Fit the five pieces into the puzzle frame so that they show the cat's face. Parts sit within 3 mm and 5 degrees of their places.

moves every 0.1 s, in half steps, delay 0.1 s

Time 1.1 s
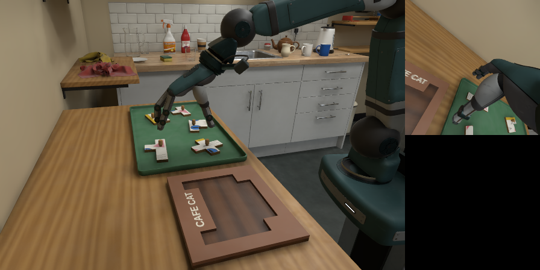C525 R494557395500600499400500490096t515488623i521606624m504606625e609488411

hold
B504500500
B513500500
B519500500
B515500500
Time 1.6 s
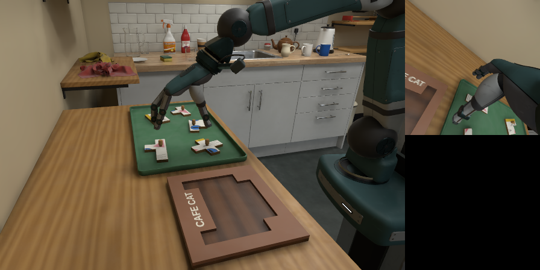C525 R491557395500600499400500490096t515488623i521606624m504606625e606488411

hold
hold
hold
hold
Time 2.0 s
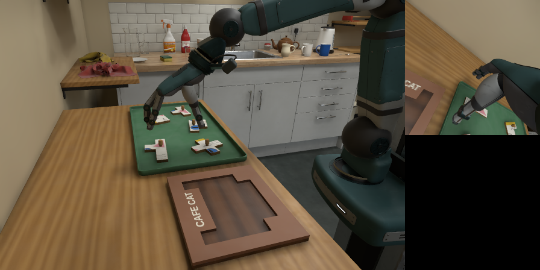C525 R488557395500600499400500490096t515488623i521606624m504606625e603488411

hold
hold
hold
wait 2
Re498490500
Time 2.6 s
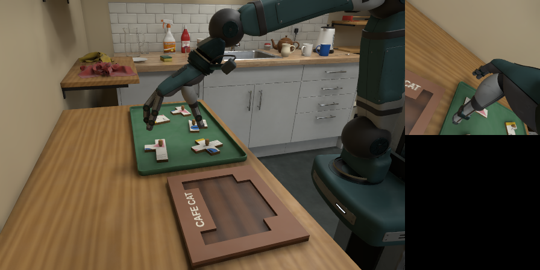C525 R488557395500600499400500490096t515488623i521606624m504606625e603488411

hold
R500502500e496486499
Re496484499
Re496480499
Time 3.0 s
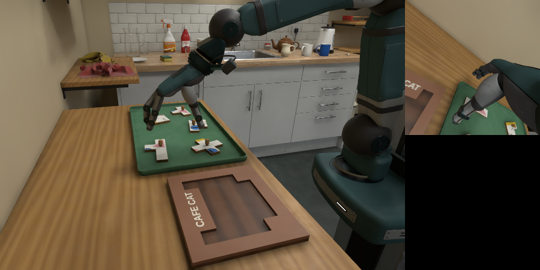C525 R488557395500600499400500490096t515488623i521606624m504606625e602486411

Re494480499
Re494478499
Re494476499
Re492474499
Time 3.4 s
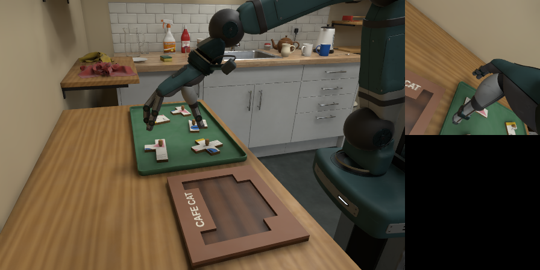C525 R488557395500600499400500490096t515488623i521606624m504606625e601481411

Re490472498
Re490470498
Re488470498
Re488468498
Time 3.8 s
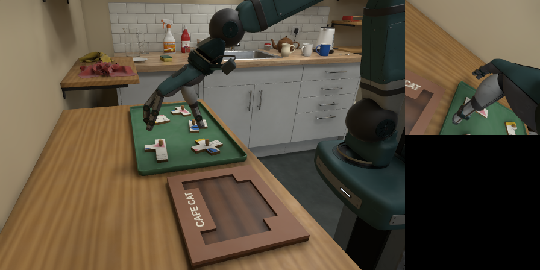C525 R488557395500600499400500490096t515488623i521606624m504606625e599475411

Re486466500
Re484464499
R500502500e482464499
Re482464499
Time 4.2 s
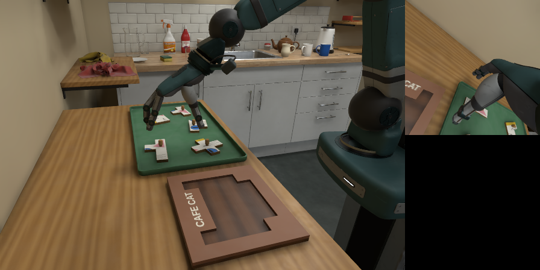C525 R488557395500600499400500490096t515488623i521606624m504606625e596468410

Re480464499
Re480464499
Re480466499
Re478466498
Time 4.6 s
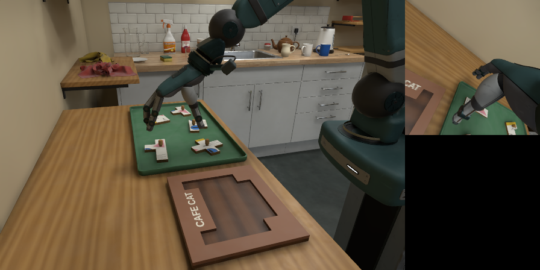C525 R488557394500600499400500490096t515488623i521606624m504606625e592460410

Re478466498
Re476466498
Re476466498
Re474468498
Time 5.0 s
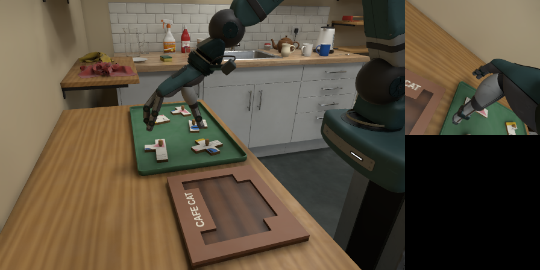C525 R488558394500600499400500490096t515488623i521606624m504606625e587452409

Re474468498
Re474470498
Re474470498
Re472472497
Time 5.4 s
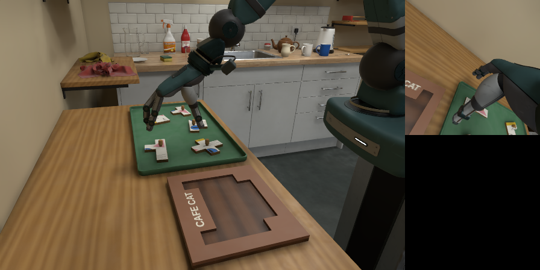C525 R488558394500600499400500490096t515488623i521606624m504606625e581446409

Re472472497
Re472474497
Re472474497
Re472474497
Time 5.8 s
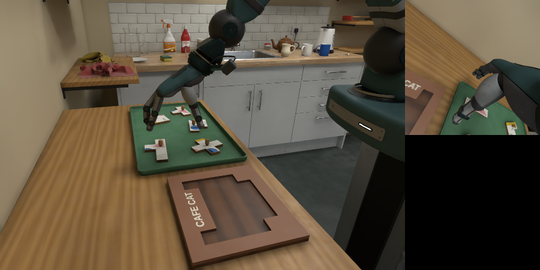C525 R488558394500600499400500490096t515488623i521606624m504606625e575439408

Re472476497
Re472478497
Re472478497
Re472478497
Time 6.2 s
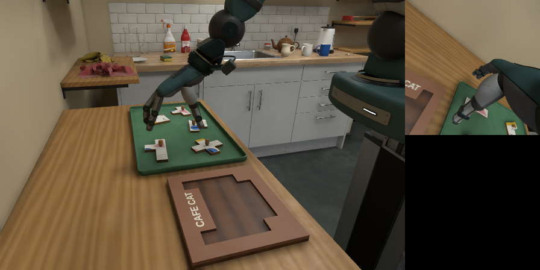C525 R488558394500600499400500490096t515488623i521606624m504606625e568434407

Re472480497
Re472480497
R500498500e472480497
Re472482497
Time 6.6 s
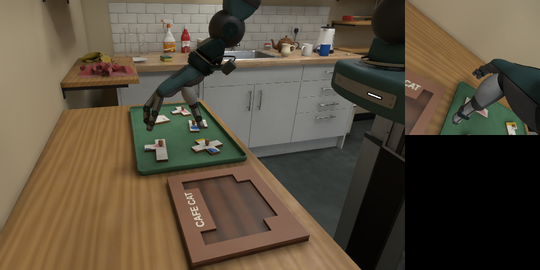C525 R488558394500600499400500490096t515488623i521606624m504606625e562430406

Re472484497
Re474486498
Re480488499
Re484490499
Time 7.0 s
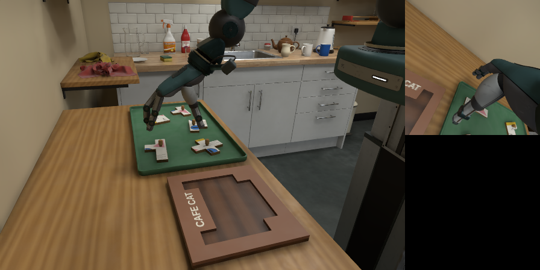C525 R488557394500600499400500490096t515488623i521606624m504606625e556426406

Re486492500
Re486492500
Re488492500
R500498500e490494500
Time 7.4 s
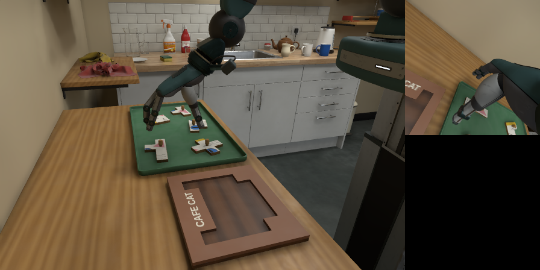C525 R488558394500600499400500490096t515488623i521606624m504606625e552425405

Re492494499
hold
Re494496499
hold
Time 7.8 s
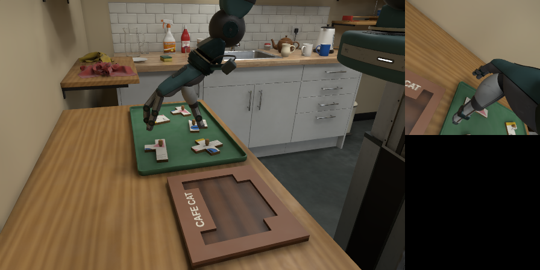C525 R488557394500600499400500490096t515488623i521606624m504606625e550424405

hold
hold
hold
R510500512503500496500
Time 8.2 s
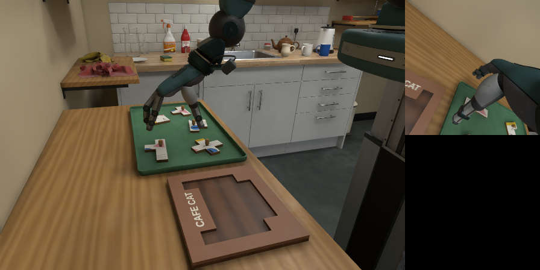C525 R488557394500600499400500490096t515488623i521606624m504606625e550423405

R522502524503500492500
R536504539506500487500
R548504551509498481500
R558504565511496471500
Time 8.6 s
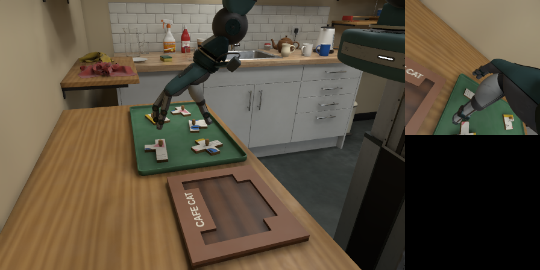C525 R494558401507600503401508490096t515488623i521606624m504606625e551422407

R564506578512494464500
R566506587509494459500
R566506589508494457500
R562510586503494458500
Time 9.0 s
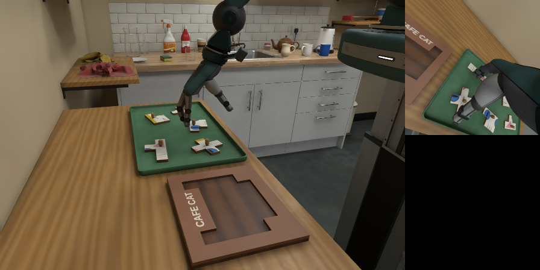C525 R509559418533594512407535488096t515488623i521606624m504606625e553419415

R559518581499496461500
R545530567497498471500
R530538548498498479500
R518536527498498487500
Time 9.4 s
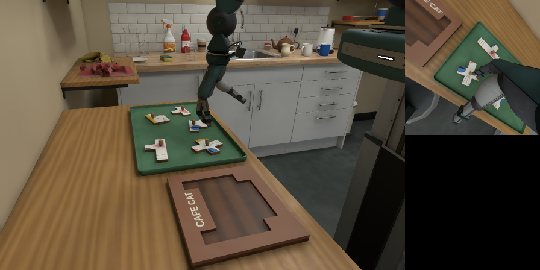C525 R521564433555583513419556485096t515488623i521606624m504606625e551423425

R506530511499498494500
R500516502
hold
R500500500500500500500
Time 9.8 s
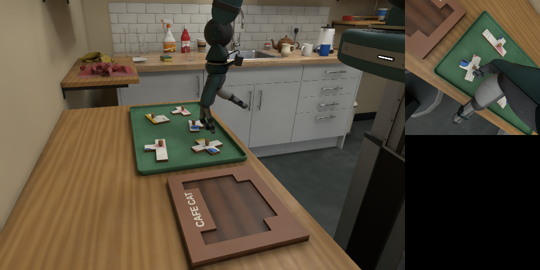C525 R522569436559580512422560484096t515488623i521606624m504606625e547429429

hold
hold
Rm500512498
Rm500522493
Rm500522492
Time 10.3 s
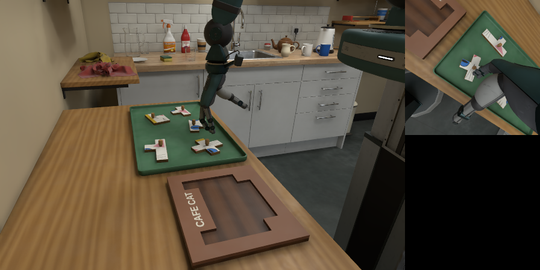C525 R522569436559580512422560484096t515488623i521606624m504613625e547429429

Rm500521489
Rm500517490
Rm500513492
Rm501509494
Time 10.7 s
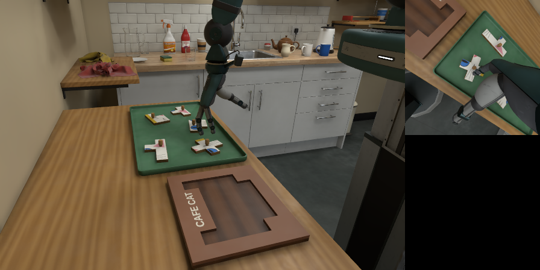C525 R522569436559580512422560484096t515488623i521606624m504640612e547429429

Rm501507495
Rm500506496
Rm500505496
Rm500505496
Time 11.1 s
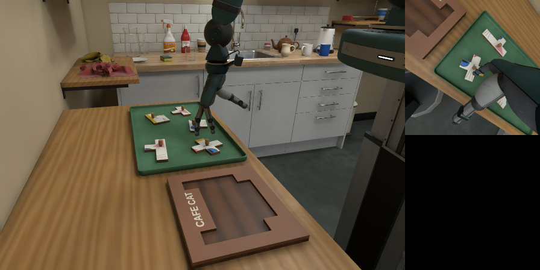C525 R522569436559580512422560484096t515488623i521606624m504649605e547429429

hold
R500502500
R500510500
R498518500
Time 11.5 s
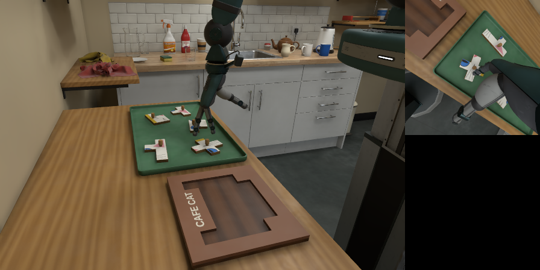C525 R522570436559580512422560484096t515488623i521606624m504654602e547429429

R498524500
R500528500
R500522500
R500516498500502500500
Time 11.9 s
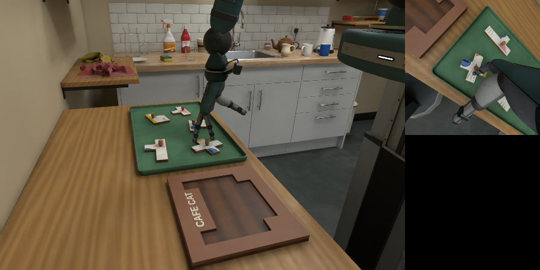C525 R522575436559580512422560484096t515488623i521606624m504654602e544433430

R499508494500512500500
R500504490500526500500
R501500484500542500500
R502500476500556500500
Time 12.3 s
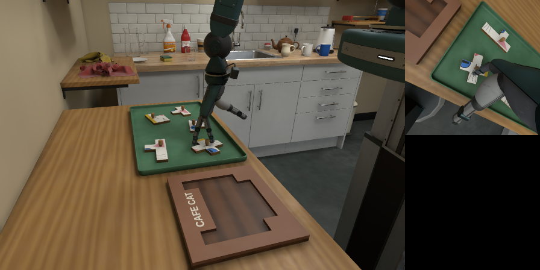C525 R522577434560580504420560495096t515488623i521606624m505654602e543435430

R501500470500570500500
R498500467500580500500
R492500466500586500500
R486500465500588500500
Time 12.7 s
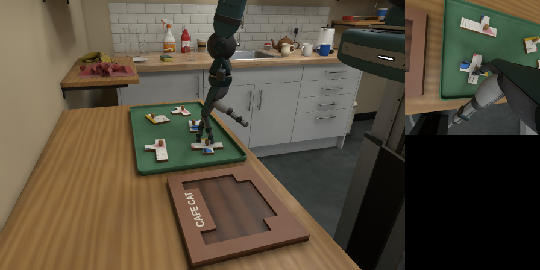C525 R521577426553580471430560538096t515488623i521606624m505654602e543434428

R481500468500588500500
R475500471500588500500
R470500476500590500500
R467500482500590500500
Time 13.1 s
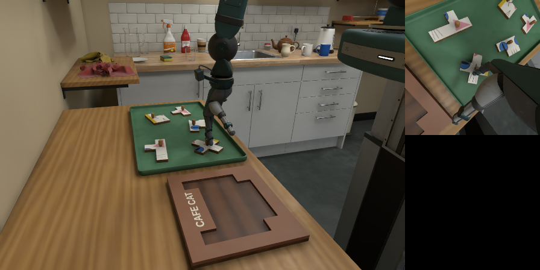C525 R516577418524580445469560574096t515488623i521606624m505654602e543433424

R466500488500590500500
R463500493500590500500
R462500499500590500500
R462500506500590500500
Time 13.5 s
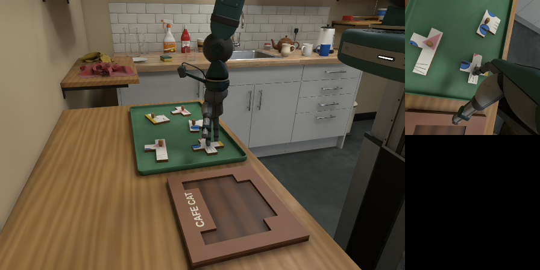C525 R506577415484580442522560577096t515488623i521606624m505654602e542434420

R467500513500586500500
R471500515500576502500
R479500515500560500500
R486498510500540500500
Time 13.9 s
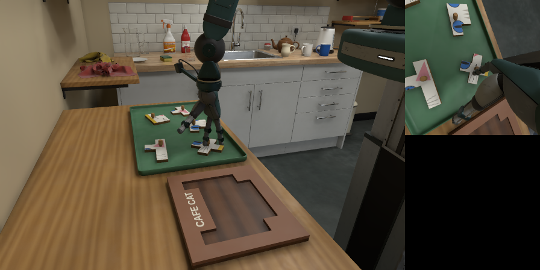C525 R498577419453580462562560550096t515488623i521606624m505654602e540436418

R496498501500506500500
R501496492500476500500
R504490490500474500500
R503482494500484500500
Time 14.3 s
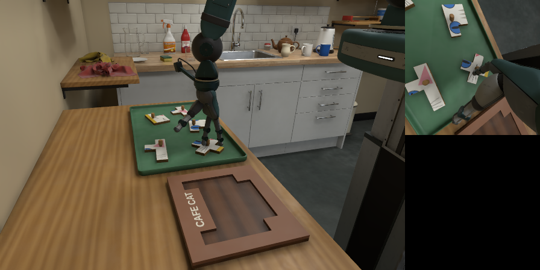C525 R497576418453580462563560550096t515488623i521606624m505654602e540436418

R498468498500492500500
R490458498500492500500
R460466497500482500500
R426480495500470500500
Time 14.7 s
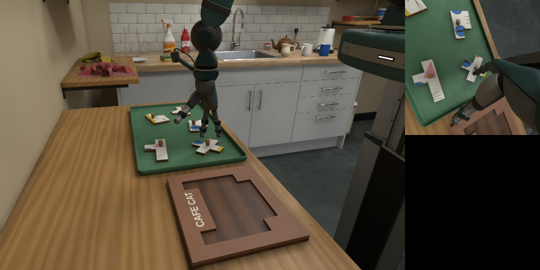C525 R496569418457580459558560555096t515488623i521606624m505654602e544431418

R403494495500458500500
R397498496500454500500
R411500497500462502500
R427502498500470502500
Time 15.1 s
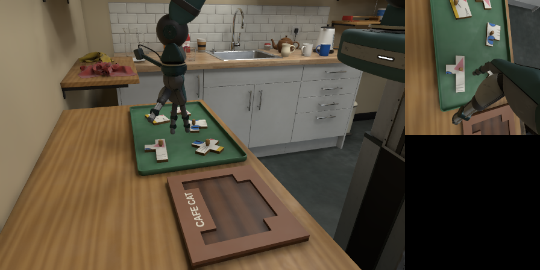C525 R476567416472580447539560570096t515488623i521606624m505654602e539438417

R451508500500480502500
R471512501500490502500
R488510500
hold
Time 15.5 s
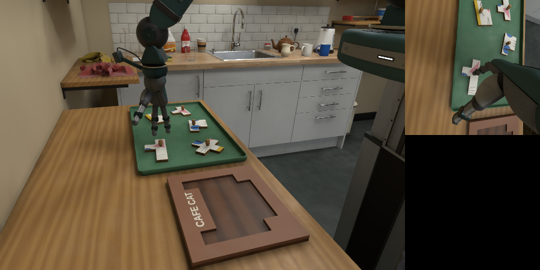C525 R466569416478580444529560574096t515488623i521606624m505654602e535446418

R502500500500500500500
hold
hold
hold
R498510500
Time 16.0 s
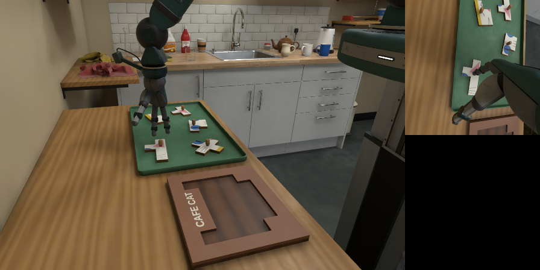C525 R466569416478580444529560574096t515488623i521606624m505654602e535447418

R498520500
R500526500
R500528500
R500524500
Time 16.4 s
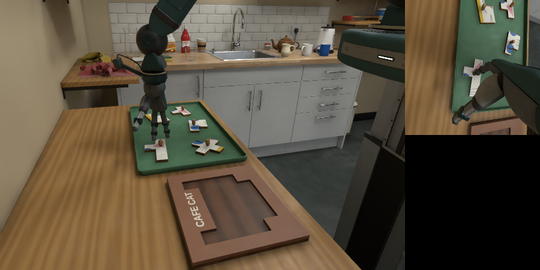C525 R466574416478580444529560574096t515488623i521606624m505654602e533449418

R500516500500498500500
R506508499500488500500
R514502500500474500500
R520500499500458500500
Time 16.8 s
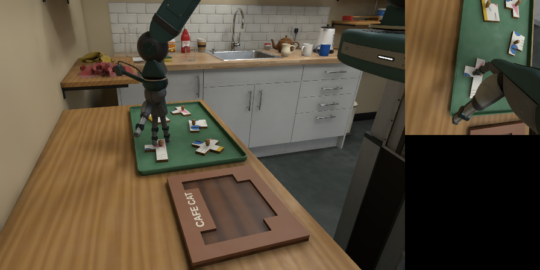C525 R467577415482580443524560576096t515488623i521606624m505654602e532452418

R527500499500444500500
R527500499500432500500
R522500500500422500500
R522500504500416500500
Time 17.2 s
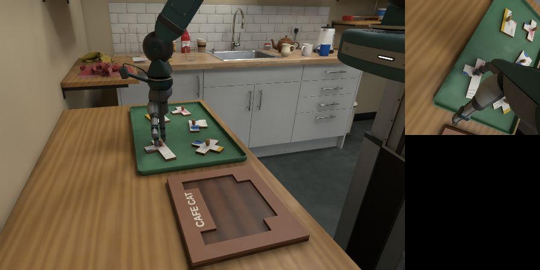C525 R474577415510580441487560579096t515488623i521606624m504654602e533450419

R521500506500414500500
R519498507500416500500
R517500509500422500500
R511500508500440500500
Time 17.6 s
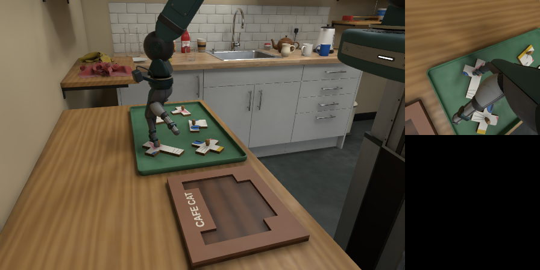C525 R479577417543580458443560556096t515488623i521606624m504654602e533450420

R505500505500462500500
R500498498500496500500
R496496489500526500500
R496490487500526500500
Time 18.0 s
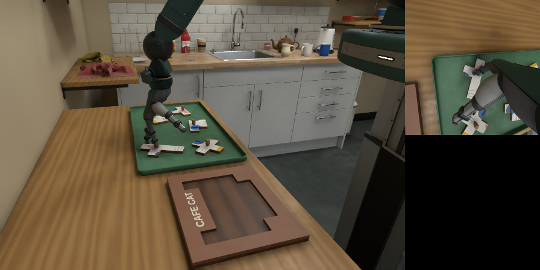C525 R481577418550580466434560545096t515488623i521606624m504654602e533451420

R497482493500514500500
R498468500500508500500
R496460510500508500500
R488466536500518500500
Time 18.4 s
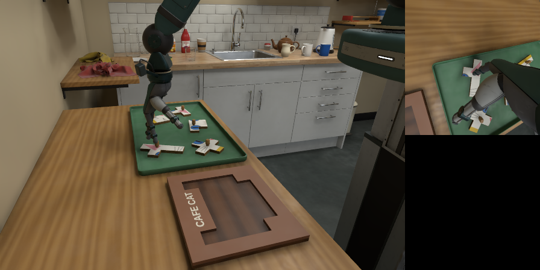C525 R480571417545580461439560552096t515488623i521606624m504654602e535447419

R476480567500532498500
R464490589500544500500
R458498602500552500500
R457500606500554500500
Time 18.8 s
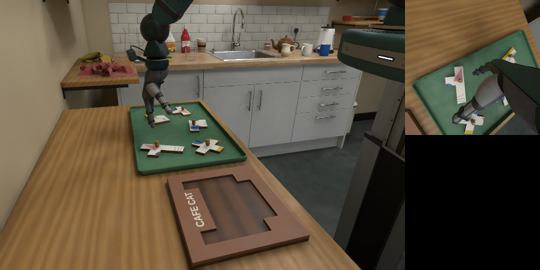C525 R473567432533580450456560566096t515488623i521606624m505654602e536447426

R457500608500556500500
R457500606500552500500
R458502604500546500500
R464502589502538502500
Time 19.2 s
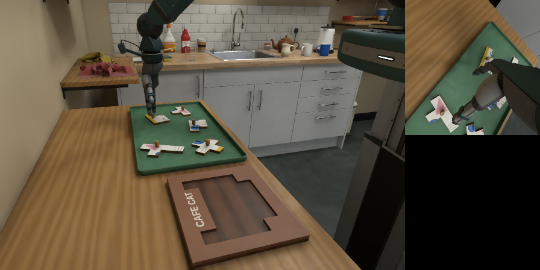C525 R462567455512580441486561578096t515488623i521606624m505654602e535458438

R473504572502530502500
R484508548500518500500
R489512527500510500500
R494510511
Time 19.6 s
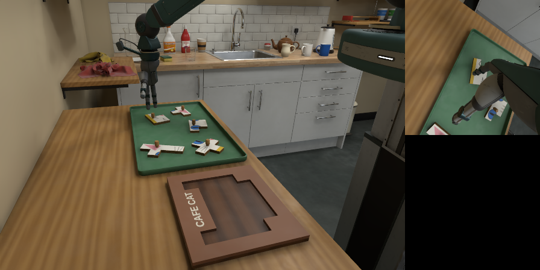C525 R457568469500580440501560580096t515488623i521606624m505654602e535472445

hold
hold
hold
hold
R500510500
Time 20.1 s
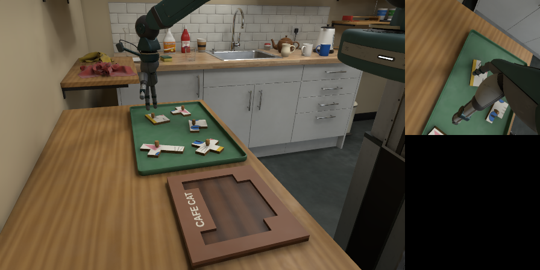C525 R456569470499580440502560580096t515488623i521606624m505654602e535475446

R500518500
R500524500
R498526500
R500524500
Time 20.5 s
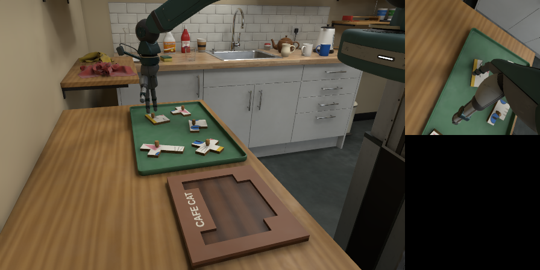C525 R456573470499580440502560580096t515488623i521606624m505654602e534478446

R502516500500498502500
R508510501500488500500
R511502504500474500500
R518500503500456500500
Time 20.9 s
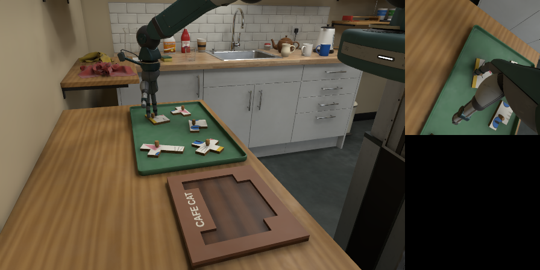C525 R457577470501580440499560580096t515488623i521606624m505654602e535481446

R522500500500442500500
R529500499500430500500
R530500501500422500500
R533498506500414500500
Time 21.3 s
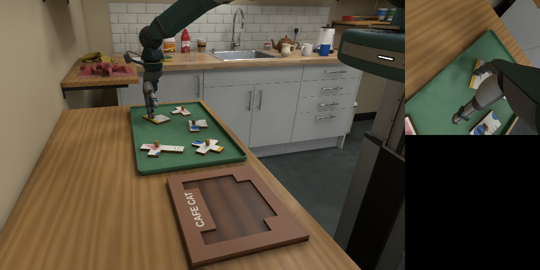C525 R463577470526580446466560572096t515488623i521606624m504654602e535478447

R533500510500410500500
R529498517500410500500
R529500521500410500500
R524500526500410500500
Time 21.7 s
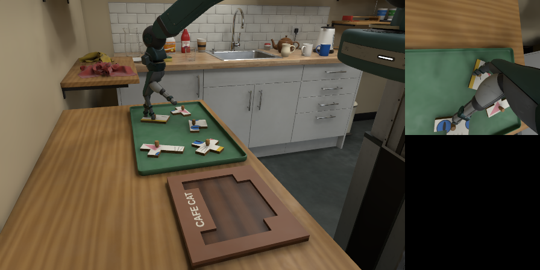C525 R470577474554580473428560536096t515488623i521606624m504654602e536475448

R519500530500410500500
R513500531500416500500
R507500528500422498500
R504500523500438498500
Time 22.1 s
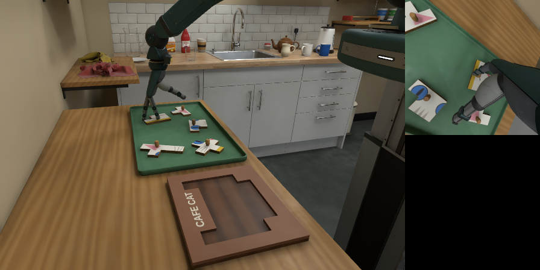C525 R475577482558580513422560484096t515488623i521606624m504654602e536475449

R503500517500460500500
R506498503500496500500
R510496492500526500500
R508490489500526500500
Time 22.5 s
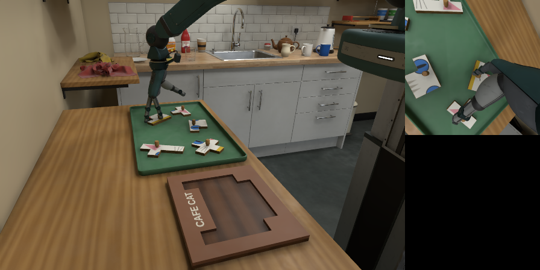C525 R476577485553580529430560462096t515488623i521606624m504654602e536475450

R505480495500514500500
R504468499500502500500
R511460498500492500500
R538466494500472500500
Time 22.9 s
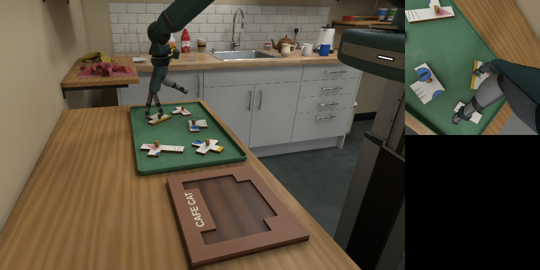C525 R477573484556580522426560471096t515488623i521606624m504654602e537469450

R566478491500452500500
R583490488500438498500
R588496485498430498500
R578500485500438498500
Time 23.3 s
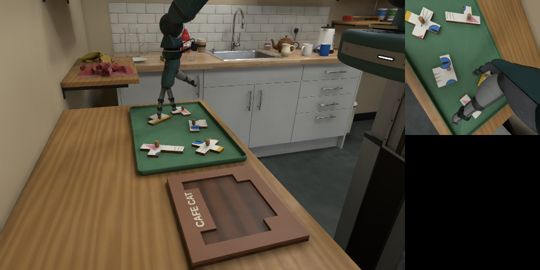C525 R489567483545580539439560448096t515488623i521606624m504654602e541452449

R563502487500454500500
R542508489500470498500
R523512494498484498500
R511510498
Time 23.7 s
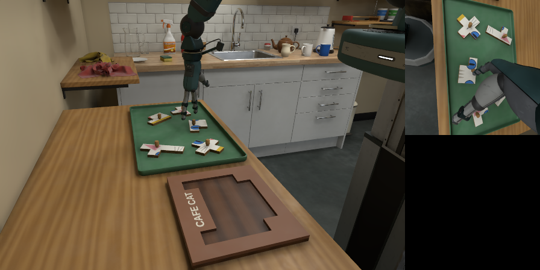C525 R503568481528580553462560430096t515488623i521606624m505654602e546441448

hold
R500500500500500500500
hold
hold
R500510500
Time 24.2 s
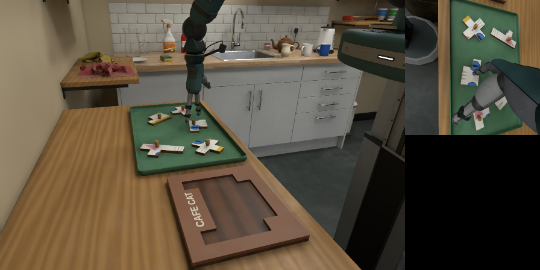C525 R504569480527580554465560428096t515488623i521606624m505654602e546441448

R500520498
R500526498
R500526500
R500522500
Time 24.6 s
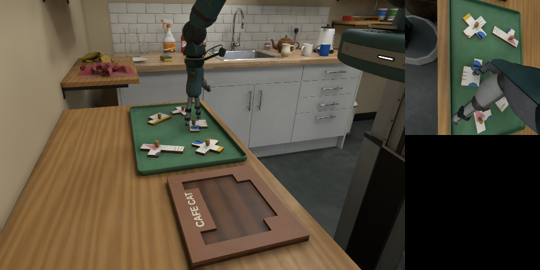C525 R504573480527580554465560428096t515488623i521606624m505654602e545444449

R500516502500498500500
R494508501500486500500
R487504502500474500500
R484500501500460500500
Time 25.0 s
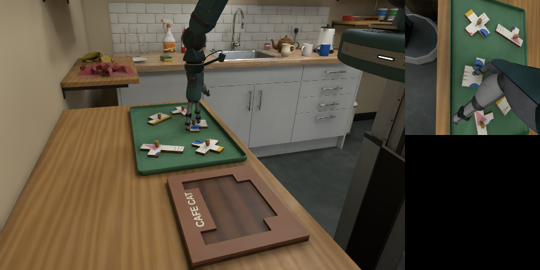C525 R504577481525580555468560427096t515488623i521606624m505654602e544447449

R484500501500448500500
R482500499500444502500
R482500499500444502500
R486498498500452500500
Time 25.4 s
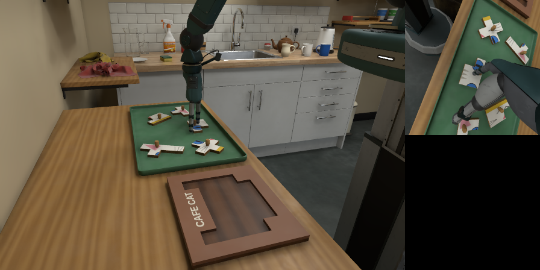C525 R499577481503580560496560420096t515488623i521606624m504654602e543448448

R492498499500468500500
R504498501500500500500
R513498504500526500500
R511490504500526500500
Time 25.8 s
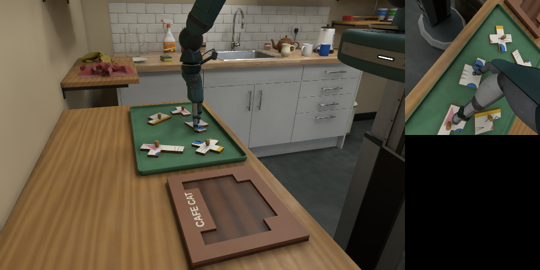C525 R497577481491580559513560421096t515488623i521606624m504654602e543447447

R506482503500516500500
R503468505500512500500
R504460511500518500500
R504466537500544500500
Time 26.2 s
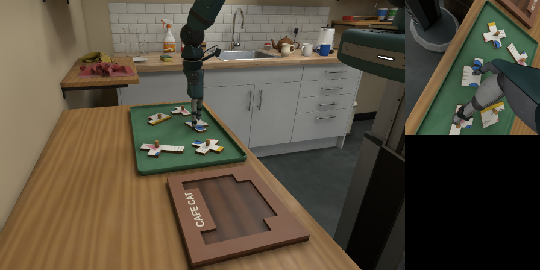C525 R499573482499580560501560420096t515488623i521606624m504654602e544444448

R501478563500572500500
R501492573500592500500
R501498573500602500500
R499500567500602500500
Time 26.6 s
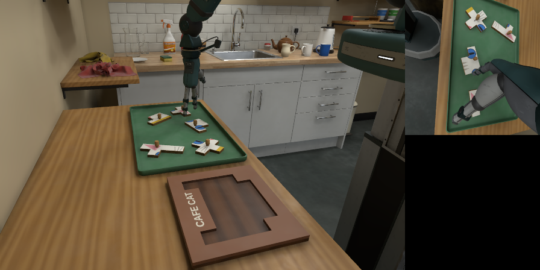C525 R501567493528580553462560430096t515488623i521606624m505654602e547446454

R496500560500598500500
R493502554500582500500
R490504545500564500500
R493508531502544500500
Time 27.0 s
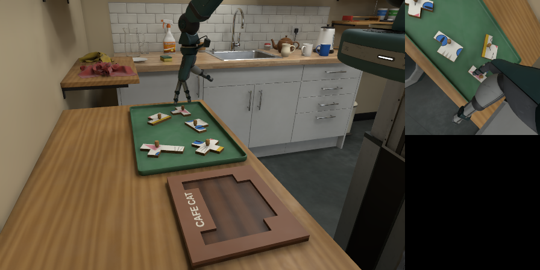C525 R501567505557580521425560472096t515488623i521606624m505654602e548456462

R495512519502526502500
R496508510502512500500
hold
hold
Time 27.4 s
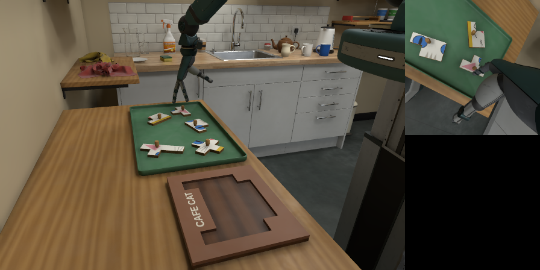C525 R500569510560580507421560490096t515488623i521606624m505654602e548462465

hold
R500510498
R500520500
R500526500500500500500
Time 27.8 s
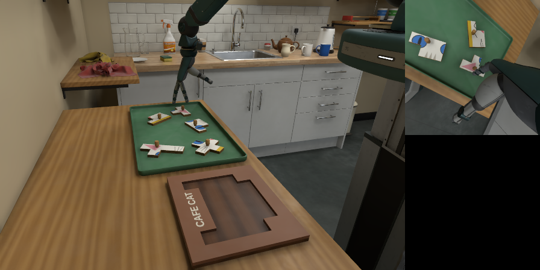C525 R500571509560580507421560490096t515488623i521606624m505654602e548463465

R500526500
R500524500
R500516498500502500500
R499508494500512500500
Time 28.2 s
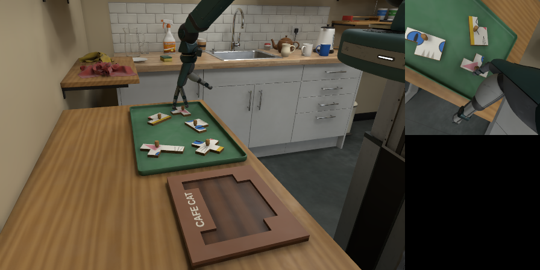C525 R499576510560580507421560491096t515488623i521606624m505654602e548467466

R498502489500526500500
R499500482500542500500
R501500474500558500500
R500500465500570500500
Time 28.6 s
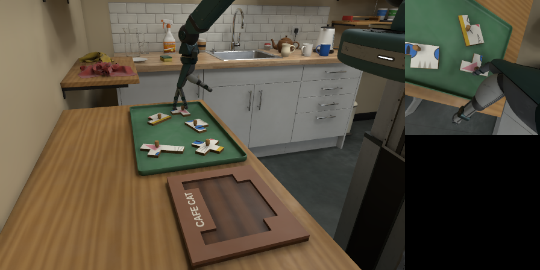C525 R499577506560580492421560510096t515488623i521606624m505654602e547467465

R495500461500580500500
R489500459500586500500
R482500462500588500500
R474500465500590500500
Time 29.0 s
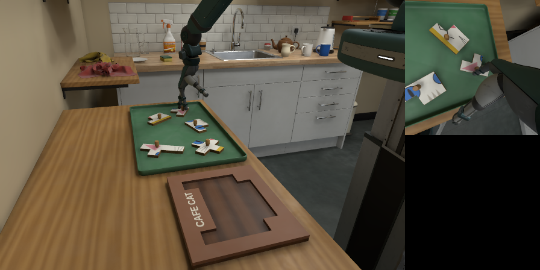C525 R497577496544580459442560554096t515488623i521606624m505654602e547462463

R467498468502590500500
R464500473500590500500
R461500479500590500500
R459500489500590500500
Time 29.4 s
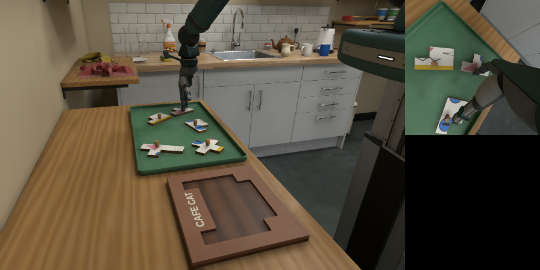C525 R488577489508580440490560579096t515488623i521606624m505654602e546459460

R456500496500590500500
R457500503500590500500
R458500511500592500500
R458500517500590500500
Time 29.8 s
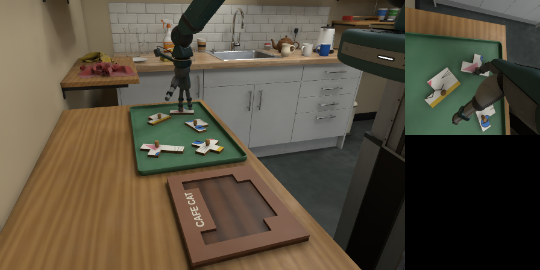C525 R477577489468580449543560567096t515488623i521606624m505654602e543461457

R463500524500588500500
R469500529502586500500
R476500530502580500500
R485500526500562500500
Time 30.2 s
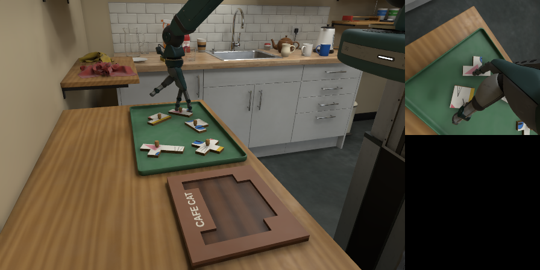C525 R469577495444580479575560527096t515488623i521606624m505654602e541468456

R491500517500540500500
R495500503500506500500
R497496491502476502500
R500490490500474502500
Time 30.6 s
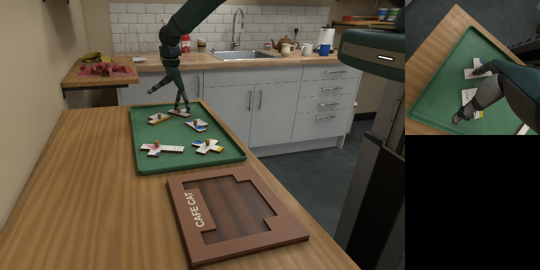C525 R467577498441580490579560512096t515488623i521606624m505654602e540472456

R501480494500486500500
R501468494
R506458489500502500500
R521464463500508500500
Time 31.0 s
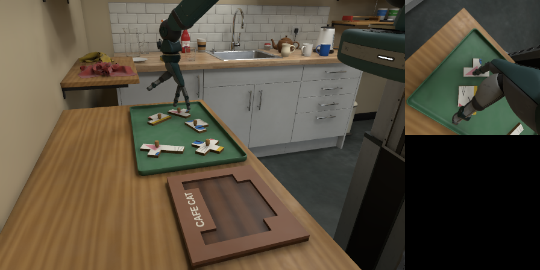C525 R467571496442580485577560520096t515488623i521606624m505654602e541467456

R538478434500514500500
R550490413500520500500
R552498410498522498500
R547502419498518498500
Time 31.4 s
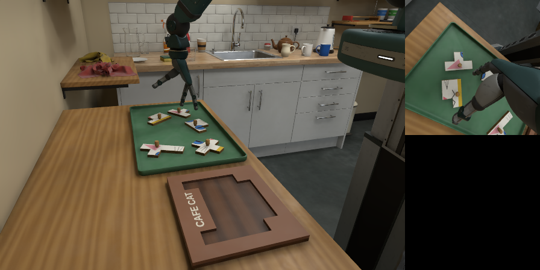C525 R476567481440579493579561510096t515488623i521606624m505654602e543450450

R538504434500512498500
R526508456500508498500
R515510474
R508508489
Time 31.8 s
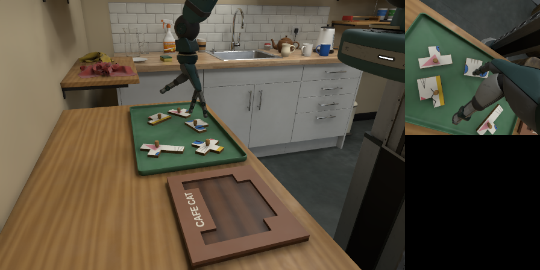C525 R483568469440580498580560503096t515488623i521606624m505654602e544441443

R503504496500500500500
R500500500
hold
hold
hold
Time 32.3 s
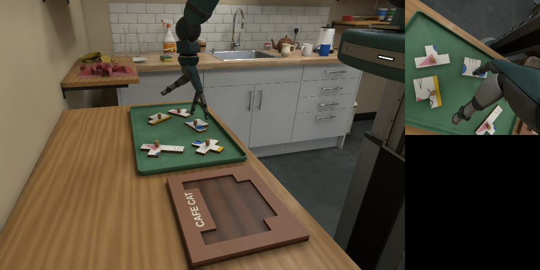C525 R484569468440580498580560503096t515488623i521606624m505654602e543441442

R500510500
R500522500
R500528502
R500528502
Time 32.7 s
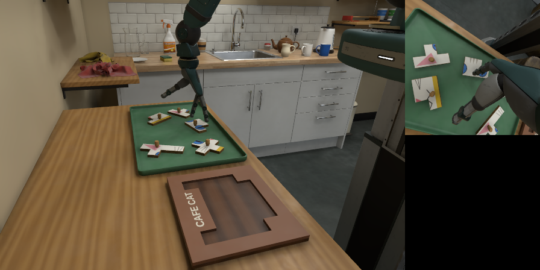C525 R484572468440580498580560503096t515488623i521606624m505654602e543443443

R500522500
R500514498500498500500
R501508494500488500500
R504504489500474500500
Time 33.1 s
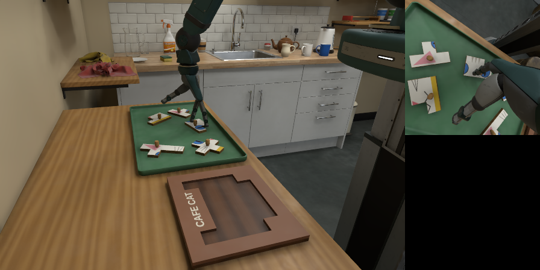C525 R484576468440580497580560504096t515488623i521606624m505654602e541446444

R507502481500458500500
R508500477500444500500
R512498476500432500500
R515498474500424500500
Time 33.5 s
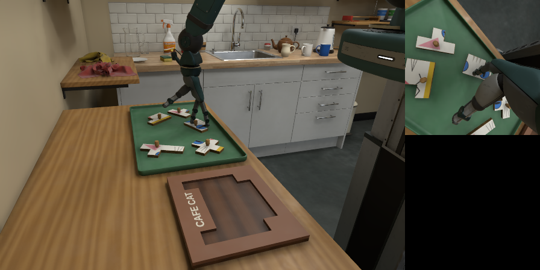C525 R486577463445580476573560532096t515488623i521606624m504654602e541446443

R521500475500418500500
R526500478500414500500
R529500485500414500500
R532500489500412500500
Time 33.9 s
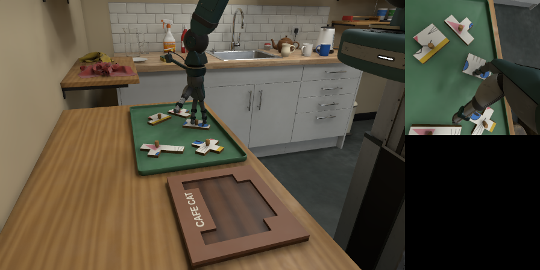C525 R491577457470580448540560569096t515488623i521606624m504654602e542443443

R533500496500412500500
R534500502500414500500
R531500507500418500500
R527500511500426500500
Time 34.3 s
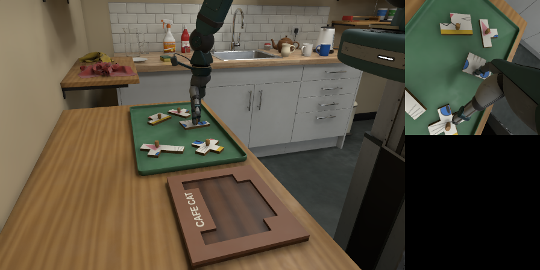C525 R500577456508580441489560579096t515488623i521606624m504654602e544442445

R522500512500442498500
R515498509500462498500
R502498500500496500500
R491496492500526500500
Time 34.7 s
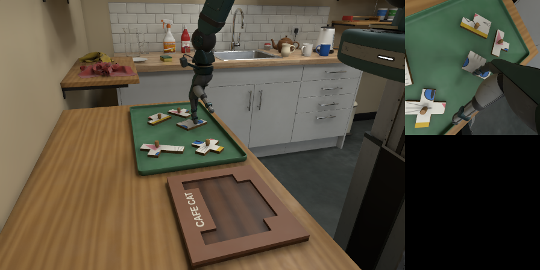C525 R505577459529580447461560570096t515488623i521606624m504654602e545442447

R490490490500526500500
R495482495500514500500
R498470502
R496460511500498500500
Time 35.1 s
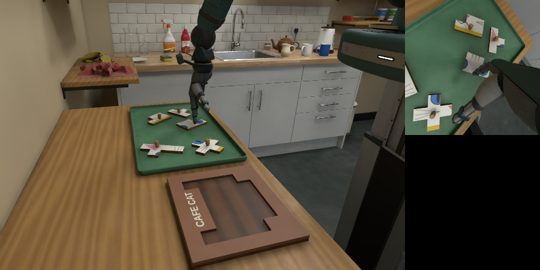C525 R503574457521580444472560575096t515488623i521606624m504654602e545440446

R487466538500490500500
R474478567500484500500
R467492588498478498500
R465498597500474500500
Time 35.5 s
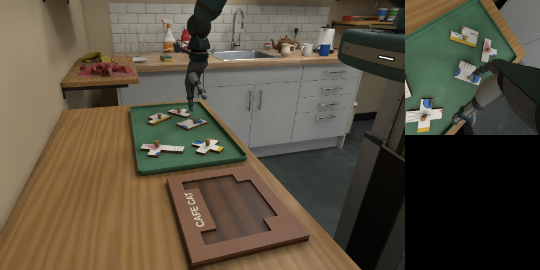C525 R499567468526580446466560572096t515488623i521606624m504654602e548439448

R468502588500476500500
R474504569500482500500
R482508544500490502500
R490512525502496502500
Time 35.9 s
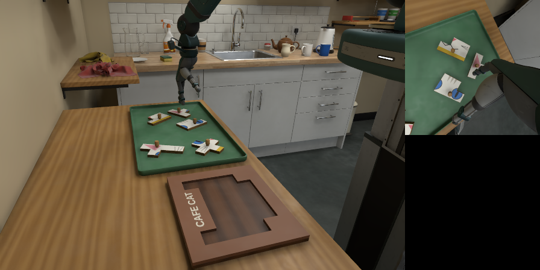C525 R493568485534579450455561566096t515488623i521606624m504654602e547450456

R496508511
hold
R500500500500500500500
hold
hold
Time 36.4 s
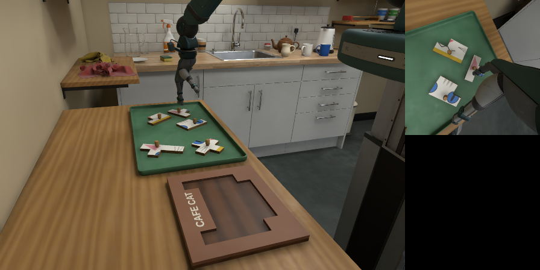C525 R492569487535580451454560565096t515488623i521606624m504654602e546453458

R500508500
R498518500
R498526500
R500528498
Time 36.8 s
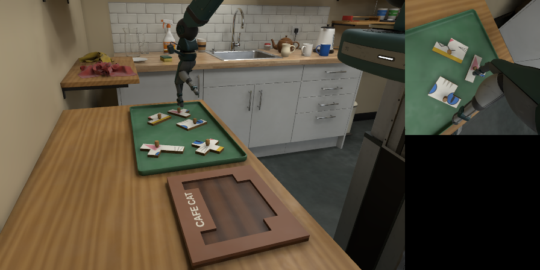C525 R492572488535580451454560565096t515488623i521606624m504654602e546455458

R502524498
R500516500500502500500
R494508499500512500500
R490504496500526500500
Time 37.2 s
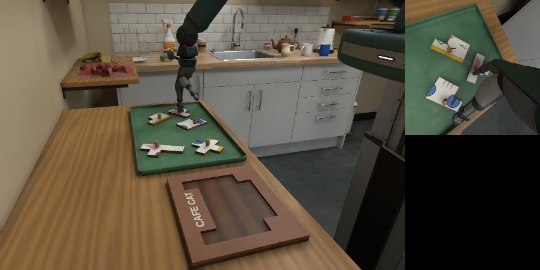C525 R492576487534580450455560566096t515488623i521606624m504654602e545459459

R483502493500544500500
R477500490500556500500
R477500492500554500500
R483500495500540500500
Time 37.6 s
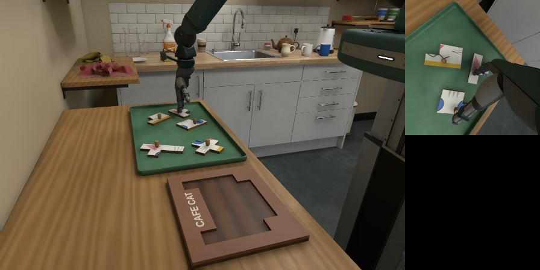C525 R487577485515580441481560577096t515488623i521606624m505654602e544459458

R496498497500506500500
R510496500500476500500
R512490500500476500500
R506482499500486500500
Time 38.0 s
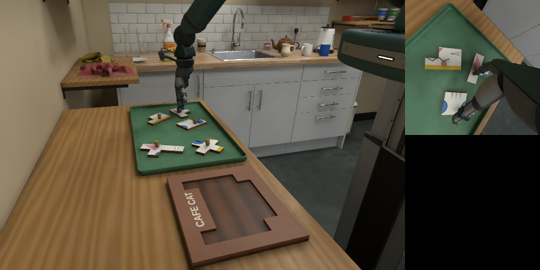C525 R487576485515580441481560577096t515488623i521606624m505654602e544459457

R502468498
R504460490
R514466464500502500500
R525478437500506500500
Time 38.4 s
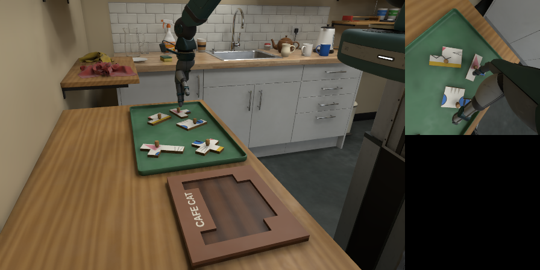C525 R488569483517580442478560577096t515488623i521606624m505654602e545453456

R532488418500506500500
R536496411500506500500
R532500418500506500500
R525504435
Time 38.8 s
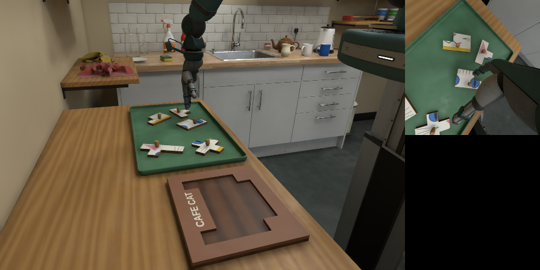C525 R495567465513580442482560578096t515488623i521606624m505654602e547441449

R517508458
R510510475
R504508490
hold
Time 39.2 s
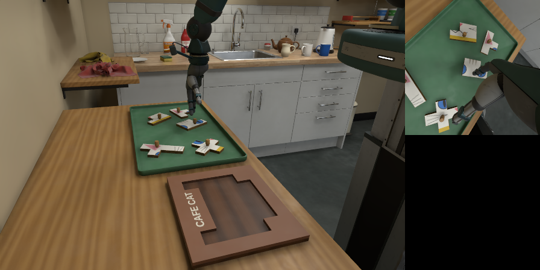C525 R499569457513580441482560578096t515488623i521606624m505654602e547437444

R500500500
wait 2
R500510500
R502520500
R500526500
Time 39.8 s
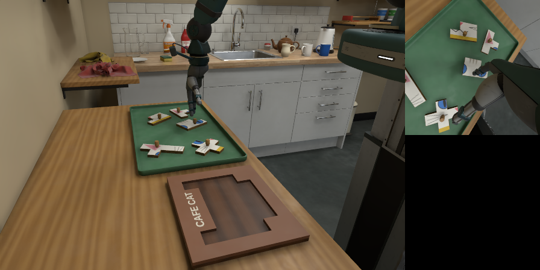C525 R499570457513580441482560578096t515488623i521606624m505654602e546438444

R500528500
R500524500
R500516502500498500500
R506508503500488500500
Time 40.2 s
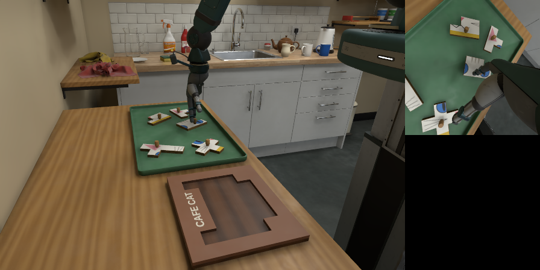C525 R499576457513580441482560578096t515488623i521606624m505654602e544442445

R511502506500474500500
R516500511500460500500
R518500511500458500500
R506500503500488500500
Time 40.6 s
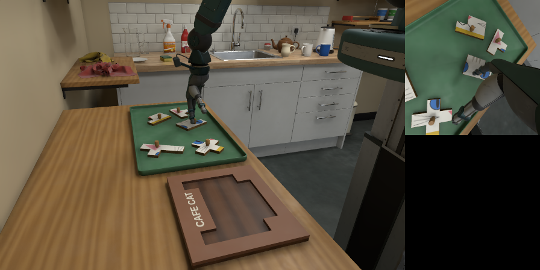C525 R501577458524580445468560573096t515488623i521606624m505654602e544443446

R491496492500522500500
R490490490500526500500
R495482495500514500500
R498472500500506500500
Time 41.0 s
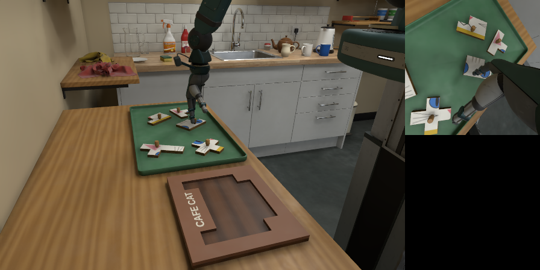C525 R501576458522580444471560574096t515488623i521606624m505654602e544442446

R500468500
R500470500
R500476500
R500484500
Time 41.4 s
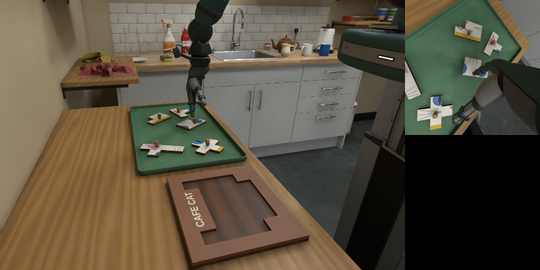C525 R501570458520580443473560575096t515488623i521606624m505654602e547438445

R500490500
hold
hold
hold
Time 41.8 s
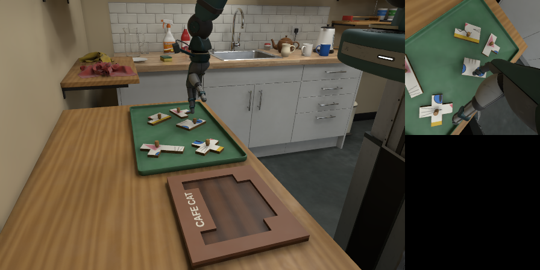C525 R501567458520580443473560575096t515488623i521606624m505654602e548436444

Rm500499501
Ri498500500m499477517
Ri496500500m499430522
Ri495500499m501400489
Rm502418459
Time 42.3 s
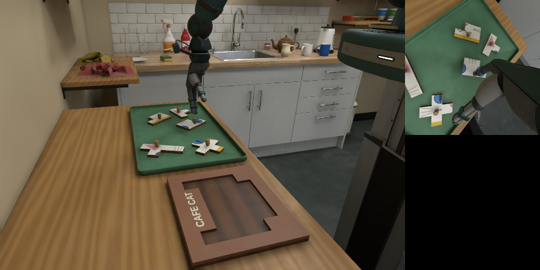C525 R501567458521580443473560575096t515488623i518605624m503606625e547436444

Rm503460456
hold
Ri499500500m500498493
Rm500500494
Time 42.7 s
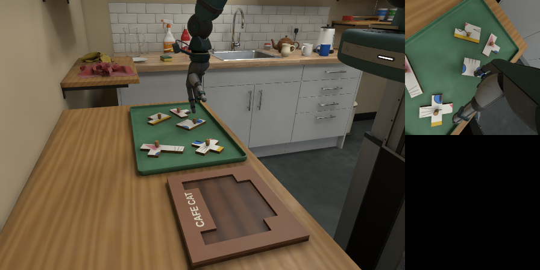C525 R501567458521580443473560575072t515488623i516606623m506544579e547436444

hold
R495500493502500502500t500517501i500481502
R485502483505498509500
R473504469507496517500t500514501i500484501
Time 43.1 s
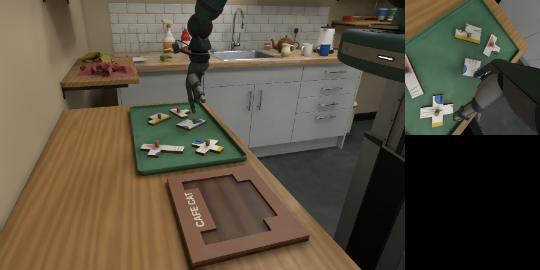C525 R500567457519581444472559576058t515497624i515595625m506544574e547436444

R465504457512494526500t500512500i500488500
R458506450514496537500t500514500i500488500
R455508445514496545500t500513500i500488500
R451508441514496549500t500511500i500495500
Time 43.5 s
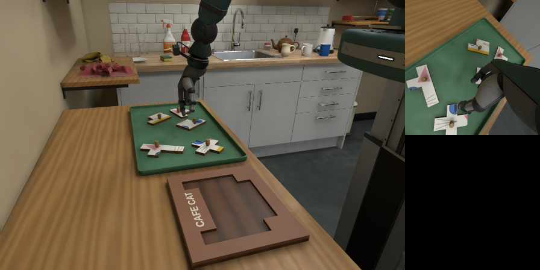C525 R491569448502588452457544579032t515514624i515578625m506544574e546434438

R452510439511498553500t500508500i500495500
R453514441507498554500t500499500
R453518441505498554500t501507498i501487498m500500498
R456528448502498549500t500503499i500496499m501500500
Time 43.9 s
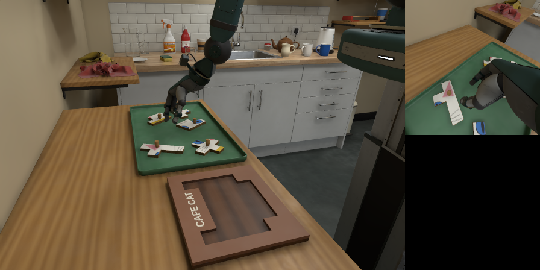C525 R479571435469585458443518580022t515520625i515572625m506544574e542437430

R465540457501498543500t501513498i501490498m500500498
R477542470501498531500t500501500i500501500m500500501
R489536484499500518500t499497501i499504501
R499526496498502510500m500500502
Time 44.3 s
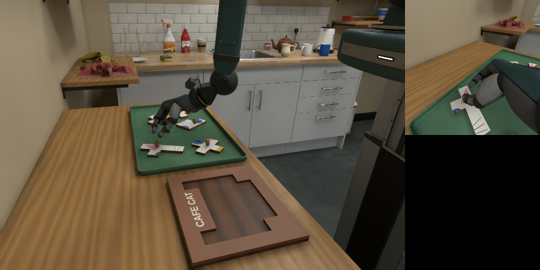C525 R472578427448575458438502579011t516528623i516565624m506543573e533453426

Ri499504501
hold
hold
R500508500t500506500i500495500
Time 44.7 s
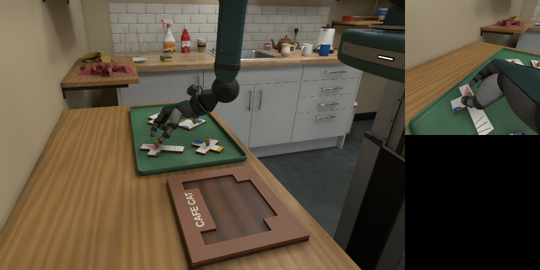C525 R471580427446573458439500579018t515523624i515570625m506544574e532457426

R500516500
R498520500t500506500i500495500
R500520500t500505500i500495500
R502514500t500504500i500495500
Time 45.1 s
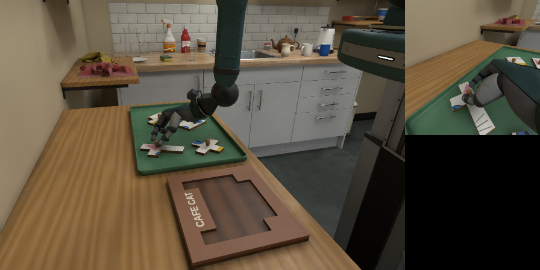C525 R471584427446573458439500579010t515529624i515565625m506544574e531460426

R500508500t500504500i500495500
Rt500504500i501494500
Rt500504500i501494500
Rt500501500i500497500
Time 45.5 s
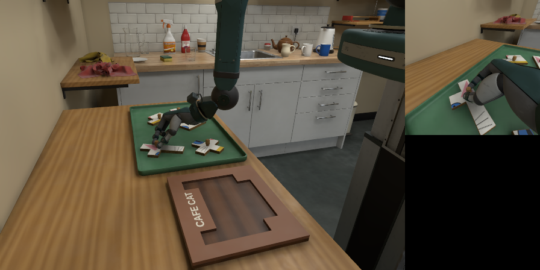C525 R471586427446573458439500579003t515534625i516559626m506544574e531462426

Rt500504498i500496498m500500499
Rt501508497i501492497m500500497
R500498500
R500488500t501508498m500500497
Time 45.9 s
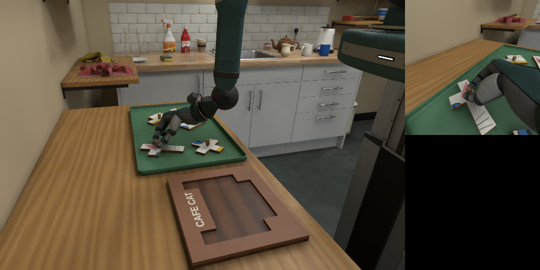C525 R471586427446573458439500579002t515534624i516558625m506544573e531462426

R502474498m500500497
R508458489502498502500m500500497
R516448476502496502500m500500497
R535456451500490502500
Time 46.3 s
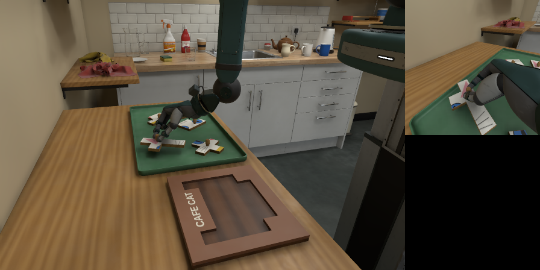C525 R473579426446572457438499578001t515534624i516558626m506544569e532457426

R551470428500486502500m500500497
R557486417501484504500
R560496411499482506500
R563500407499480506500m500500497
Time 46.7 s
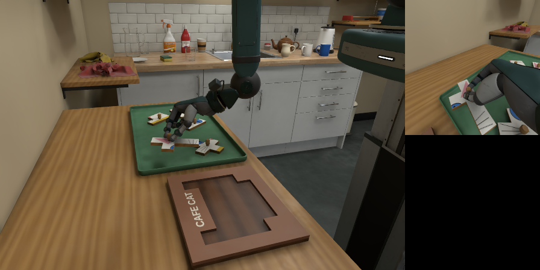C525 R484573411449571452430497571001t515535624i516558626m506544566e533450418

R563502407499478504500
R560504411499478504500
R557506417499478504500m500501498
R547512429499482504500
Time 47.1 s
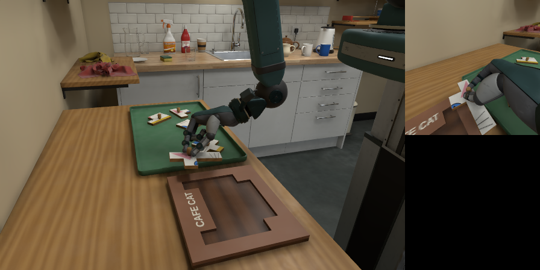C525 R498573392454570445420495560002t515535624i516558626m506544564e532453406

R536518443498486502500
R520522465498492500500
R509524485500496500500
R503516496
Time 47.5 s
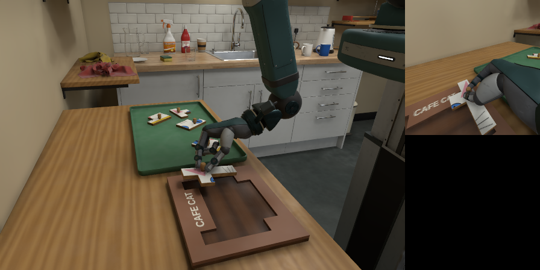C525 R505577382459569440415494552002t515535624i516558626m506545562e532459397

hold
hold
R500502498
R500508498500498498500
R498508498
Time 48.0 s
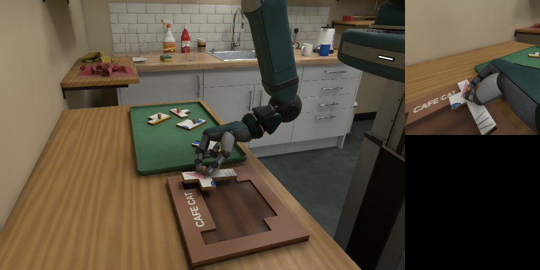C525 R505579381459569440415494552002t515535624i516558626m506545562e531461396

R498508500
R502508502
R502506502500500500500
R501506504
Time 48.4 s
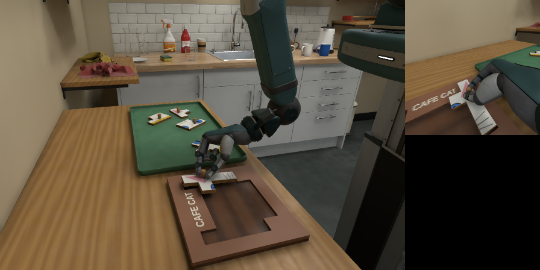C525 R505581381460570440414494551002t515535624i516558626m506545562e531463396

R501506504
R502506502500500498500
R502506502501500496500
R498506502501500492500
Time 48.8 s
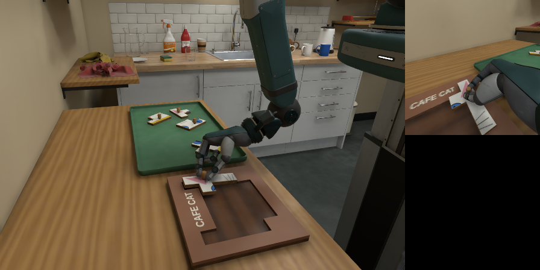C525 R505582382460570441414495552002t515535624i516558626m506545562e531464396

R496504499502500490500
R496502499501500492500
R498502500501500494500
R498502500
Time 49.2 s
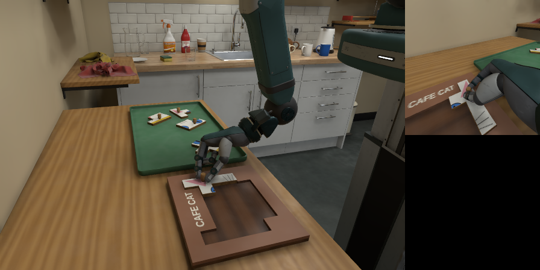C525 R505584382464573442414499552002t515535624i516558626m506545562e531462396

R500502500
hold
hold
hold
Rt501504499i501496499
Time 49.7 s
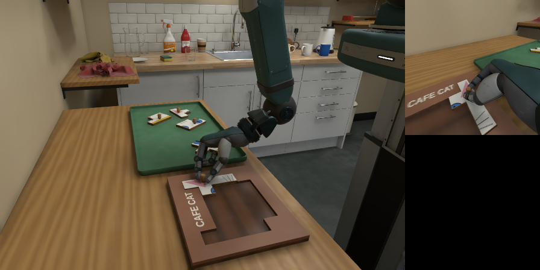C525 R505584382465573442414500552002t515535624i516558626m506545562e531461396

Rt501500500i500499500
Rt500498500i500502500
Rt500496500i499504500
Rt500490500i499512500m500500502
Rt500489500i499512500m500497504
Rt500493500i500508499m500499505
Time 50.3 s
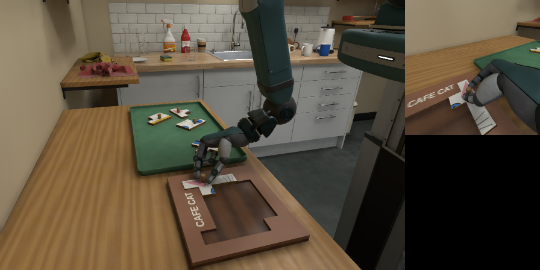C525 R505584382465573442414500552009t515530624i515563626m506545563e531461396

Ri500502500m500498505
Rm500500506
Rm500500506
Rm500500503
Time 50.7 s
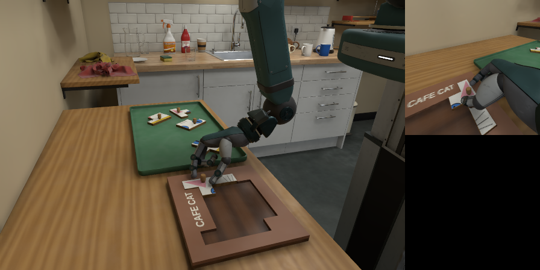C525 R505584382465573442414500552019t515523624i515571626m507543569e531461396

Rm500500502
R500492500m500501502
R500476500
R498460512500504500500
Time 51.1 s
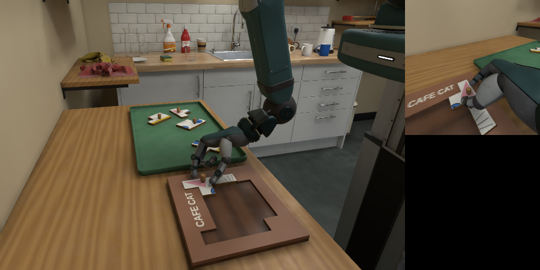C525 R505583382465573442414500552019t515523624i515571626m507543573e531461396

R495448532500508500500
R490452559500516500500
R484470591500524500500
R481488610500530500500
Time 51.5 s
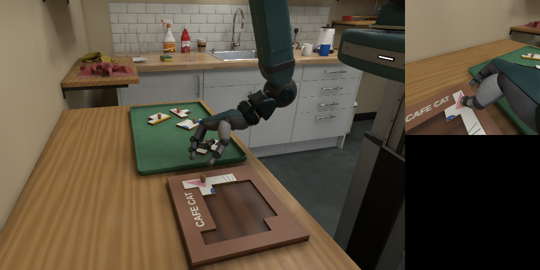C525 R503574389461573444418500557020t515523624i515571626m507544574e534450402

R479498620500532500500
R481500623500532502500
R481500623500530502500
R480500624500530500500
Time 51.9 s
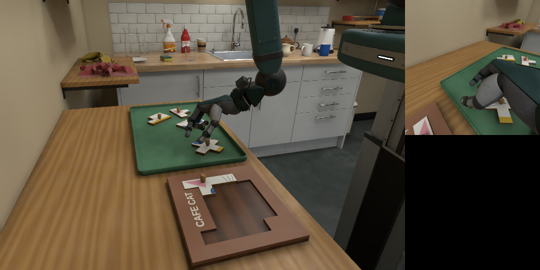C525 R498572414449573454433500574020t515523624i515571626m507544574e534449420

R480500624500528500500
R480500624500528502500
R480500626502526502500
R480500626502526502500
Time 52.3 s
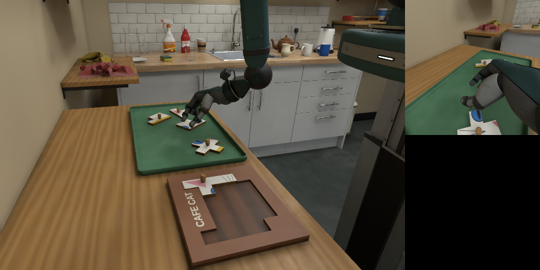C525 R493572440440572465450501587020t515523624i515571626m507544574e537448436

R480500626500524500500
R480502624500522500500
R480500624500522500500
R483502623502520502500
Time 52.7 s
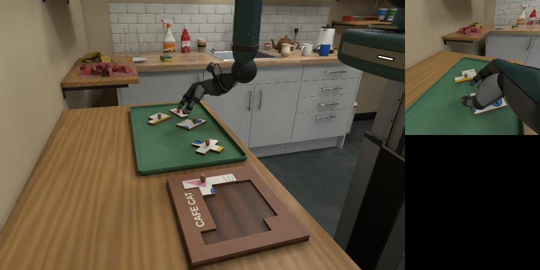C525 R487572467434571476467500594020t515523624i515571626m507544574e542449449

R483504619502518500500
R486514605500516500500
R490528583500512500500
R493534554502508500500
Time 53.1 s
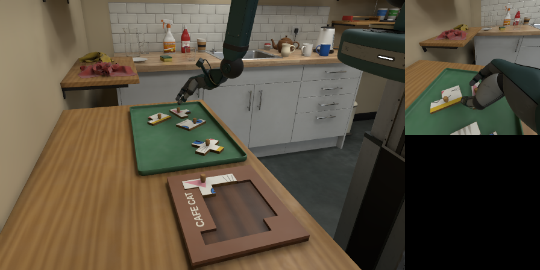C525 R483574492431571485480501598020t515523624i515571626m507544574e546454458

R499532526
R502524511
hold
hold
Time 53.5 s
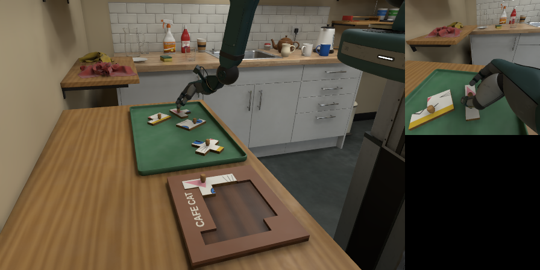C525 R481580499430571488483500599019t515523624i515571626m507544574e546461462

hold
hold
hold
R500508500t500505500i500493499
R502516500
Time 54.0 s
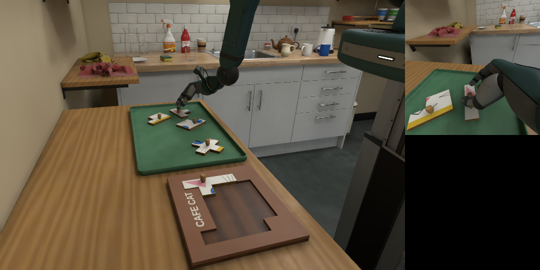C525 R482581499430571488483500599019t515523624i515571626m507544574e546462462

R502520500i500493500
R500518500t500504500i501495500
R500514500t500504500i501495500
R500510500t500504500i501494500
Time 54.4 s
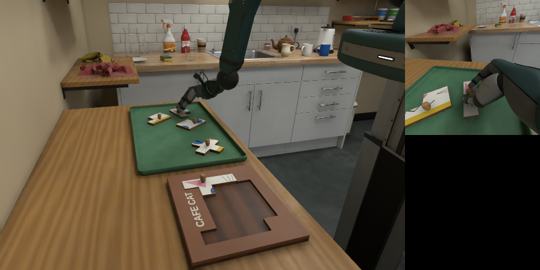C525 R482585499430571488483500599009t515529624i516562626m507544574e546465463

Rt500504500
Rt500504500i500495500
Rt499504500i500494500
Rt500502499i500496499
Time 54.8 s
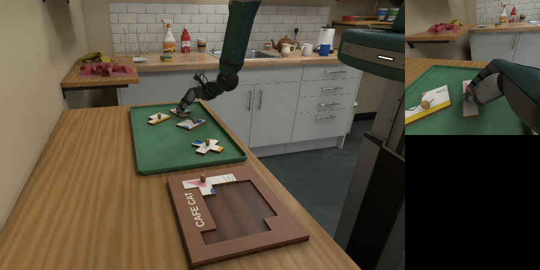C525 R482586499430571488483500599004t515532625i516558626m507544574e546466463

Rt500506498i501493497m500500497
R500498498t501508497i502492496
R500486498t501510497i502491497m500500497
R500472498t501509498m500500497
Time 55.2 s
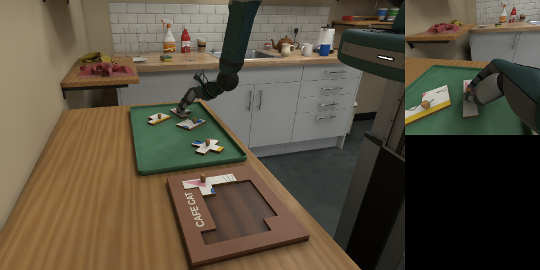C525 R482585499430571488483500599002t515533624i516556625m507544572e546466463

R503456484500498500500m500500497
R506446467500496500500i501491497m500500497
R513456435500492500500
R518474408502488500500m500500497
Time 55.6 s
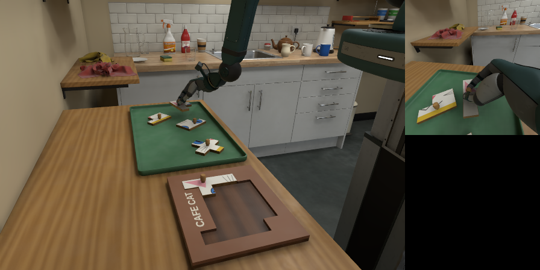C525 R483575494431571487481500598002t515533624i517556626m507544568e547457461

R520488394502484500500
R519498390500482500500
R520502386500482500500m500500497
R520502386500480500500
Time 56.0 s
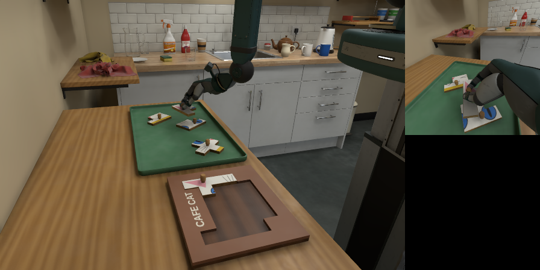C525 R488573472433571479469499595002t515533624i516556626m507544566e544451452

R520500386502480502500
R520500388502478502500
R520500388500476500500
R520500386500476500500
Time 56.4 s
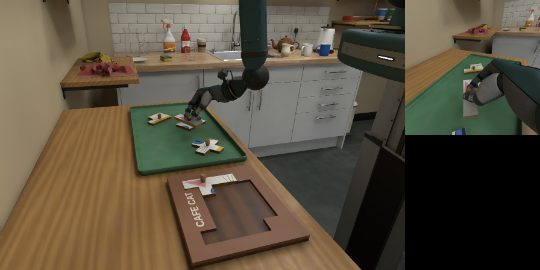C525 R494573447436571470455497589002t515533624i516556626m507544564e539451442

R520500386500474502500
R520500388500474502500
R520502388500472502500
R522502386500472502500
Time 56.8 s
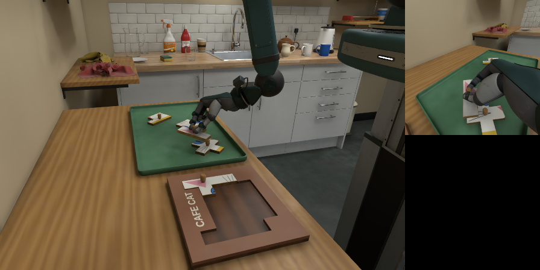C525 R499573423443571459439496579002t515533624i516556626m507544564e534452428

R522500386500470502500
R520498388500470500500
R521500388500470500500
R521500388500468502500
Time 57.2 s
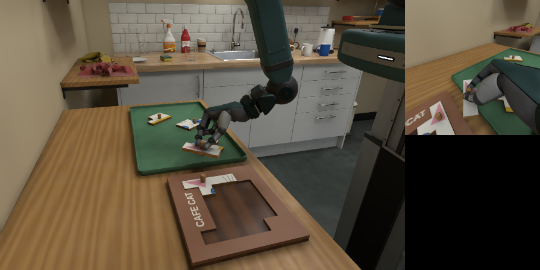C525 R504573399453571448423495564002t515533624i516556626m507544564e532454411

R520500386500468502500
R520500386500468502500
R522500386500470500500
R521500388500470500500
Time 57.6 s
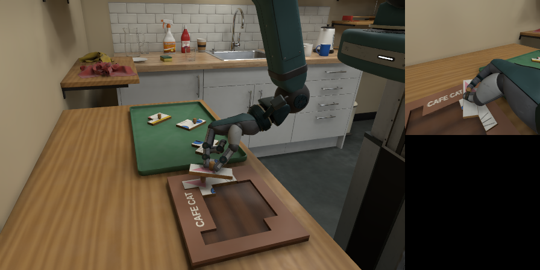C525 R509573374465571439411494544002t515533624i516556626m507544564e534454393

R521500390500470502500
R520504394500472502500
R518512410500478500500
R514520429500484500500
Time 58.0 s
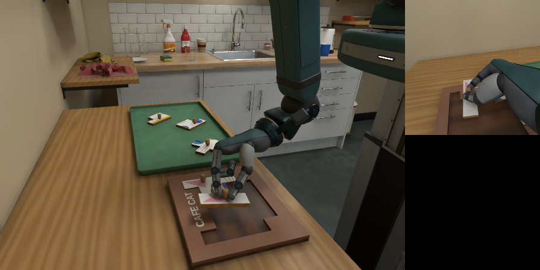C525 R514574351478571433403493524002t515533624i516556626m507544564e540454377

R509526459500490500500
R505526485
R503516496
hold
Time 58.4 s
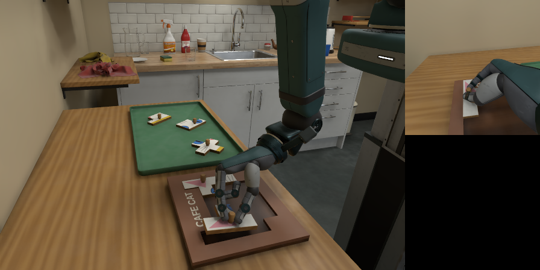C525 R516579344482571432402493518002t515533624i516556626m507544564e542459370

hold
R498502498506496499500
R497504495513494496500t502509498i501492497m500501499
R496506497
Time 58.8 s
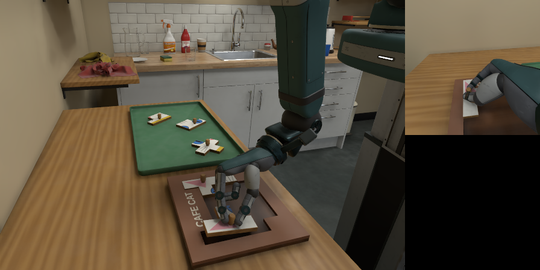C525 R516580344484573434402493516002t515533624i516556626m507544563e542459370

R498506500504498499500
R500506500
R502506500
R502508498
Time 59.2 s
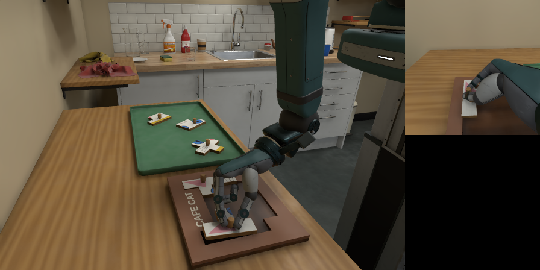C525 R516582343486575436401494514002t516533625i516556626m507545563e542458370

R501508496
R496508497500500498500
R494506499503500496500
R494506499505500495500
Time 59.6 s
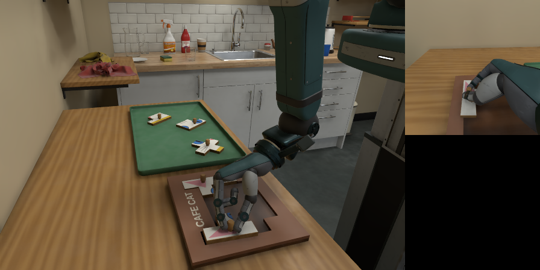C525 R516583343487576436401495514002t518534625i516556626m507545563e542460369

R494508499503500494500
R494508501503500496500t498508497
hold
hold
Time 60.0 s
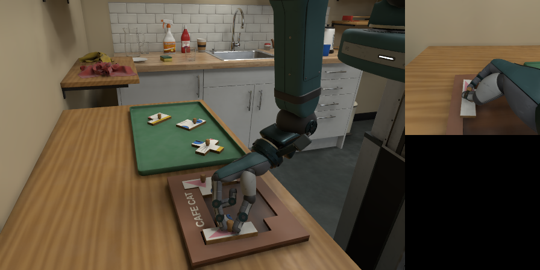C525 R516583343489577438401497514002t519533624i516556625m507545563e542458369

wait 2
Rt498504499i500496499
R496504501t500500501i500499500
Rt500498500i500502500
Rt500496500i500504500
R498500500t498489500i499514500m500500502
R498492500t496486500i499514500m500497504
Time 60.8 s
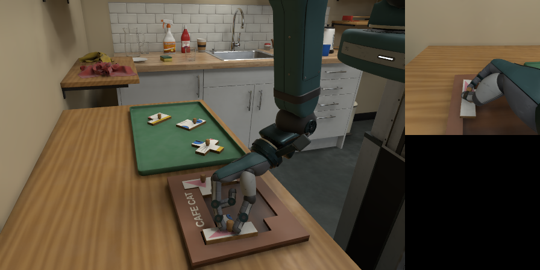C525 R515583343489577438401498514004t520532624i516557625m507545563e542458370

R500484502t495486500i499510500m500500505
R500480502t497496500m500499508
R500480502t499503500
R500484500m499500505
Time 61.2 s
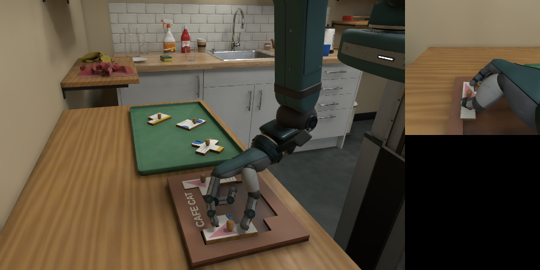C525 R515581343489577438401497514024t515518624i515571625m507544568e543455370

R500490500
Rm500500502
hold
Rm500500501
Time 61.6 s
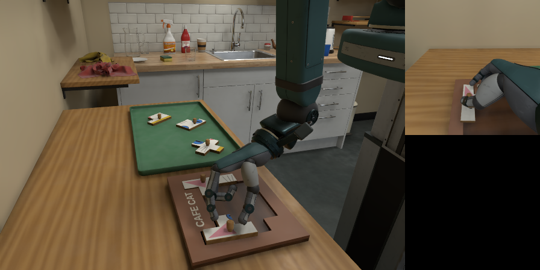C525 R515578343489578438401497514020t515523624i515571626m506543574e544452370

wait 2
R502508502t500505500i500494500
R506514503
R504516501i500494500
R502516500t499504500i500494500
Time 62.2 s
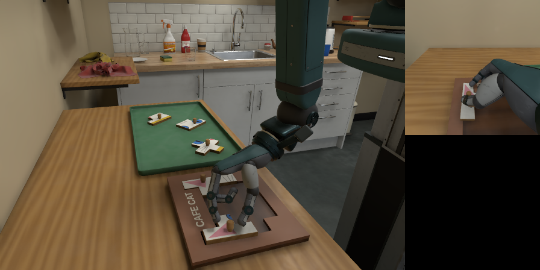C525 R516580343489578438401497514014t516526624i515567626m506543574e543454370

R502512500t499504500i500494500
R500506502t500504500i501494500
Rt500504500i501494500
Rt500504500i501494500
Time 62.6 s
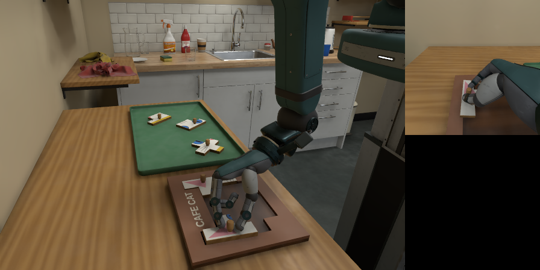C525 R516582343489577438401497514007t515530624i516560626m506543574e543457370

Rt500504500i500494500
Rt500502499i500496498
Rt500506498i501493497m500500498
Rt501508497i502491496m500500497
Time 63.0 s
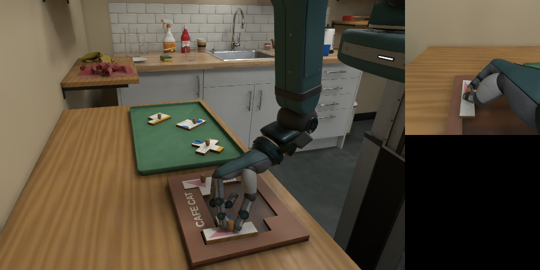C525 R516582343489577438401497514003t515532625i516557627m506543574e543457370

R500488500i501492497m500500497
R500478500502500500500m500500497
R498480502507498497500t501508498m500500497
R495486503511496498500m500500497
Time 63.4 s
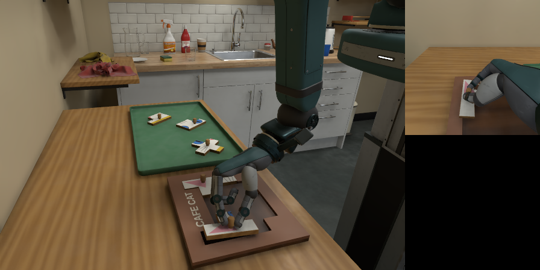C525 R516580343489578438401497514002t515533624i516556625m506544571e543454370

R498492502506496499500
Rm500500497
R500500500
hold
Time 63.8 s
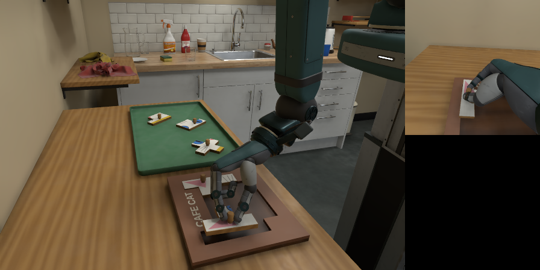C525 R516578344491581442401498512002t515533624i516556625m506544567e544450371

Rm500500497
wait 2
R502504502503494509500m500501498
R503508505505490517500
R504510503504492515500
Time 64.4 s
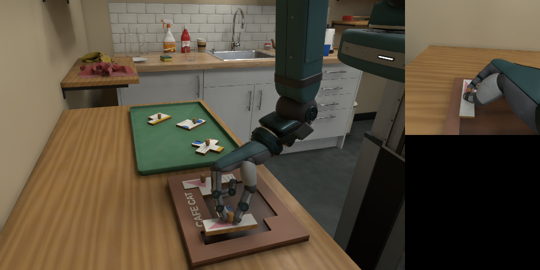C525 R516579344490581442401495510002t515533624i516556625m506544564e544452371

R500506500
R500506500
R500506500
R500506498
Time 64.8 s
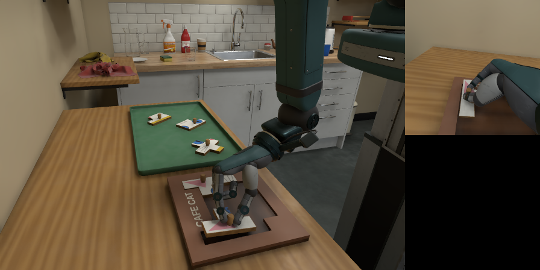C525 R516580344487581443401489506003t515533624i516556625m506545563e543455370

R503506496
R502506498
R500506498502500498500
R494508497505500493500
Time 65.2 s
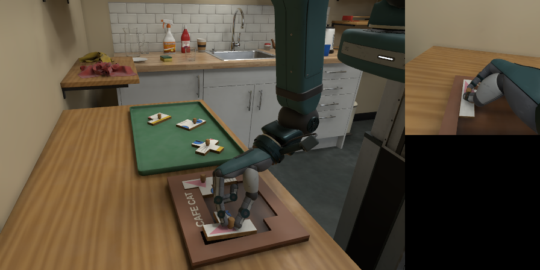C525 R516582344487581443401489506003t515533624i516556625m506545563e543457370

R490506496506500489500
R492504497506500489500
R496502499506500491500
R498500500
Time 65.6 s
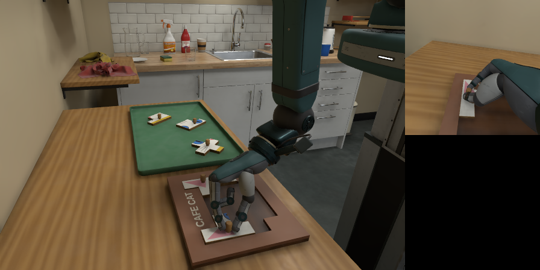C525 R515583343493584446400495506003t515533624i516556625m506545563e543455370

R500500500502500498500
R500502500
hold
hold
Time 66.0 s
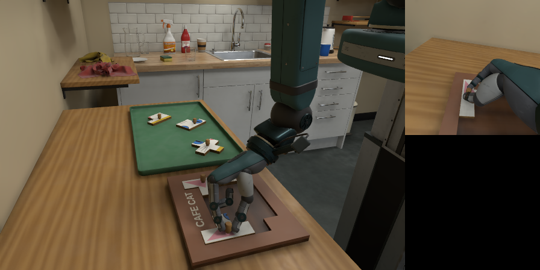C525 R515584343495585448400497505003t515533624i516556625m506545563e543454370

Rt500506499i501494499
Rt500502500i500498500
Rt500499500i500501500
Rt500497499i500503499
R500500500t500495499i499505499
Rt500488500i499515499m500499505
Rt500492500i499513500m500499504
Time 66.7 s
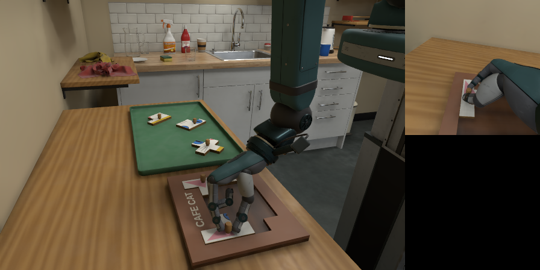C525 R515584343495585448400497505007t515529624i516558625m506545563e543454370

Rt500497500i500508500m500499508
Rt500501500m500500505
Rm500500506
Rm500500502
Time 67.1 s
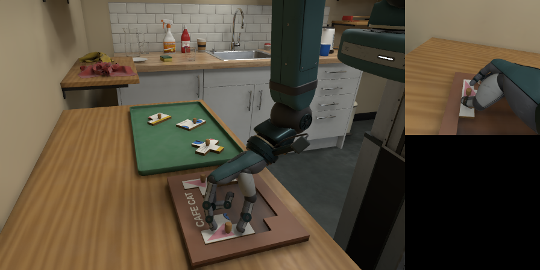C525 R515584343495585448400497505019t515523624i515571625m506544570e543454370

Rm500500502
R500498500m500500502
R500484500
R499468504
R499456520498506500500
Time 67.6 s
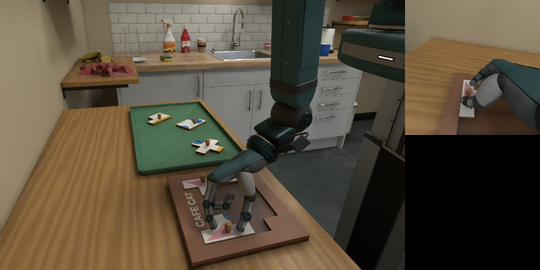C525 R515582343495585448400497505019t515523624i515571625m506543574e544452371

R499450540498512500500
R498462571496518499500
R495480601496526499500
R494492615496532501500
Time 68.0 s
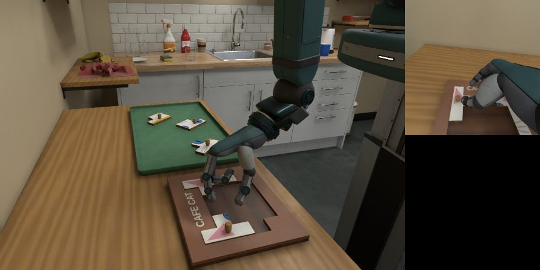C525 R514573352491584447401498514019t515523624i515571625m506543574e544443377

R494498619496534501500
R493502621496536501500
R495502621494538501500
R495502621495538503500
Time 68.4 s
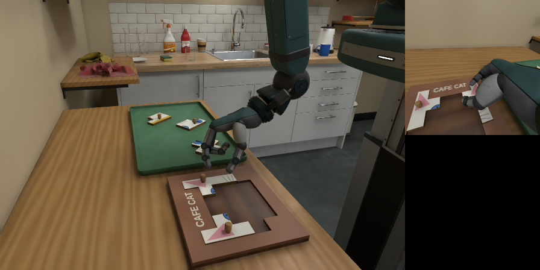C525 R512572377477582448408498538019t515523624i515571625m506543574e538444393

R495502623495538503500
R493502623495538503500
R495502621495538503500
R496506617497536504500
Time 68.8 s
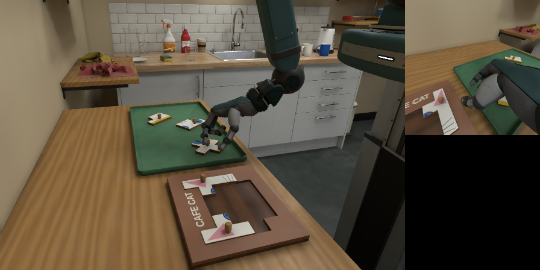C525 R510572403461579453422499563019t515523624i515571625m506543574e534447412

R495512611498532502500
R496524591498526502500
R499534565500518502500
R499536538500510502500
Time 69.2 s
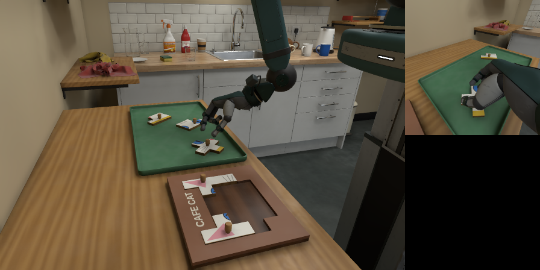C525 R509574425450577461439500579019t515523624i515571625m506543574e535450429

R499530516
R501516506500502500500
hold
hold
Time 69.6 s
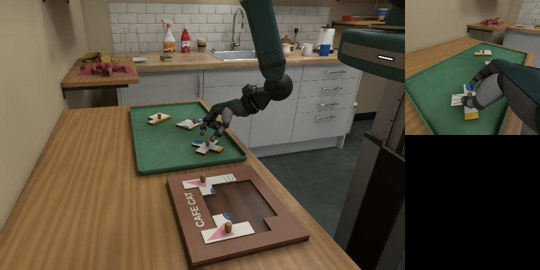C525 R508580430447577463443500582019t515523624i515571625m506543574e533457433

hold
hold
R500508500t500504500i500497500
R500516500
R500520500i500497500
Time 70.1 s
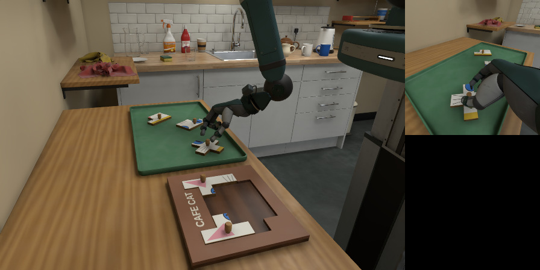C525 R508581430447577463443500582018t515524624i515570625m506543574e533458433

R502520500t500503500i500497500
R502514500t500503500i500497500
R500508500t500503500i500496500
Rt500503500i500496500
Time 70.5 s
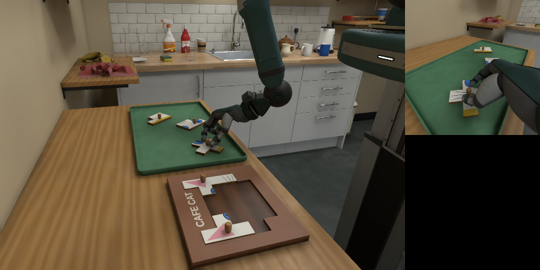C525 R509585430447577463443500582012t515528624i516566625m506543574e532462433

Rt500503500i500496500
Rt500503500i500496500
Rt500498500i500496500
Ri500496500
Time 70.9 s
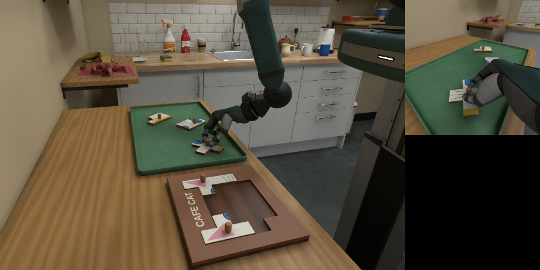C525 R509586430447577463443500582006t515532624i516562625m506543574e532462433

R500498500i500496500
R500484500i501496500
R500470498i501495500
R505454483500496500500i501495500
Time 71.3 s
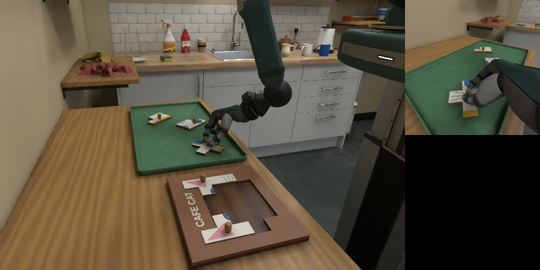C525 R509584430447577463443500582006t515529624i516557625m506544574e532461433

R509446461500490498500i500495500
R516458430500482498500t500503500i500498499
R523476403500474498500t501508499i501494498m500500498
R525490389498470498500t500505500i501498499m499500500
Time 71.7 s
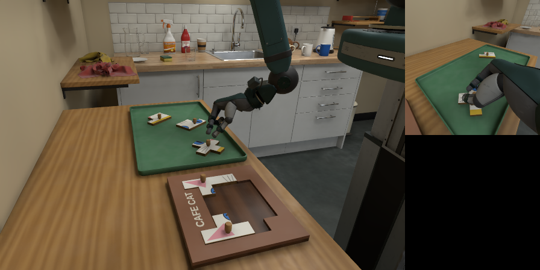C525 R511574422451577460437500577004t515529624i516553626m506544574e534451427

R526498385498468498500t500504501i500502501
R526500385498466498500t499503501m500500501
R526500383498464498500t499505500
R527500381498464498500t499507500
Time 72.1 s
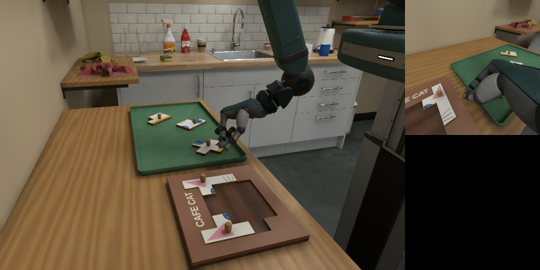C525 R517573398463578449420502560000t515535625i517549625m506544574e533450408

R526500383498464498500t500507499
R526502385500464498500t501502499i500499500
R526504387500466498500t501504498i500496499m500500499
R523512403498472498500t501504498m500500497
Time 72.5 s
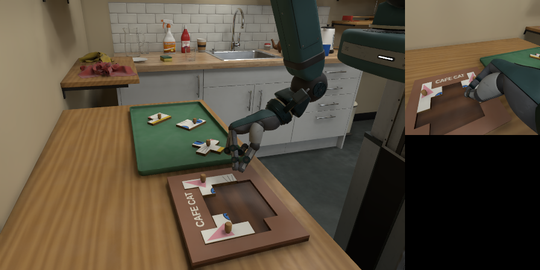C525 R524573373479579442407503537000t515539625i517551626m506544574e538449387

R519522424498478498500
R510528455500488500500m500500497
R503528480500494500500m500500497
R503518494
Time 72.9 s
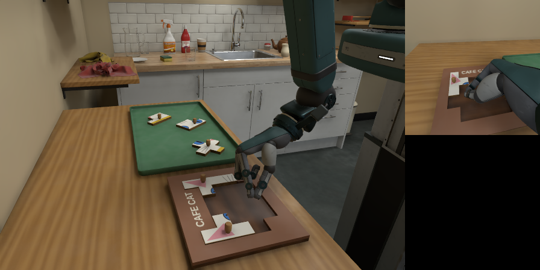C525 R528577357490579439402504522000t515538624i517550625m506544571e542452374

Rm500500498
hold
hold
R500484502t500502499i501500500
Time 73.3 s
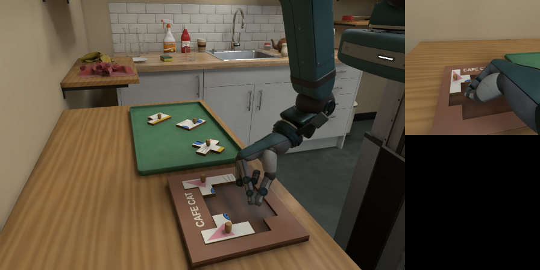C525 R528580356490579439402504521000t515538624i517549625m506544568e541454373

R499468508500502500500t500495500i499509501m500500503
R494458525498508502500t500487500i498519501m500500505
R489456549498514502500t500485500m500500506
R483468576500522500500i499516499
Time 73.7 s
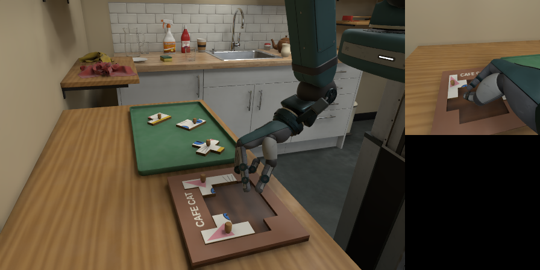C525 R527573360487578439403504525006t515531624i516560627m506543572e542448376

R477484597500530502500i499508499
R473494609500534502500
R472500613500534502500
R474500615501534504500
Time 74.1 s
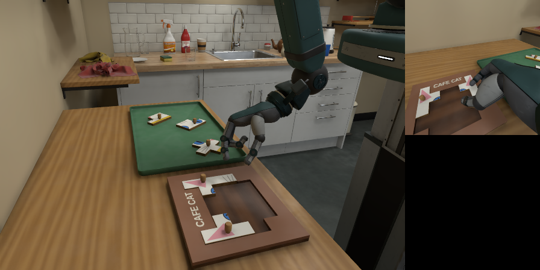C525 R522569381473578443411503546020t515523624i515571626m506544575e538445392

R474500617501536504500
R472502617500536502500t500501500
R472502615500534502500
R474502613502532502500
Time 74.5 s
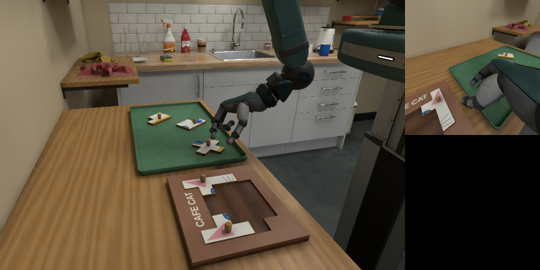C525 R515569406458577452426502567020t515523624i515571626m506544575e535446412

R475506607502528502500
R480516590502522502500
R486526567502516500500
R493528541502510500500
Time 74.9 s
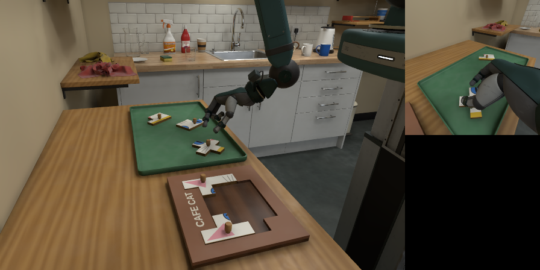C525 R510572426449577461440500580019t515523624i515571626m506544575e536447428

R497526520
R501516506500502500500
hold
hold
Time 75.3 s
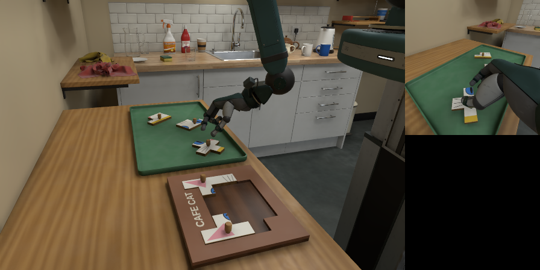C525 R509576430447577463443500582019t515523624i515571626m506544575e535452432

hold
hold
R500514500t500504500i500495500
R500530500
R498536500t500504500i500495500
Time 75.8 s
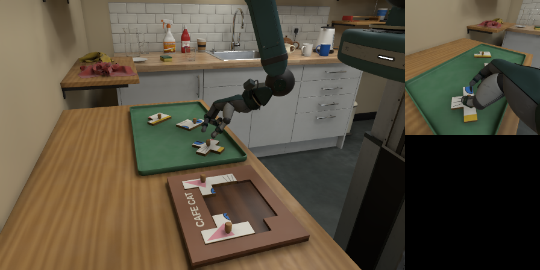C525 R509578430447577463443500582016t515525624i515569626m506544575e534453433

R500536500t500504500i500494500
R500528500
R502518500t500503500i501494500
Rt500503500i501494500
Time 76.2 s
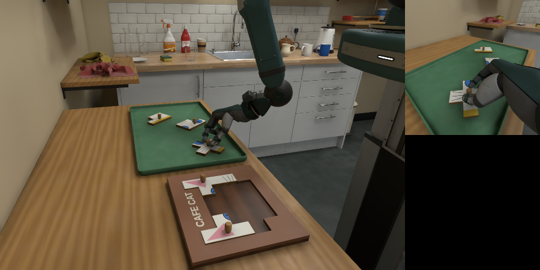C525 R509585430447577463443500582009t515529624i515562626m506544575e532461433

Rt500503500i501494500
Rt500504500i501494500
Rt500504500i501494499
Rt500502499i500496498m500500499
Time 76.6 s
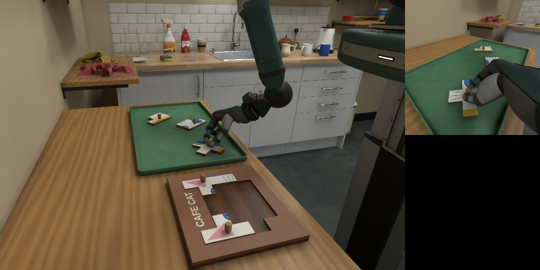C525 R509586430447577463443500582004t515532624i516557626m506544575e532462433

R500498500t501506498i501493497m500500497
R500486500t501508498i501492497
R500470498m500500497
R503454482500496500500m500500497
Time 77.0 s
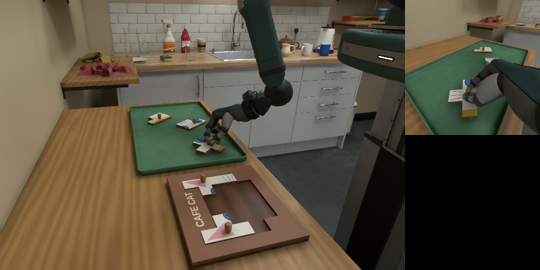C525 R509583430447577463443500582003t515532624i516556625m506544572e532461433

R508446463500490500500m500500497
R516458432500482498500m500500497
R523474404500474498500
R525488391498470500500m500500497
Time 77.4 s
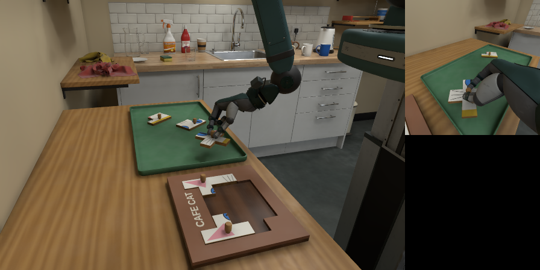C525 R512574419452577458435501576002t515532624i516556626m506544569e534451426

R526496385498468500500
R526500383498466498500
R526502385498464498500m500500497
R524500382500464498500
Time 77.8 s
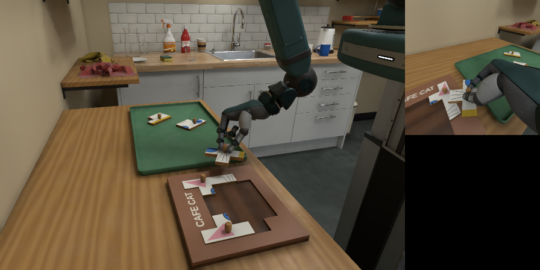C525 R518573394465578448418502558003t515532624i516556626m506544566e533450407

R526500383498464498500
R526502385498466498500t500508498m500501498
R526504387498466498500
R521512402500472500500
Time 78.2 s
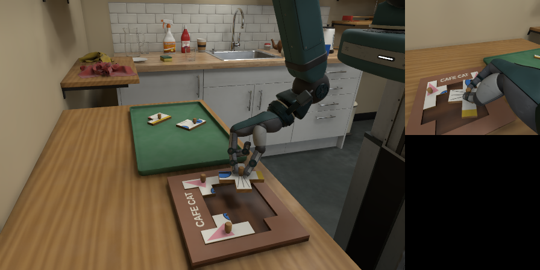C525 R525573370481578441406503534003t515532624i516556626m506545563e537449387

R517522426500478500500
R512528455
R505526481498496500500
R501516494
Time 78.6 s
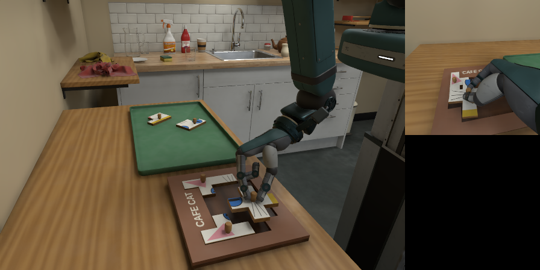C525 R528578357489578438402503522003t515532624i516556626m506545563e541453374

R500506498
hold
hold
hold
R499496496513490498500
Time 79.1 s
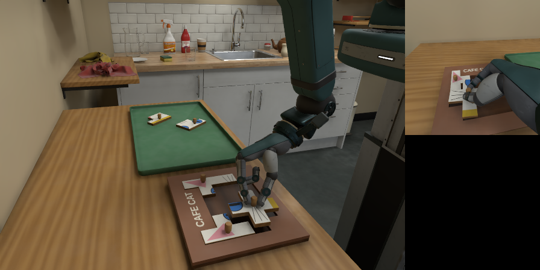C525 R528580356489578438402503522003t515532624i516556626m506545563e541455373

R497494493521484496500
R497496495515488496500
R498500498
R500504500
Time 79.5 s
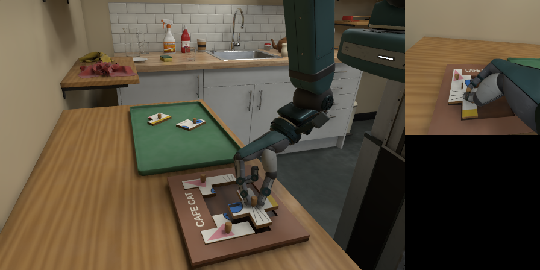C525 R528579355495584446401503514003t515532624i516556626m506545563e543450374

R502506500
R500506500
R498506500
R496506501
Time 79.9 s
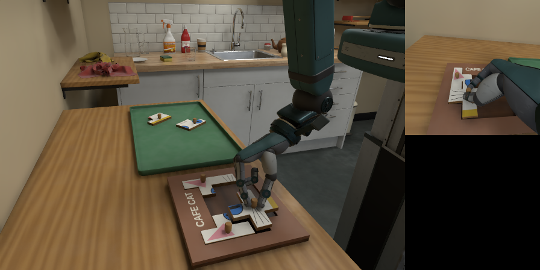C525 R528580355495584446401503514003t515532624i516556626m506545563e543451373

R496506501
R498506500
R500506500
R502506500500500502500
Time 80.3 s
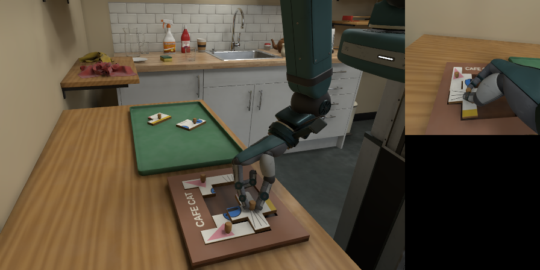C525 R527582355495584446401503514003t515532624i516556626m506545563e542452373

R502506500497500504500
R504506499497500506500
R506506499497498508500
R504504501497500508500t502508498i501493498
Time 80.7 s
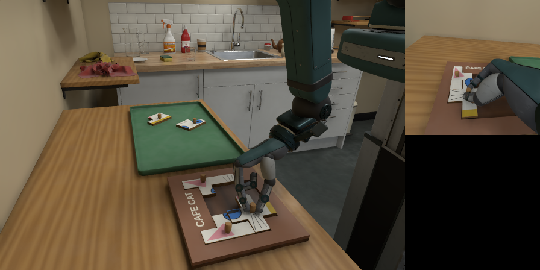C525 R528583355493583445401501514003t515532624i516556626m506545563e541456373

R502504502497500506500
R500504500497500504500
hold
hold
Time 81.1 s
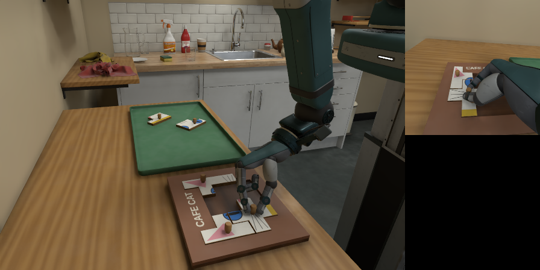C525 R528584355490581443401497513003t516533624i516556626m506545563e540459372

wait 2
Rt501504499i501496499
Rt499500500i500499500
Rt500498500i500502500
Rt500496500i499504500
Rt500490500i499513499m500500502
Rt500489500i499514499m500497504
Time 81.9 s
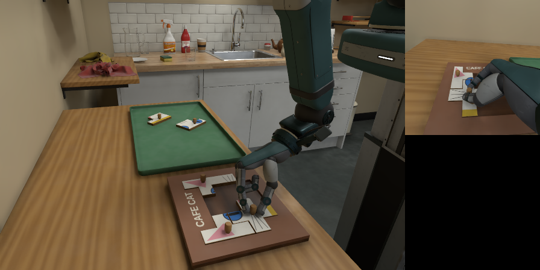C525 R528584355490581443401497513007t515530624i516559626m506545563e540460372

Rt500494500i500510499m500500505
Rt500499500i500503500m500498505
Rm500500506
Rm500500506
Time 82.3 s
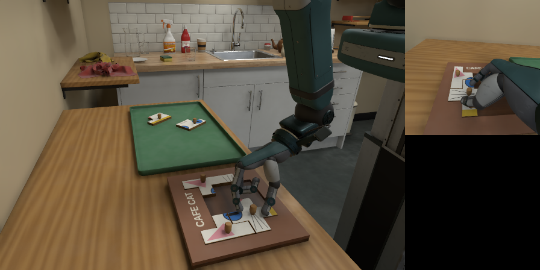C525 R528584355490581443401497513020t515523624i515571625m507543569e540460372

Rm500500502
Rm500500502
R500492502m500500502
R500476502
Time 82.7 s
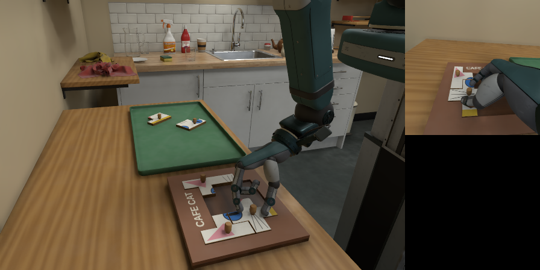C525 R528584355490581443401497513019t515523625i515571625m507543573e540460372

R496460510500504500500
R489450527498508500500
R477454551498518500500
R464470579498526500500
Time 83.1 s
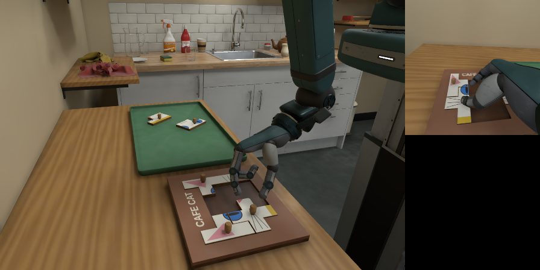C525 R526575359487581443402497518019t515523625i515571625m507543574e542451375

R455486598498532502500
R451496607496536501500
R450500611496538501500
R450502611498536502500
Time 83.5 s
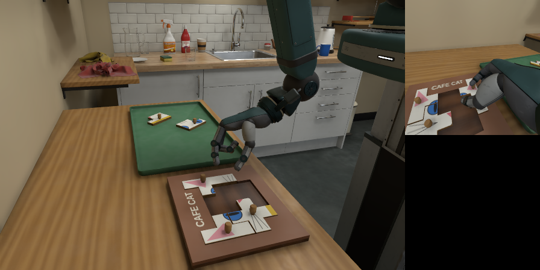C525 R516572380473579446409498542019t515523624i515571625m507543574e537447392

R450502611497534504500
R448500613497534504500
R448500613496534501500
R450500613495532503500
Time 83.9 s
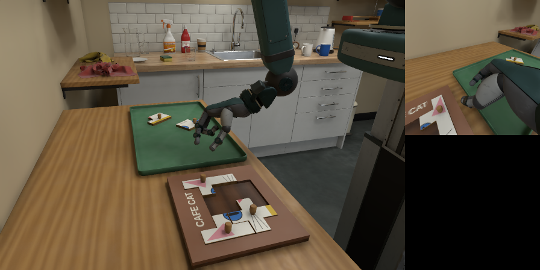C525 R504572403458577452423498564019t515523624i515571625m507543574e534447410

R450502613497530504500
R450502613498528502500
R450500613498526502500
R452500613497524504500
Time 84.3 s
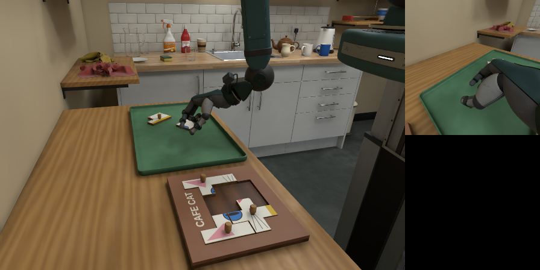C525 R492572427447575460439499579019t515523624i515571625m507543574e535447426

R452500613497524504500
R450500611497522504500
R450500611499520504500
R452500611499520504500
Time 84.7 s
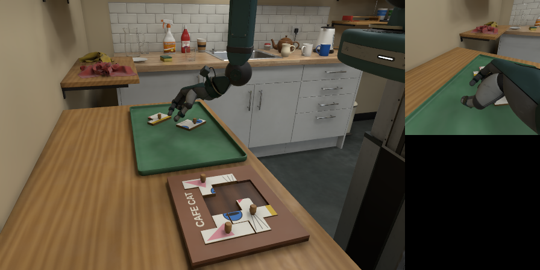C525 R480572451439573468454500589019t515523624i515571625m507543574e538449438

R452502611499518504500
R453506608500516502500
R462516593500514502500
R471528572500510502500
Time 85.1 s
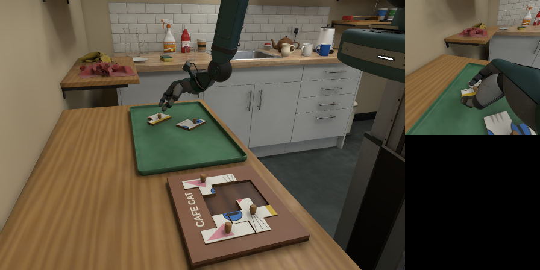C525 R469573474434571476465500594019t515523624i515571625m507543574e540453447

R482534548500506502500
R492534523
R501524508500502500500
R504510503
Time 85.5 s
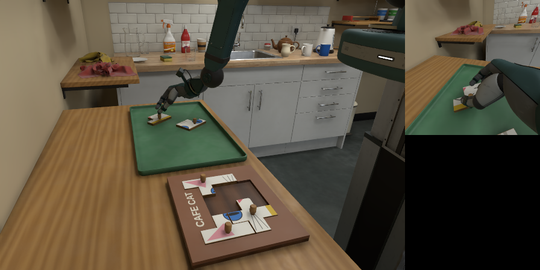C525 R465580482432570478469500595019t515523624i515571625m507543574e539463452

hold
hold
hold
R500508500t500505500i500495500
R500516498
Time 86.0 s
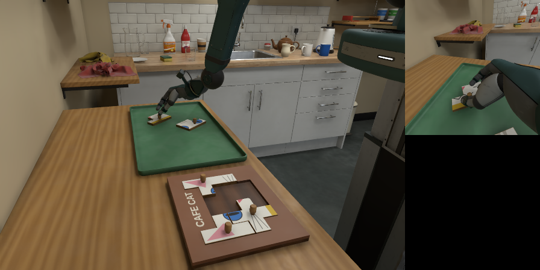C525 R465581482432570478469500595019t515523624i515571625m507543574e539464452

R500520498t500505500i500495500
R500520500t500505500i500495500
R500514500t500505500i500495500
R500510500t500504500i501494500
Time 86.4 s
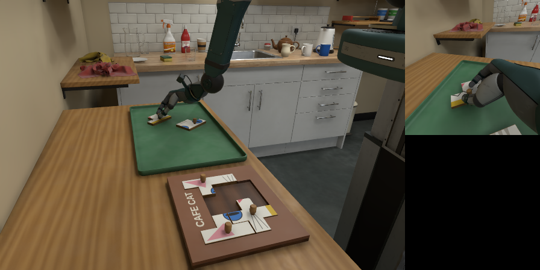C525 R465584482432570478469500595010t515529625i515565626m507543574e539467452

Rt500505500i501494500
Rt500505500i501494500
Rt499505500i500494500
Rt500503499i500496499
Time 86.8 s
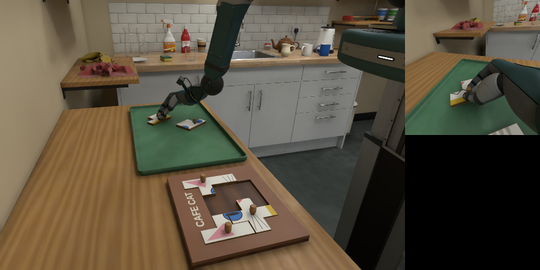C525 R465586482432570478469500595002t516534625i516559626m507543574e539469453

Rt500507497i501493497m500500497
R500498500t501508497i502492496
R500486500t501510497i502490497m500500497
R503470496m500500497
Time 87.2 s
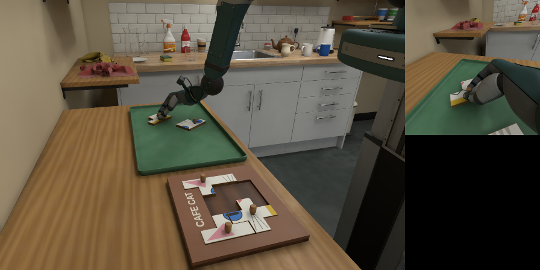C525 R465586482432570478469500595001t515534624i516557625m507543572e539468453

R511454484500498500500m500500497
R520444467500496498500m500500497
R535456439500492498500
R547476415500488498500m500500497
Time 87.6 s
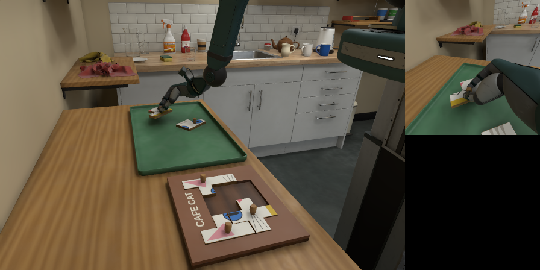C525 R468576479433570477468500595001t515535624i516557626m507543569e540458451

R554490402500486498500
R557498396500486498500
R559502395500484498500m500500497
R557500394501482496500
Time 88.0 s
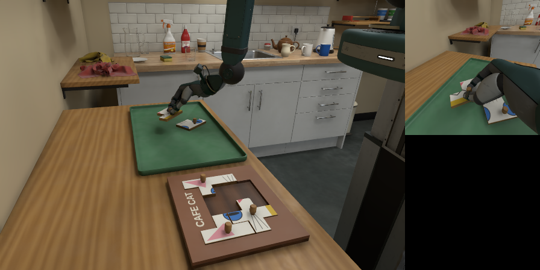C525 R480573459436572472459500591001t515535624i516557626m507544566e539451444

R557500394501480496500
R557502394500480498500m500501499
R557502396500478498500
R557500396501476496500
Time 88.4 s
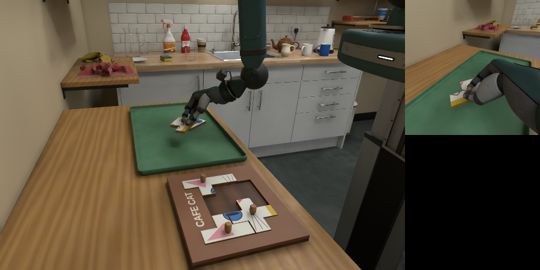C525 R494573437442573464447500585001t515535624i516557626m507544564e537449434

R555500396501476496500
R557500394500474498500
R557502394500472498500
R557502394500470498500
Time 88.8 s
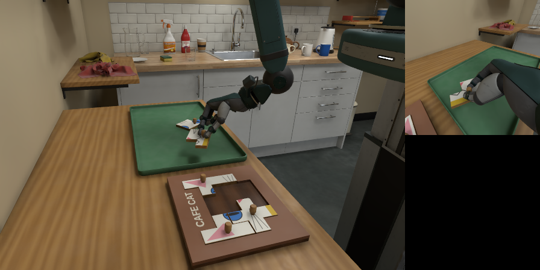C525 R507573415451575456433500574001t515535624i516557626m507545563e534450421

R557500396500468498500
R557500396500466498500
R557500396500466498500
R554504400500466498500
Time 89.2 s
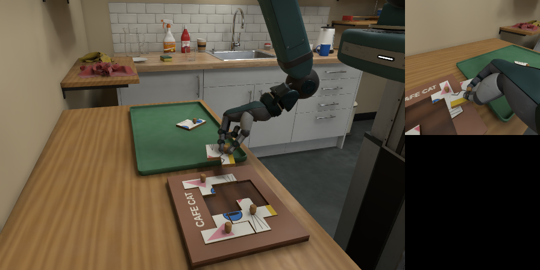C525 R520573393464577447418500557001t515535624i516557626m507545563e533452404

R545512414500470498500
R536518433500476500500
R521524459500484500500t502509498
R509526481
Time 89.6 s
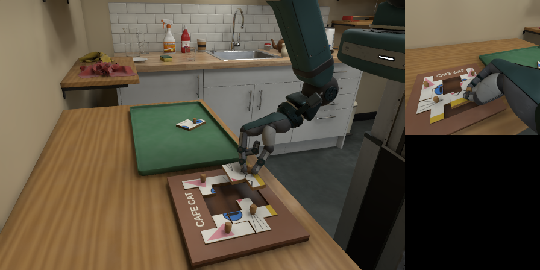C525 R531575376477578441407501538001t515535624i516557626m507545563e535456387

R503518492
hold
hold
hold
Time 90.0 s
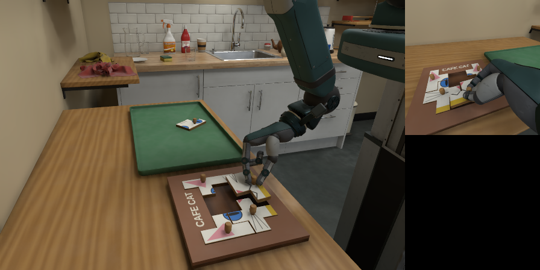C525 R532579373479578440406501535001t516535625i516557626m507545563e535461384

hold
R500502500496502499500
R500506500494504499500
R500508500
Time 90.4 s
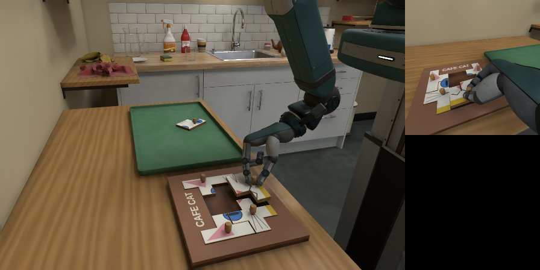C525 R532580373478577439407502536001t516535625i516557626m507545563e535461384

R500508500
R500506500
R500506500
R498506498
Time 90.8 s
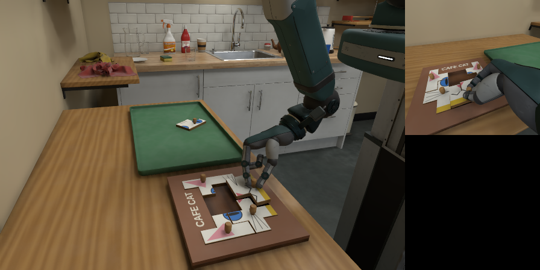C525 R532581373478576439407502536001t516535625i516557626m507545563e534463383

R496506497
R498506500
R500506502
R503506505499500504500
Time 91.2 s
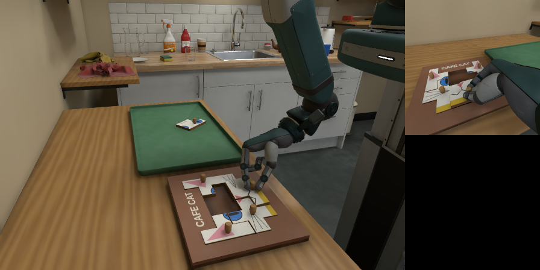C525 R531583372478576439407502536001t516535625i516557626m507545563e534465383

R505506505497502508500
R503506505496502510500
R504506503496500510500
hold
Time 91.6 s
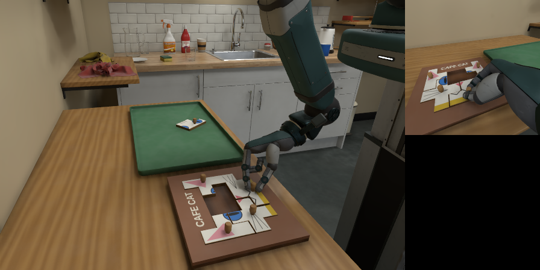C525 R532584373474573437407498537001t516534625i517557626m507545563e533470383

hold
hold
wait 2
R500502500t500505499i500495499
Rt499500500i500499500
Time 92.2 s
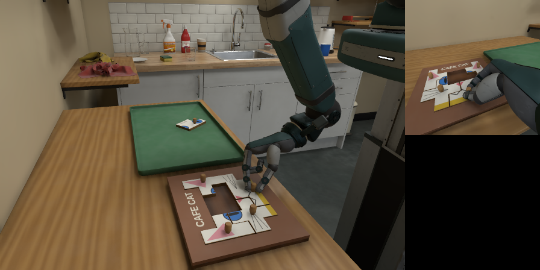C525 R532584373473573437407497537001t516535625i517557626m507545563e533472383

Rt500498500i500502500
Rt500496500i500504500
Rt500490500i499511499m500500502
Rt500489500i499513499m500499505
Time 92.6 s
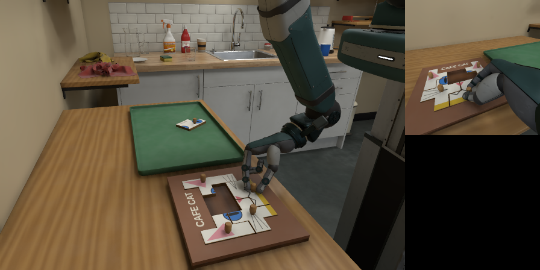C525 R532584373473573437407497537005t516532625i516560626m507545563e533472383

Rt499492499i499509499m500499504
Rm500499507
Ri499500500m499500506
Rt500501500i500499500m499500505
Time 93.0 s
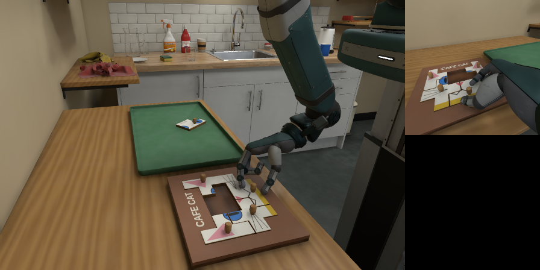C525 R532584373473573437407497537020t515523624i515571625m507543568e533472383

hold
Rm500500502
R500490502
R500474502
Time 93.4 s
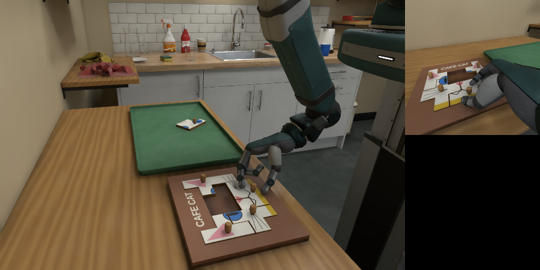C525 R532584373473573437407497537019t515523624i515571625m506543574e533472383

R496460511500504500500
R491448529500510500500
R483454554500518500500
R473472585500530500500
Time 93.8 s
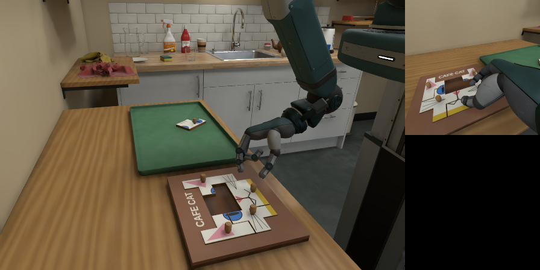C525 R531575378469573439409497542018t515524624i515571625m506543574e533463386

R465486606500536500500
R462496613500538498500
R464500615500538498500
R463500617500536500500
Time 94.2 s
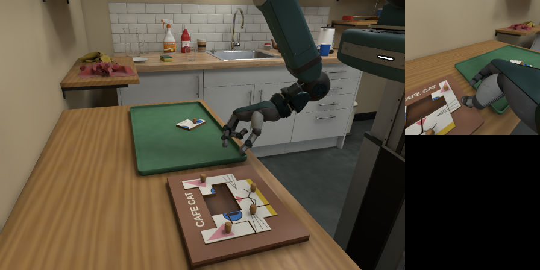C525 R522572400455573449423498564018t515524624i515571625m506543574e531457407

R463500619500536500500
R463500619500534498500
R463500619500532498500
R463500619500530498500
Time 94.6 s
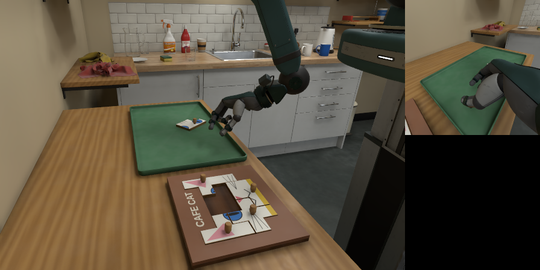C525 R514572425444573461442499582018t515524624i515571625m506543574e534453428

R463500619500528498500
R465500620500526498500
R465502618502522498500
R468504614502520498500
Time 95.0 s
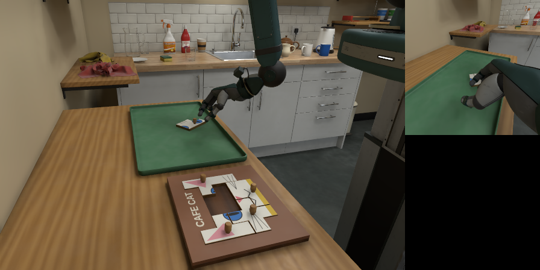C525 R505572451438574473460500592018t515524624i515571625m506543574e540449443

R472512601500518500500
R478526579500514500500
R487534551500508500500
R496534524
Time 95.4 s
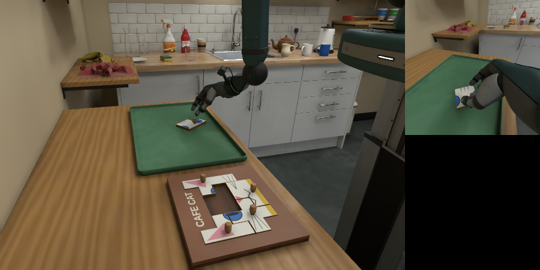C525 R498576470435574480471500596018t515524624i515571625m506543574e544451453

R503524509
R503510505
R502502502
hold
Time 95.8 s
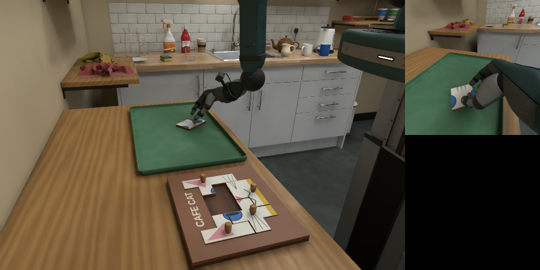C525 R498581472435574481472500596018t515524624i515571625m506543574e543456455

hold
R500508500t500504500i500495500
R502516500
R502518500t500504500i500495500
R500518500t500504500i500495500
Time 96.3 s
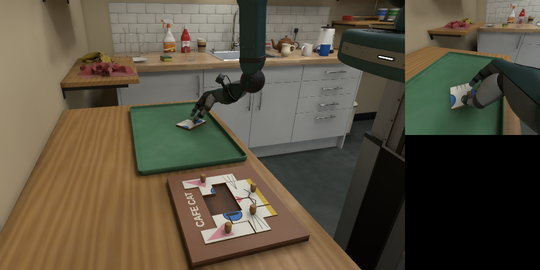C525 R498582472435574481472500596014t515526624i515567625m506543574e543458455

R500514500t500504500i500495500
R502508500t500504500i500495500
R502504500500500500500t499504500i500494500
Rt499504500i500494500
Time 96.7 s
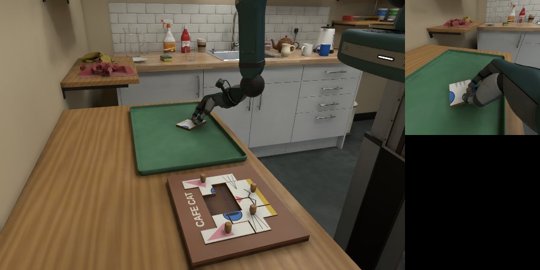C525 R498585472435574481472500596007t516531624i516562626m506543574e542461456

Rt500504500i501494500
Rt501500500i500498500
Rt501504499i501495498m500500499
R500498500t501508497i502491496m500500497
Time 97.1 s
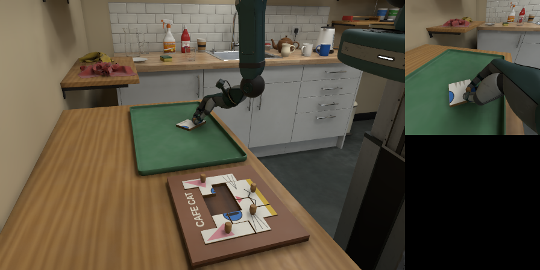C525 R498586472435574481472500596003t515533625i516558626m506543574e542461456

R500486500i501492497
R500472498t500509498i501492498m500500497
R502458488500498500500t500509498m500500497
R505448470500494500500m500500497
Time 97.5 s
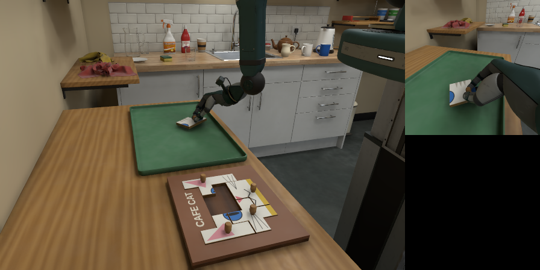C525 R498583472435574481472500596002t515533624i516557626m506543571e543458455

R509456439502488500500m500500497
R513472411502482502500
R515488399502480502500m500500497
R515498393502478502500
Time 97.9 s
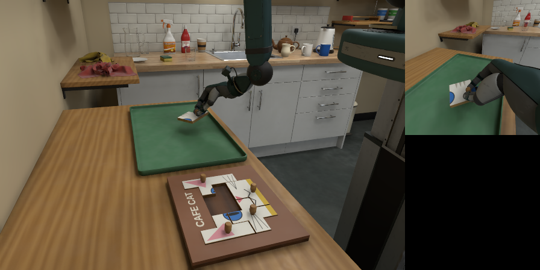C525 R501573460437574477464499593001t515534624i516557626m506544568e542449449

R515500389501476504500m500500497
R515500389501474504500
R517500389502474502500m500501497
R517500389499472504500
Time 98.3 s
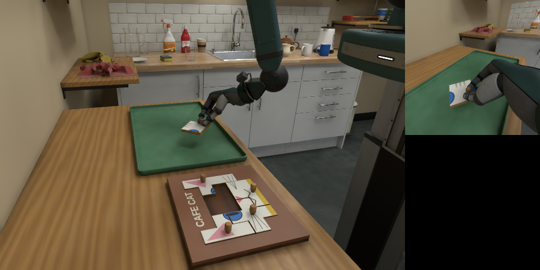C525 R505573437440573467448496585002t515534624i516557626m506544565e536452436

R515500391499472504500
R515502389499470504500
R515502389499470504500
R517500389499468504500
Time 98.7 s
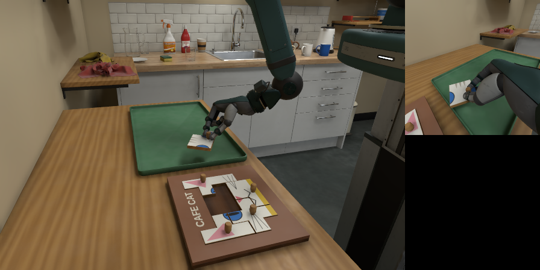C525 R509573413447572455431494573002t515534624i516557626m506545563e532455420

R517498389499468504500
R515500389499468504500
R515502393500468502500
R515506399500470502500
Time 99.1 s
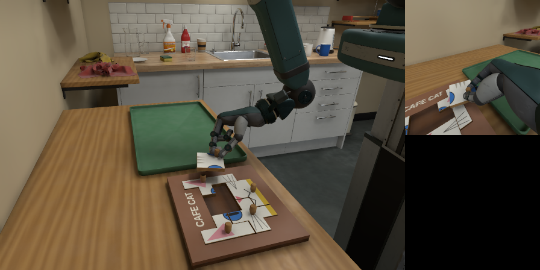C525 R513573389457571444416492554002t515534624i516557626m506545563e531457401

R513514415500476502500
R509522435498482502500
R507526463498490502500
R502526486
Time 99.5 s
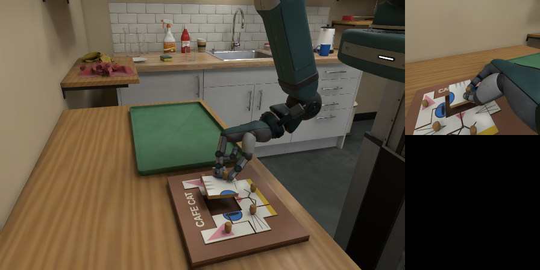C525 R516576371467570437408491538002t515534624i516557626m506545563e534461386

R503516496
hold
hold
R500500500
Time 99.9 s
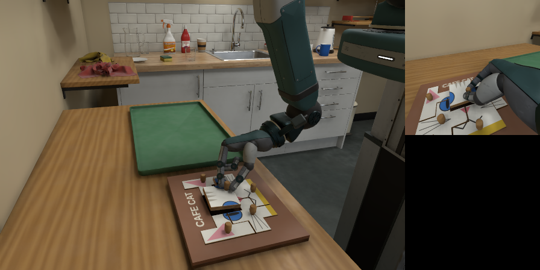C525 R517580369467570436408490537002t515534624i516557626m506545563e534465384

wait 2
R500500500503498507500
R502500500504494511500
R500502500503496509500
R500506500
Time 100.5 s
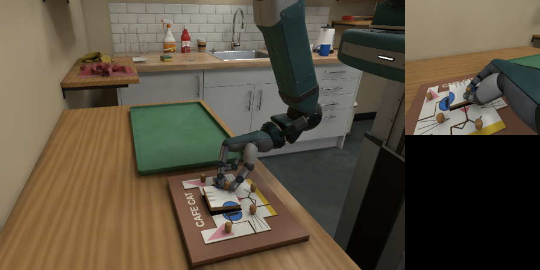C525 R517580369466570437407486535002t515534624i516557626m506545563e533467384

R500508500
R500506500
R502506498
R504508499t502508498
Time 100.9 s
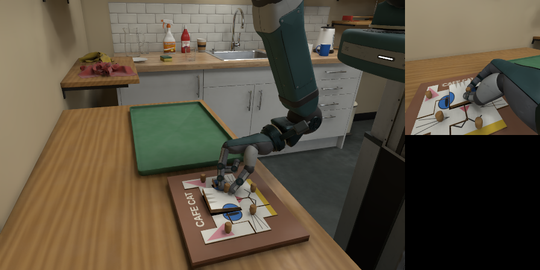C525 R517581369465569437407485535002t515534624i516557626m506545563e533469384

R504508499
R502506498503500496500
R496506499503500492500
R494506501504500489500
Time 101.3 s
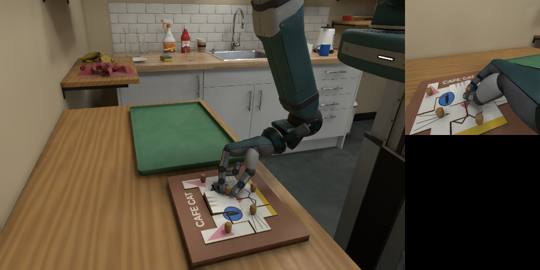C525 R518583368466570437407485534002t516534624i516557626m506545563e533470383

R496504501504500489500
R496502501504500490500
R498502502503500494500
R500502502
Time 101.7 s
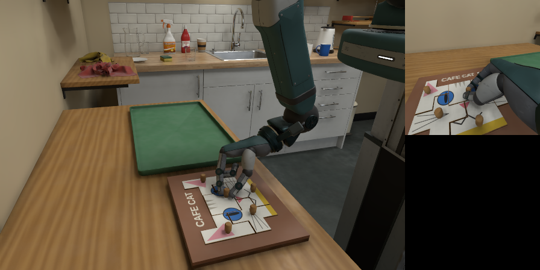C525 R517584368471574439406492534002t516534624i516557626m506545563e534466384

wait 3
Rt500504499i501495499
Rt499500500i500499500
Rt500498500i500502500
Rt500496500i499504499
Rt500489500i499512499m500500502
Rt499475499i499524498m500497504
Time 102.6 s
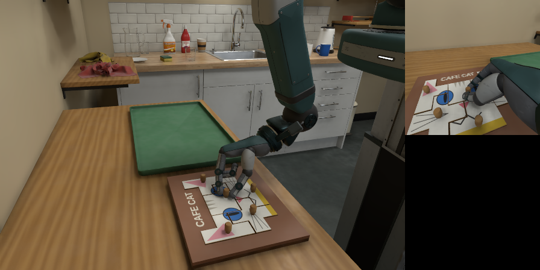C525 R517584369472575440406492534005t517532624i516559626m506545563e534465384

Rt499473499i500519500m500499507
Rt498482499i500511500m500500506
Rt498488499m500501506
Rm500500505
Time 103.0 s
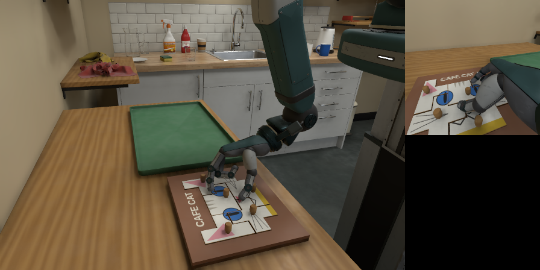C525 R517584369472575440406492534038t517509624i515581625m506543569e534465384

Rt497497500
Rt496499500
Rt496500500
Rt496501500
R500502500500500500500t496502500
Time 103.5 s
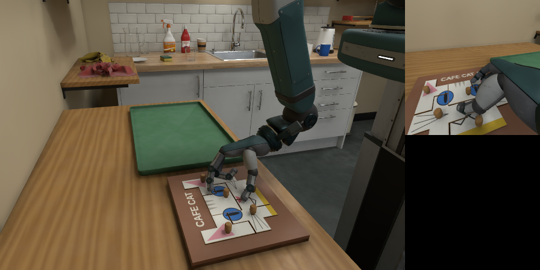C525 R517584368472574439406493534040t516507624i515581625m506543574e534465384

Rt495503501
Rt495503501
Rt495504501
Rt495504500
Rt495504500
Rt495505499
hold
Rt495505499
hold
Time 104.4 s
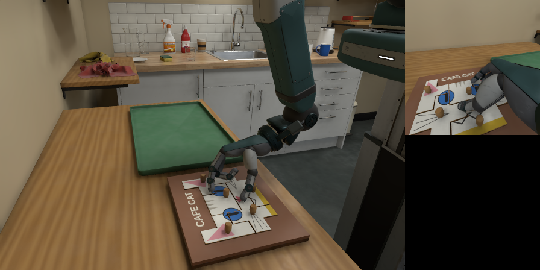C525 R517584368472574439406493534035t515512624i515581625m506543574e534465384

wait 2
R497494504
R497480504
R501460504t499501500
R510440504t503500501
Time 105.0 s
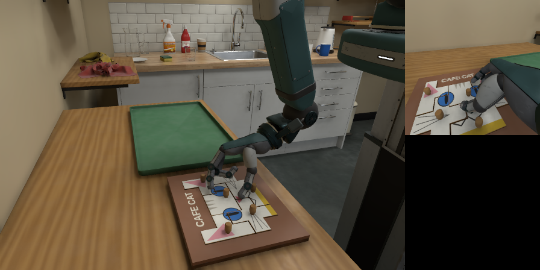C525 R517582369472575440406493534033t511514624i515581625m506543574e534463384

R513430504t504499501
R513430506t503499500
R509442506
R508460503
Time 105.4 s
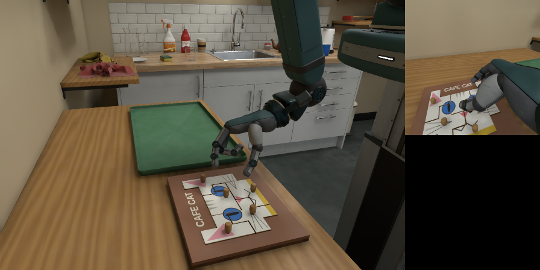C525 R519568370472575440406492534033t514514625i515581625m506543574e538448386

R504476501
hold
hold
hold
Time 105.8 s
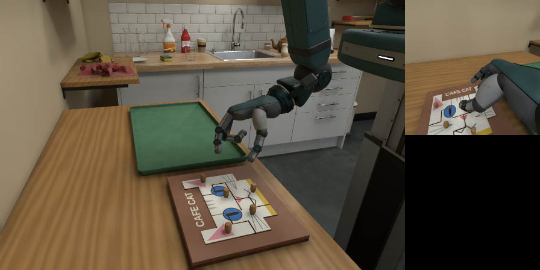C525 R520562370472575440406492534033t515514624i515581625m506543574e541442387

hold
hold
hold
R500500500
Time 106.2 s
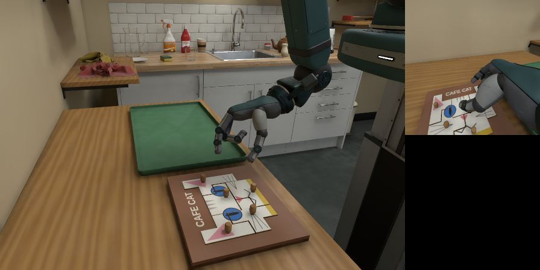C525 R520562370472575440406492534033t515514624i515581625m506543574e541442387

hold
hold
hold
hold
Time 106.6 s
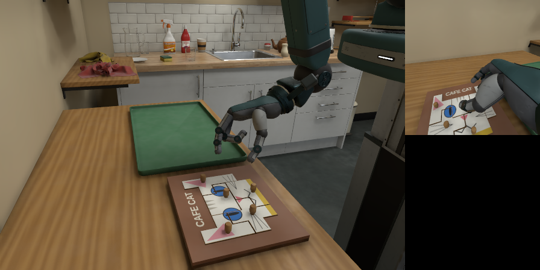C525 R520562370472575440406492534033t515514624i515581625m506543574e541442387

done
